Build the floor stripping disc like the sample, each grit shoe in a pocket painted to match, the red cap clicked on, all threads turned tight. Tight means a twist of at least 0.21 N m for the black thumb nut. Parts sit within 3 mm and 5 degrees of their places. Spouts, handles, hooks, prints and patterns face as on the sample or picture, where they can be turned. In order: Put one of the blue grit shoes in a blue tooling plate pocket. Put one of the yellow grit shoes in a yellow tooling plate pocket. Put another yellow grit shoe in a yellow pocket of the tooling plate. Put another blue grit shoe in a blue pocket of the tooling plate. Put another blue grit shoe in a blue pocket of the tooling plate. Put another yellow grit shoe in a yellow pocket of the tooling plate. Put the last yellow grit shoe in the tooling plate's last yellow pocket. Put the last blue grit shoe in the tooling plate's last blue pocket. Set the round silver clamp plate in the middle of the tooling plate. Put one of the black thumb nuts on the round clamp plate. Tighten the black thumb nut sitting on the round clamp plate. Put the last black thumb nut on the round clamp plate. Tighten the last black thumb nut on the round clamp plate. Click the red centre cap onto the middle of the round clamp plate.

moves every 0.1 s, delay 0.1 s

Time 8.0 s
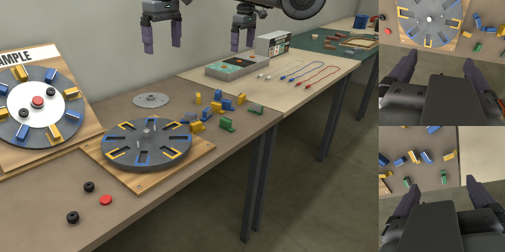C529 R554570539500600500570500572094e642508522 L481550457500600500570500572094e566512430

hold
B505499503
B516498509
B531497517
B545496525
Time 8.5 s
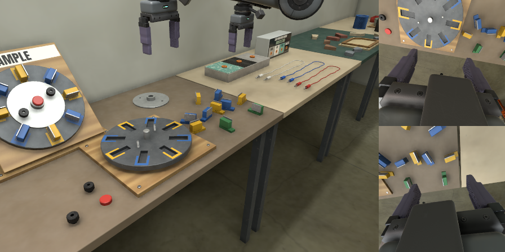C529 R550571540500600500568500573094e640508524 L479551458500600500568500573094e564512431

B553496530
B555496531
B551495528
B543496524
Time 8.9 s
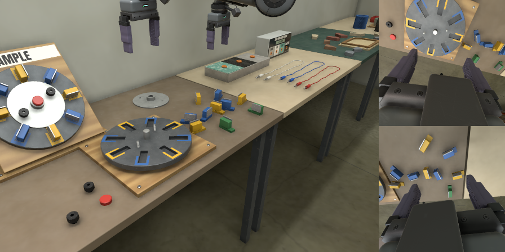C529 R527570549500600500562500579094e620508540 L464550461500600500562500579094e553512441

B530497517
B515499508
hold
hold
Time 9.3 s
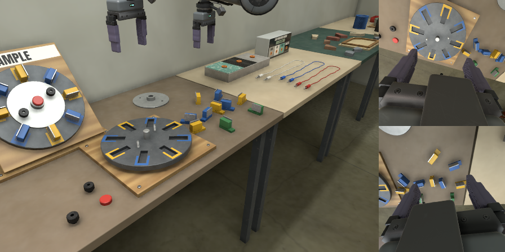C529 R516570553500600500558500581094e606508549 L457550462500600500558500581094e544512447

hold
hold
hold
hold
R500502500 L500502500
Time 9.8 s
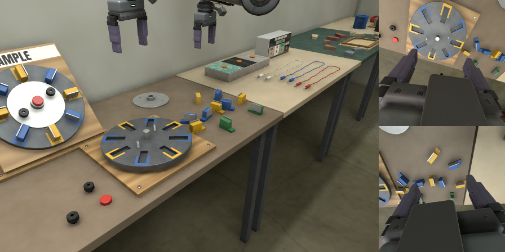C529 R517570552500600500558500581094e607508549 L457550461500600500558500581094e545512447

R500508500e500508500 L500508500e500508500
R500514500e500516500 L500515500e500516500
R501520500e500520500 L501520500e500520500
R500524500e500520500 L500523500e501520500
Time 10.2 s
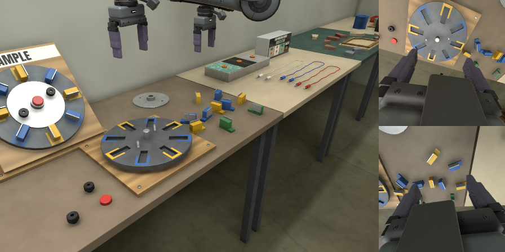C529 R516574552500600500558500581094e607512549 L457554461500600500558500581094e545516447

R500526500e499520500 L500526500e501520501
R500522500e499520500 L500523500e501520500
R500519500e500520500 L500520500e500520500
R500519500e500520500 L500519500e500520500
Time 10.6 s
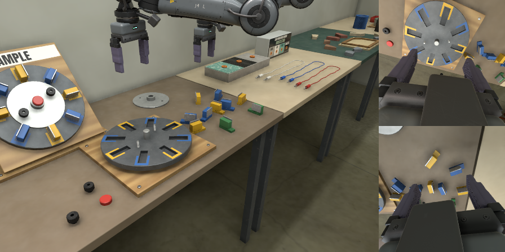C529 R517585553500600500558500581094e606521549 L457565462500600500558500581094e545525447

R500519500e500520500 L500518500e500520500
R500520500e500520500 L500519500e500520500
R500519500e500520500 L500519500e500520500
R500520500e500520500 L500520500e500520500
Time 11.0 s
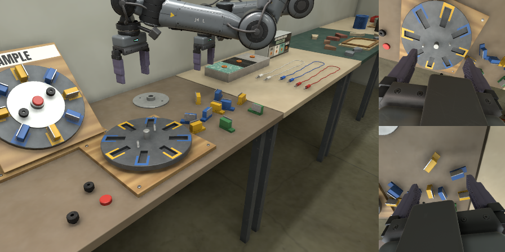C529 R516595552500600500558500581094e606530549 L457574461500600500558500581094e545534447

R500519500e500520500 L500519500e500520500
R500519500e500520500 L500519500e500520500
R500518500e500520500 L500518500e500520500
R500514500e501520499 L500514500e499520499
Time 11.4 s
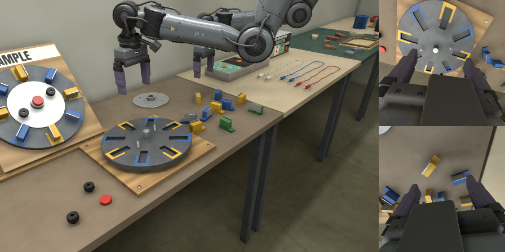C529 R516603552500600500558500581094e606538549 L457583461500600500558500581094e545543447

R500508500e501514499 L500508500e499513499
hold
hold
hold
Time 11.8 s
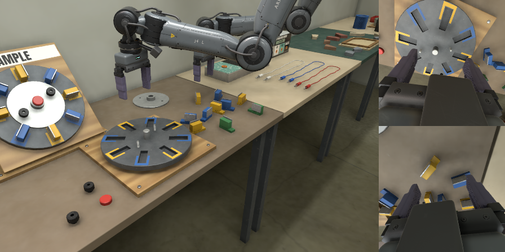C529 R516606552500600500558500581094e607544549 L457586461500600500558500581094e545548447

hold
R500500500
B502498505
L500500500 B511491519
B521483536
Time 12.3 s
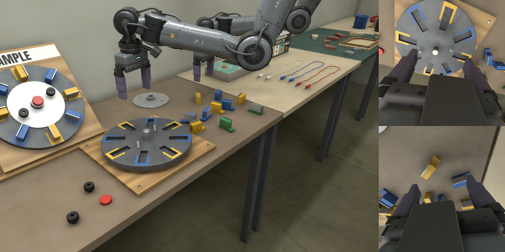C529 R516606552500600500558500581094e606544549 L457586461500600500558500582094e545548447

B527478546
B526479544
B518485531
B508494514
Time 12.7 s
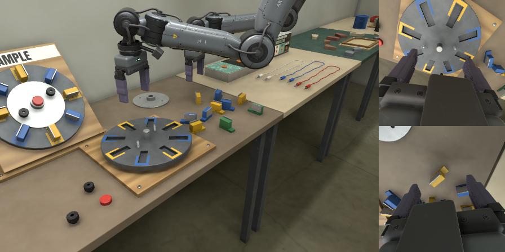C529 R505606553500600500548500588094e595544561 L458586455500600500547500588094e547548452

hold
hold
hold
hold
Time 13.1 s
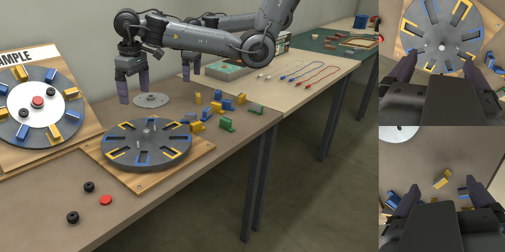C529 R503606552500600500545500589094e593544562 L458586453500600500545500589094e547548452

hold
L500500500500500500460
R501500503 L500500500500502500460
R502500508 L500500500500504500460
R506500518500502500500 L500500500500510500500
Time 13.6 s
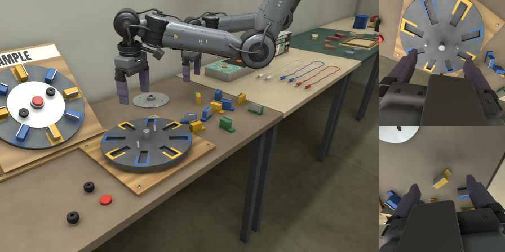C529 R503606552500600500545500589094e593544563 L458586453500600500546500589094e547548452

R511500529500503500500 L501500501500517500460
R516500537500503500500 L505503505500522500460
R519500541500503500500 L510507509500525500473
R521501542500504500500 L520511517500527500500
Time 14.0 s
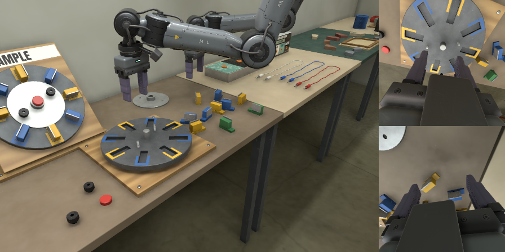C529 R508606564500600500548500587094e598546566 L459586454500600500566500575048e548548454

R522501541500504500500 L530516526500527500500
R525500539500504500500 L539521535500527500500
R526500537501504499500 L544523540500527500500
R527500535501504499500 L546525542500527500500
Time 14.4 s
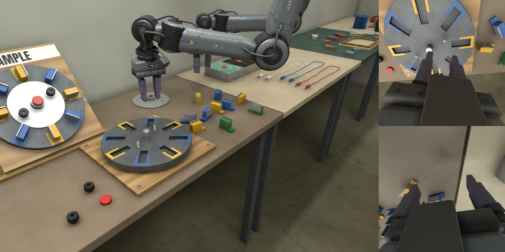C529 R518606582499600500554501584094e607549568 L471593465500600500591500542036e561551457

R527500533500503500500 L545527542500527500500
R529501531500503500500 L546528542500527500500
R530501529500504500500 L546527541501527500500
R531500527500504500500 L546525541501527499500
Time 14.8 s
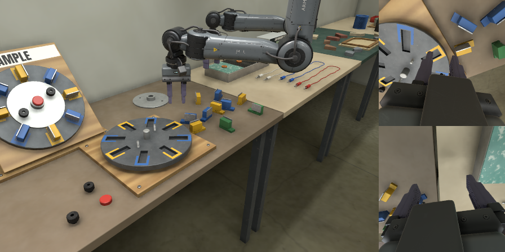C529 R530606597500600500558500581094e615551568 L492605484500600499600500501036e578552455

R531500525500504500500 L545524540500526499500
R532500523501504500500 L539521536500523500500
R533500521501504500500 L532517529501519500500
R533500519500504500500 L521512518501512500500
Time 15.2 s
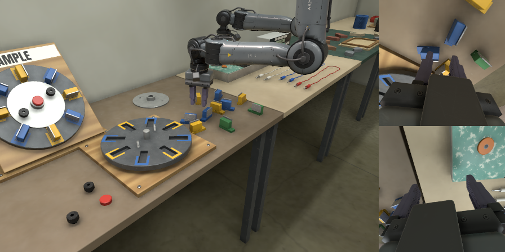C529 R542606608500600500562501578094e623552566 L510614500500600499594500466036e583551448

R532500517500504499500 L510508509500506500500
R529500513500503499500 L503504503
R524500511500502500500
R516500506500502500500
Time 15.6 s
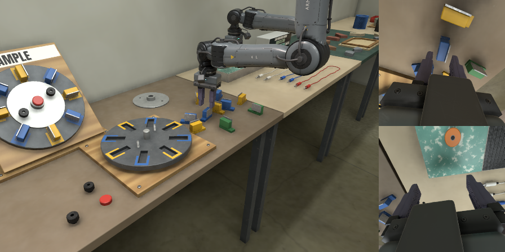C529 R558606616500600500567500574094e629552561 L518619507500600500587500451036e582551445

R508500503
hold
hold
hold
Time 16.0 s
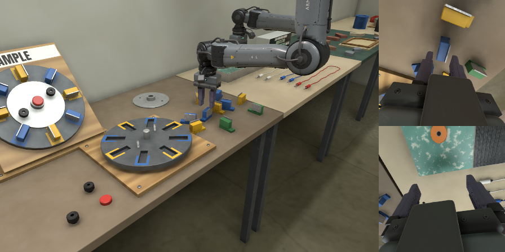C529 R563606618500600500568500573094e631552559 L518619507500600500587500451036e582551446

L501501502500502500500
L503503504500504500500
R500500500 L503506503500503500500
L501509501
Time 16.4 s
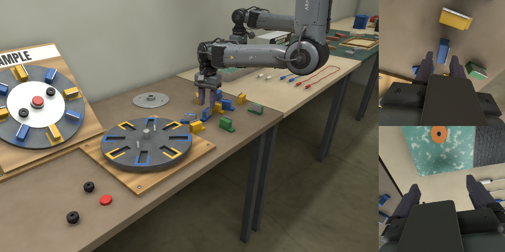C529 R563606618500600500568500573094e631552559 L518620508500600500586500448036e581551445

L500513500500501500500
L500515500
L500513500
L500509500500500500464
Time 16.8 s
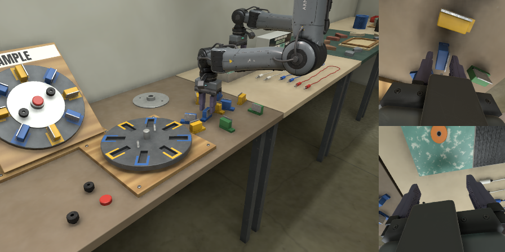C529 R563606618500600500568500573094e631552559 L519626508500600500585500447036e579551445

L500504500
hold
hold
hold
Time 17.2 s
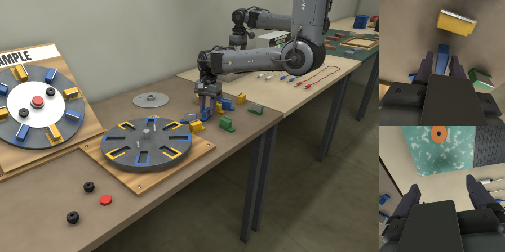C529 R563606618500600500568500573094e631552559 L519627508500600500585500447034e578551444

hold
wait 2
L500499500
L500493500
L499485500
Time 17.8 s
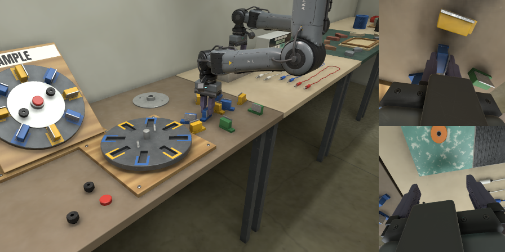C529 R563606618500600500568500573094e631552559 L519627508500600500585500447021e578551444

L495475497500498500500
L488467494500496500500
L475464487500492500500
L462465480500489500500
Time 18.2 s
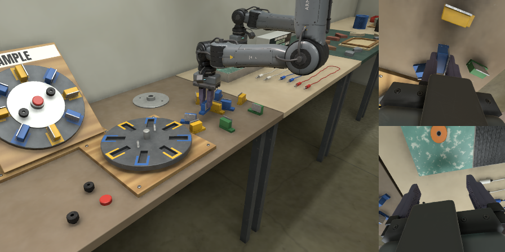C529 R563606618500600500568500573094e631552559 L516617507500600500587500450021e582551447

L452472475500486500500
L447481472500484500500
L445490471500484500500
L445497471499484500500
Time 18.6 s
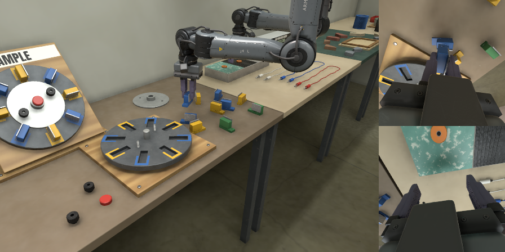C529 R563606618500600500568500573094e631552559 L497605496500600501595500469021e578552458

L446500472499484500500
L449502473500485501500
L459508478500488501500
L471513484499491501500
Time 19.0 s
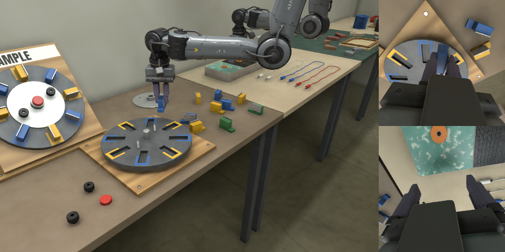C529 R563606618500600500568500573094e631552559 L473605484501600501600499492021e560551461

L484517491499495501500
L494517497500498500500
L499514500
L500510500
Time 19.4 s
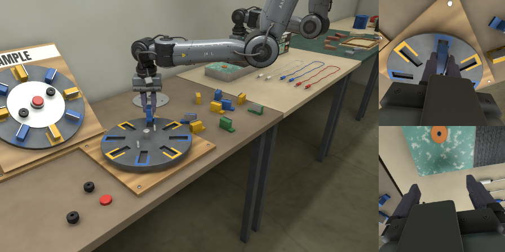C529 R563606618500600500568500573094e631552559 L465612479500600500600500501021e552550459

hold
hold
hold
hold
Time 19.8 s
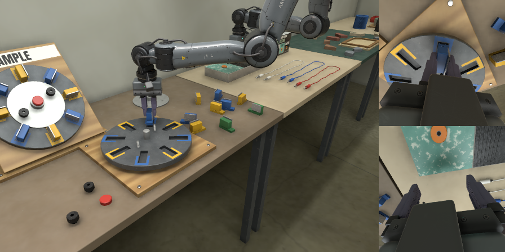C529 R563606618500600500568500573094e631552559 L465614479500600500600500501021e552549459

L499501500
L499503500
L499504500499500501500
L500504500
L501504500500500500500
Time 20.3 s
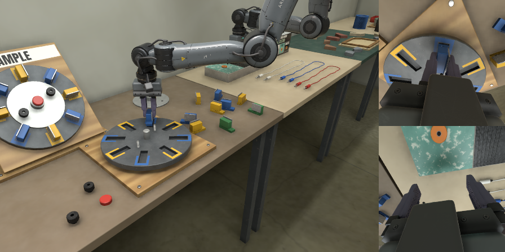C529 R563606618500600500568500573094e631552559 L464616479500600500600500501021e552549458

L500505500
L500505500
L500504500
L500503500
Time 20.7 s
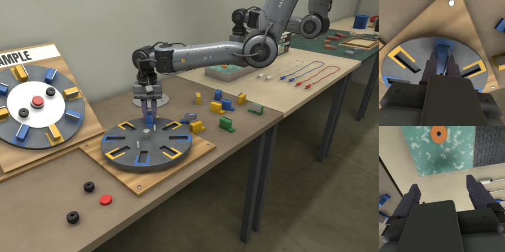C529 R563606618500600500568500573094e631552559 L465618479500600500600500501021e551549458

hold
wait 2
L500500500500500500515
hold
hold
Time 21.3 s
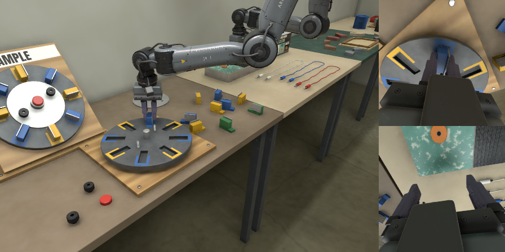C529 R563606618500600500568500573094e631552559 L465619479500600500600500501021e551549458

hold
hold
hold
L500497500
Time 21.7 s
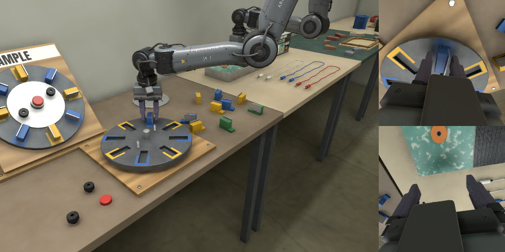C529 R563606618500600500568500573094e631552559 L465619479500600500600500501036e551549458

L500491500
L501486501
L501482503
L507484510
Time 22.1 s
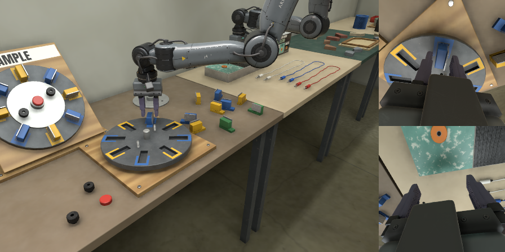C529 R563606618500600500568500573094e631552559 L465615479500600500600500501036e552549458

L515490521
L524497534
L532499545
L535500552
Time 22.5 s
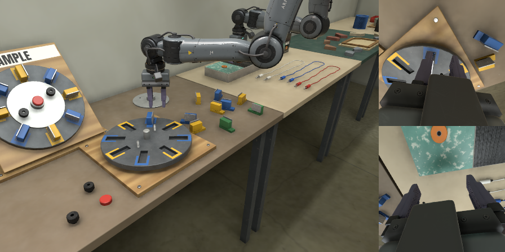C529 R563606618500600500568500573094e631552559 L473610491500600500600500501036e557550460

L537500554
L537500554
L537500554
L537504553
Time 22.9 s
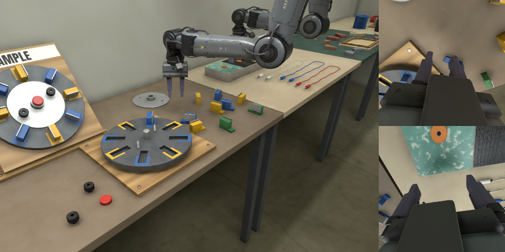C529 R563606618500600500568500573094e631552559 L489610515499600499600501501036e562551462

L537508553
L534512550
L530516544
L523516533
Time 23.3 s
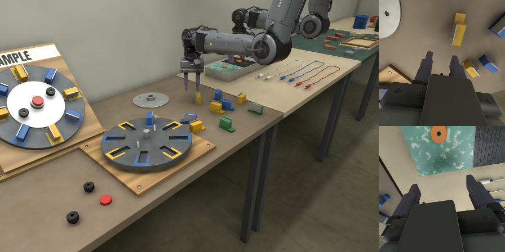C529 R563606618500600500568500573094e631552559 L505614537500600499600500501036e562551467

L514512519
L505508508
hold
hold
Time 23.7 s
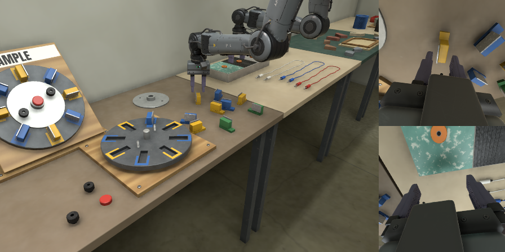C529 R563606618500600500568500573094e631552559 L510619545500600499600500501036e561550471

hold
hold
L501505500501498500500
L501511501501496499500
L501515501500497499500e502499507
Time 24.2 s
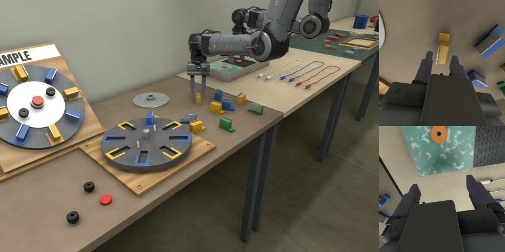C529 R563606618500600500568500573094e631552559 L510621545500600500600500503036e561550472

L499516501
L500513500
L500508500500500501464
L500504500
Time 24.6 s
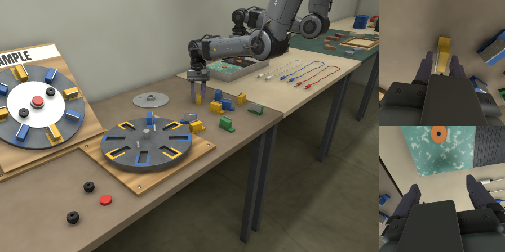C529 R563606618500600500568500573094e631552559 L510627545501600500600499505036e561549474

hold
L500500500
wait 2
L500499500
L500493500
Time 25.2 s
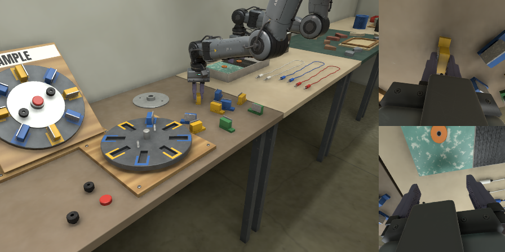C529 R563606618500600500568500573094e631552559 L510628545500600500600500505021e561549474

L499485499
L498475494500498499500
L497467486500497499500
L494463472500495500500
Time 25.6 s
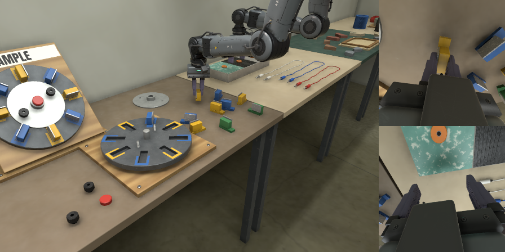C529 R563606618500600500568500573094e631552559 L510621544500600501600500506021e562550472

L491464458499492500500
L488471447499490500500
L486480441500489500500
L486490439500489500500
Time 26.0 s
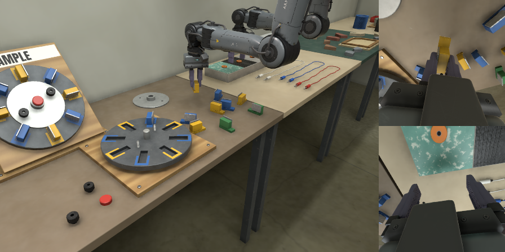C529 R563606618500600500568500573094e631552559 L506606527500600500599500517021e568552461

L487497440499489500500
L486500440499489500500
L486501440499488500500
L487501440500488500500
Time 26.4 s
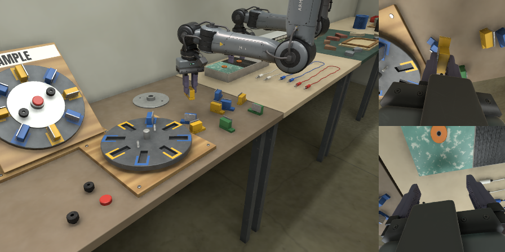C529 R563606618500600500568500573094e631552559 L500603500500600501594500534021e577552452

L486500440500489500500
L486500440499489500500
L486500440499489500500
L486500440499489500500
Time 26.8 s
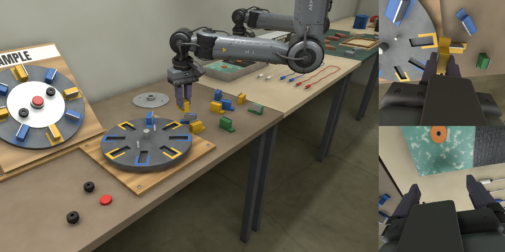C529 R563606618500600500568500573094e631552559 L495603477501600501588499548021e582552453

L486501441500489500500
L486502442500489501500
L487504444499489501500
L489510455499491500500
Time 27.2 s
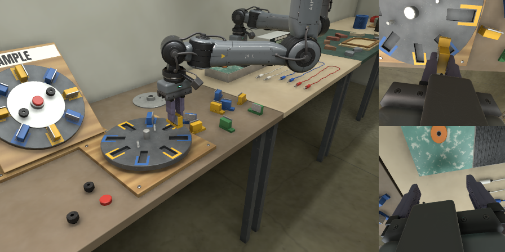C529 R563606618500600500568500573094e631552559 L489604447500600501577499564021e579552456

L492515468500494500500
L495518483500497500500
L498519493
L499515499
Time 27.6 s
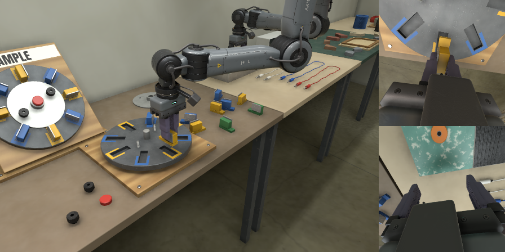C529 R563606618500600500568500573094e631552559 L485610432500600501570499571021e573552456

L500510501
L500505501500499500500
hold
L499500500
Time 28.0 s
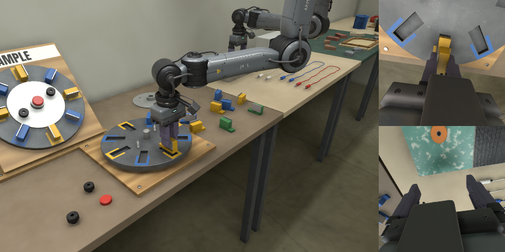C529 R563606618500600500568500573094e631552559 L485615431500600500570500572021e572552456

hold
hold
L500501500
L499503500
L499505500
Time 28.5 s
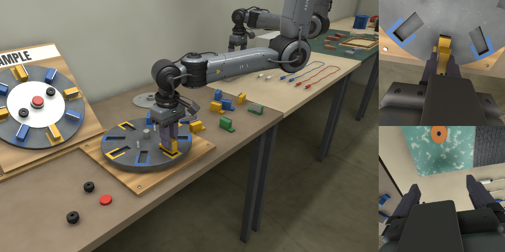C529 R563606618500600500568500573094e631552559 L485615431500600500570500572021e572552456

L500505500
L500504500
L500505500
L500505500
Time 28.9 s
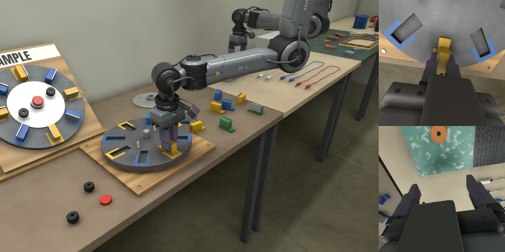C529 R563606618500600500568500573094e631552559 L485617432500600500570500572021e571552456

L500504500
L500502500500501501500
hold
hold
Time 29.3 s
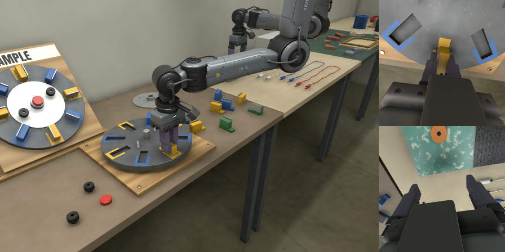C529 R563606618500600500568500573094e631552559 L485619432500600500570500571021e572552456

L500501500500500500515
hold
hold
hold
hold
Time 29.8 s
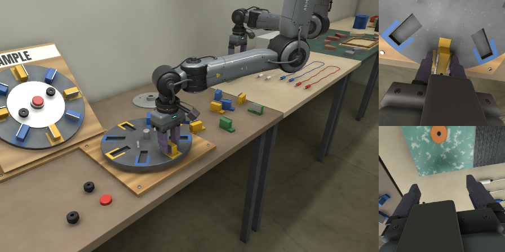C529 R563606618500600500568500573094e631552559 L485619431500600500570500571036e572552456

hold
L500497500
L500492500
L500486500
L501482501
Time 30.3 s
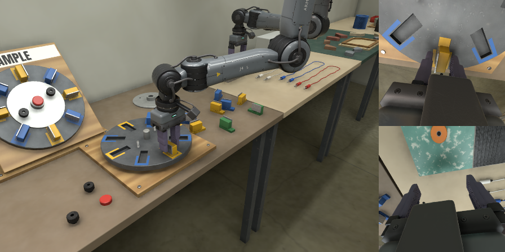C529 R563606618500600500568500573094e631552559 L485617432500600500570500571036e572552456

L504483508
L509489519500499500500
L515495533
L522499544500498499500
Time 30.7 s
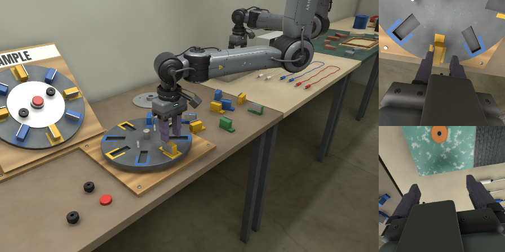C529 R563606618500600500568500573094e631552559 L487611436499600500570500572036e576552456

L526500551500498499500
L527500555500498500500
L527500555500498500500
L527500555501498500500
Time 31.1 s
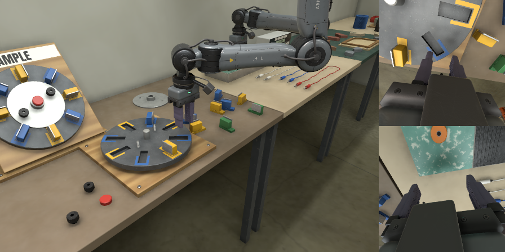C529 R563606618500600500568500573094e631552559 L498610457500600500568500574036e588551453

L526500556501498500500e504497480
L526500556500498500500e495499479
L526501555500498500500e490500483
L527501555501498500500e484501490
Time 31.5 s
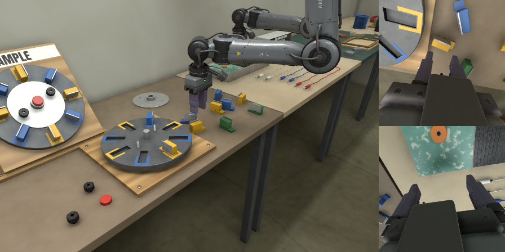C529 R563606618500600500568500573094e631552559 L510610482500600499565501576036e591549444

L527504556501498500500e481503498
L526509556500498499500
L524513552500498499500
L521515545
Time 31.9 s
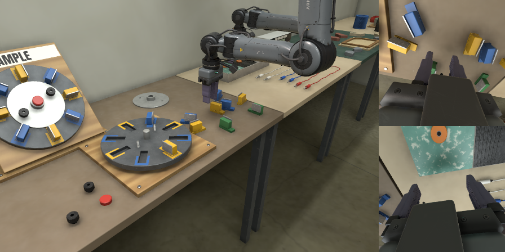C529 R563606618500600500568500573094e631552559 L522612507500600499563501578036e582551442

L516515533501499500500
L509512519
L503507508
hold
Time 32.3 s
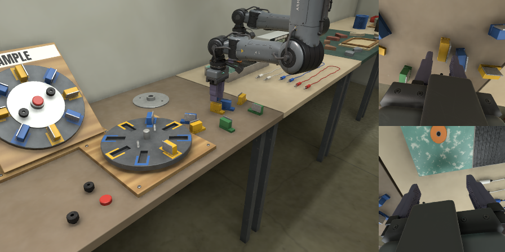C529 R563606618500600500568500573094e631552559 L529619521500600500561500579036e578552449

hold
hold
L500500500
L499502500500500500493
L498505500
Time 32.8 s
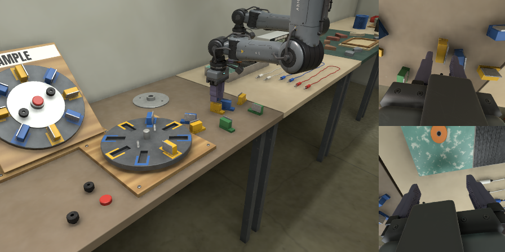C529 R563606618500600500568500573094e631552559 L529619522500600500561500579036e579552450

L498508500
L499512500
L500513500
L501512500
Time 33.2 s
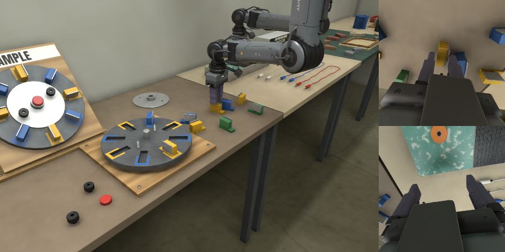C529 R563606618500600500568500573094e631552559 L528623522500600500561500579029e580552452

L500510499
L500508500
L500504500500500500471
L500501500
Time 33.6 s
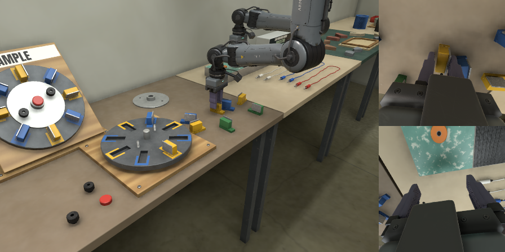C529 R563606618500600500568500573094e631552559 L528627522500600500561500579029e581552454

hold
hold
hold
hold
L500496500
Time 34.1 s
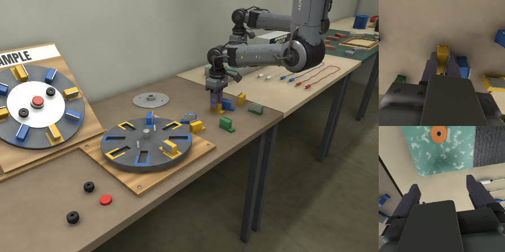C529 R563606618500600500568500573094e631552559 L528628522500600500561500579021e581552454

L500490500
L497480498
L492470496
L482465489
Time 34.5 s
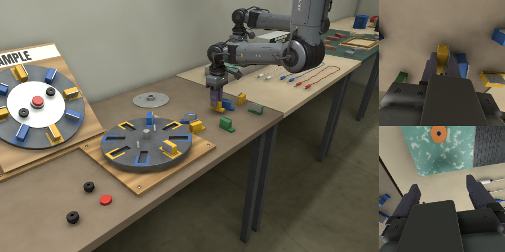C529 R563606618500600500568500573094e631552559 L528623522500600500561500579021e580552451

L469464482500501500500
L458469475500502500500
L451477471500502500500
L449486468500502500500
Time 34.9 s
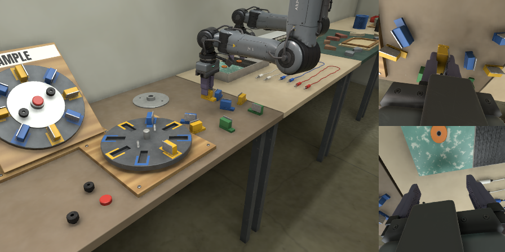C529 R563606618500600500568500573094e631552559 L516608514500600500562500578021e575552448

L448494468500502500500
L447499468499502501500
L447500469499502501500
L447500468500502501500
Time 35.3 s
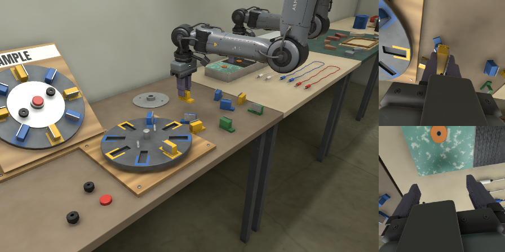C529 R563606618500600500568500573094e631552559 L493605500500600500565500576021e569552454

L448500468500502500500
L448499468500502500500
L447499468500502501500
L449500469499502501500
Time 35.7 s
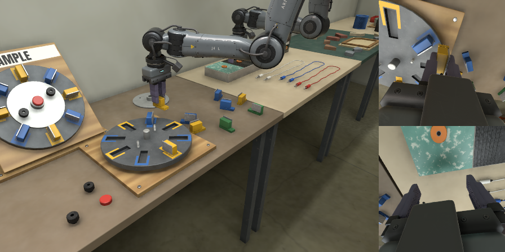C529 R563606618500600500568500573094e631552559 L469605486501600501567499574021e556550460

L452501470499502501500
L461504475
L474510484500501500500
L486515492
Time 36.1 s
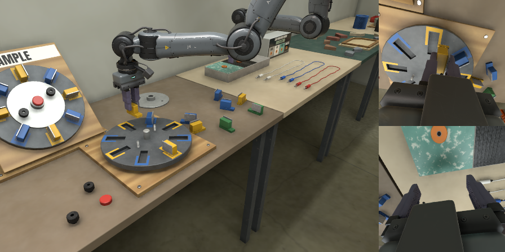C529 R563606618500600500568500573094e631552559 L451605474500600500569500572021e539545461

L494517496
L498515499
L500511500
L500507500
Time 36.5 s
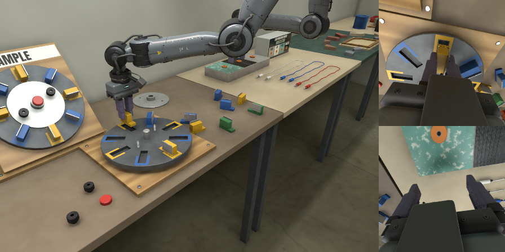C529 R563606618500600500568500573094e631552559 L445613470500600500570500572021e533542462

hold
hold
hold
L500501500
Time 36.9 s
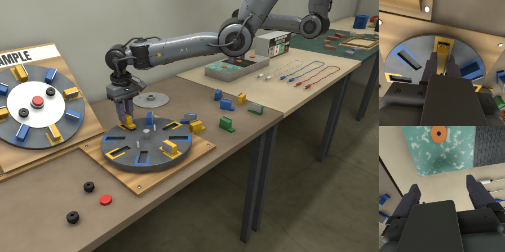C529 R563606618500600500568500573094e631552559 L445615470500600500570500572021e533542462

L500503501
L499504501
L500504501
L500504500500500501500
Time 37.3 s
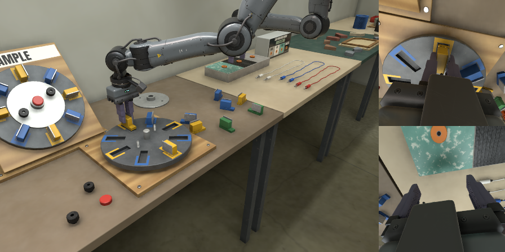C529 R563606618500600500568500573094e631552559 L445616471500600500570500572021e533542462

L500505500
L500505500
L499505500
hold
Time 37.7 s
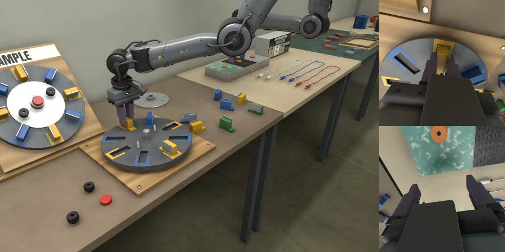C529 R563606618500600500568500573094e631552559 L445618471499600500570500572021e533542462

L500501500
hold
hold
L500501500500500500515
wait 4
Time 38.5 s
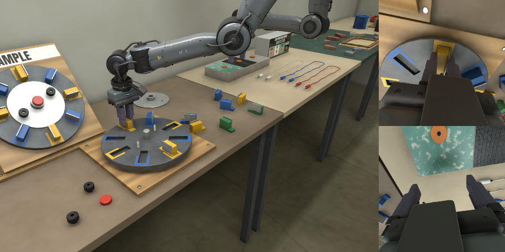C529 R563606618500600500568500573094e631552559 L445619471500600500570501572021e532542462

L500500500
L500496500
L500491500
L501486501
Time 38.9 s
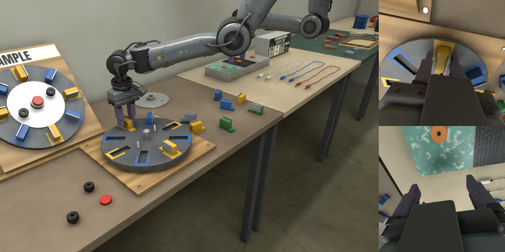C529 R563606618500600500568500573094e631552559 L445619471500600500570501572036e533542462

L502482502500501500500
L508483508500504500500
L518489517500507500500
L530496528500511499500
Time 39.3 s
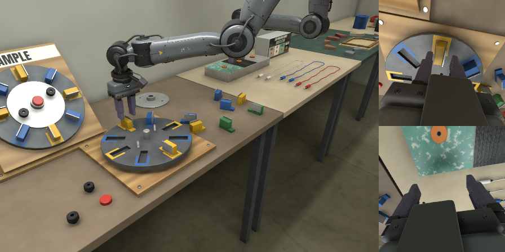C529 R563606618500600500568500573094e631552559 L446611472499600500572501570036e536543462

L540500538500516499500
L545501543500518500500
L547501544500519500500
L547500544500519500500
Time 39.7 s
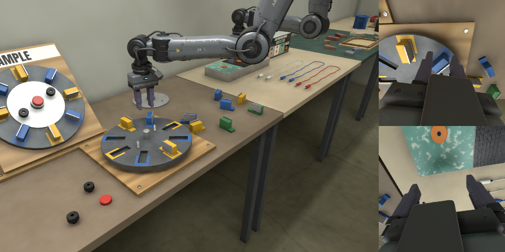C529 R563606618500600500568500573094e631552559 L463610488499600500585501552036e550549462

L547500545500519500500
L547501544500519499500
L547500544500519499500
L546500545501518500500
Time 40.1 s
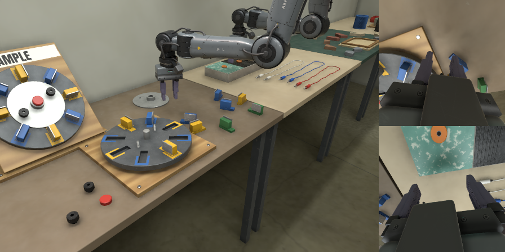C529 R563606618500600500568500573094e631552559 L484610507499600499597501525036e562551461

L547500545501518499500
L547500544500519499500
L547500545500519500500
L546504544500518500500
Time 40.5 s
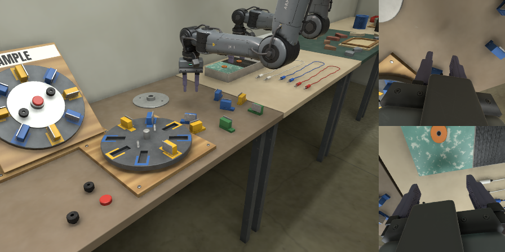C529 R563606618500600500568500573094e631552559 L502610525500600500600500500036e567552461

L546509544501519499500
L544513542501518499500
L539516537500515500500
L528515527500511500500
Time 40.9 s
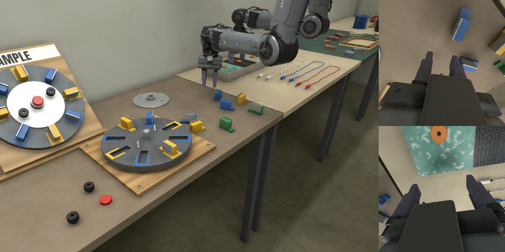C529 R563606618500600500568500573094e631552559 L525614547500600500595500469036e566551467

L515512515501506499500
L506508506501503499500
L502503501
L500500500500500500500
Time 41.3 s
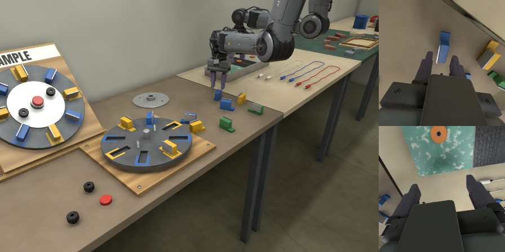C529 R563606618500600500568500573094e631552559 L533619555500600500591500458036e566550471

hold
hold
L500505500
L501511500e503500503
L501515500500499500500
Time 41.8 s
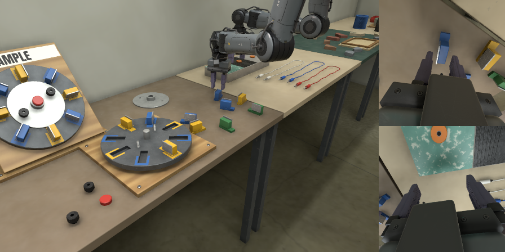C529 R563606618500600500568500573094e631552559 L533620555500600500591500458036e566550471

L501516500
L499513500
L499508500500500500464
L500504500
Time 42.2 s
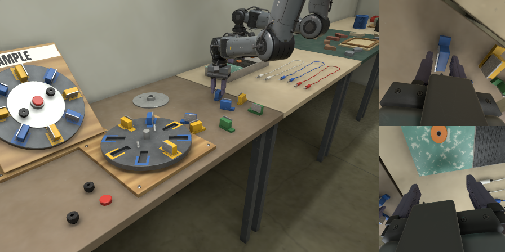C529 R563606618500600500568500573094e631552559 L534626555500600500591500459036e566550473

hold
hold
hold
hold
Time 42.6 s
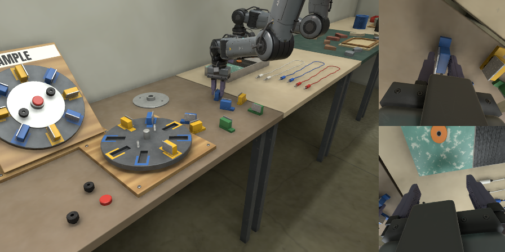C529 R563606618500600500568500573094e631552559 L533628555500600500591500459029e566550473

L500499500
L500493500
L500484500
L499474497500499500500
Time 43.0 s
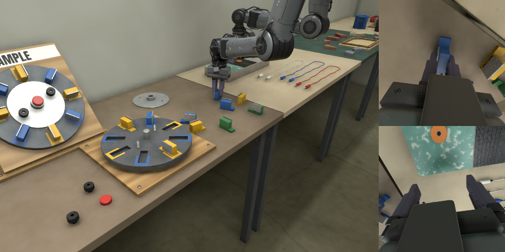C529 R563606618500600500568500573094e631552559 L534626555500600500591500459021e566550473

L497467492500496500500
L491464479500488500500
L486466466500481500500
L481474453500474500500
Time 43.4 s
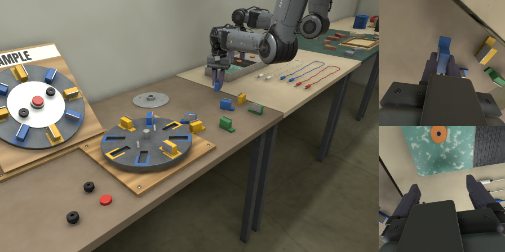C529 R563606618500600500568500573094e631552559 L533615552500600500593500463021e568551467

L479483446499470500500
L478492442499468500500
L477498442500467500500
L477501441500467500500
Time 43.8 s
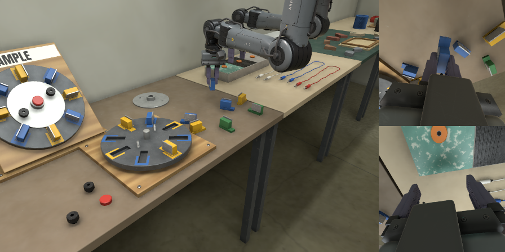C529 R563606618500600500568500573094e631552559 L523604528500600500600500510021e573552452

L477501442499467500500
L476500442499468500500
L476500442499468500500
L477501442500467500500
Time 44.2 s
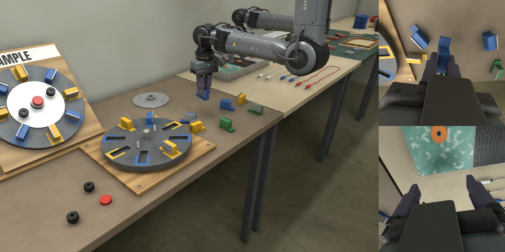C529 R563606618500600500568500573094e631552559 L514604505500600500586500551021e582551444

L476501442500467500500
L476501442499467500500
L476500442499468500500
L477501444499469501500
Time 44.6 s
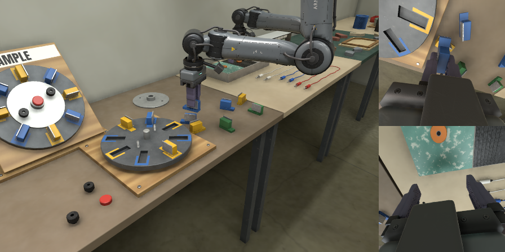C529 R563606618500600500568500573094e631552559 L504605479500600501551499586021e586550446

L480503449499471500500
L485509462500478500500
L489514476500486500500
L495517489499493500500
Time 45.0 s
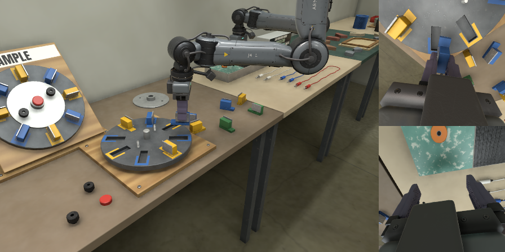C529 R563606618500600500568500573094e631552559 L494606454500600501505499600021e583551450

L498518496
L500515499
L500510501
L500505501
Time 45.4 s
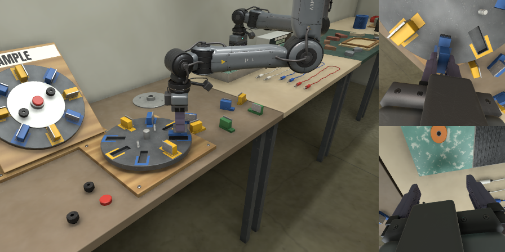C529 R563606618500600500568500573094e631552559 L493613451500600500499500600021e581552454

hold
hold
hold
L500501500
L500503500
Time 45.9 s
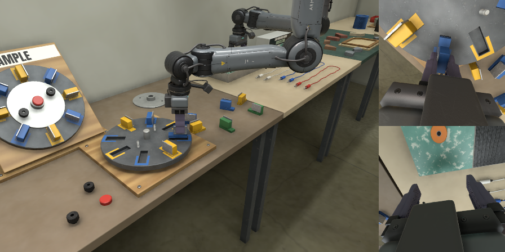C529 R563606618500600500568500573094e631552559 L493615451500600500499500600021e581552455

L501504500
L501504500
L500504500
L499504500
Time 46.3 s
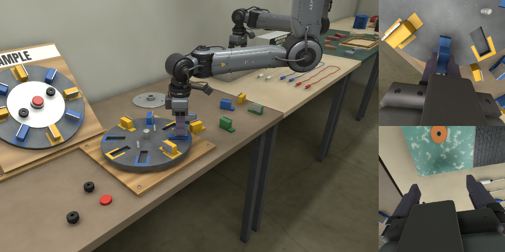C529 R563606618500600500568500573094e631552559 L493616451500600500499500600021e581552456

L499505500
L500505500
L500503500
L500501500
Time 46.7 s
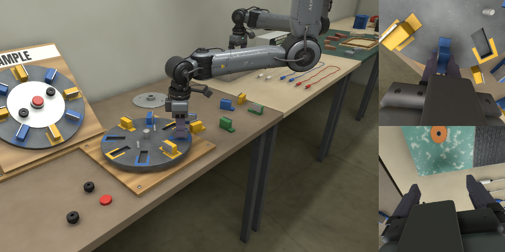C529 R563606618500600500568500573094e631552559 L493619451500600500499500600021e581552457

hold
hold
L500501500500499500515
hold
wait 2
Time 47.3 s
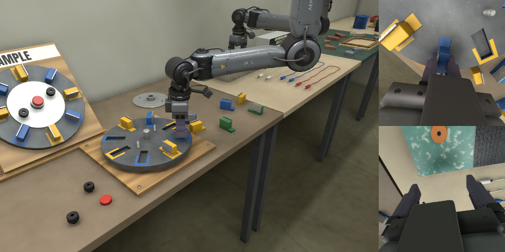C529 R563606618500600500568500573094e631552559 L493619451500600500498500600021e581552458

hold
hold
L500496499
L500491499
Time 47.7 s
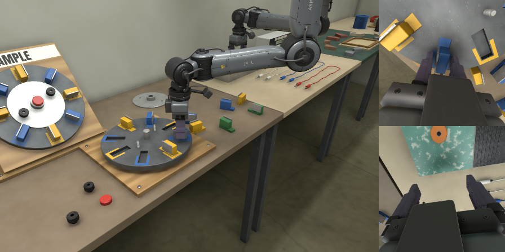C529 R563606618500600500568500573094e631552559 L493619451500600500498500600036e581552458

L500485500
L500480502
L502481510501502500500
L504487521501504500500
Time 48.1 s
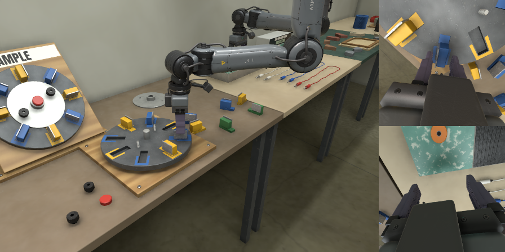C529 R563606618500600500568500573094e631552559 L493613452500600500498500600036e581552454

L506494536500505500500
L508499549500506500500
L510505557500508500500
L511511560500509500500
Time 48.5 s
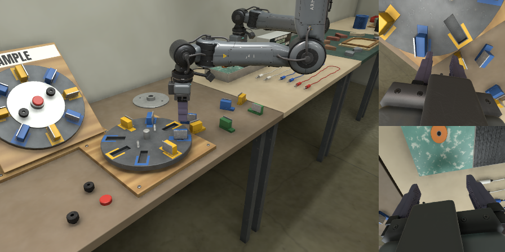C529 R563606618500600500568500573094e631552559 L495609463500600500504500600036e582551450

L510515557500508500500
L508517549500506500500
L505516536501505500500
L503513521
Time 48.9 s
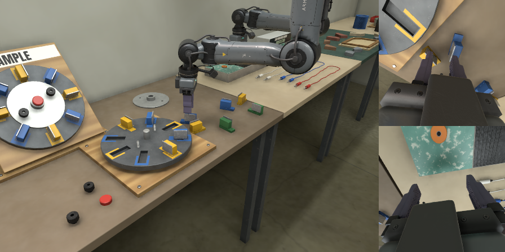C529 R563606618500600500568500573094e631552559 L500615488500600499516501599036e578552451

L502507509501501500500e499500512
L501503502
hold
hold
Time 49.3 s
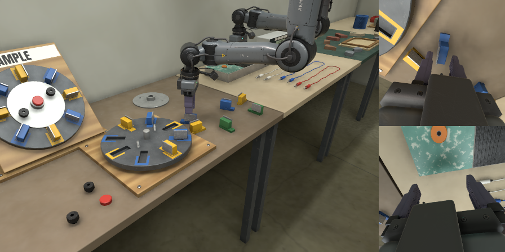C529 R563606618500600500568500573094e631552559 L501619497500600500520500598036e578552456

hold
L501505500
L501511500499500499500
L501515500
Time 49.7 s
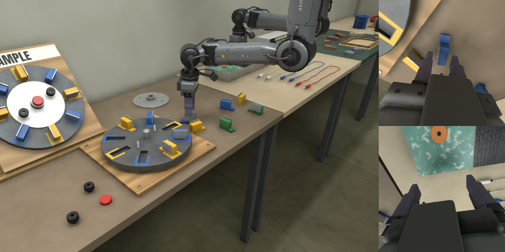C529 R563606618500600500568500573094e631552559 L501620497500600500520500598036e578552457

L499515500
L500513500
L500509500500500501464
hold
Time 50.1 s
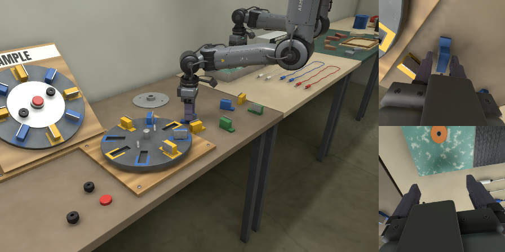C529 R563606618500600500568500573094e631552559 L501627497501600500520500598036e578552461

L501501500500500500500
hold
L500500500
hold
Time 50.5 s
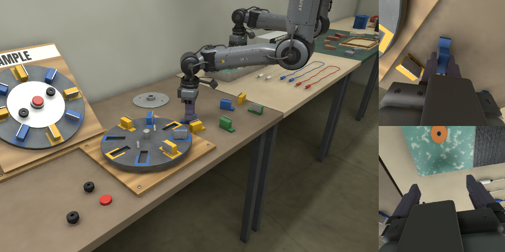C529 R563606618500600500568500573094e631552559 L501628497500600500520500598021e579552461

L500498500
L500492500
L499483500
L498472499
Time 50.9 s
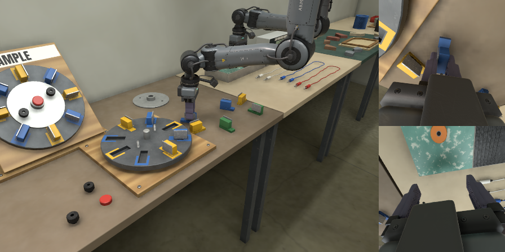C529 R563606618500600500568500573094e631552559 L501626497500600500520500598021e579552461

L498464497500502500500
L494462487500507500500
L489466476500512499500
L481476461500520499500
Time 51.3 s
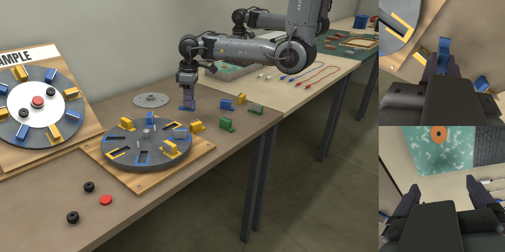C529 R563606618500600500568500573094e631552559 L499610493500600500527501596021e575552450

L474486449500527500500
L472494443500530500500
L471498441500531500500
L470500441500531501500
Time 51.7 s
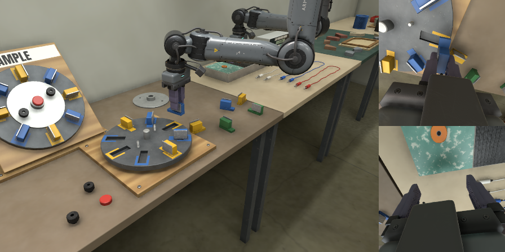C529 R563606618500600500568500573094e631552559 L488604470501600500563499577021e575552450

L470500440500532501500
L471500440499532501500
L470500441499531501500
L471500444500530500500
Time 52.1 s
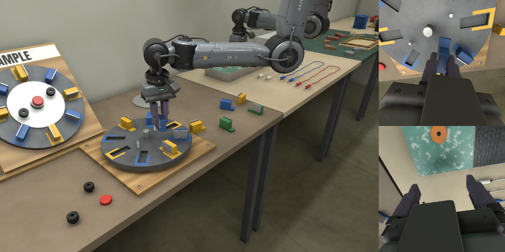C529 R563606618500600500568500573094e631552559 L476605444500600500592500539021e567552454

L474501449500527500500
L481506463500520501500
L489512478500512501500
L496517491499505500500
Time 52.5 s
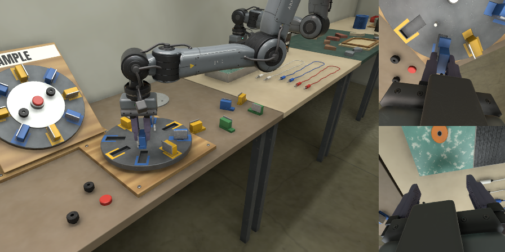C529 R563606618500600500568500573094e631552559 L466607424500600501600500504021e553550451

L498518498
L499515499
L500510500
L500505501
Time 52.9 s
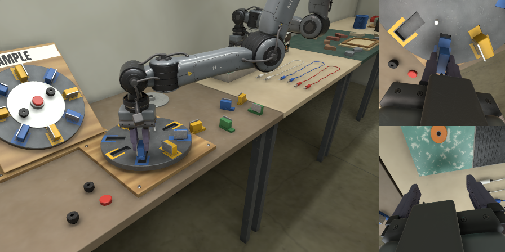C529 R563606618500600500568500573094e631552559 L465614423500600500600500501021e551549448

hold
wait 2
L500500500
L500502501501501501500
L500504501
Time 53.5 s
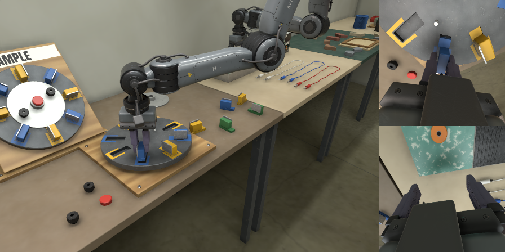C529 R563606618500600500568500573094e631552559 L465615423500600500600500502021e552549448

L500505500500500500500
L500504500
L500504500
L500505500
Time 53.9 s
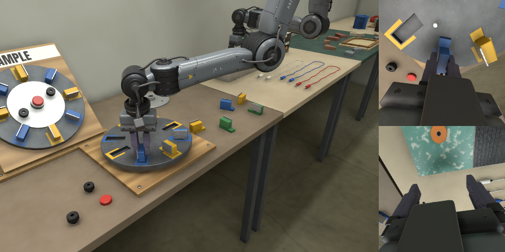C529 R563606618500600500568500573094e631552559 L465617423500600500600500501021e552549448

L500505500
L500503500
L500501500
hold
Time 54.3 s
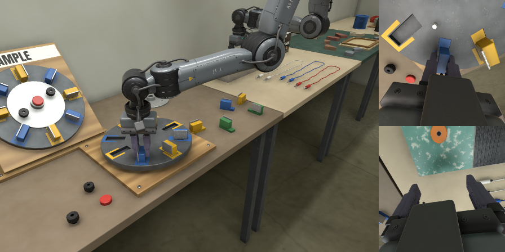C529 R563606618500600500568500573094e631552559 L465619423500600500600500501021e551549448

hold
L500500500500500500515
hold
hold
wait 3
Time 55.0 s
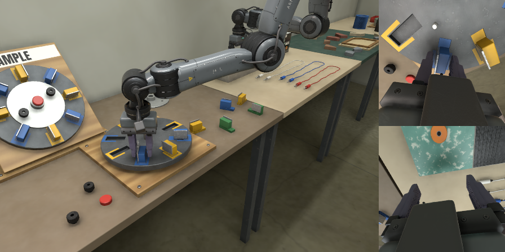C529 R563606618500600500568500573094e631552559 L465619423500600500600500501036e551549448

L500497500
L500491500
L501484501
L501479502500501500500
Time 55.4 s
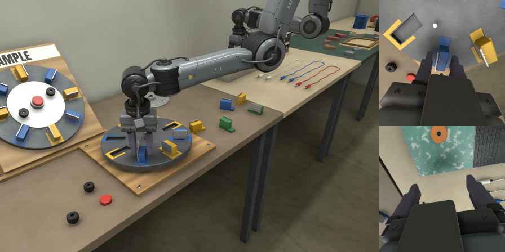C529 R563606618500600500568500573094e631552559 L466616423500600500600500501036e552549448

L507481510500505500500
L515488521500511500500
L526495534500517500500
L533499545500522500500
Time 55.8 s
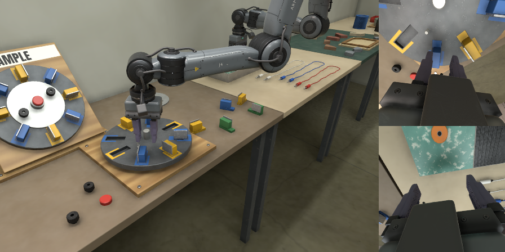C529 R563606618500600500568500573094e631552559 L469609428499600500600501492036e557550451

L537500551500525499500
L538500552500525499500
L538501552500526500500
L538502553500526500500
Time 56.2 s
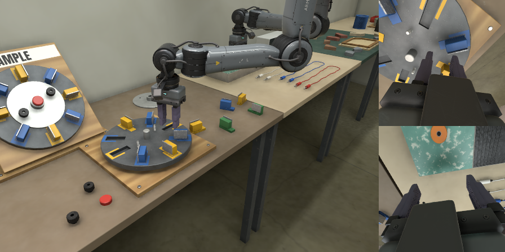C529 R563606618500600500568500573094e631552559 L487609452500600500588500453036e574552458

L537505552501525500500e533496492
L534510548501524499500
L528515538500519499500
L518519525500512500500
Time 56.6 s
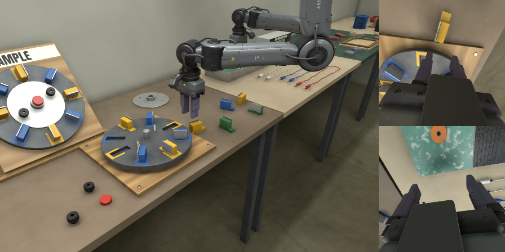C529 R563606618500600500568500573094e631552559 L501611472500600500568500426036e589551454

L509518513501507500500
L503514505
L501509501500500500500
hold
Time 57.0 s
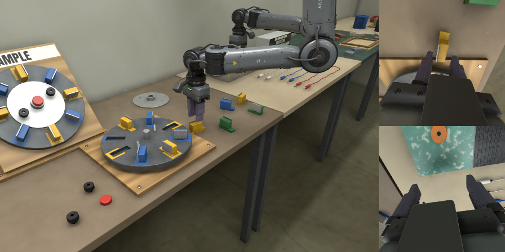C529 R563606618500600500568500573094e631552559 L506619480500600500558500418036e590550449

L500501499
hold
hold
L500505501
L501511501
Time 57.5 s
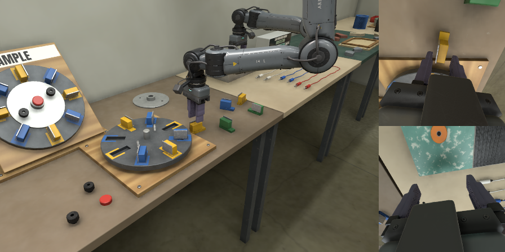C529 R563606618500600500568500573094e631552559 L506619479500600500558500419036e589550448

L501515501
L500516500
L500513500
L500508500500501500464
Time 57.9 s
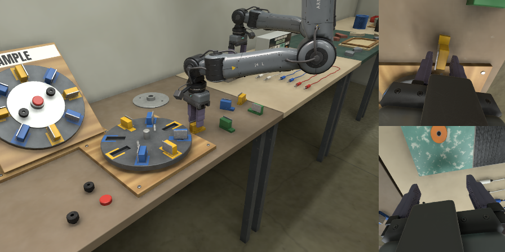C529 R563606618500600500568500573094e631552559 L507624480500600500558500419036e587550446

L500504500
hold
hold
hold
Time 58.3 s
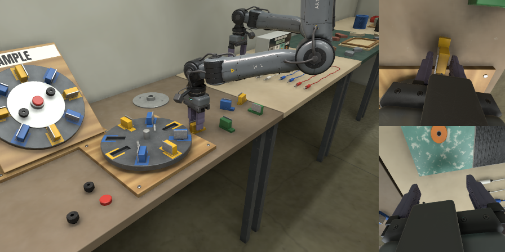C529 R563606618500600500568500573094e631552559 L507628480500600500557500418035e586550446

hold
L500499500
L500493500
L500484500
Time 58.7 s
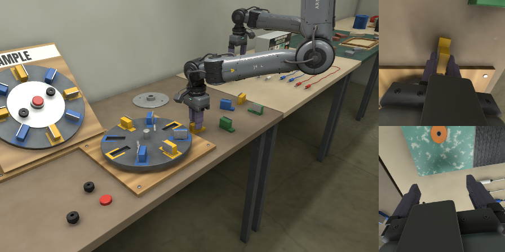C529 R563606618500600500568500573094e631552559 L507627480500600500557500418021e586550446

L499474500
L499466499
L495462496500499500500
L489464492
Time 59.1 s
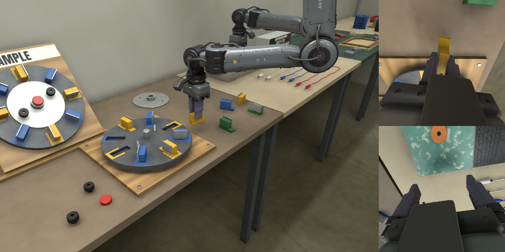C529 R563606618500600500568500573094e631552559 L506615479500600500558500418021e590550449

L477471482500498499500
L464480472500497500500
L455490466500496500500
L452497462499496500500
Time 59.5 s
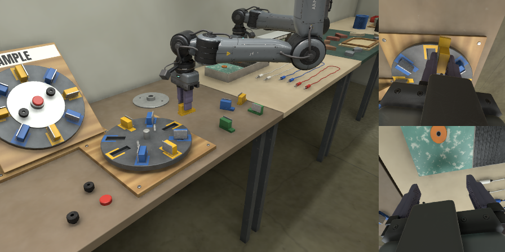C529 R563606618500600500568500573094e631552559 L494604470500600501561500420021e585551460

L450499460499496500500
L450499460500496501500
L450499460500496501500
L451500460499496500500
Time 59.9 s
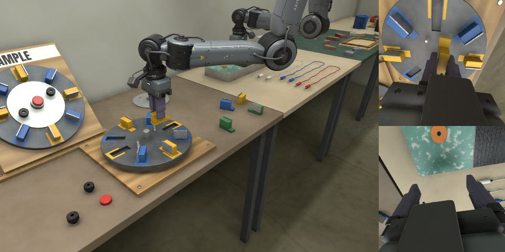C529 R563606618500600500568500573094e631552559 L475603455500600501565500424021e564552460

L451501461499495501500
L453503463500496501500
L461508469500497501500
L471514477500498501500
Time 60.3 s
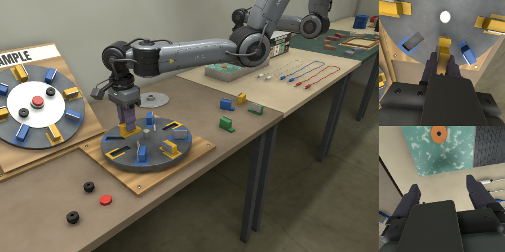C529 R563606618500600500568500573094e631552559 L451605436500600501570500429021e542546450

L485519487
L494519495499499500500
L499516499
L500511500
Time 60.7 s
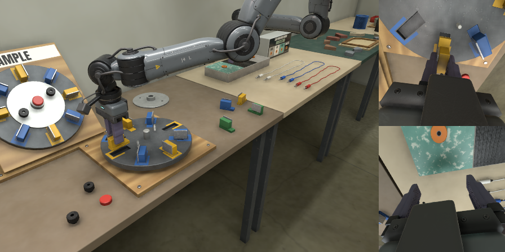C529 R563606618500600500568500573094e631552559 L445612431501600500572500430021e532541444

L500505500
L500502500
L500500500
hold
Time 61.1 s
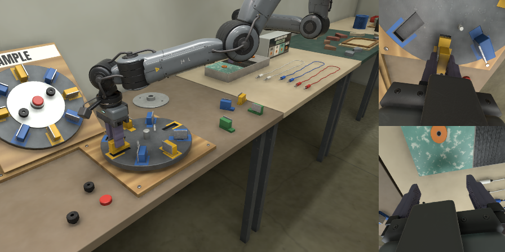C529 R563606618500600500568500573094e631552559 L445615431500600500572500430021e532541443

hold
L500501500
L501503500
L500504500
L500505500e501501503
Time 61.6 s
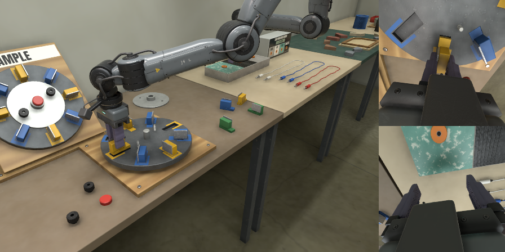C529 R563606618500600500568500573094e631552559 L446616431500600500572500430021e532541443

L500505500e501501503
L500505501
L500505500
L499503500
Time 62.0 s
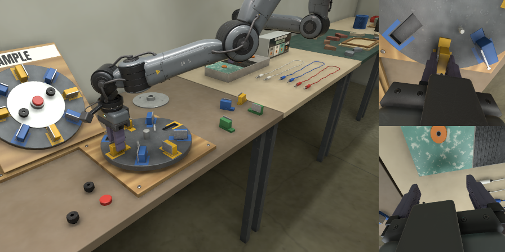C529 R563606618500600500568500573094e631552559 L446618431500600500572500430021e532541444

L500502500
hold
hold
L500500500501500500515
hold
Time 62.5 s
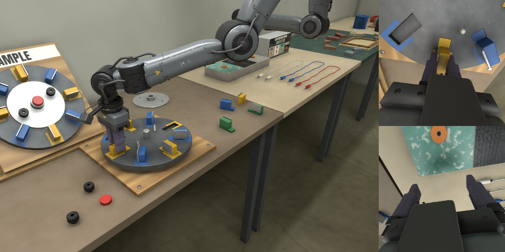C529 R563606618500600500568500573094e631552559 L446619431500600500572500430021e531540443

L500501500500500500500
hold
hold
hold
L500496500
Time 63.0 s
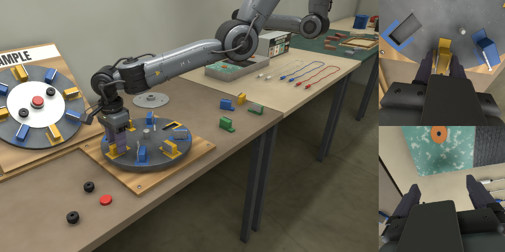C529 R563606618500600500568500573094e631552559 L446619431500600500572500430036e531540443

L500491500
L501486500
L502482501
L508484508
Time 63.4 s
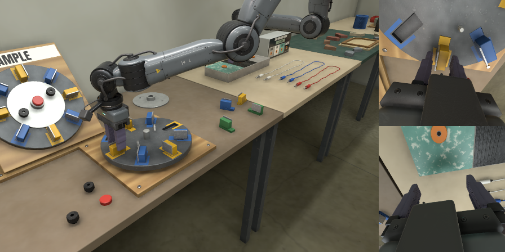C529 R563606618500600500568500573094e631552559 L446615431500600500572500430036e532541444

L516490517500499500500
L527496527500498500500
L537499536500498500500
L543500542500498500500
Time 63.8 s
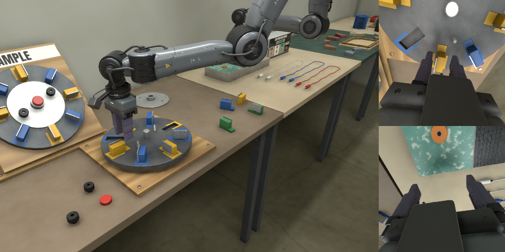C529 R563606618500600500568500573094e631552559 L453610438500600500573500431036e541546449

L545501544500498499500
L545501545500498499500
L545501545500498500500
L546501544501498500500
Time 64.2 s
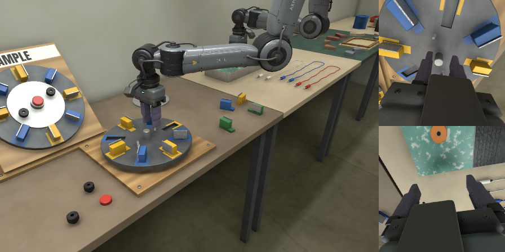C529 R563606618500600500568500573094e631552559 L469610454500600500574500433036e562551456

L545500544501498499500
L545500544500498499500
L545500544500498500500
L545501544500498500500
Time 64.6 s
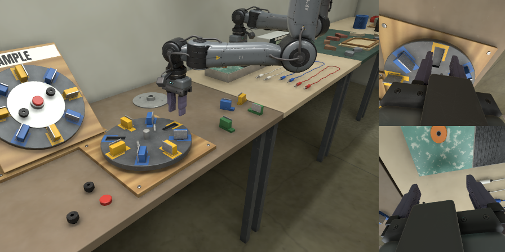C529 R563606618500600500568500573094e631552559 L492610477500600500577500436036e580552455

L544501544500498499500
L544500544501498499500
L544500545501498500500
L545500545500497500500
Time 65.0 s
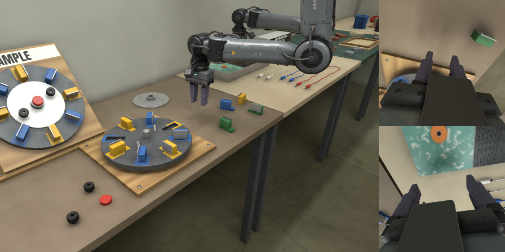C529 R563606618500600500568500573094e631552559 L510610494500600500579500438036e588550447

L544501544
L544501544501498500500
L544501544501498500500
L544504544500498499500
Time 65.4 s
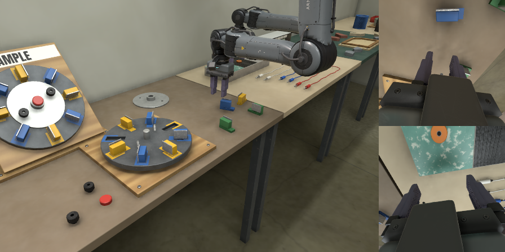C529 R563606618500600500568500573094e631552559 L532610516499600500581501442036e583550441

L543509545500498499500
L540513542500498500500
L535516536500498500500
L526515526
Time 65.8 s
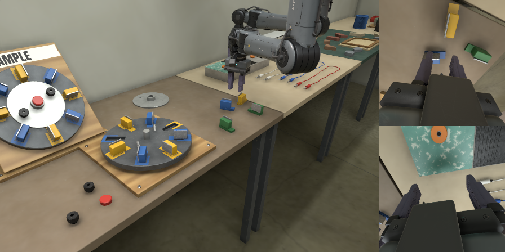C529 R563606618500600500568500573094e631552559 L552614536500600500583500444036e574552448

L514512516
L505508506
L501503502
hold
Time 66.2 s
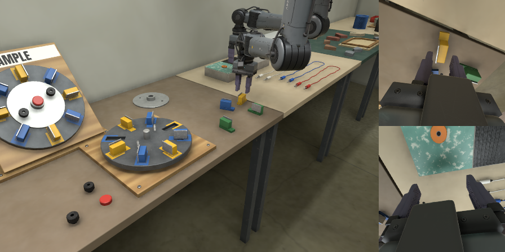C529 R563606618500600500568500573094e631552559 L560619544500600500584500445036e573552455

hold
hold
L500506499
L500511500501499500500
L499515500e504500503
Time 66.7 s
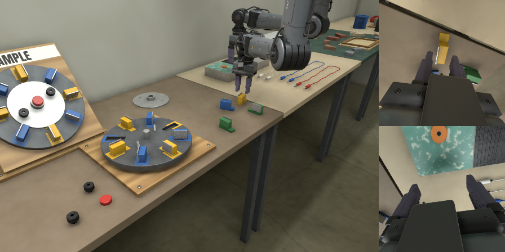C529 R563606618500600500568500573094e631552559 L560620543500600500584500445036e573552455

L499516500500500500500
L501513500
L500509501500500500464
L499505500
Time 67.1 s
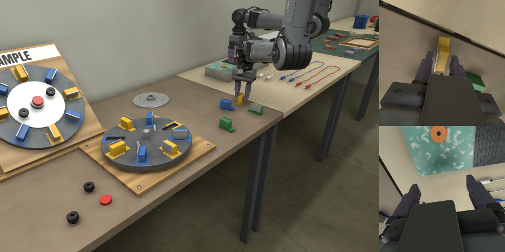C529 R563606618500600500568500573094e631552559 L560627543500600500584500446036e574552456

hold
hold
hold
hold
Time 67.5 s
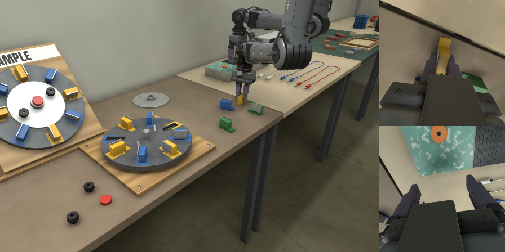C529 R563606618500600500568500573094e631552559 L559628543500600500584500446021e574552456

L501498500
L501493500
L499485500
L496475497500496500500
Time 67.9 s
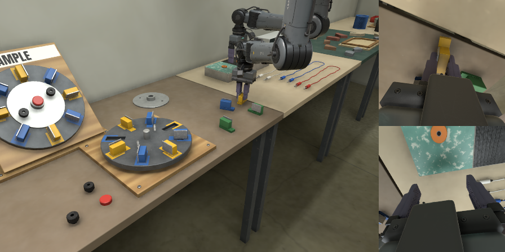C529 R563606618500600500568500573094e631552559 L560627543500600500584500446021e574552456

L492467493500491500500
L484465484500482500500
L476467477500473500500
L470475471499467500500
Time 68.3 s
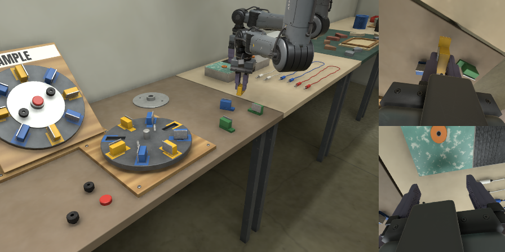C529 R563606618500600500568500573094e631552559 L556613540500600501591500459021e573552451

L468484469499464500500
L466493468500462500500
L466499467500462500500
L466500467500462500500
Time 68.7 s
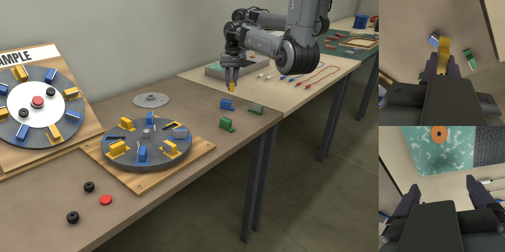C529 R563606618500600500568500573094e631552559 L542606526500600501599500512021e574551442

L466500468500462500500
L466500468499462500500
L466500468499462500500
L466500468499462501500
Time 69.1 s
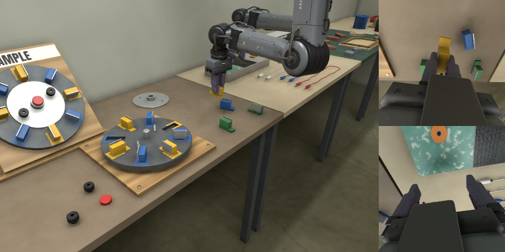C529 R563606618500600500568500573094e631552559 L527606512501600501576499565021e578550439

L467500468500462500500
L466500467500462500500
L466500468499462500500e489501505
L465500468499462500500e484502505
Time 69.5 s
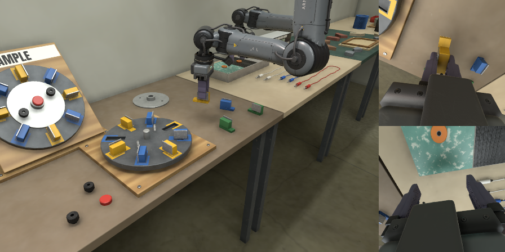C529 R563606618500600500568500573094e631552559 L512606497500600501527499596021e579551442

L466500467500463500500e485502507
L467500468500463500500e483501507
L467500469499463500500e480500507
L469500471499466500500e480499506
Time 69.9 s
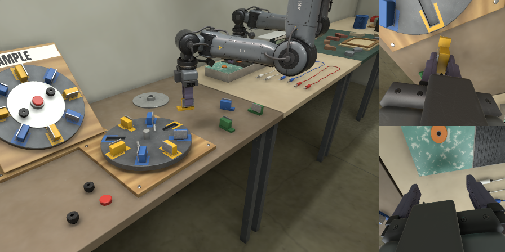C529 R563606618500600500568500573094e631552559 L499606484500600501476499597021e572552445

L474501475499471500500
L482506483500480500500
L490511490500489501500
L497515497
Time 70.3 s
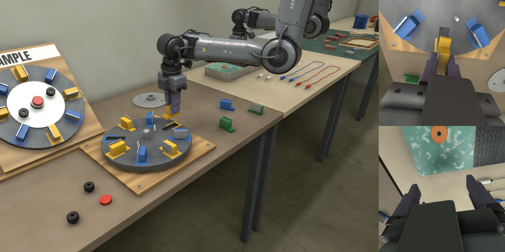C529 R563606618500600500568500573094e631552559 L485607472501600501431500573021e565551449

L500515499499499500500
L500513500
L499509500
L500504501
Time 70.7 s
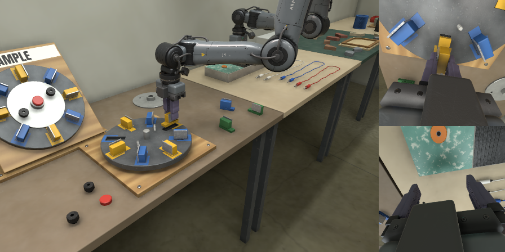C529 R563606618500600500568500573094e631552559 L485614471500600500428500569021e566552457

L500501500
hold
hold
hold
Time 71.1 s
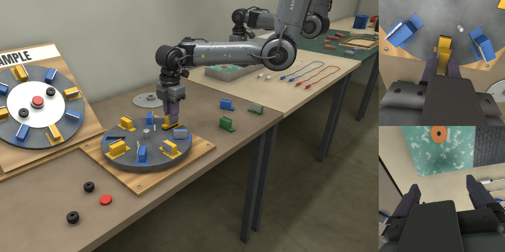C529 R563606618500600500568500573094e631552559 L485615471500600500428500570021e566552458

L500501500
L500503500
L500504501
L500505501
L500505500
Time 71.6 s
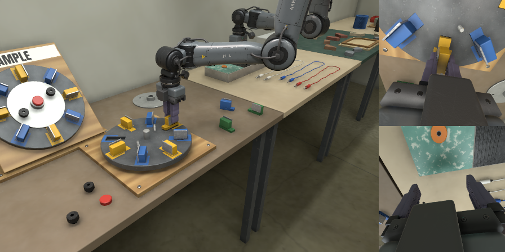C529 R563606618500600500568500573094e631552559 L485616471500600500428500570021e566552460

L500505500
L500505500
L500504500
L500502500
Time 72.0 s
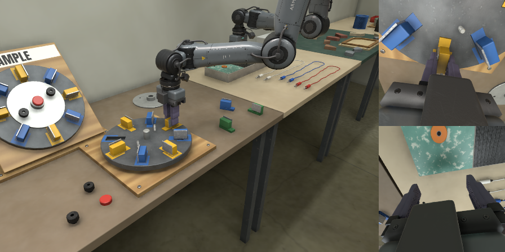C529 R563606618500600500568500573094e631552559 L485619471500600500428500570021e567552463

hold
hold
L500501500501500500515
hold
hold
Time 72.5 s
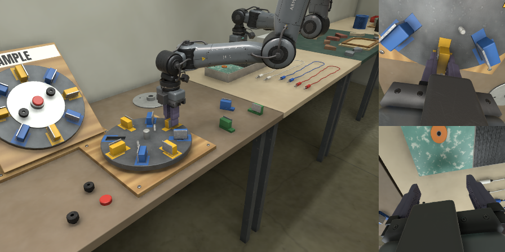C529 R563606618500600500568500573094e631552559 L485619471500600500428500570021e567551464

hold
hold
L500500500500500500500
L500496500
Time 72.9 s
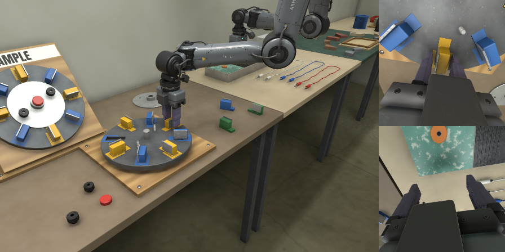C529 R563606618500600500568500573094e631552559 L485619471500600500428500570036e567551464

L500490499
L501484500500501500500
L502479501
L508481508500505500500
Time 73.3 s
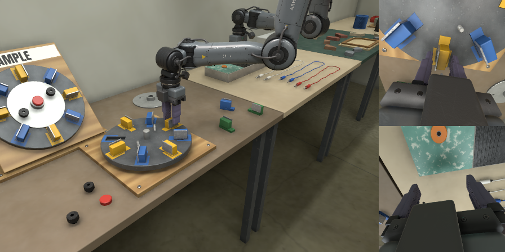C529 R563606618500600500568500573094e631552559 L485616471500600500428500570036e567552459

L517488519500512500500
L529494531500518500500
L539498540500524499500
L543500545500527499500
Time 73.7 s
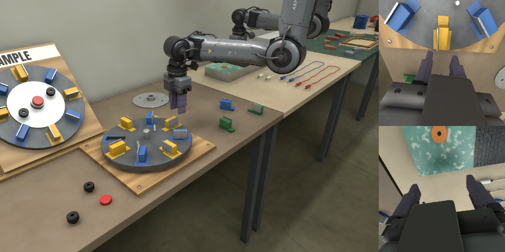C529 R563606618500600500568500573094e631552559 L492609479499600500441500581036e569552449

L544500547501528500500
L545500548501529500500
L545501547500529500500
L544504547500529500500
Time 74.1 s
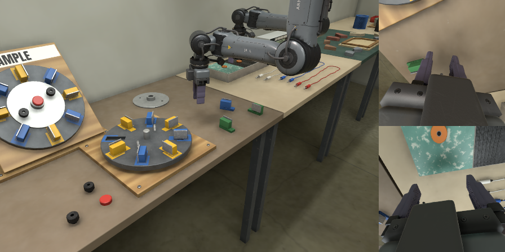C529 R563606618500600500568500573094e631552559 L512609500500600500480500598036e575551444

L544509547501528500500
L542515545501527499500
L537518540501524499500
L527516530501517500500
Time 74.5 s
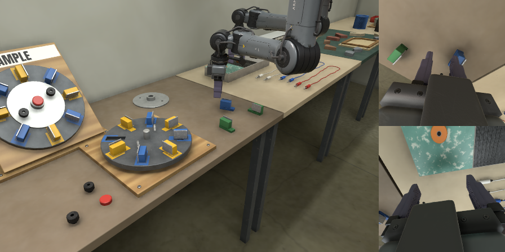C529 R563606618500600500568500573094e631552560 L532613520500600500524500597036e575551446

L515513517500510500500
L506508507500505500500
L502503503
hold
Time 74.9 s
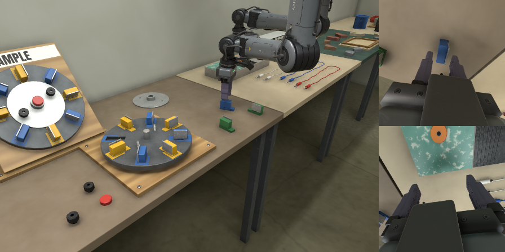C529 R563606618500600500568500573094e631552559 L540619529500600500541500591036e577552452

hold
hold
hold
L499505499
L498511499e510500509
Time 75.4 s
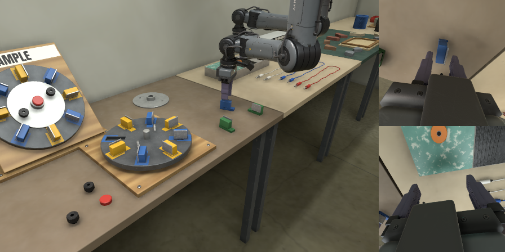C529 R563606618500600500568500573094e631552559 L540619529500600500541500591036e578552452

L499515499
L501516500
L500514500
L499509500500499500464
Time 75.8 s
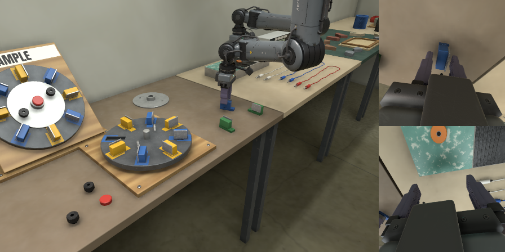C529 R563606618500600500568500573094e631552559 L539625529500600500541500591036e583552456

L500504500
hold
hold
hold
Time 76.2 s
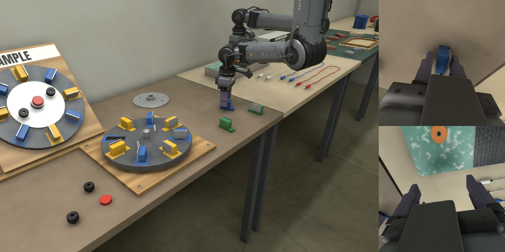C529 R563606618500600500568500573094e631552559 L539628529500600500540500592036e584551457

hold
L500499500
L500492500
L499484500
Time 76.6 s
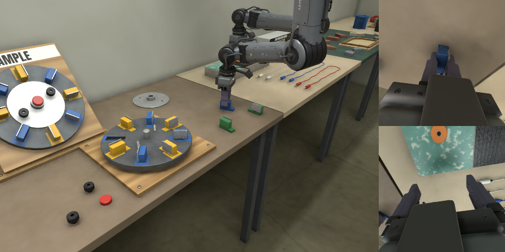C529 R563606618500600500568500573094e631552559 L539628529500600500540500592021e584551457

L495474498
L491465494500499500500
L480463484500498500500
L467467475500496500500
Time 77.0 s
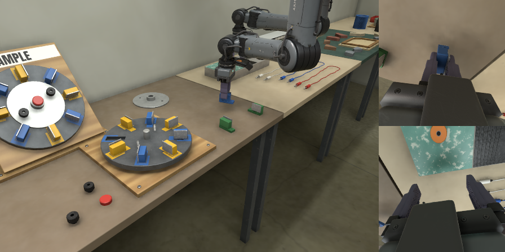C529 R563606618500600500568500573094e631552559 L538617527500600500540500592021e576552451

L457476467500495500500
L451486463500494500500
L449495461499494500500
L449499461499494500500
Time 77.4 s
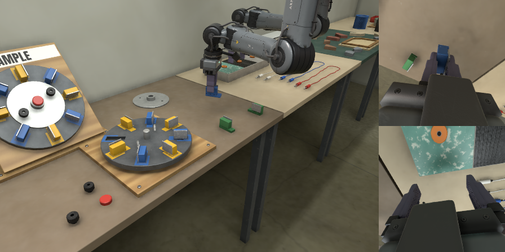C529 R563606618500600500568500573094e631552559 L520606514500600501533499594021e571551444

L448500461500494500500
L448500461500494500500
L448501461499493501500
L447500461499493501500
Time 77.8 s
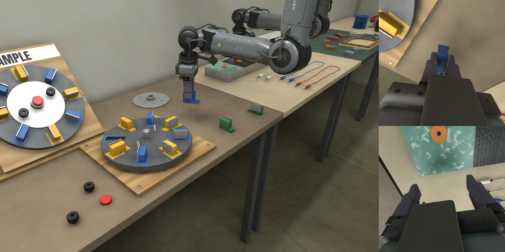C529 R563606618500600500568500573094e631552559 L497606496501600501524499597021e570552449

L448500461500494501500
L448500461500494501500
L448500461499494500500
L448499461499494500500
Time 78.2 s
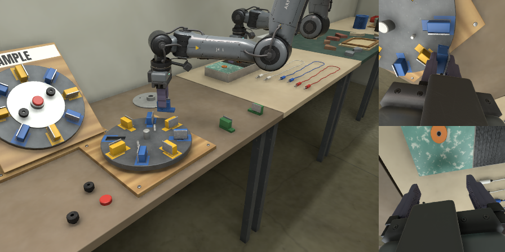C529 R563606618500600500568500573094e631552559 L474606479500600501514499599021e559551456

L448499461500494501500
L449500461500494501500
L451500463499494500500
L456500468499495500500
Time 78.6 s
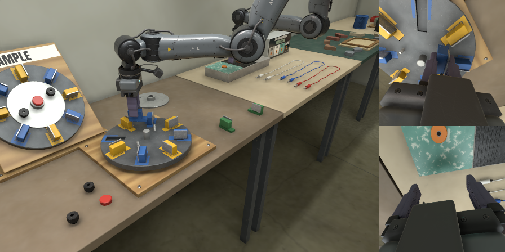C529 R563606618500600500568500573094e631552559 L455606463500600501506499600021e539545460

L468504477500496501500
L482510486
L493515494e487491504
L498516499
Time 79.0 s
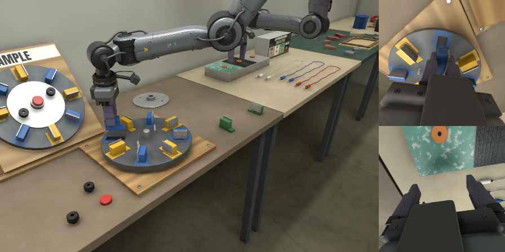C529 R562606618500600500568500573094e631552559 L438607451500600501499499600021e524537459

L499514501
L500510500
L500504499
hold
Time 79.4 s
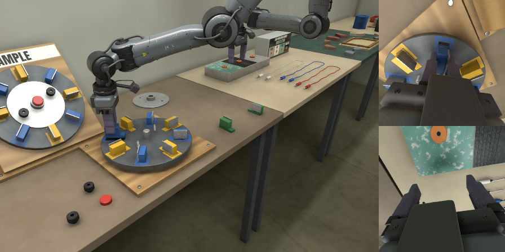C529 R563606618500600500568500573094e631552559 L437615450500600501499499600021e522535461

L500500500
hold
hold
L499501501499499500500
L498503501
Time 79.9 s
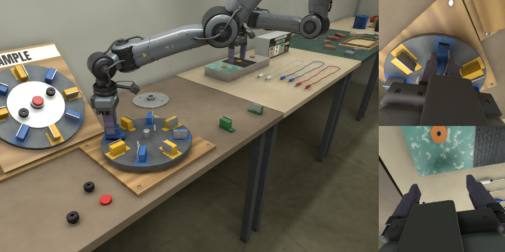C529 R563606618500600500568500573094e631552559 L437615450500600501499499600021e522535461

L498504501
L500505500
L500505500
L500504500
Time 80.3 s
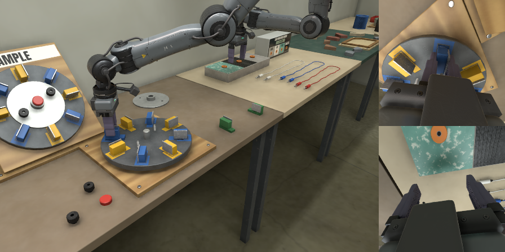C529 R563606618500600500568500573094e631552559 L437617451500600500498500600021e520534461

L500504500
L500504500
hold
hold
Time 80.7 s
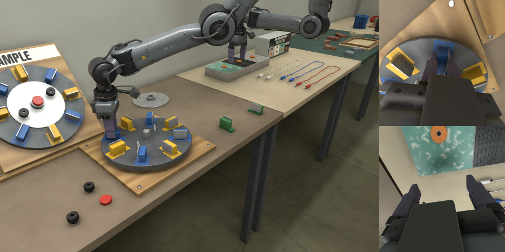C529 R563606618500600500568500573094e631552559 L437619451500600500498500600021e520533461

hold
R500498500501500501500 L500501500500500500511
R499494501503500503500 L500500500
R498486502506500507500 L500495500
R498478502508500511500 L500488500
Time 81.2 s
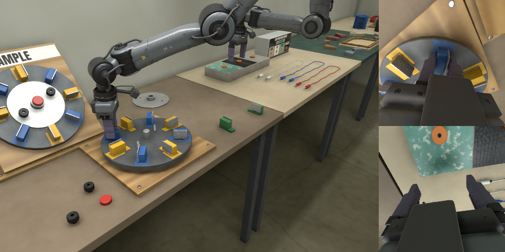C529 R562604619496600503568500573094e632552559 L437619451500600500498500600032e520533461

R497474502510500512500 L501480502
R497475502510500511500 L503475506
R498482502507500508500 L507474516
R499490501503500505500 L511476525
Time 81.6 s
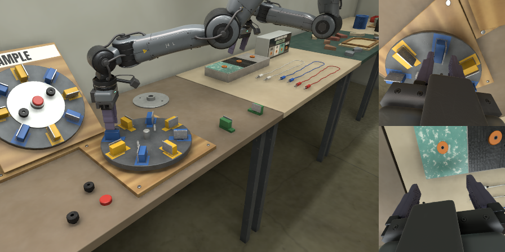C529 R561593619480596517568501573094e641550554 L438609453500600500498500600032e523536461

L512484529
L511493527
L507498517
L503499507
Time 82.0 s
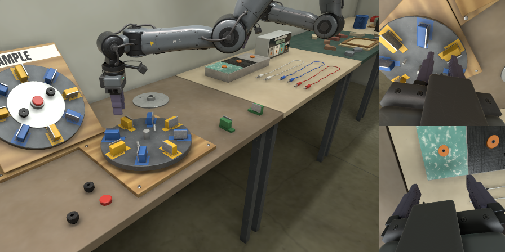C529 R561592620477596518568502573094e643550553 L442603464500600500498500600032e529540462

hold
L500500501
hold
hold
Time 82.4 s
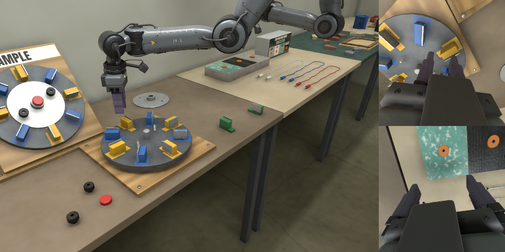C529 R561592620477596518568502573094e643550553 L443603465500600500498500600032e530540463

B501500499
B508502489
B521505472
B533506457
L496498502 B537507453
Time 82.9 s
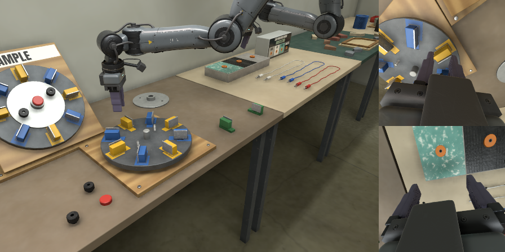C529 R562592622478596519571502570094e640550552 L438604472500600500502500600032e524540467

B531506461
B517503478
hold
hold
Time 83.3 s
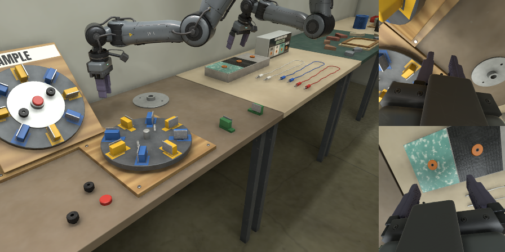C529 R562591632480595522579502562094e633550552 L421603497500600500514500599032e507540481

hold
hold
hold
hold
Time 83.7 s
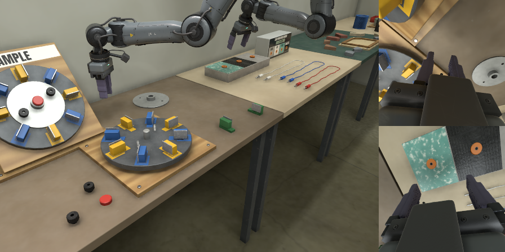C529 R563592631480596522578502562094e633550552 L423603496500600500513500599032e508540481

R500501500 L500501500
R500506500e500506500 L500505500e500506500
R500512500e500513500 L500512500e500513500
R501515500e499517499 L501516500e500517499
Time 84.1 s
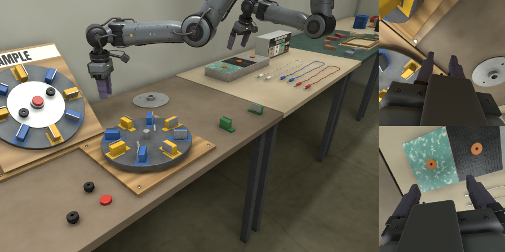C529 R563593631480596522578502562094e633551553 L422604496500600500513500599032e508541481

R500513500e499514500 L500513500e500514499
L499506500
hold
hold
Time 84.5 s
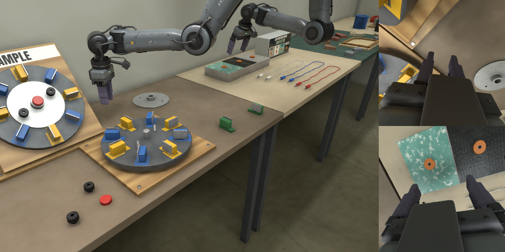C529 R563598631480596522578502562094e633556553 L423609496500600500514500599032e508547481

hold
hold
L502500503500501500522
L505499508500504500500
L513499519500509500500
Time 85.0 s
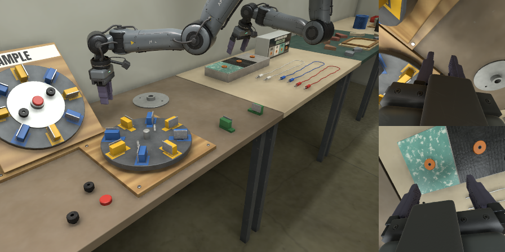C529 R563598631480596522578502562094e633556553 L423609497500600500514500599032e508546481

L520499531500514500500
L527499542500519500500
L530499549500522500500
L532503552500523500500
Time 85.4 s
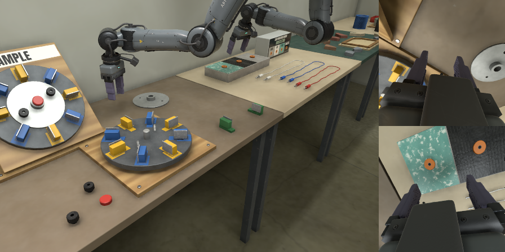C529 R563598631480596522578502562094e633556553 L431609509500600500534501594054e514549482

L532508553500523499500
L532514553501523499500
L531518551501523500500
L528521544501520500500
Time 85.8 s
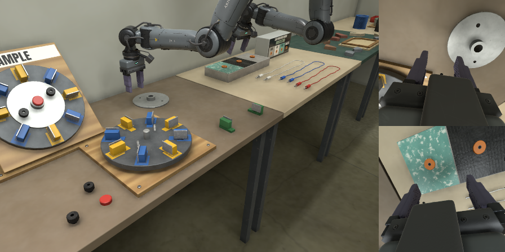C529 R563598631480596522578502562094e633556553 L445612533500600500565500576054e521551488

L523521536501516500500
L514516523500510500500
L507511512500505500500
L502506504
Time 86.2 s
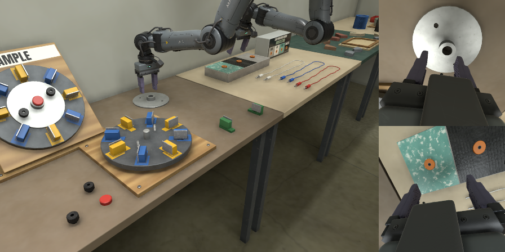C529 R563598631480596522578502562094e633556553 L455621549500600500581500558054e524550495

hold
hold
L501501501
L501503503500501500500
L501507503
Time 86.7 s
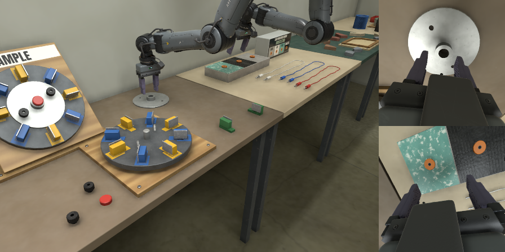C529 R563598631480596522578502562094e633556553 L456622550500600500582500557054e524549496

L500509501
L500513500
L500516500
L500515500
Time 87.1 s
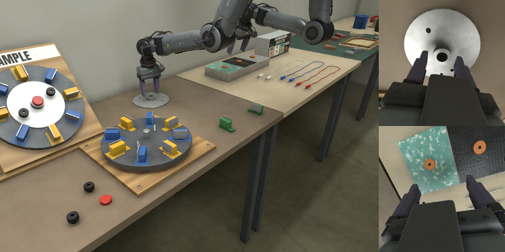C529 R563598631480596522578502562094e633556553 L456627551500600500583500556054e524549497

L500510500500500500460
L500504500500500500460
L500501500500500500460
hold
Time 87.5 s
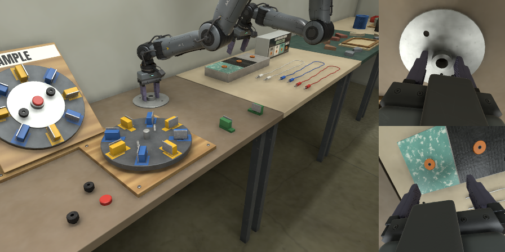C529 R563598631480596522578502562094e633556553 L456631551500600500583500556054e523548499

L500500500500500500460
L500500500500500500490
L500499500500500500490
L500493500500500500490
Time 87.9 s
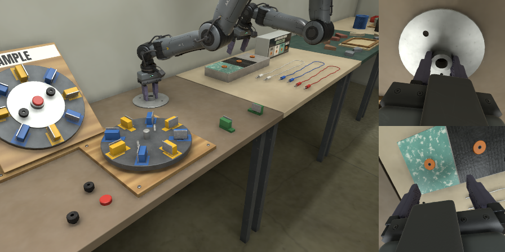C529 R563598631480596522578502562094e633556553 L456631551500600500583500556039e523548499

L500484499
L499473497500501500500
L499464492500504500500
L501461479500510500500
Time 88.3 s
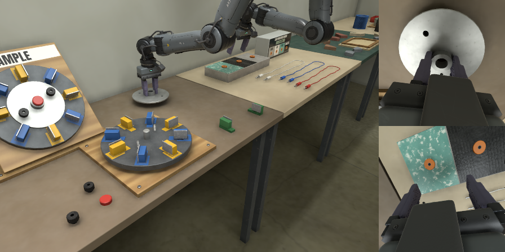C529 R563598631480596522578502562094e633556552 L456625550500600500583500555039e524549496

L503463464500517500500
L504471450500523500500
L504479442500527500500
L505488438500528500500
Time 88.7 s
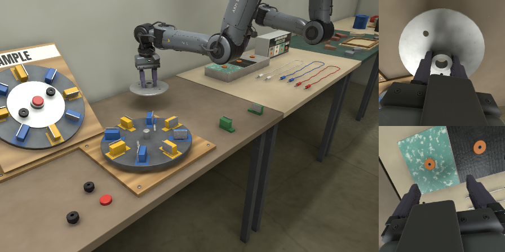C529 R563598631480596522578502562094e633556552 L458609532500600500596500529039e530555482

L505496437500529500500
L505500438499529500500
L505500438499529500500e525503483
L505499438500529500500
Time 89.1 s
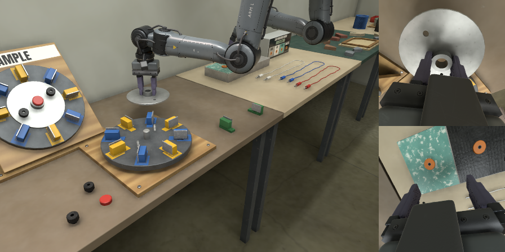C529 R563598631480596522578502562094e633556552 L460607505500600500599500484039e542558470

L505499438500529500500
L505499438500528500500
L504500438500528501500
L504501440499528501500
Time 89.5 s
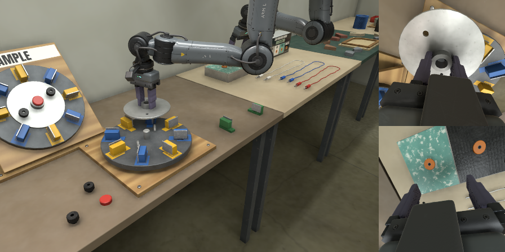C529 R563598631480596522578502562094e633556552 L463607477500600501582500443039e552558469

L505503442499527500500
L504505452500523500500
L502507465500517500500
L501506481500510500500
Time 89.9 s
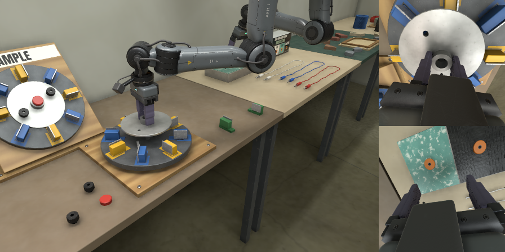C529 R563598631480596522578502562094e633556552 L465609454500600501555501417039e553558473

L499504492
hold
L499499500
hold
L500499500
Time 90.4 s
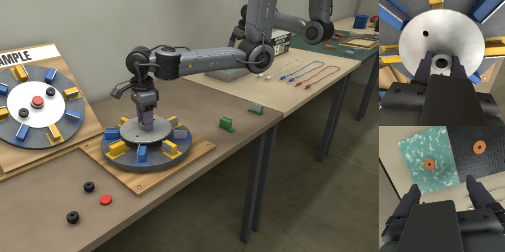C529 R563598631480596522578502562094e633556553 L465611451500600501550501414039e552558472

hold
L500500501499501500500
L500501501499502500500
L500503500
L500504500
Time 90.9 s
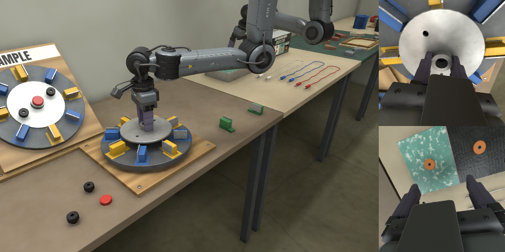C529 R563598631480596522578502562094e633556553 L465612451500600500549500413039e552558471

L500504500
L499503499
L499503499
L500504500
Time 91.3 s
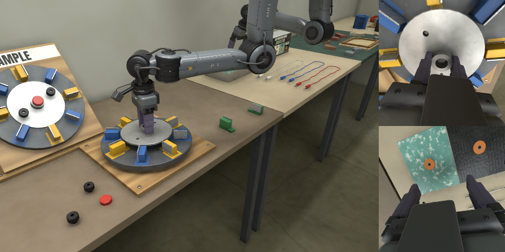C529 R563598631480596522578502562094e633556553 L465614451500600500549500413039e553558471

L500504500
L500504500
L499504500
L499504500
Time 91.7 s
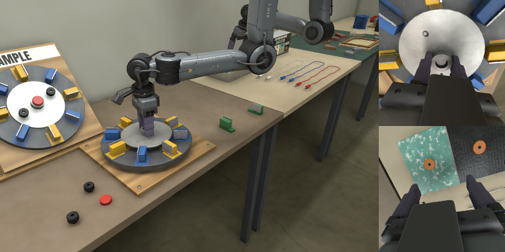C529 R563598631480596522578502562094e633556553 L465616451500600500549500413039e553558470

L500503500
L500503500
L499504500
L499503500
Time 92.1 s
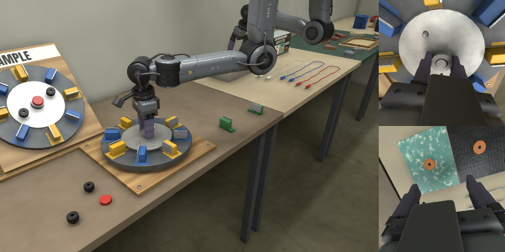C529 R563598631480596522578502562094e633556553 L465619451500600500549500413039e553558469

L500501499
hold
hold
hold
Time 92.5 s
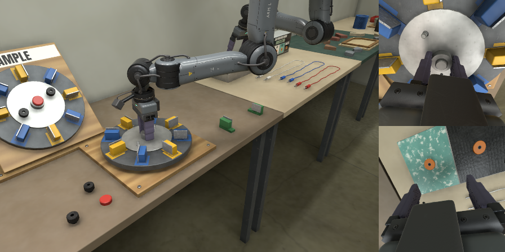C529 R563598631480596522578502562094e633556553 L465620451500600500549500413039e553558468

L500501500500500500513
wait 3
L500500500
hold
L500496500
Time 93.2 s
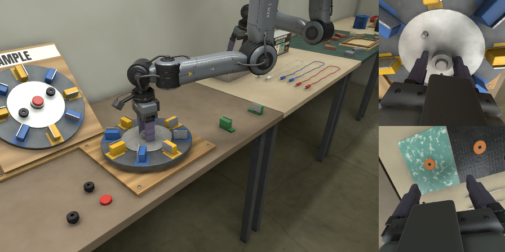C529 R563598631480596522578502562094e633556553 L465620451500600500549500413052e553558468

L500491500
L500485500
L499478499499500501500
L495478493499499501490
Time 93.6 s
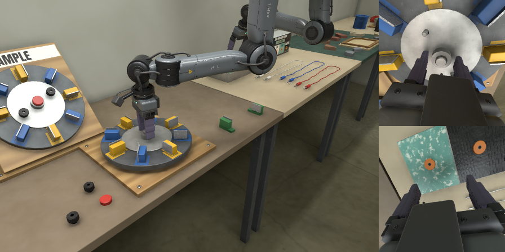C529 R563598631480596522578502562094e633556553 L465616451500600500549500413052e553558470

L488482483498497502500
L479488471497495503500
L472495459496494505500
L467499451495493506500
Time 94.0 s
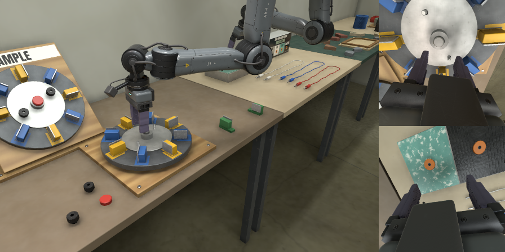C529 R563598631480596522578502562094e633556552 L460608443497600496553499415048e548558468

L466500448494493507500
L465502447495492507500
L465507447495492507500e476492469
L466512450495493508500
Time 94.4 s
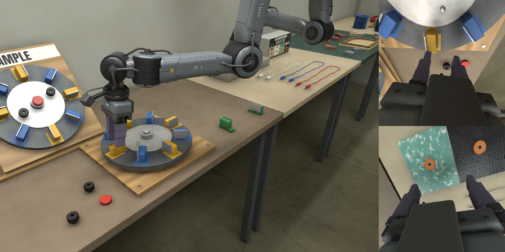C529 R563598631480596522578502562094e633556552 L447608424489599489561498421042e537557455

L469518456495494507500
L476521465496495505500
L485522478498496504500
L493520490
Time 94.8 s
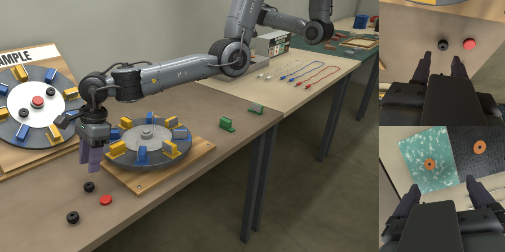C529 R563598631480596522578502562094e633556552 L432616401481596480569499428042e527552443

L499516498
L500509500
L500504500
L500501500
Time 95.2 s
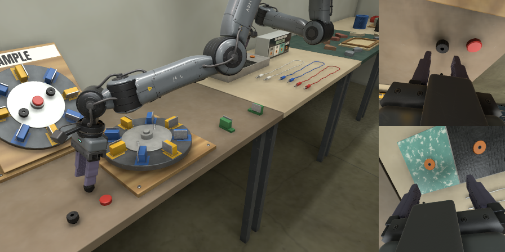C529 R563598631480596522578502562094e633556552 L430622399480596480571500429042e524550441

hold
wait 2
L501501502
L502503504499500501500
L502506503
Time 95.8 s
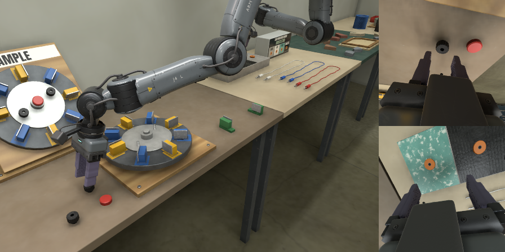C529 R563598631480596522578502562094e633556552 L430623399479596480571500429042e524550441

L502509502
L500512500
L500515500
L500513501
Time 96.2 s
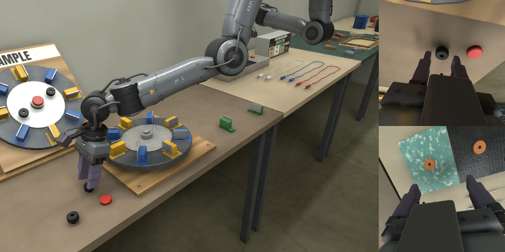C529 R563598631480596522578502562094e633556552 L431627400479595479571500429042e525550441

L500509500500500500460
L500504500500500500460
L500501500500500500460
hold
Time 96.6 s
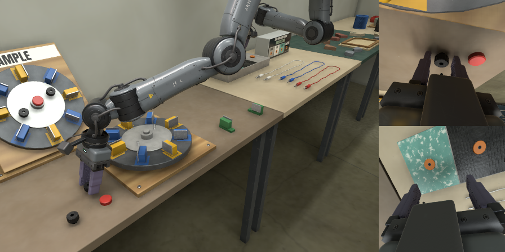C529 R563598631480596522578502562094e633556553 L431631400478595479571500429042e523550440

L500500500500500500465
hold
L500499500
L500493500
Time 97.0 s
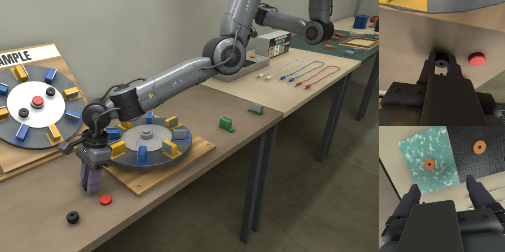C529 R563598631480596522578502562094e633556553 L431631400478595479571500429027e523550440

L501486500
L502475502500499500500e508504506
L504467506500496499500e511506509
L510464518500491500500
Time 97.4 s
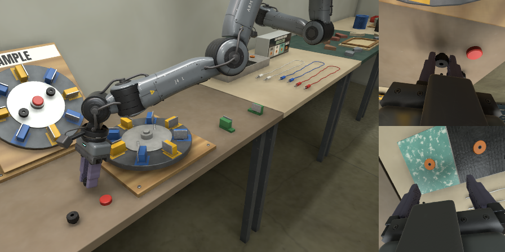C529 R563598631480596522578502562094e633556553 L431625400479595478571500430026e526551442

L518465529500485500500
L526472540500479499500
L530480548500474499500
L533490552501473500500
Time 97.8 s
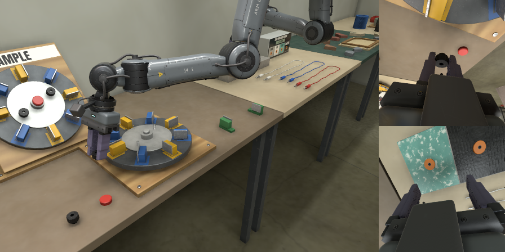C529 R563598631480596522578502562094e633556553 L437611409482595475582500443026e536555445

L534498552501473500500
L534501553500472499500
L533501553500472499500
L533501553501472500500
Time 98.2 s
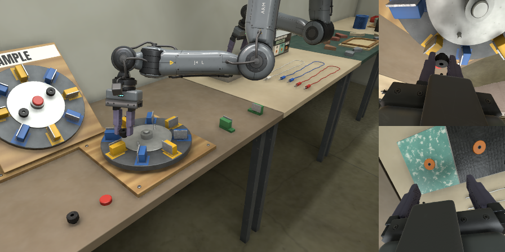C529 R563598631480596522578502562094e633556553 L453607435495595470599501485026e545554440

L533502551501473500500e494496492
L529505544500477499500e492498496
L522507535500481499500e494501503
L514510522500488499500e498502506
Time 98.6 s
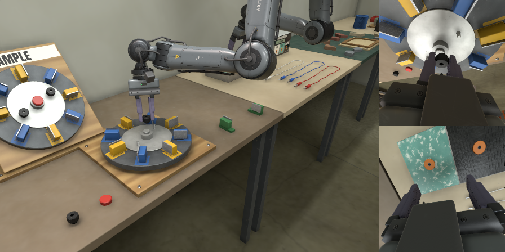C529 R563598631480596522578502562094e633556553 L467608457506595471597501524026e544552436

L507512511500494500500e500502507
L502511504e502502506
L500508500e501502504
Le501501502
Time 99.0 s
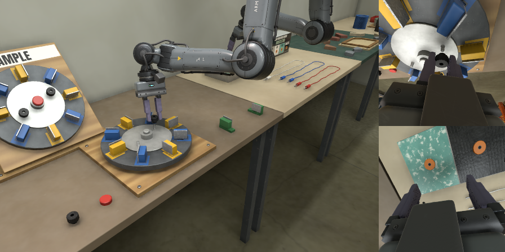C529 R563598631480596522578502562094e633556553 L471612463510595472593500536026e543553439

L500501500
hold
hold
hold
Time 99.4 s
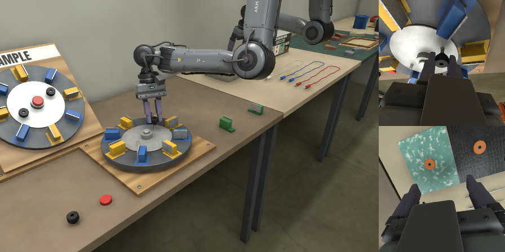C529 R563598631480596522578502562094e633556553 L471613463510595472594500535026e544553439

L500501500
L499503501501500499500
L499504502
L500505501
L501505500
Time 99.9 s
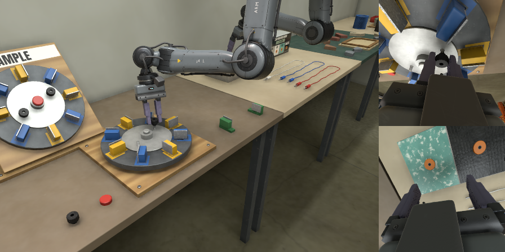C529 R563598631480596522578502562094e633556553 L470615464511596473593499536026e544554441

L501505500
L500505500
L500505500
L500503500
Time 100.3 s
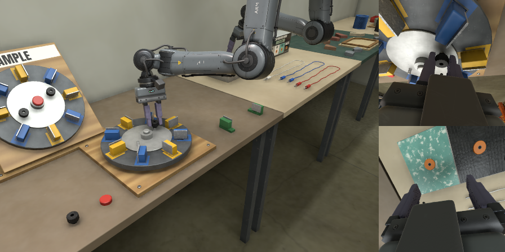C529 R563598631480596522578502562094e633556553 L471617464511596473593499535026e544554442

hold
hold
L500502500500500500511
hold
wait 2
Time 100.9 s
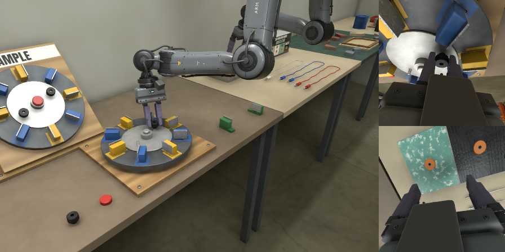C529 R563598631480596522578502562094e633556553 L471617464511596473593500536026e544554442

hold
L500499500
L500499500502497501500
L500500500506492503500
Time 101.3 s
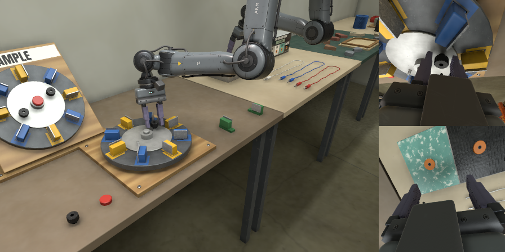C529 R563598631480596522578502562094e633556553 L471617464511596473593500536037e544554442

L500500501510486505500
L500500501513481508500
L499500501513471510500
L500501501509458509500
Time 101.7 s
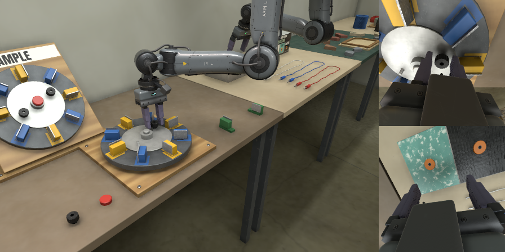C529 R563598631480596522578502562094e633556553 L470617464506599492581500558037e552557452

L499501500505450506500
L499500500502448503500
L500500500500448500500e488501495
L500500500499448500500
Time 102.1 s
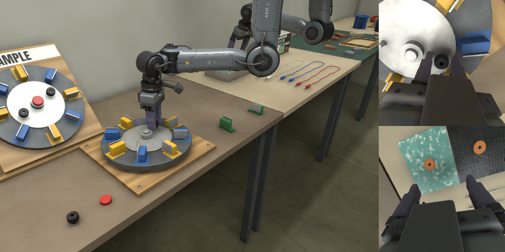C529 R563598631480596522578502562094e633556553 L470618464500600501518499598037e555558464

L499500500499448500500
L500500500500448499500e493500496
L500500500500448500500
L501500499500448500500e499500500
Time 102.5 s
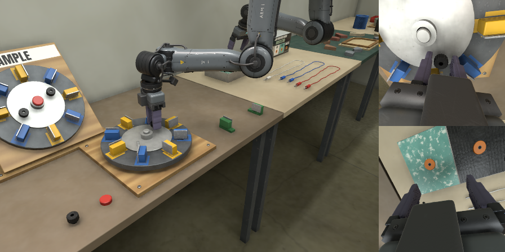C529 R563598631480596522578502562094e633556552 L470618464500600500442500582037e551558461

L500500500500448500500e502500501
L500500500500448500500e502500501
L500500500500448500500e501500501
L500500500500447500500e501500501
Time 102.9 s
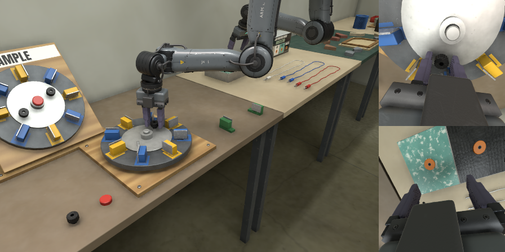C529 R563598631480596522578502562094e633556553 L470618464500600500401500516037e551558461

L500500500500447500500e500501500
L500500500500448500500e499501500
L500500500500448500500e500500500
L500500500500447500500e500500501
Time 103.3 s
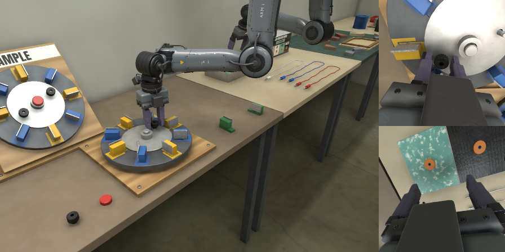C529 R563598631480596522578502562094e633556553 L470618464500600500420500440037e550558461

L500500500500447500500e501500501
L500500500500447500500e501500500
L500500500500451500500e500500500
L500499500500456500500
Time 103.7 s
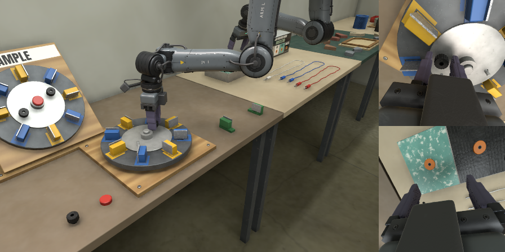C529 R563598631480596522578502562094e633556553 L470618464500600500488500401037e551558461

L500499500500465500462e498500499
L499500500500476500500
L501501501500486500500
hold
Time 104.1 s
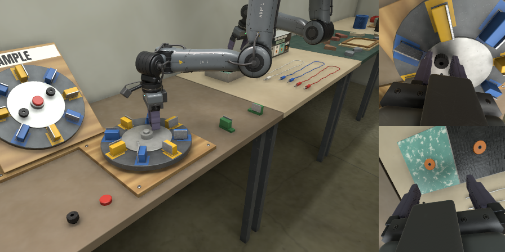C529 R563598631480596522578502562094e633556553 L470618464500600500534500406032e550558461

L500500500500499500500
hold
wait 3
L500500500500514500500
L500500500500529500500
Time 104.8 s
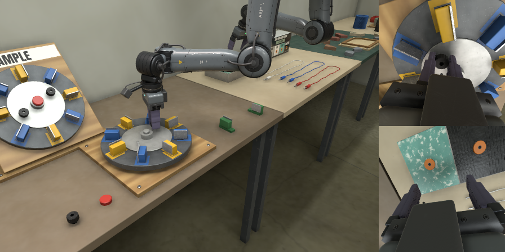C529 R563598631480596522578502562094e633556553 L470618464500600500537500407026e549558461

L500500500500542500500
L500500500500551500500
L500500500500555500500
L500500500500555500500
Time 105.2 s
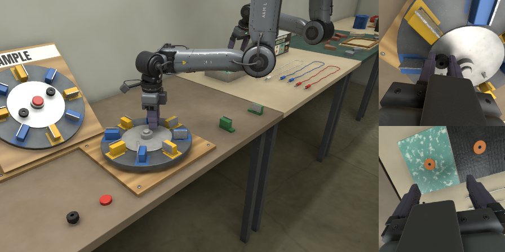C529 R563598631480596522578502562094e633556553 L470618464500600500477500403026e553558462

L500500500500555500500
L500500500500555500500
L500500500500555500500
L500500500500555500500
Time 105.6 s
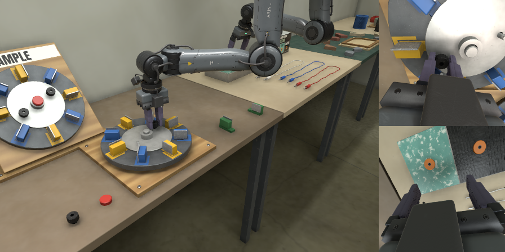C529 R563598631480596522578502562094e633556553 L470618464500600500417500444026e558558464

L500500500500555500500
L500500500500555500500
L500501500500555500500
L500501500500555500500
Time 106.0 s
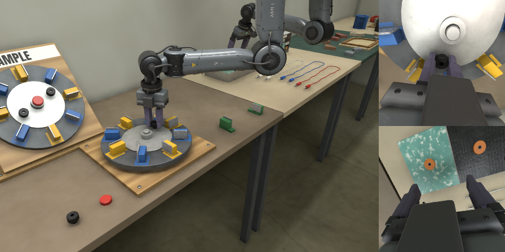C529 R563598631480596522578502562094e633556553 L470618464500600500406500535026e560558466

L500501500500555500500
L501501500500556500500
L501501500500555500500
L501501500500555500500
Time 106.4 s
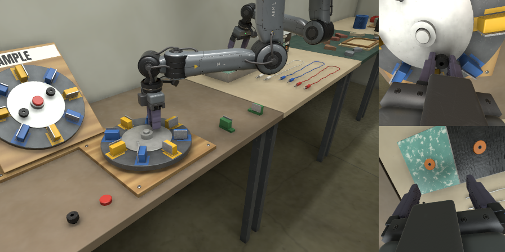C529 R563598631480596522578502562094e633556553 L470618464500600500455500589026e561558468

L501501500500555500500
L501501500500555500500
L501501500500555500500
L501501500500556500500e488501505
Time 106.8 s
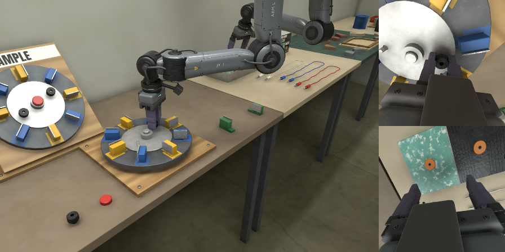C529 R563598631480596522578502562094e633556553 L470618464500600500547500588026e559558470

L501501500500556500500
L501501500500555500500
L501501500500555500500
L501501500499555500500
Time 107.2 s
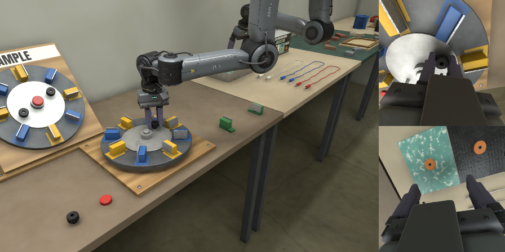C529 R562598631480596522578502562094e633556553 L470618464500600500597500523026e554558472

L501501500499555500500e491501501
L501501500500555500500e496500501
L501501500500555500500e500500499
L501501500500556500500e501500498
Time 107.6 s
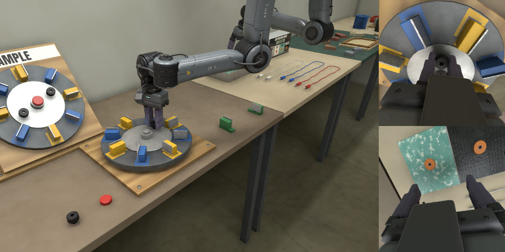C529 R563598631480596522578502562094e633556552 L470618464500600500582500442026e550558473

L501501500500556500500e501500499
L501501500500554500500e501500498
L501501500500548500500e500500498
L501501500500541500510
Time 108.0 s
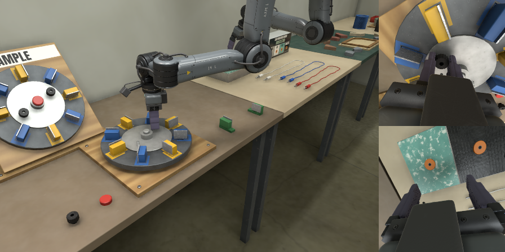C529 R563598631480596522578502562094e633556553 L470618464500600500520500402026e550558473

L501501500500530500500e498501499
L501501500500519500500
L501501500500509500500
hold
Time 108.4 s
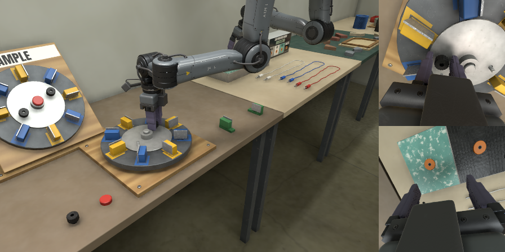C529 R563598631480596522578502562094e633556553 L471618464500600500464500407036e549558473

hold
hold
hold
hold
L499500500500486500500
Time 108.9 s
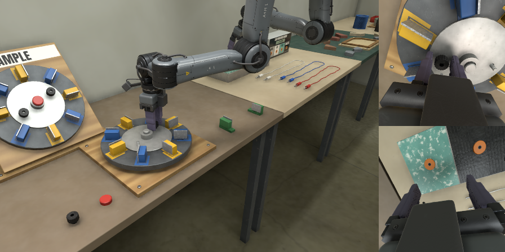C529 R563598631480596522578502562094e633556553 L471618464500600500462500408036e549558473

L500500500500470500500
L500500500500457500500
L500500500500448500500
L500500500500444500500
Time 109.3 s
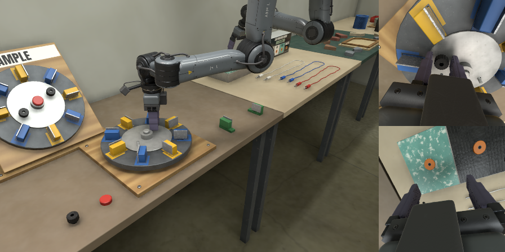C529 R563598631480596522578502562094e633556553 L470618464500600500512500401036e552558473

L500500499499443500500
L501500500499443500500
L500499500500443501500
L500500500500443501500
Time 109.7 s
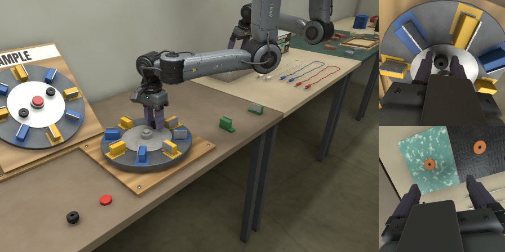C529 R563598631480596522578502562094e633556553 L471618464500600500584500446036e557558471

L500500500500442500500
L500500500500442500500
L500500500500443500500
L500500500500443500500
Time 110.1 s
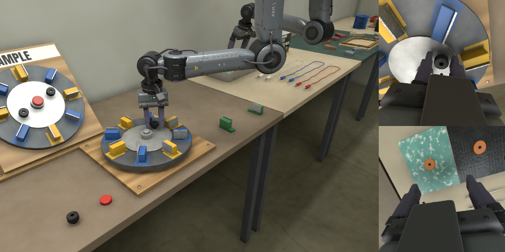C529 R563598631480596522578502562094e633556553 L471618464500600500595500531036e560558469

L500500500500443500500
L500500500500443500500
L500500499500443500500
L500500499500443500500
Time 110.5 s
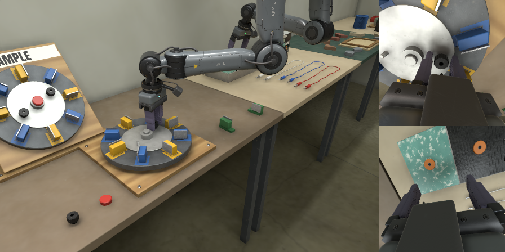C529 R563598631480596522578502562094e633556553 L471618464500600500536500593036e561558467

L500500500500443500500
L500500501500443500500
L500500500500443500500
L500500500500443500500e488501494
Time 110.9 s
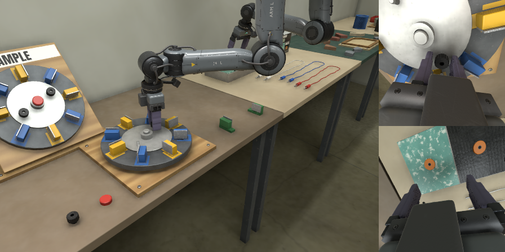C529 R563598631480596522578502562094e633556553 L471618464500600500461500592036e560558465

L500500500500442500500
L499500500500443500500
L500500500500443500500
L500500500500442500500
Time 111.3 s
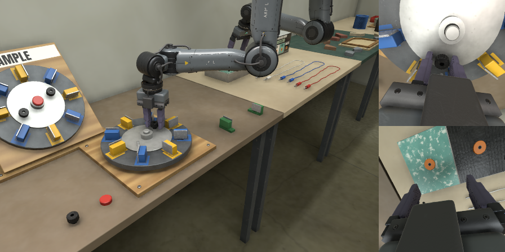C529 R563598631480596522578502562094e633556553 L470618464500600500402500518036e555558463

L500500500500442500500e491501496
L500500500500443500500e496501497
L501500500500445499500e500501498
L500500499500451500500
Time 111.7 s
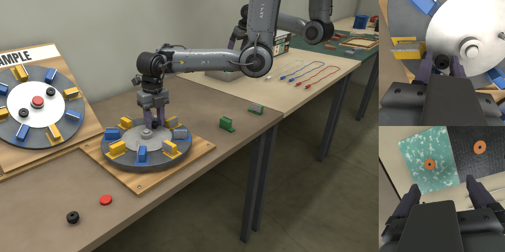C529 R563598631480596522578502562094e633556553 L471618464500600500423500436036e551558462

L500500499500459500463e500500501
L499500500500470500500
L500500500500481500500e502500501
L500500500500490500500
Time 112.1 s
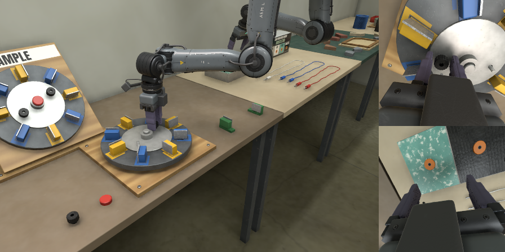C529 R563598631480596522578502562094e633556553 L471618464500600500469500405036e550558461

hold
L500500500
hold
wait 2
L500500500500514500500
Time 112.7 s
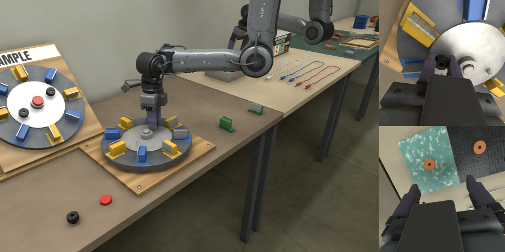C529 R563598631480596522578502562094e633556553 L471618464500600500474500403027e551558462

L500500500500530500500
L500500500500541500500
L500500500500549500500
L500500500500553500500
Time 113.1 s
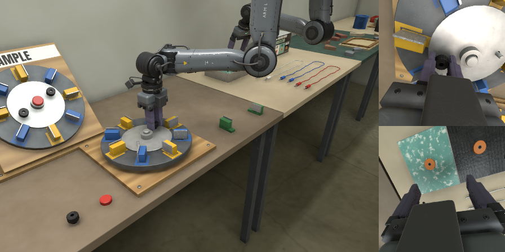C529 R563598631480596522578502562094e633556553 L471618464500600500439500421027e553558463

L500500500500553500500
L500500501500553500500
L500500501500553500500
L501500501500553500500
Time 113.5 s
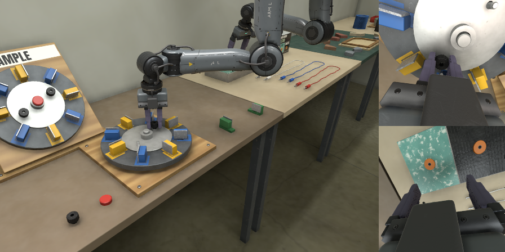C529 R563598631480596522578502562094e633556553 L470618464500600500400500500027e558558464

L501500501500554500500
L501500501500554500500
L501500501500553500500
L501500500500553500500
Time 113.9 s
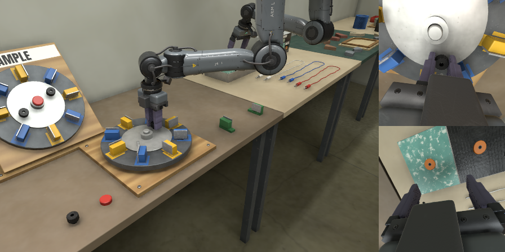C529 R563598631480596522578502562094e633556553 L470618464500600500432500574027e560558466

L501500500500553500500
L501500500500553500500
L502500500500553500500
L502500500500553500500
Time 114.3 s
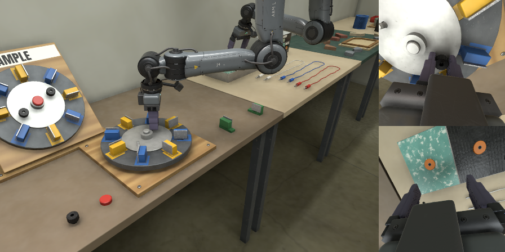C529 R563598631480596522578502562094e633556553 L470618464499600500507500600027e561558468

L502500500500553499500
L502500499499553499500
L501500499499553500500
L501500499499553500500
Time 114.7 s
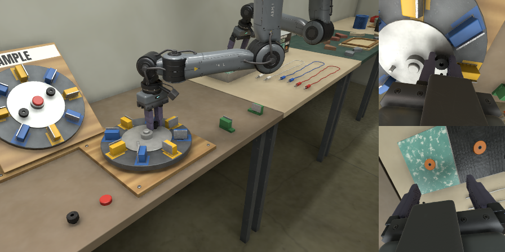C529 R563598631480596522578502562094e633556553 L470618464499600500578500563027e559558470

L501500499499553500500
L501500499499553500500
L501500499499553500500
L501500499499553500500
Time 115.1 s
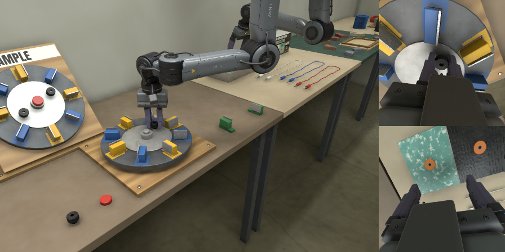C529 R563598631480596522578502562094e633556553 L470619464500600500599500486027e556558471

L500500499500553500500
L500500499500553500500
L500500499499553500500e495501499
L500500499500553500500e501501498
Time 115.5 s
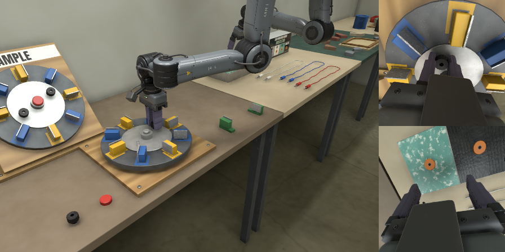C529 R563598631480596522578502562094e633556553 L471619464500600500557500418027e550558472

L500500499500553500500e501500498
L500500499500548500500
L500500500500540500510e498501500
L500500500500529500509
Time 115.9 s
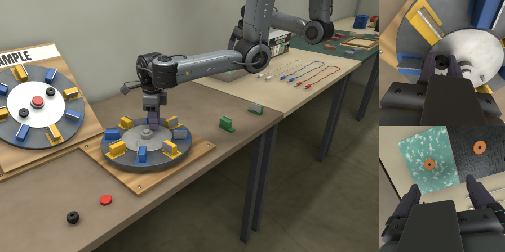C529 R563598631480596522578502562094e633556553 L471619464500600500486500401027e549558472

L500500500500519500500
L500500500500510500500
hold
hold
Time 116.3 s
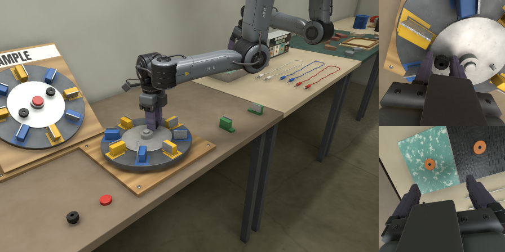C529 R563598631480596522578502562094e633556553 L471619464500600500462500408036e549558473

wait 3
L500500500500486500500
L500500500500471500500
L500500500500459500500
L500500500500450501500
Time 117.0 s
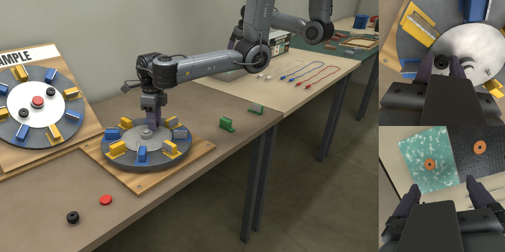C529 R563598631480596522578502562094e633556553 L470619464501600500476500403036e550558472

L500500500500447501500
L500500500500446500500
L500500500500446500500
L500500500500447500500
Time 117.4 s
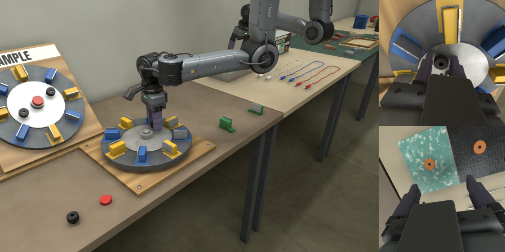C529 R563598631480596522578502562094e633556553 L470619464500600500558500419036e555558471

L500500500500447500500
L500500500500447500500
L500500500500447500500
L500500500500446500500
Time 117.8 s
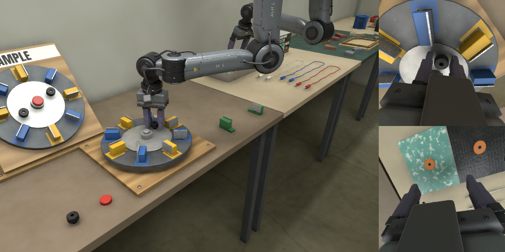C529 R563598631480596522578502562094e633556553 L470619464500600501599500487036e559558470

L500500500499446500500
L500500500499447500500
L500500500500447500500
L500500500501446500500
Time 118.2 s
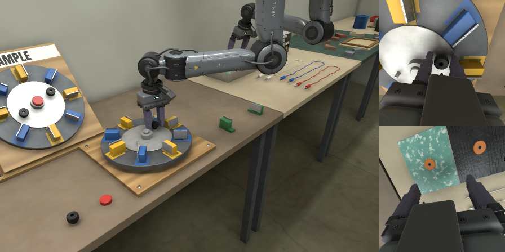C529 R563598631480596522578502562094e633556553 L470619464500600500577500564036e561558468

L500500500500446500500
L500500499500446500500
L500500499500446500500
L500500501500447500500
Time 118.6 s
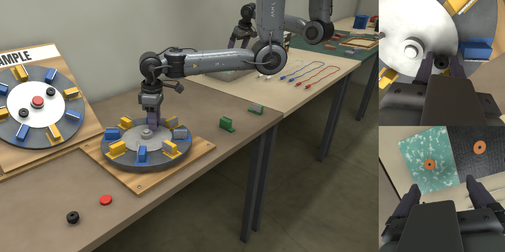C529 R563598631480596522578502562094e633556553 L470619464500600500504500600036e561558467

L500500500500447500500
L500500499500446500500e489501494
L500500500500446500500
L500499501500447500500
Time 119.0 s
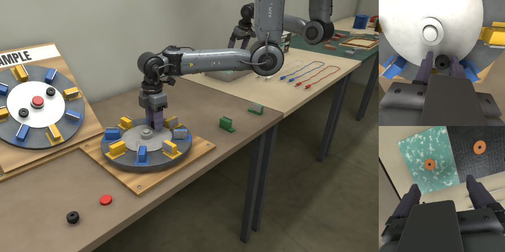C529 R563598631480596522578502562094e633556553 L471619464500600500429500570036e558558465

L500500500500447500500
L500500499500447500500
L500500500500446500500
L500500500500446500500e493500497
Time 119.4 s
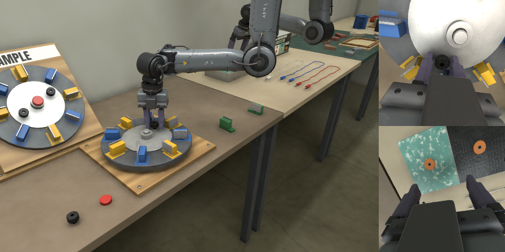C529 R563598631480596522578502562094e633556553 L471619464500600500400500506036e553558463

L500500500500447500500e498500499
L500500500501448500500e500500499
L500500500501452500500e500500500
L500500500500459500464e500500500
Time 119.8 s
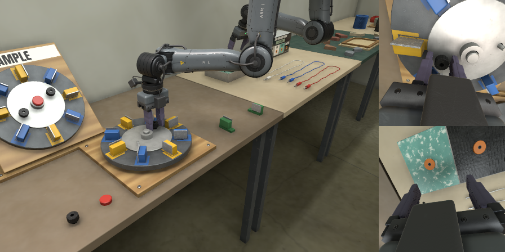C529 R563598631480596522578502562094e633556552 L471619464500600500435500424036e551558462

L500500500500471500500
L500500501500481500500e500500500
L500500500500490500500
L500500500
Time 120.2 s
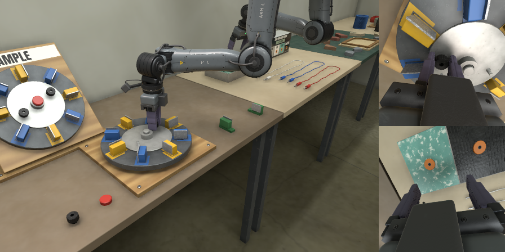C529 R563598631480596522578502562094e633556553 L470619464500600500477500403027e550558462

hold
hold
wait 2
L500500500500514500500
L500500500500529500500
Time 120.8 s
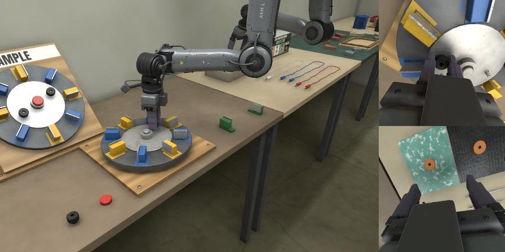C529 R563598631480596522578502562094e633556552 L470619464500600500479500402027e550558463

L500500500500541500500
L500500500500550500500
L500500500500553500500
L500500500500554500500
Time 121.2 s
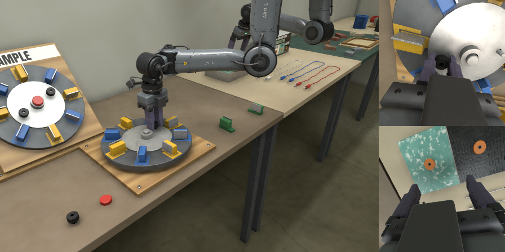C529 R563598631480596522578502562094e633556552 L470619464500600500435500424027e554558464

L500500500499554500500
L500500500499553500500
R500500500 L501500500500553500500
L501500500500554500500
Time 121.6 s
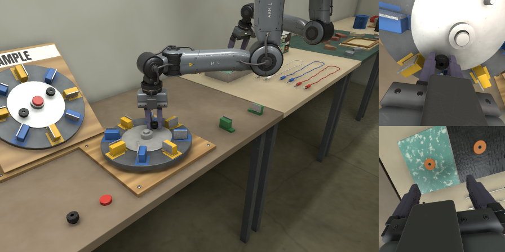C529 R563598631480596522578502562094e633556553 L470619464500600500400500506027e558558465

L501500500500554500500
L501500500500553500500
L501500500500553500500
L501500500500554500500
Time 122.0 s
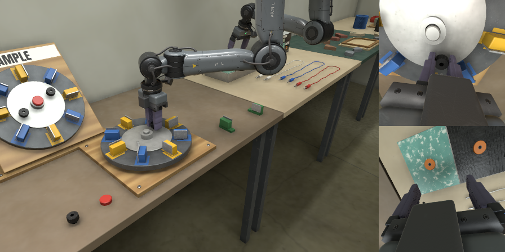C529 R563598631480596522578502562094e633556552 L470619464500600500430500571027e560558467

L501500500500554500500
L501500500500554500500
L501500500500554500500
L501500500500553500500
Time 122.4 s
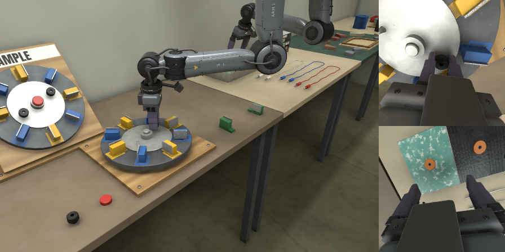C529 R563598631480596522578502562094e633556552 L470619464500600500515500599027e561558468

L501500500500553500500
L501500499500554500500
L501500499500554500500
L501500499500554500500
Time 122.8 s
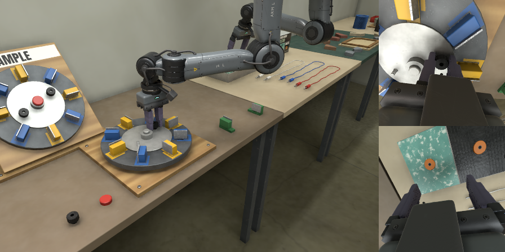C529 R563598631480596522578502562094e633556552 L470619464500600500583500556027e559558470

L501500499500553500500
L501500499500553500500
L501500499500554500500
L501500499500554500500
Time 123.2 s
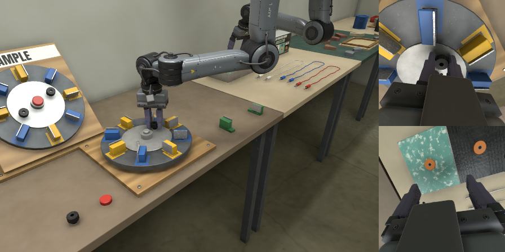C529 R563598631480596522578502562094e633556552 L470619464500600500599500487027e555558471

L500500499500554500500
L500500499500553500500e493500499
L500500499500553500500e500500498
L500500499500553500500e500500499
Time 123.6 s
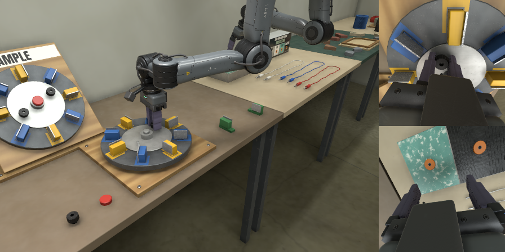C529 R563598631480596522578502562094e633556552 L470619464500600500549500413027e550558472

L500500500500548500500e500501499
L500500500500540500510
L500500500500529500509e499500500
L500500500500519500500
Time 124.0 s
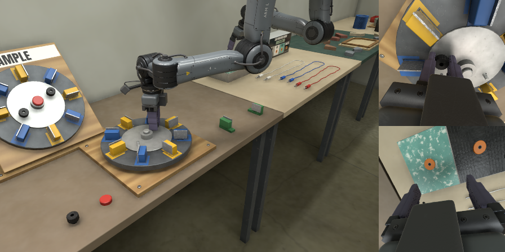C529 R563598631480596522578502562094e633556553 L470619464500600500479500402027e550558472

L500500500500510500500
hold
hold
hold
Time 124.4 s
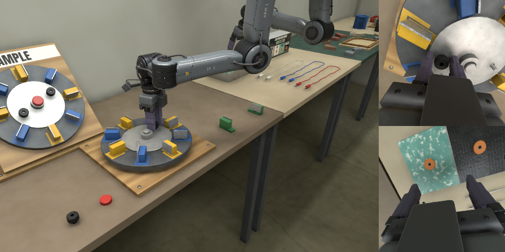C529 R563598631480596522578502562094e633556553 L470619464500600500462500408036e549558471

hold
L500500500500486500500
L500500500500470500500
L501500500500458500500
L500500500500450501500
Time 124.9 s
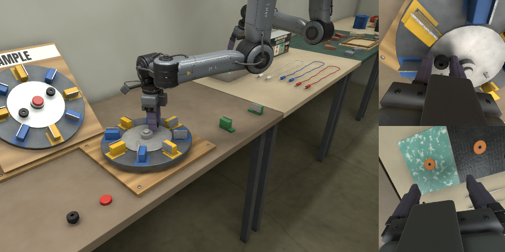C529 R563598631480596522578502562094e633556553 L471619464500600500491500400036e551558471

L500500500500446501500
L500500500500446500500
L500500500500446500500
L500500500500445500500
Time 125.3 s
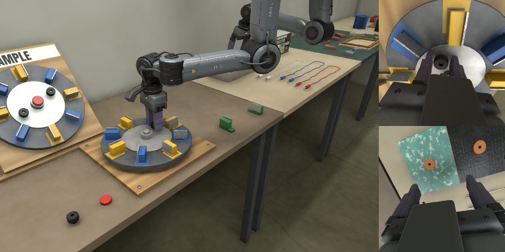C529 R563598631480596522578502562094e633556553 L471619464500600500567500426036e556558471

L500500500500445500500
L500500500500446500500
L500500500500446500500
L500500500500445500500
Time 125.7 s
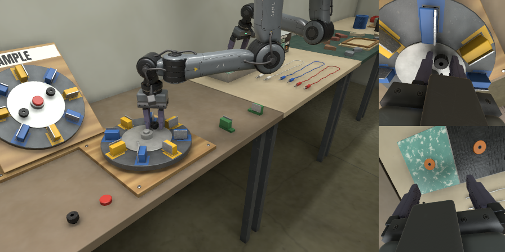C529 R563598631480596522578502562094e633556553 L471619464500600501600500501036e559558470

L500500500499445500500
L500500500499446500500
L500500500500446500500
L500500500500445500500
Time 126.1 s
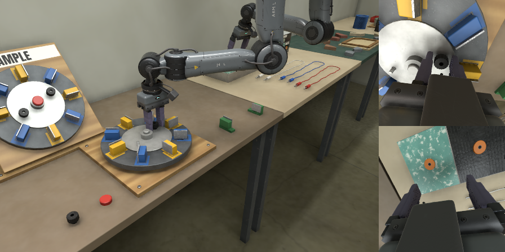C529 R563598631480596522578502562094e633556553 L471619464500600500566500575036e561558468

L500500500500445500500
L500500499500446500500
L500500500500446500500
L499500500500446500500
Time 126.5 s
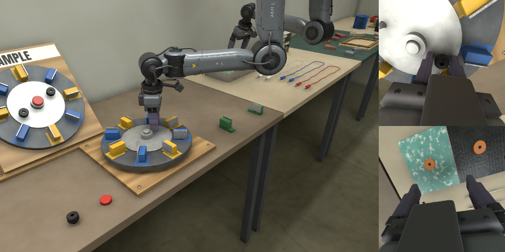C529 R563598631480596522578502562094e633556553 L471619464500600500488500599036e560558466

L499500500500445500500
L500500500500445500500e488501495
L501500500500446500500
L500499500500446500500
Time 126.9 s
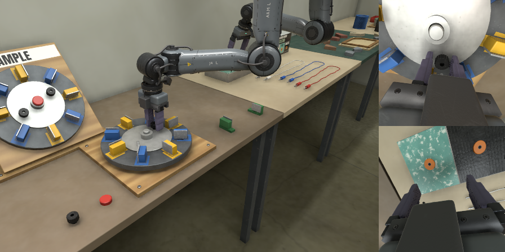C529 R563598631480596522578502562094e633556553 L471619464500600500418500557036e557558465

L500500500500445500500
L500500500500445500500
L500500500500446500500e492500497
L499500499500446499500e497500498
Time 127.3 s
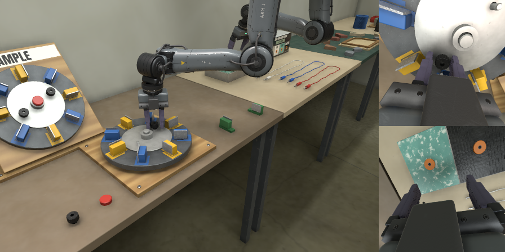C529 R563598631480596522578502562094e633556553 L471619464499600500403499477036e551558464

L500500500500446499500e500500499
L501500500500446500500e500500500
L501500500500452500500e501501500
L500500500500460500464
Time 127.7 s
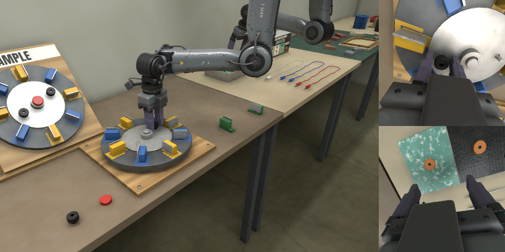C529 R563598631480596522578502562094e633556553 L471619464500600500450500413036e551558463

L500500500500470500500e500500500
L499500501500481500500
L501500500500491500500
L500500500
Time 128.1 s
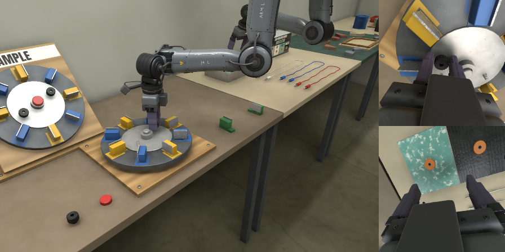C529 R563598631480596522578502562094e633556552 L471619464500600500488500401027e550558463

hold
L500500500500500500500
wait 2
L500500500500514500500
L500500500500529500500
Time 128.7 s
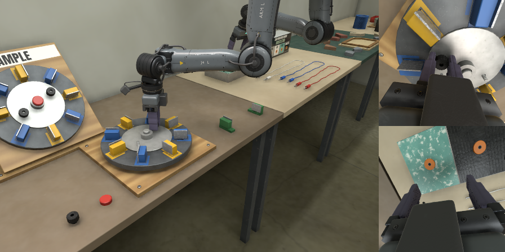C529 R563598631480596522578502562094e633556553 L471619464500600500489500401026e550558463

L500500500500542500500
L500500500500552500500
L500500500500556500500
L500500500500556500500
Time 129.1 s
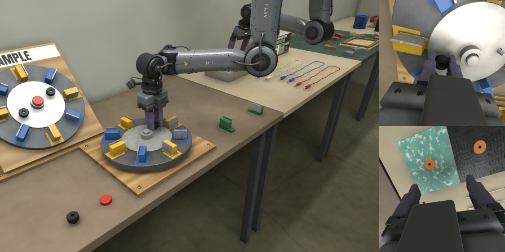C529 R563598631480596522578502562094e633556553 L471619464500600500426500433026e554558464

L500500500500556500500
L500500501500556500500
L500500501500556500500
L501500501500556500500
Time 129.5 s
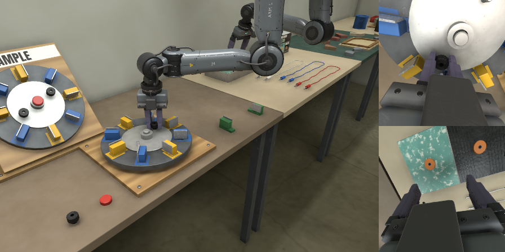C529 R563598631480596522578502562094e633556553 L470619464500600500401500512026e558558465

L501500501500556500500
L501500501500557500500
L501500501500557500500
L501500500500556500500
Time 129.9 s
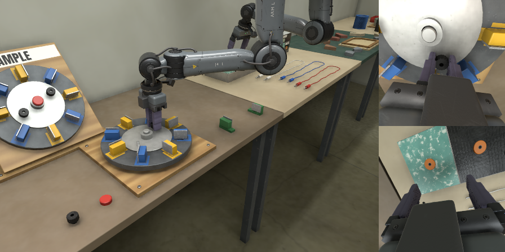C529 R563598631480596522578502562094e633556552 L470619464500600500446500584026e560558466

L501500500500556500500
L502500500500556500500
L502500500500556500500
L502500500500556500500
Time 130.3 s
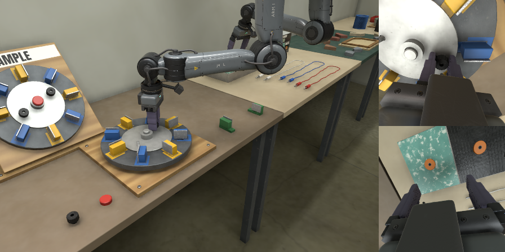C529 R562598631480596522578502562094e633556553 L470619464499600500528501596026e561558468

L502500500500556499500
L501500499500556499500
L501500499500556499500
L501500499500556499500e486501504
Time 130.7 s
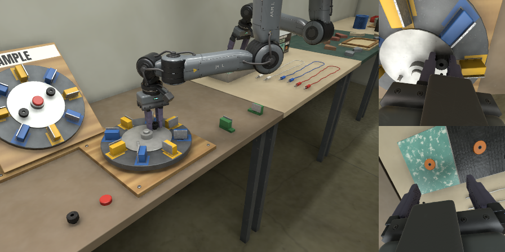C529 R563598631480596522578502562094e633556552 L470619464499600500587500550026e558558470

L501500499500556500500
L501500499499555500500
L501500499499550500500
L500500499499545500500
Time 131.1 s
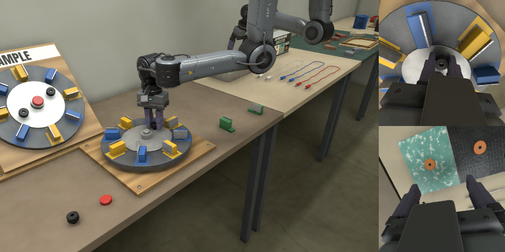C529 R562598631480596522578502562094e633556553 L470619464500600500595500468026e553558471

L500500499500540500500e494500501
L500500499500535500500e500500502
L501500500500530500500
L501500500500524500500e500500500
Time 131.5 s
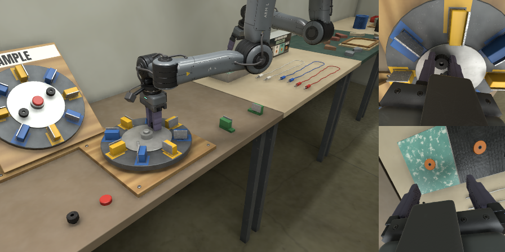C529 R563598631480596522578502562094e633556553 L470619464500600500555500416027e550558471

L500500499500514500500
hold
hold
L500500500500510500500e502500500
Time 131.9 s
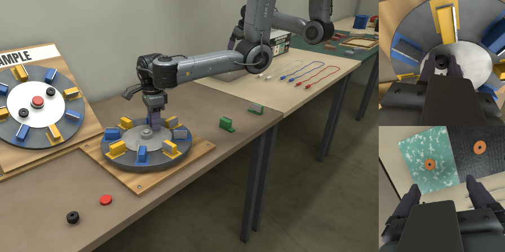C529 R563598631480596522578502562094e633556553 L470619464500600500540500408026e550558471

L500500500500519500500
L501500500500515500500
hold
hold
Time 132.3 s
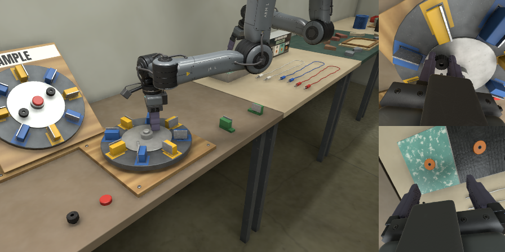C529 R563598631480596522578502562094e633556553 L471619464500600500523500403026e550558471

L500500500500502500510
hold
hold
hold
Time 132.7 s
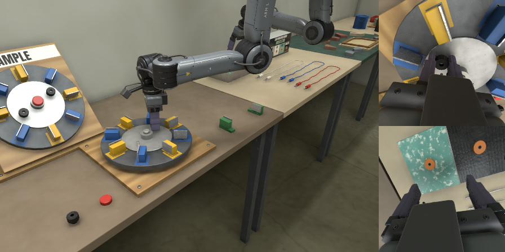C529 R563598631480596522578502562094e633556553 L471619464500600500523500403026e550558471

L500499500
L499494500
L499488500e500499519
L499482499e501498525
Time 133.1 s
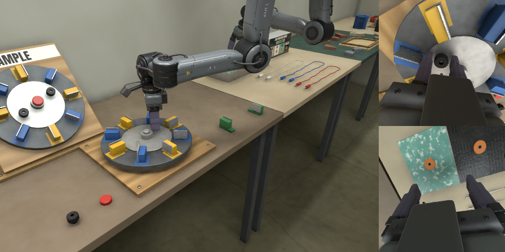C529 R563598631480596522578502562094e633556553 L470617464500600500522500402036e550558473

L499478496499499500505e497497526
L494481486498497502500e492498513
L488488473497496503500e490500496
L482494458496494505500
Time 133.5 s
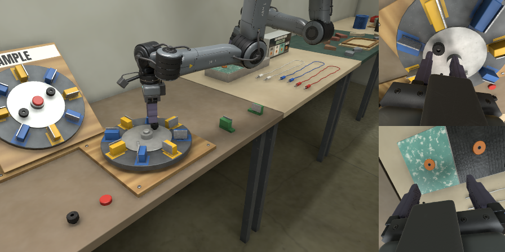C529 R563598631480596522578502562094e633556552 L469610462498600499523500403036e548557482

L477498448495493507500
L475499443495492507500
L474499442495491508500
L473499442495491509500
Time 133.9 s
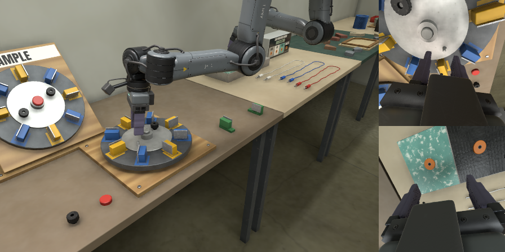C529 R563598631480596522578502562094e633556552 L458608437489599491536495407041e543558467

L474500441496492509500
L474499442496492509500
L474499442496492509500e496483452
L473504442496492509500e494482458
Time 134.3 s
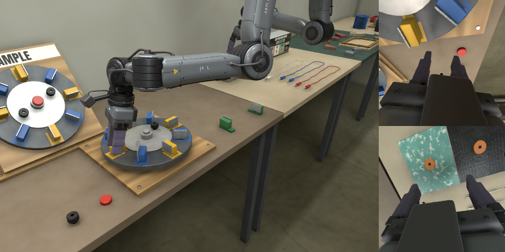C529 R563598631480596522578502562094e633556552 L447608411478596482548494412041e542554440

L473509443496492509500e491481463
L474515443496492510500e487481469
L476520445497493510500e482482476
L481523455497495508500e479486486
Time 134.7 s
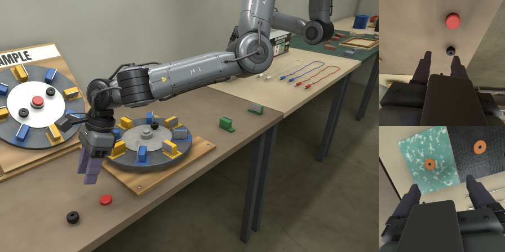C529 R563598631480596522578502562094e633556552 L435613385468591474559497419041e536545424

L485522466498496506500
L492518481499497504500
L497512493
L500507499
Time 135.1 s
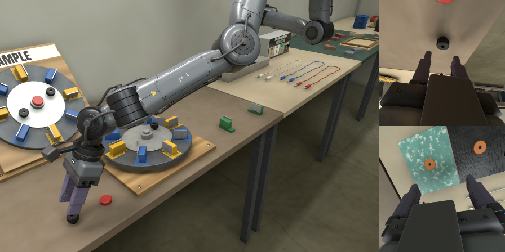C529 R563598631480596522578502562094e633556553 L429621372463588470563500423041e527540419

L500503501
hold
hold
hold
hold
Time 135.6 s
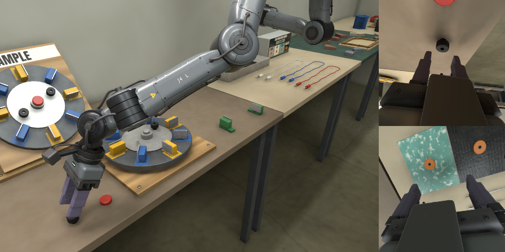C529 R563598631480596522578502562094e633556553 L429622372463588470563500422041e526540420

L500506500
L500511501
L500515501
L499516501
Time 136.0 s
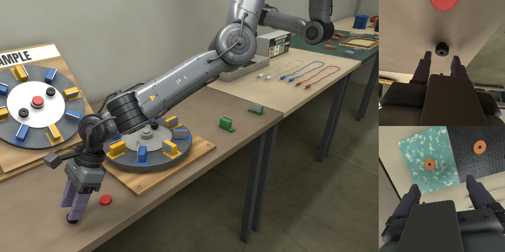C529 R563598631480596522578502562094e633556553 L429626372463588470563500422041e525540420

L500513500
L500508500499500500460
L500504499499500500460
L500501500500500500460
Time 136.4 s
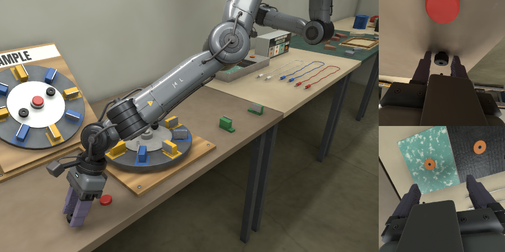C529 R563598631480596522578502562094e633556553 L429631373463588469563500422041e522539421

hold
hold
L500501500500500500472
L500499500
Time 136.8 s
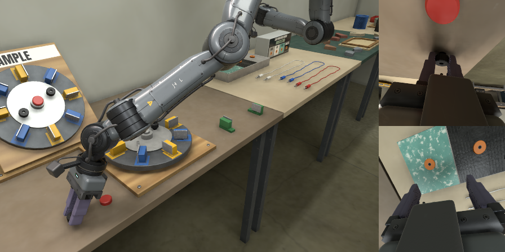C529 R563598631480596522578502562094e633556553 L429631372463588469563500423027e522539421

L501493501
L501485502500499500500
L504476509500494500500e521509502
L509467519500488500500e529515508
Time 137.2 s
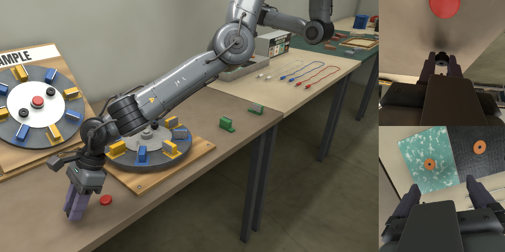C529 R563598631480596522578502562094e633556553 L430626373463588469565500424027e524540420

L517465534500480500500e533518515
L523466545500474500500
L526474553500469500500
L527483557500467500500
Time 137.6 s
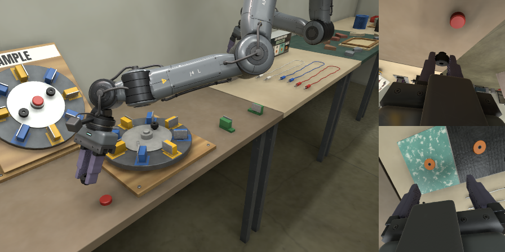C529 R563598631480596522578502562094e633556553 L438611389475587459586500448027e538547426

L528492558500467500500
L528499558501467499500
L528501558501467499500
L527501558500468499500
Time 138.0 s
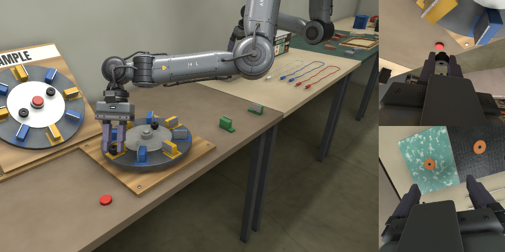C529 R563598631480596522578502562094e633556553 L450608415498588452600500496027e541548428

L524503551500472499500
L520504542500477500500
L513507527500484500500
L506510513500492500500
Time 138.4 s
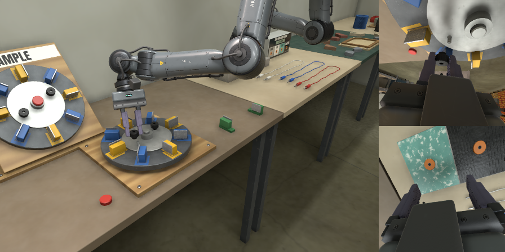C529 R563598631480596522578502562094e633556553 L460609435516588454594501533027e536549431

L502509505
L500506501
L499503500501500500500
hold
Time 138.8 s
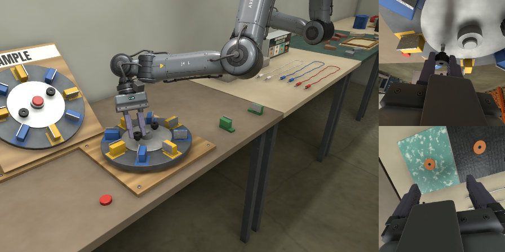C529 R563598631480596522578502562094e633556553 L460612437518588455593500538027e535550434

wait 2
L501501500
L500502500499500499500
L500504500
L499505500
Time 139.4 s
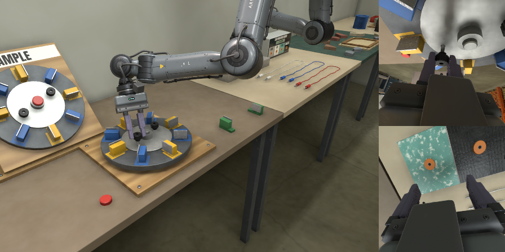C529 R563598631480596522578502562094e633556553 L461613437518588455593500538027e534550434

L500505500
L500505500
L500506500
L500506500
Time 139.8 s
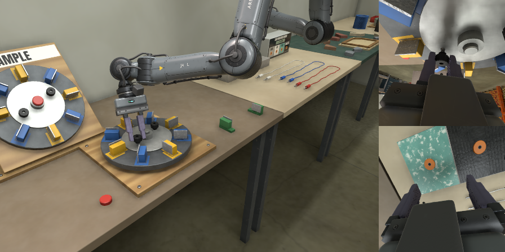C529 R563598631480596522578502562094e633556553 L460615437519587455593500538027e534550435

L500504501
L500502500
hold
hold
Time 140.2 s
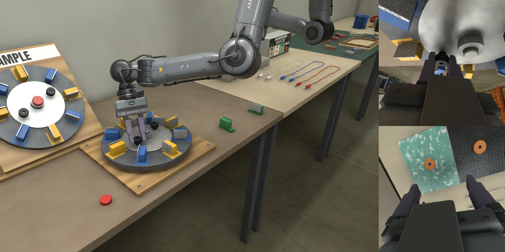C529 R563598631480596522578502562094e633556553 L460617437519587455593500538027e534551436

L500500501
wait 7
L500500501500500500511
hold
hold
hold
hold
hold
hold
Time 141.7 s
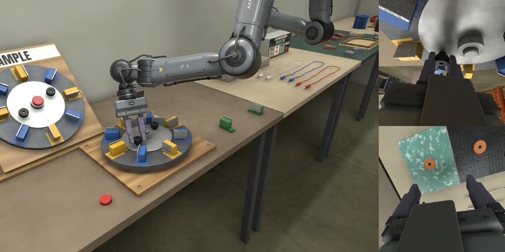C529 R563598631480596522578502562094e633556553 L460617437519587455593499538030e534551436

hold
L500500499501499501500
L500501499504494503500
L500502500509488505500
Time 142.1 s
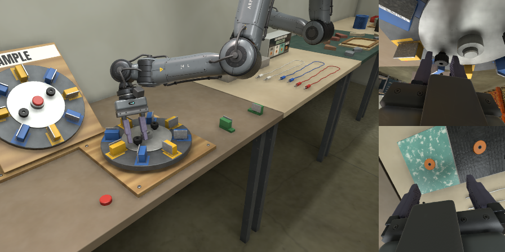C529 R563598631480596522578502562094e633556553 L460617437518588456592500538038e534551436

L500502501514482508500
L500501502517478511500
L499501502517473514500
L499501501514467515500
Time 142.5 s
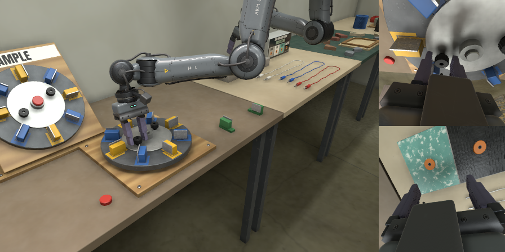C529 R563598631480596522578502562094e633556553 L460617438514598483576500565038e540555447

L500501501509459513500
L500500500505452510500
L499500500501448505500
L499500500500448501500
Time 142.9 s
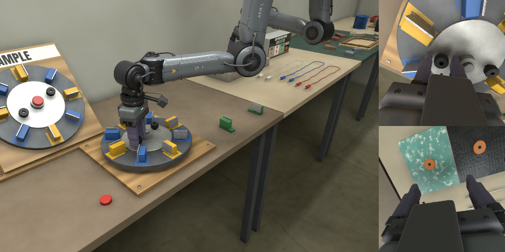C529 R563598631480596522578502562094e633556553 L460618438500600500519500598038e544558463

L499499499500448500500
L500500499500448500500
L500501501500449500500
L500500501500449500500
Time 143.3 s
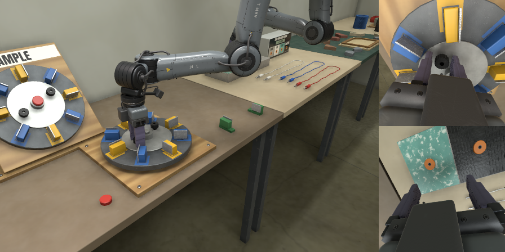C529 R563598631480596522578502562094e633556552 L460618438500600500442500582038e540558463

L500499500500448499500
L500500499500448499500e496499496
L499500499500448500500e501500499
L501500501500448500500e501500500
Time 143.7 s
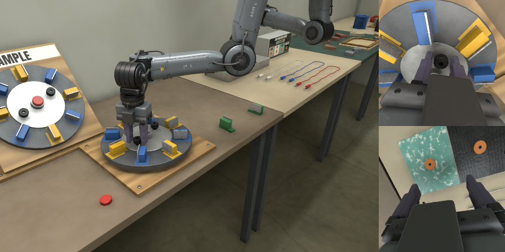C529 R563598631480596522578502562094e633556552 L460617438500600500401500516038e536557462

L500500501500448500500e500500500
L500500499500448500500e500500500
L500500500500447500500e501500500
L500500500499447500500e501500500
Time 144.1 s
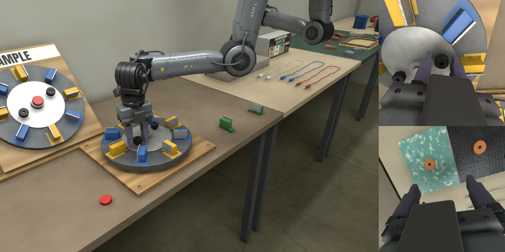C529 R563598631480596522578502562094e633556552 L460618438500600500420500440038e536557462

L500500500500448500500e501500501
L500500500500448500500e500500501
L500500500500447500500e500500500
L500500500500448500500e500500500
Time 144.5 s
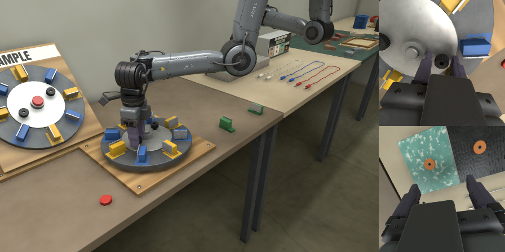C529 R563598631480596522578502562094e633556553 L460618438500600500487500401038e537557462

L500500500500454500500e500500500
L500500500500461500462
L500500500500472500500e500500500
L499499500500482500500
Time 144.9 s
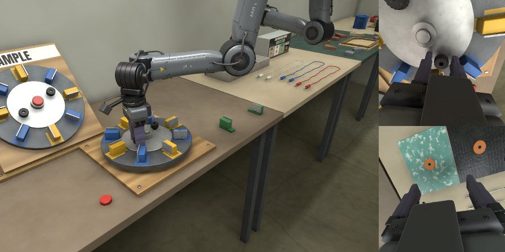C529 R563598631480596522578502562094e633556553 L460618438500600500546500411038e536557462

L501500500500491500500
hold
hold
hold
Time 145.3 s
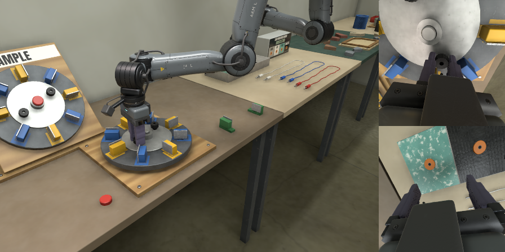C529 R563598631480596522578502562094e633556553 L460617438500600500560500420026e536557462

hold
L500500500500514500500
L500500500500530500500
L500500500500542500500
L500500500500550500500
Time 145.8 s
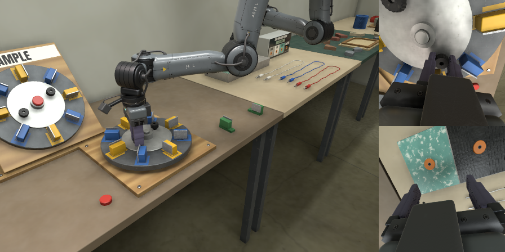C529 R563598631480596522578502562094e633556553 L460617438500600500533500406026e538557462

L500500500500554500500
L500501500500555500500
L500501500500556500500
L500501500500556500500
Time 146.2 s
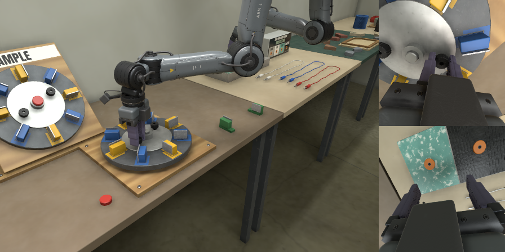C529 R563598631480596522578502562094e633556553 L460617438500600500453500412026e542558463

L500501500500555500500
L500501500500555500500
L500501500500555500500
L500501500500555500500
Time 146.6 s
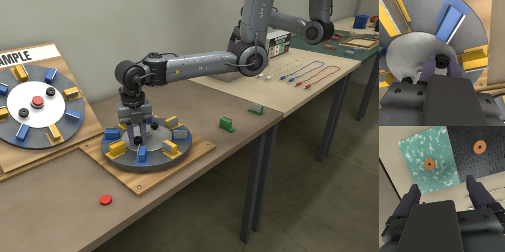C529 R563598631480596522578502562094e633556553 L460618438500600500406500467026e545558465

L500501500500555500500
L500501500500555500500
L500501500500555500500
L501501500500555500500
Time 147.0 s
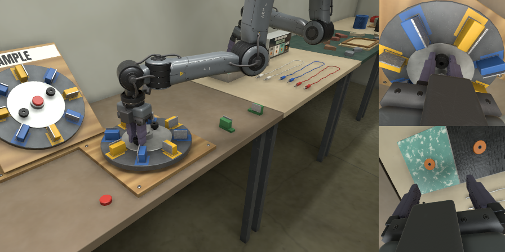C529 R563598631480596522578502562094e633556553 L460618438500600500413500549026e546558466

L501501500500555500500
L501501500500555500500
L501501500500555500500
L501501500500555500500e490499498
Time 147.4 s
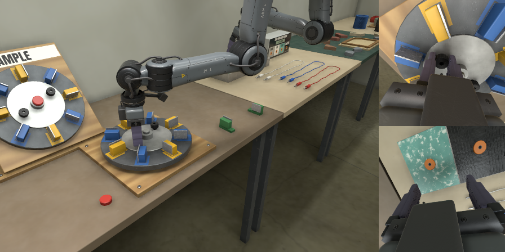C529 R563598631480596522578502562094e633556553 L460618438500600500490500600026e545558466

L501501500500555500500
L501501500500555500500
L501501500500556500500
L501501500499556500500
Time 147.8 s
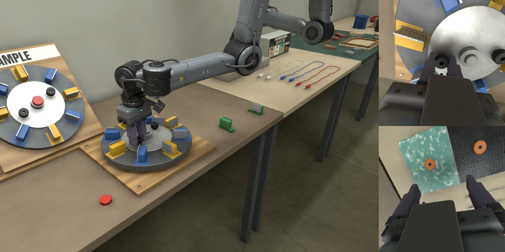C529 R563598631480596522578502562094e633556553 L460618438500600500568500573026e541558466

L501501500499555500500
L501501500500555500500e493499495
L501501500500555500500e498500497
L501501500499555500500e501501498
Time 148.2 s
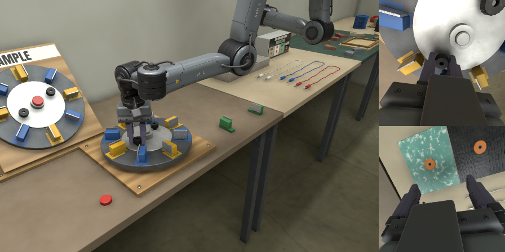C529 R563598631480596522578502562094e633556553 L460618438500600500600500507026e536557464

L501501500500555500500e500501498
L501501500500555500500e501500498
L501501500500556500500e502500498
L501501500500554500500e501501499
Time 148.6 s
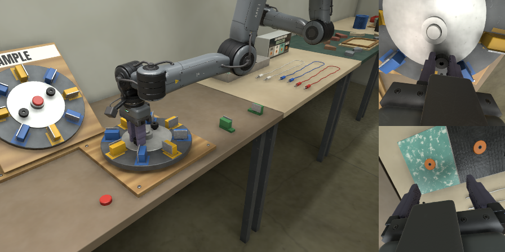C529 R563598631480596522578502562094e633556553 L460618438500600500564500423026e536557463

L501501500500548500500e502501499
L501501500500541500510
L501501500500530500500e499500498
L501501500500519500500
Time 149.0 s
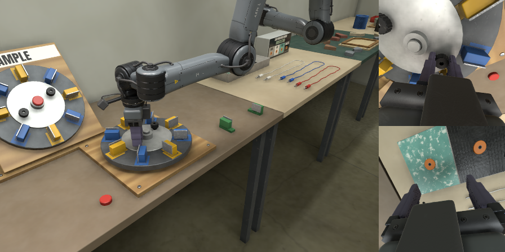C529 R563598631480596522578502562094e633556553 L460618438500600500506500400026e535557463

L501501500499509500500
hold
L500500500500500500500
hold
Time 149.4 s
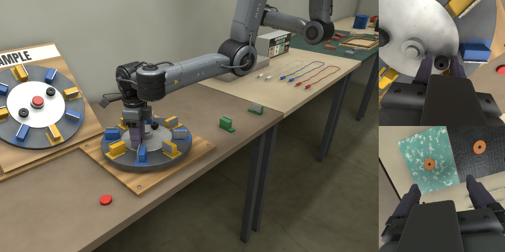C529 R563598631480596522578502562094e633556553 L461618438500600499487499401036e536557462

hold
hold
L500500500500486500500
L500500500500470500500
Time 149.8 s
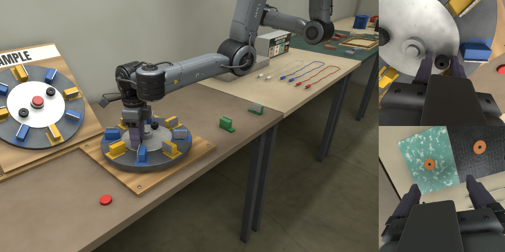C529 R563598631480596522578502562094e633556553 L460618438500600500490500400036e536557462

L500500500500457500500
L500500500500448500500
L500500500500443500500
L500500500499443501500
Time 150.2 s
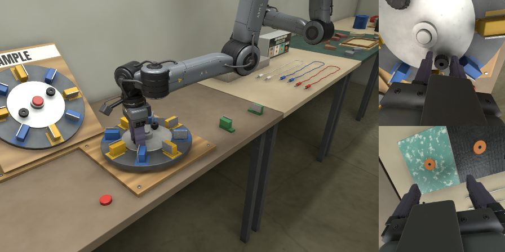C529 R563598631480596522578502562094e633556553 L460618438500600500557500418036e539558465

L500500500499443500500
L500500500500443500500
L499500500500443501500
L500500500500443501500
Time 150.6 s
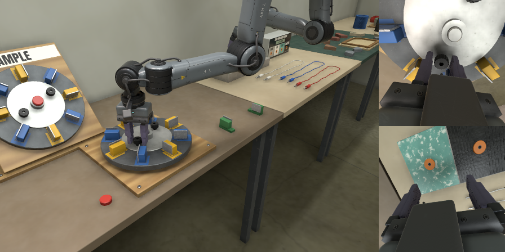C529 R563598631480596522578502562094e633556553 L460618438500600500600500492036e543558466

L501500500500442500500
L500500500500442500500
L499500499500443500500
L500500499500443500500
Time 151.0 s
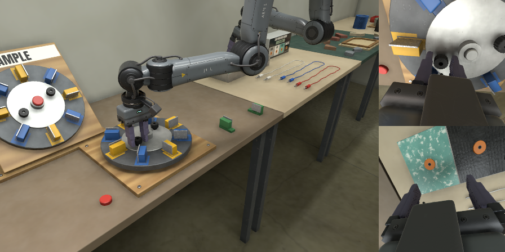C529 R563598631480596522578502562094e633556553 L460618438500600500569500572036e546558467

L500500500500443500500
L500500500500443500500
L500500500500443500500
L500500500500443500500
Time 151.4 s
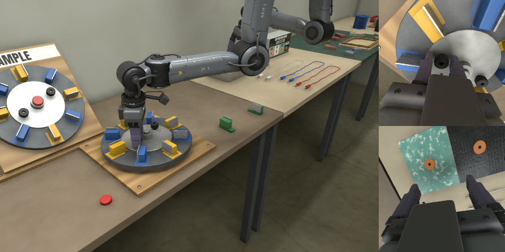C529 R563598631480596522578502562094e633556553 L460618438499600500489500599036e546558466

L500500500500443500500
L500500500500443500500
L500500500500442500500e487499494
L500500500500443500500
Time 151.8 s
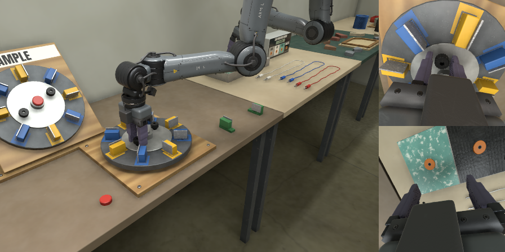C529 R563598631480596522578502562094e633556553 L460618438500600500416500554036e544558465

L499500500500443500500
L500500500500442499500
L500500500500442500500e490498497
L500500500500443500500e497499500
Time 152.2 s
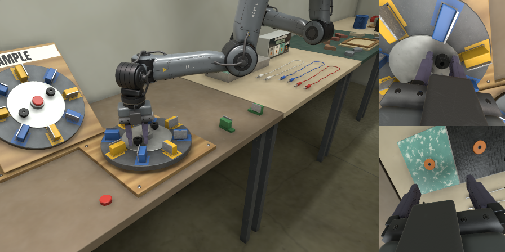C529 R563598631480596522578502562094e633556552 L460618438500600500402500480036e537557463

L501500501500443500500e499500500
L500500500500444500500e499500499
L499500499500451500500e500501500
L500500499500459500464
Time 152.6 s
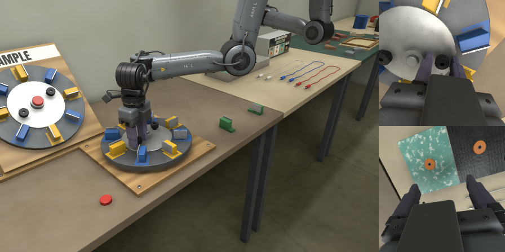C529 R563598631480596522578502562094e633556553 L460618438500600500461500408036e536557463

L501500500500470500500e500500500
L499499501500481500500
L501500500500491500500
hold
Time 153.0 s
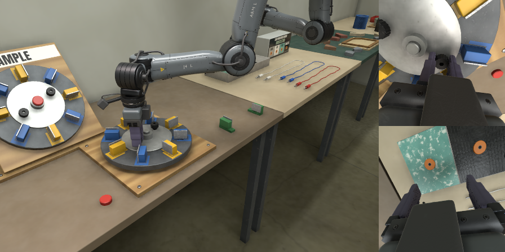C529 R563598631480596522578502562094e633556553 L460618438500600500500500400026e536557462

hold
L500500500500500500500
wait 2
L500500500500514500500
L500500500500529500500
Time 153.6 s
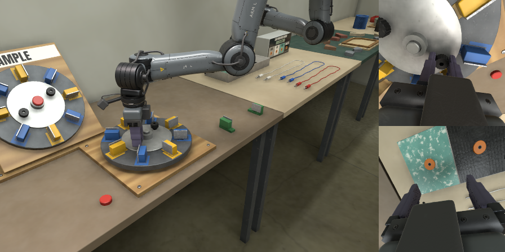C529 R563598631480596522578502562094e633556553 L460618438500600500498500400026e536557462

L500500500500541500500
L500500500500549500500
L501500500500553500500
L501500500500554500500
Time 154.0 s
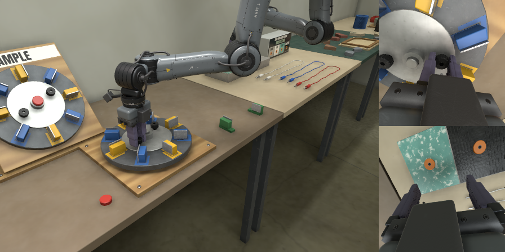C529 R563598631480596522578502562094e633556553 L460618438500600500437500423026e540558463

L501500500500553500500
L500500500500553500500
L501500500500553500500
L501500500500553500500
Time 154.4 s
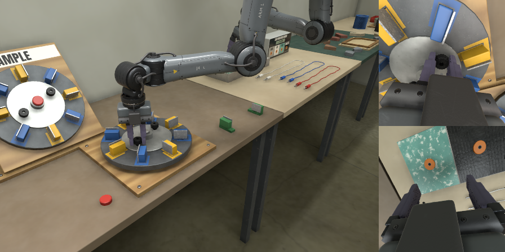C529 R563598631480596522578502562094e633556553 L460618438500600500400500494026e544558464

L501500500500553499500
L501500500500554499500
L501500500500553500500
L501500500500553500500
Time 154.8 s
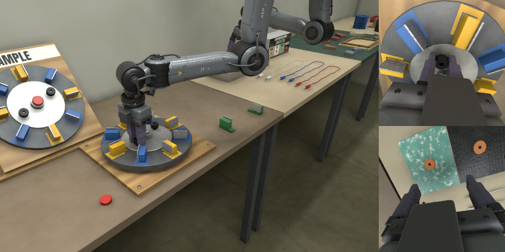C529 R563598631480596522578502562094e633556553 L460618438500600500428500569026e546558466

L501500500500553499500
L501500500499553499500
L501500500500553500500
L501500500500553500500
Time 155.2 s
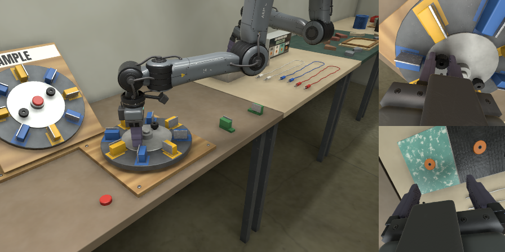C529 R563598631480596522578502562094e633556553 L460618438500600500491500600026e546558466

L501500500499554500500
L501500500499553500500
L501500500499553500500
L501500500499553500500
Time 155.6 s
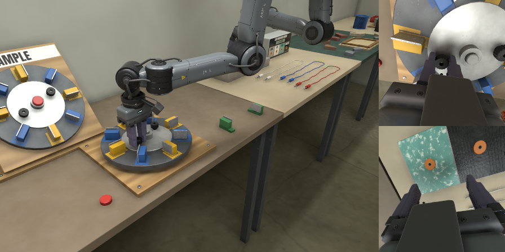C529 R563598631480596522578502562094e633556553 L460618438500600500574500568026e544558466

L501500500499553500500
L501500500499553500500e487499493
L501500500500553500500
L501500500499553500500
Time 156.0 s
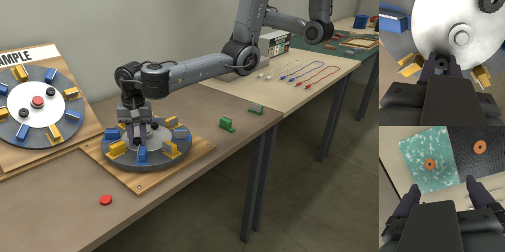C529 R563598631480596522578502562094e633556552 L460618438500600500600500492026e539558465

L501500500499553500500e496498494
L501500500500553500500e501499499
L501500500500553500500e502500500
L501500500500552500500e500500500
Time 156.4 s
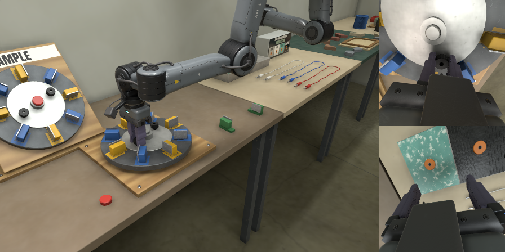C529 R563598631480596522578502562094e633556553 L460618438500600500563500422026e536557462

L501500500500547500500e500500501
L500500500500540500510
L500500500500529500500e499500499
L500500500500519500500
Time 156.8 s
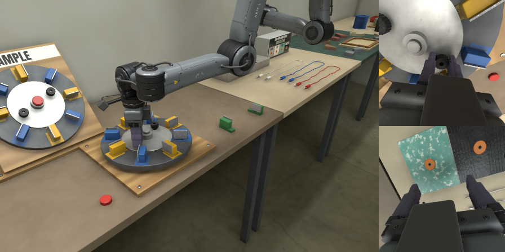C529 R563598631480596522578502562094e633556553 L460618438500600500506500400026e536557462

L501500500500509500500
L500500500
L500500500500500500500
hold
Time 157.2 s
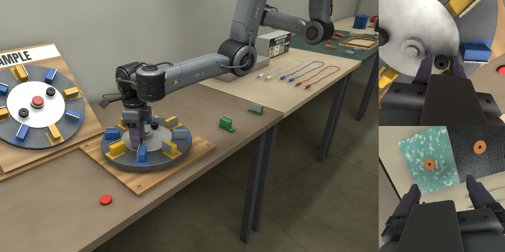C529 R563598631480596522578502562094e633556553 L460618438500600500488500401036e536557462

hold
hold
L500500501500486500500
L500500501500471500500
L500501500500459500500
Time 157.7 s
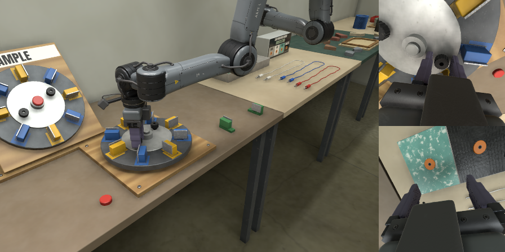C529 R563598631480596522578502562094e633556553 L460618438500600500496500400036e536557462

L500500499500450500500
L500500500500446500500
L500500500499447500500
L500500500499447500500
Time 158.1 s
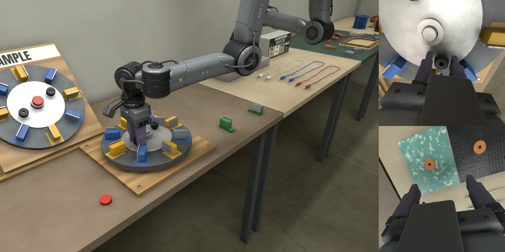C529 R563598631480596522578502562094e633556553 L460619438500600500571500430036e540558465

L500500500500446501500
L500500500500446501500
L500500500500447500500
L500500500500447500500
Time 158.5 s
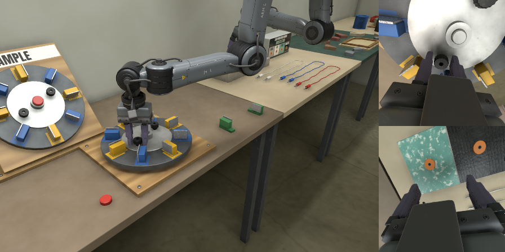C529 R563598631480596522578502562094e633556553 L460619438500600500600500504036e544558466

L500500500500446500500
L500500500500446500500
L500499500500447500500
L500499499500447500500
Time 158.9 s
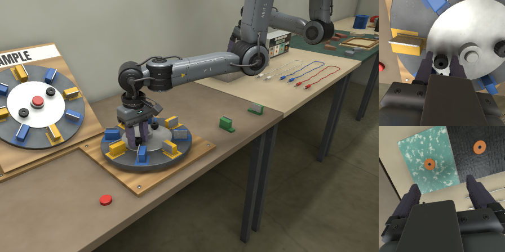C529 R563598631480596522578502562094e633556553 L460619438500600500564500577036e546558466

L500500499500447500500
L500501500500446500500
L500500500500446500500
L500500500500447500500
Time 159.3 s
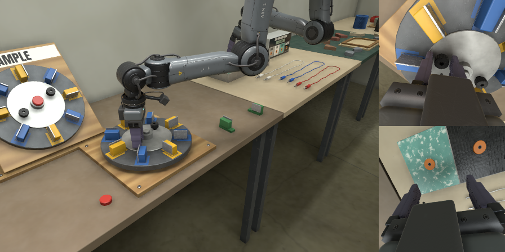C529 R563598631480596522578502562094e633556553 L460619438500600500487500599036e546558466

L500500500500447499500
L500500500500446500500
L499500500500446500500e489499496
L500500501500447500500
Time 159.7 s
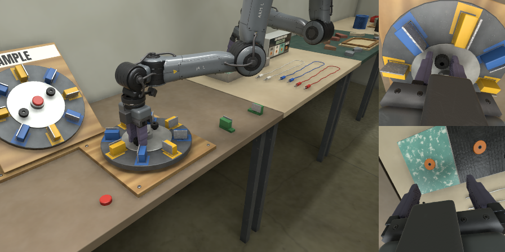C529 R563598631480596522578502562094e633556553 L460619438500600500418500558036e544558465

L500499500500447500500
L500500499500446500500
L500500500500446500500
L500500500500447500500e491499497
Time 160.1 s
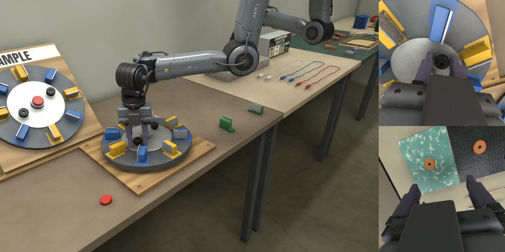C529 R563598631480596522578502562094e633556552 L460619438500600500402500479036e539558464

L500500500500447499500e497499498
L500500500500446499500e499500498
L500500500500447500500e499500500
L500500500500452501500e500501501
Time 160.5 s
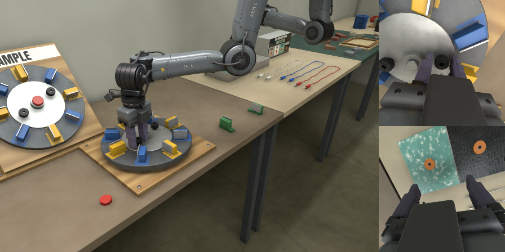C529 R563598631480596522578502562094e633556553 L460618438500600500449500414036e536557463

L500500500500460500464e500500500
L500500500500471500500
L500500500500481500500e501500500
L500500500500490500500
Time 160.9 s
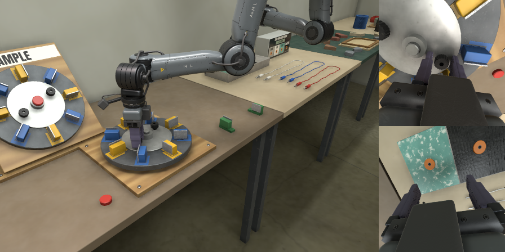C529 R563598631480596522578502562094e633556552 L460618438500600500500500400036e536557463

hold
hold
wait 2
L501500500500514500500
L501500500500530500500
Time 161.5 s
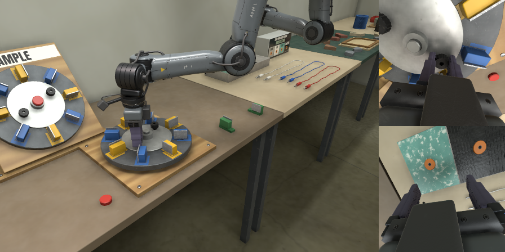C529 R563598631480596522578502562094e633556552 L460618438500600500506500400026e536557463

L501500500500542500500
L501500500500550500500
L501500500500554500500
L501500500500555499500
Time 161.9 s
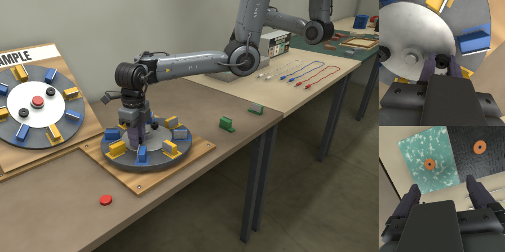C529 R563598631480596522578502562094e633556552 L460618438500600500450500414026e540558464

L501500500500555499500
L501500500500555500500
L501500500500555500500
L501500500500555500500
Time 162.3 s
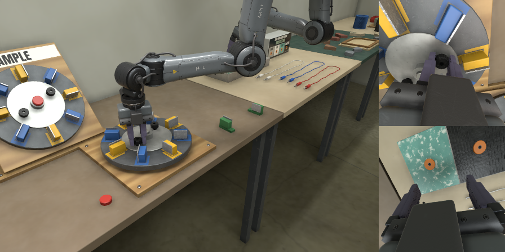C529 R563598631480596522578502562094e633556553 L460618438500600500402500479026e544558465

L501500500500555500500
L501500500500555500500
L500500500500555500500
L500500500500555500500
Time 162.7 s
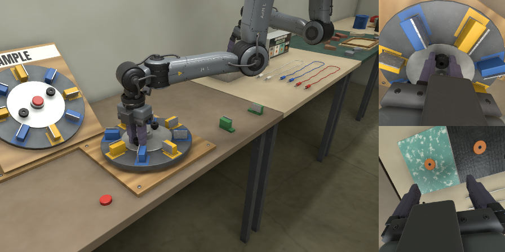C529 R563598631480596522578502562094e633556552 L460619438500600500418500558026e546558466

L500500500500554500500
L500501500500554500500
L500501500500554500500
L500501500500554500500
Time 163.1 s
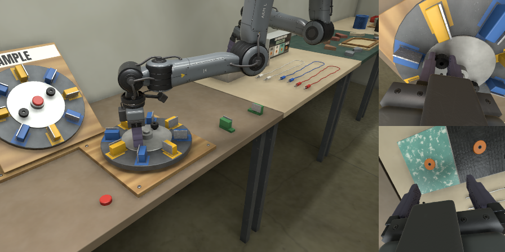C529 R563598631480596522578502562094e633556552 L460619438500600500488500599026e546558466

L500501500500554500500
L500501500500553500500
L500501500500553500500
L500501500500554500500
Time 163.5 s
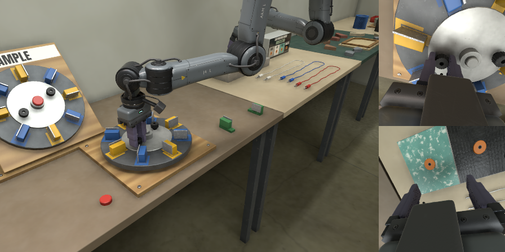C529 R563598631480596522578502562094e633556552 L460619438500600500565500576026e543558466

L500501500500554500500
L500501501500554500500e488498492
L501501501500554500500
L501501501500554500500
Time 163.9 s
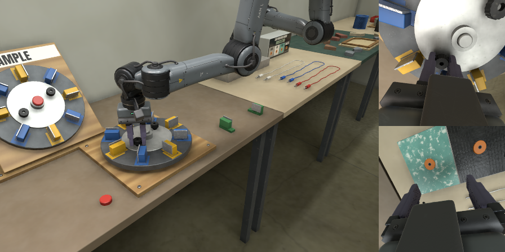C529 R563598631480596522578502562094e633556552 L460619438500600500600500504026e539558464

L501501500500553500500e496499495
L501501500500553500500e501500499
L501501501500554500500e502501500
L501501501500553500500e501501500
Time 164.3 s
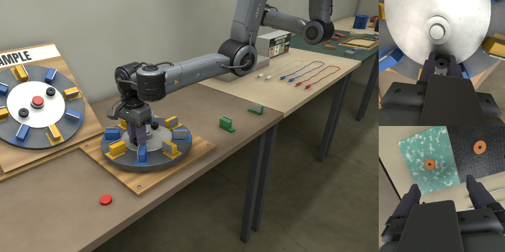C529 R563598631480596522578502562094e633556553 L460619438500600500571500429026e536557462

L501501501500547500500e501500500
L501501500500540500510e501500499
L501501500500530500500
L501501500500519500500
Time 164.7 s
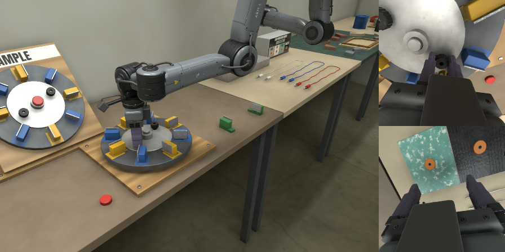C529 R563598631480596522578502562094e633556552 L460619438500600500506500400026e536557462

L501501500500509500500
hold
hold
hold
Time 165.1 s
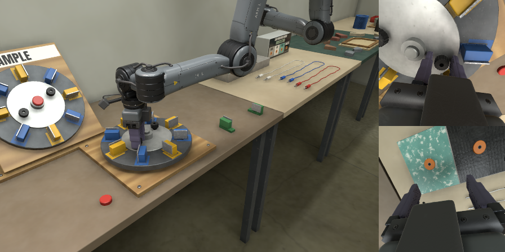C529 R563598631480596522578502562094e633556553 L460619438500600500488500401036e536557461

hold
L500499500500486500500
L500499500500471500500
L500500501500458500500
L500501500500450500500
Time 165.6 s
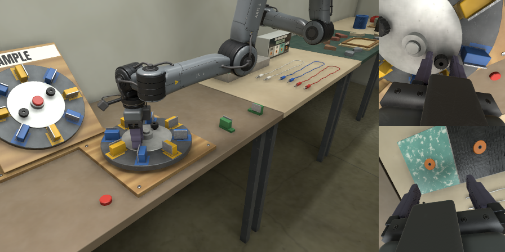C529 R563598631480596522578502562094e633556553 L460619438500600500510500400036e537557462

L500500500500446500500
L500500500499445500500
L500500500499446500500
L500500500500446501500
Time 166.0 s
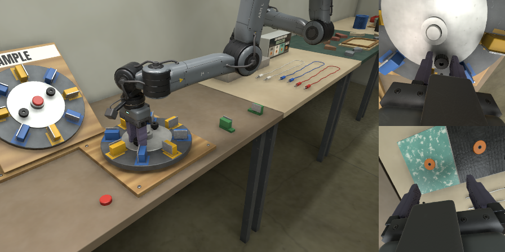C529 R563598631480596522578502562094e633556553 L460619438500600500579500438036e541558465

L500500500500446501500
L500500500500446500500
L500500500500445500500
L500500500500445500500
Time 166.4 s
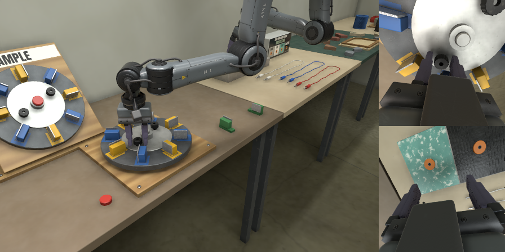C529 R563598631480596522578502562094e633556553 L460619438500600500599500517036e545558466

L500500500500446500500
L500500500500446500500
L500500499500446500500
L500500499500445500500
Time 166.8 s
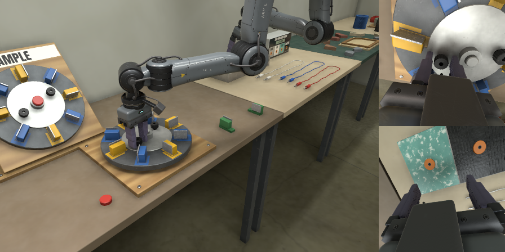C529 R563598631480596522578502562094e633556553 L460619438500600500553500585036e546558466

L500500500500445499500
L500500500500446499500
L500500500500446500500
L500500500500446500500
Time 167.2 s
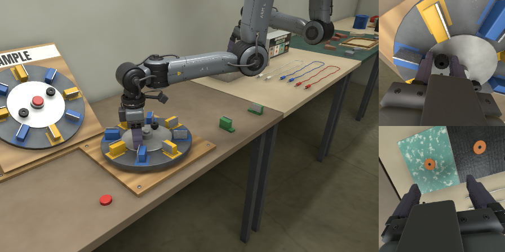C529 R563598631480596522578502562094e633556553 L460619438500600500472500596036e545558465

L500500500499445500500e490499496
L500500500499445500500
L500500500500446500500
L500500500500446500500
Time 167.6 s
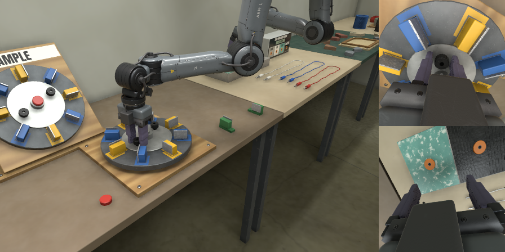C529 R563598631480596522578502562094e633556553 L460619438500600499410500543036e542558464

L500499500500445500500
L500500500500445500500
L500500500500446500500e494500499
L500500500500446500500e500501498
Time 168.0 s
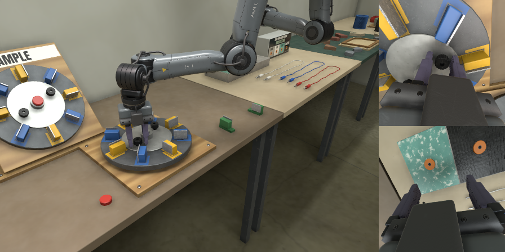C529 R563598631480596522578502562094e633556553 L460619438500600500408500461036e536557464

L501501500500446500500e500500499
L500500500500446500500e499500500
L500500500500452500500e501500500
L500500500500459500464e500500500
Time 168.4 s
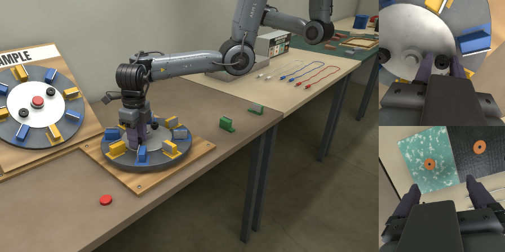C529 R563598631480596522578502562094e633556552 L460619438500600500457500410036e536557464

L500500500500470500500
L500500500500481500500e500500500
L500500500500491500500
hold
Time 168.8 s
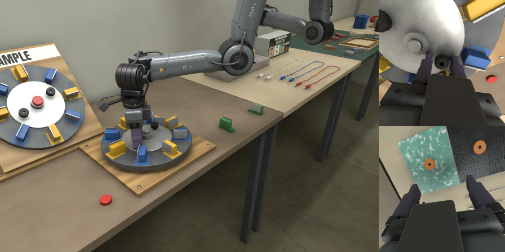C529 R563598631480596522578502562094e633556553 L460619438500600500511500401036e535557464

L501500500500500500500
hold
hold
hold
L501500500500514500500
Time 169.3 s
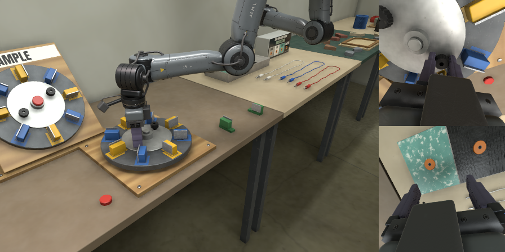C529 R563598631480596522578502562094e633556553 L460619438500600500516500401027e536557464

L501500500500529500500
L501500500500543500500
L501500500500552500500
L501500500500556500500
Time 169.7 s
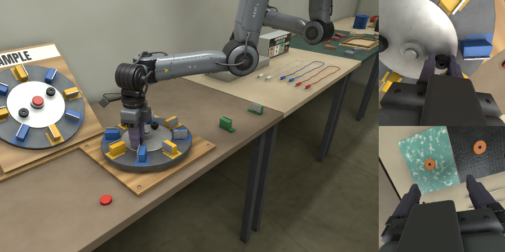C529 R563598631480596522578502562094e633556553 L460619438500600500467500406027e539558464

L501500500500558499500
L501500500500558499500
L501500500500557500500
L501500500500557500500
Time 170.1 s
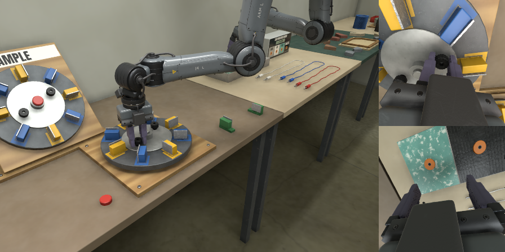C529 R563598631480596522578502562094e633556553 L460619438500600500407500464027e543558465

L501500500500558499500
L501500500500558499500
L501500500500557499500
L501500500500557500500
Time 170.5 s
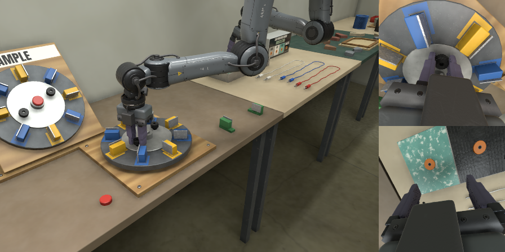C529 R563598631480596522578502562094e633556553 L460619438500600500412500548027e546558466

L501500500499558500500
L501500500499558500500
L501500500500557499500
L501500500499557499500
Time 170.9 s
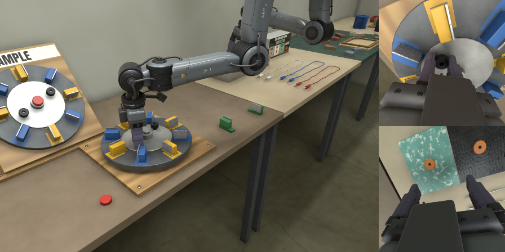C529 R563598631480596522578502562094e633556553 L460619438499600500479500598027e546558466

L501500500499557500500
L501500500500557500500
L501500500499557499500
L501500500499557500500
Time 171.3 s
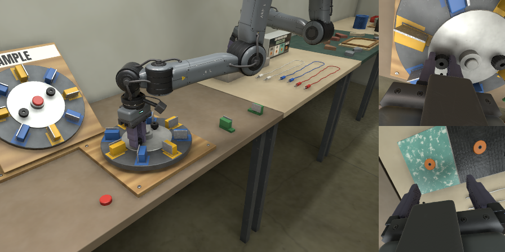C529 R563598631480596522578502562094e633556552 L460619438500600500562500579027e544558466

L501500500500556500500
L501500500500556500500e486498492
L501500500500556500500
L501500500500551500500
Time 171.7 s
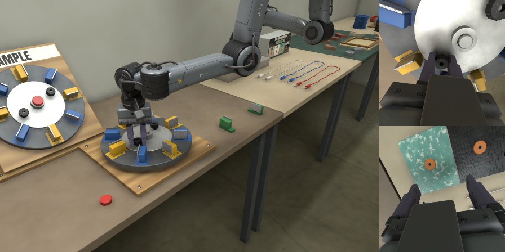C529 R562598631480596522578502562094e633556552 L460619438500600500600500504027e539558463

L501500500499545500500e496500496
L501500500499539500500e500500499
L501501500500534500500e500500500
L500501500500529499500e500500501
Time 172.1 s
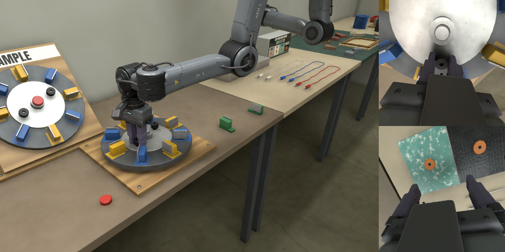C529 R563598631480596522578502562094e633556552 L460619438500600500585500448027e537557461

L500501500500523499500
L501501500500514500500
hold
hold
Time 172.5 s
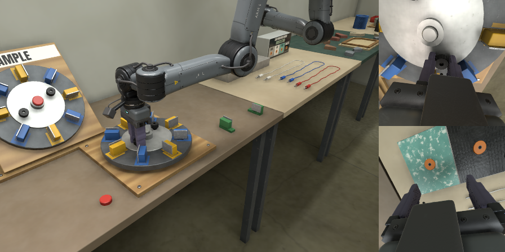C529 R563598631480596522578502562094e633556552 L460619438500600500564500423027e536557461

L500500500500512500500e500500500
L500500500500521500500
L500500500500515500500e501500501
hold
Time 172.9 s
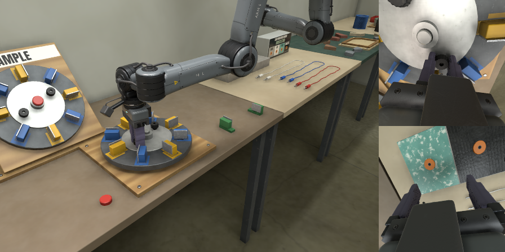C529 R563598631480596522578502562094e633556552 L460619438500600500549500413027e536557461

hold
hold
L500500500500511500500
L500500500500520500500e499499499
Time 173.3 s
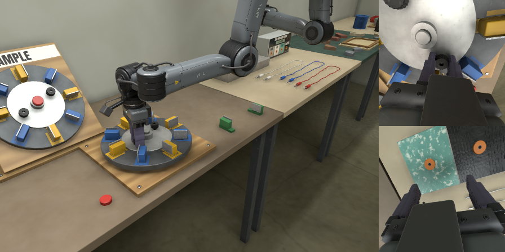C529 R563598631480596522578502562094e633556552 L460619438500600500545500411026e537557461

L500500500500514499500
hold
hold
L501500500500502500510
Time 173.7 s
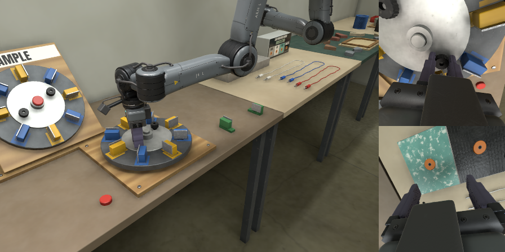C529 R563598631480596522578502562094e633556552 L460619438500600500531500405026e536557461

hold
hold
hold
hold
hold
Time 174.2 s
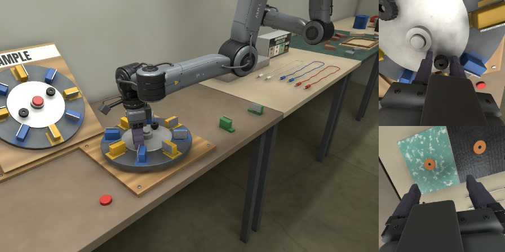C529 R563598631480596522578502562094e633556553 L460619438500600500530500405036e536557461

L499499500
L499495500
L499489500
L499483500e495500524
L499480497500498500510e495499524
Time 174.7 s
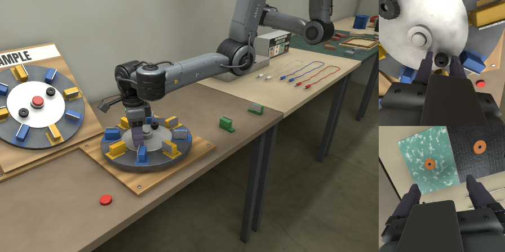C529 R563598631480596522578502562094e633556553 L460617438500600500530500404036e535557465

L497484487500492500500
L492489475500485500500
L488494460499477500500
L485500450499471500500
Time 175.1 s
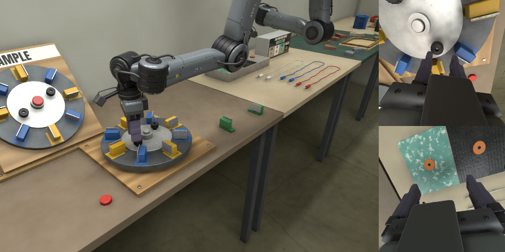C529 R563598631480596522578502562094e633556553 L458610432500600500541500409036e531556470

L483507443500468500500
L482513442500466500500
L482519444499467500500
L484523449499470501500
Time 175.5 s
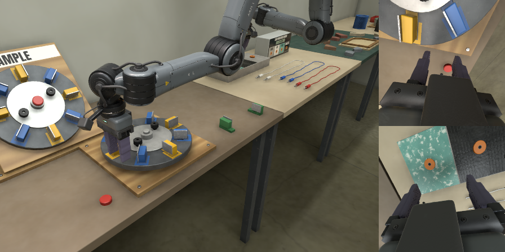C529 R563598631480596522578502562094e633556552 L451613409501600500579500438046e524553450

L488524462500477501500
L493523475500485501500
L497518488499493501500
L500513496
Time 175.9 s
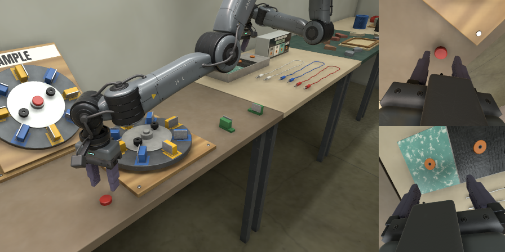C529 R563598631480596522578502562094e633556552 L446622391500600501595500469046e518545434

L500507500499500500500
hold
hold
hold
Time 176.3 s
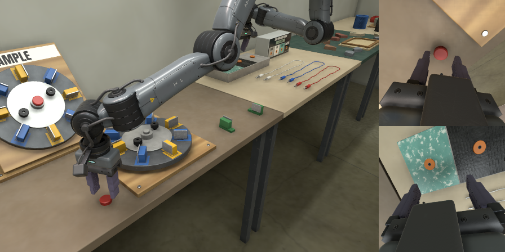C529 R563598631480596522578502562094e633556553 L445626390500600499596500471046e518544433

L499505501
L498510501501500500500
L498512501
L499513500
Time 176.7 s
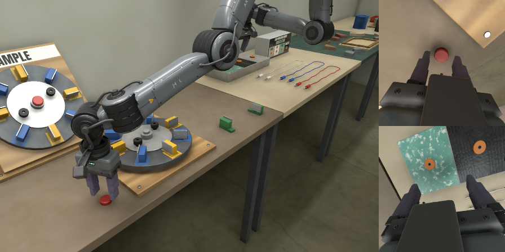C529 R563598631480596522578502562094e633556553 L445628390500600500596500471046e517543432

L500511500
L500507500500500501460
L500503500500500501460
L501501501500500500460
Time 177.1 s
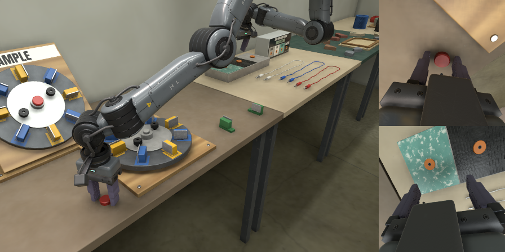C529 R563598631480596522578502562094e633556553 L445633390500600500596500471046e515542431

hold
hold
L500500500500501500466
L500499500
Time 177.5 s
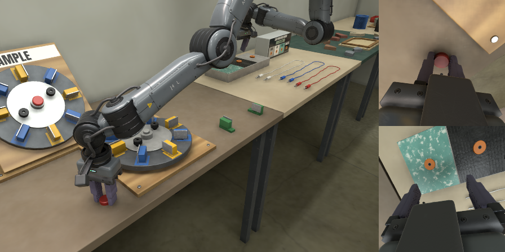C529 R563598631480596522578502562094e633556553 L445633390500600500596500471031e515542431

L500493500
L500485501
L501475506
L504467514e513516523
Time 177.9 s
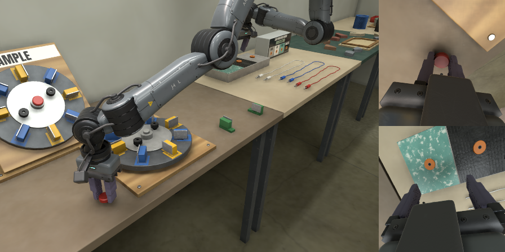C529 R563598631480596522578502562094e633556553 L445631390500600500596501471031e517543432

L510464529
L515465543
L518472553
L520480558
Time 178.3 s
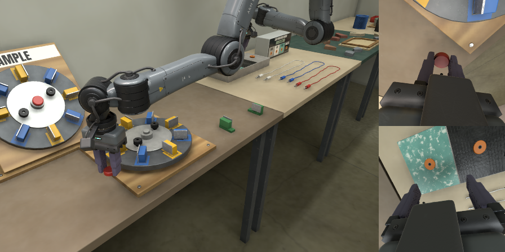C529 R563598631480596522578502562094e633556553 L448616400499600500596501471031e524552447

L520490560
L520498561
L520502560500499499500
L519504557
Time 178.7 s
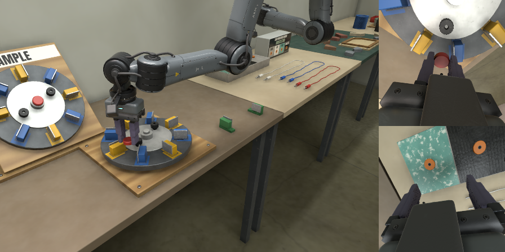C529 R563598631480596522578502562094e633556553 L457609428499600500596501471031e535557467

L515507547
L511508535
L506507519
L503506508
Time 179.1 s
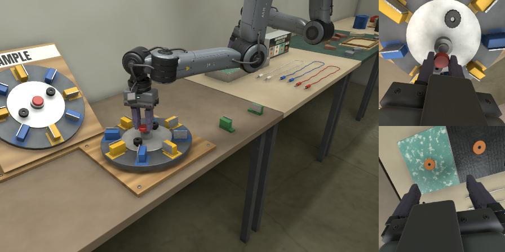C529 R563598631480596522578502562094e633556553 L464611449500600499596500472031e548558474

hold
L500501501
hold
hold
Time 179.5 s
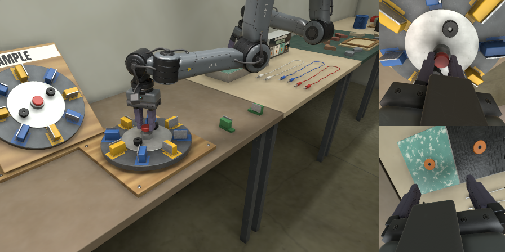C529 R563598631480596522578502562094e633556553 L465613451500600500596500472031e549558474

hold
L500501499
L500502500
L500503500
L500504500
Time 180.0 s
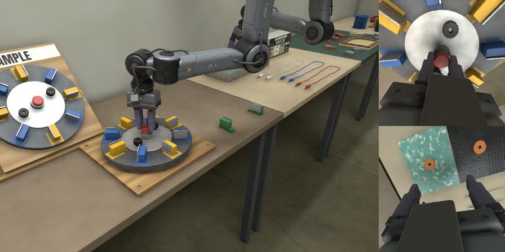C529 R563598631480596522578502562094e633556553 L465613451500600500596500472031e549558473

L499504500501500500500
L499504500
L500505501
L500506501
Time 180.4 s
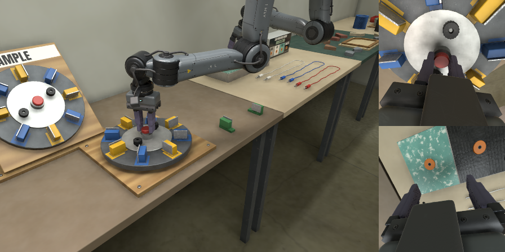C529 R563598631480596522578502562094e633556553 L465615451500600501596500471031e549558473

L500508501
L500507500
hold
hold
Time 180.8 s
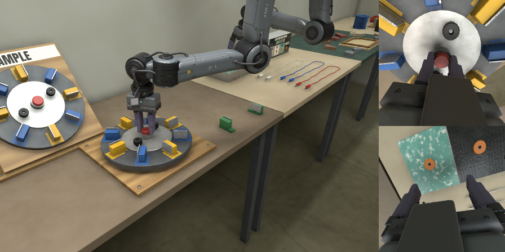C529 R563598631480596522578502562094e633556553 L465616451500600500596500472031e549558472

L500504500
L500502500
L500500500
L500498500
hold
hold
L500500500
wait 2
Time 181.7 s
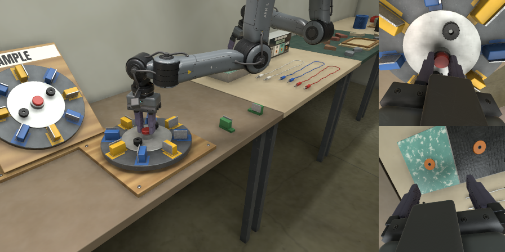C529 R563598631480596522578502562094e633556552 L465616451500600501596500472031e549558472

hold
L500500500500500500515
hold
hold
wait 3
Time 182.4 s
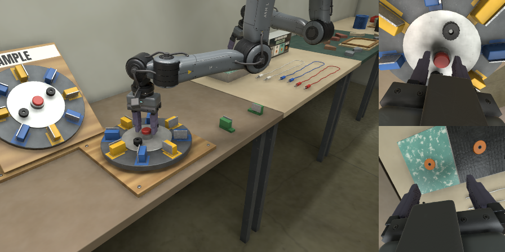C529 R563598631480596522578502562094e633556553 L465616451500600501596500472046e549558472

L500499500
L500496500
L500490500
L499481500
L499473500
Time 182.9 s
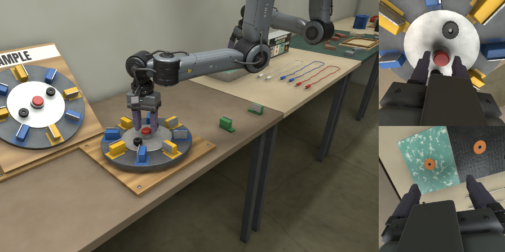C529 R563598631480596522578502562094e633556553 L465614451500600501596500472046e549558474

L500467500
L501466500
L500469500
L500475500
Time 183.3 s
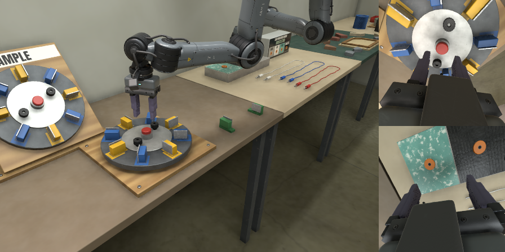C529 R563598631480596522578502562094e633556553 L465600451499600501596501472046e545557483

L500485500
L500493500
hold
hold
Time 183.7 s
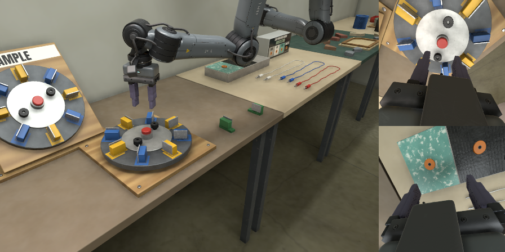C529 R563598631480596522578502562094e633556553 L465592451500600501596500472046e542556486

hold
hold
hold
hold
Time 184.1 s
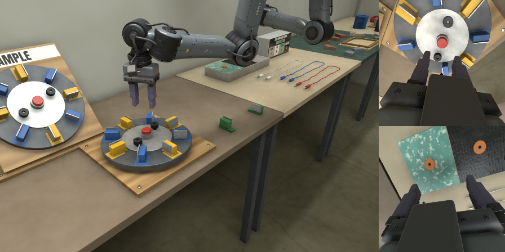C529 R563598631480596522578502562094e633556553 L465592451500600501596500472046e542556486

hold
hold
hold
hold
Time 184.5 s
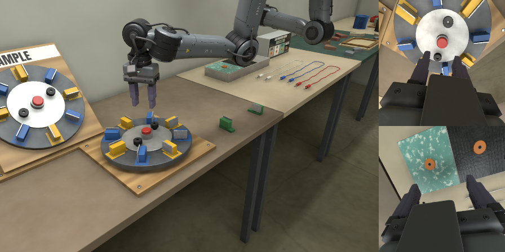C529 R563598631480596522578502562094e633556553 L465592451500600501596500472046e542556486

done
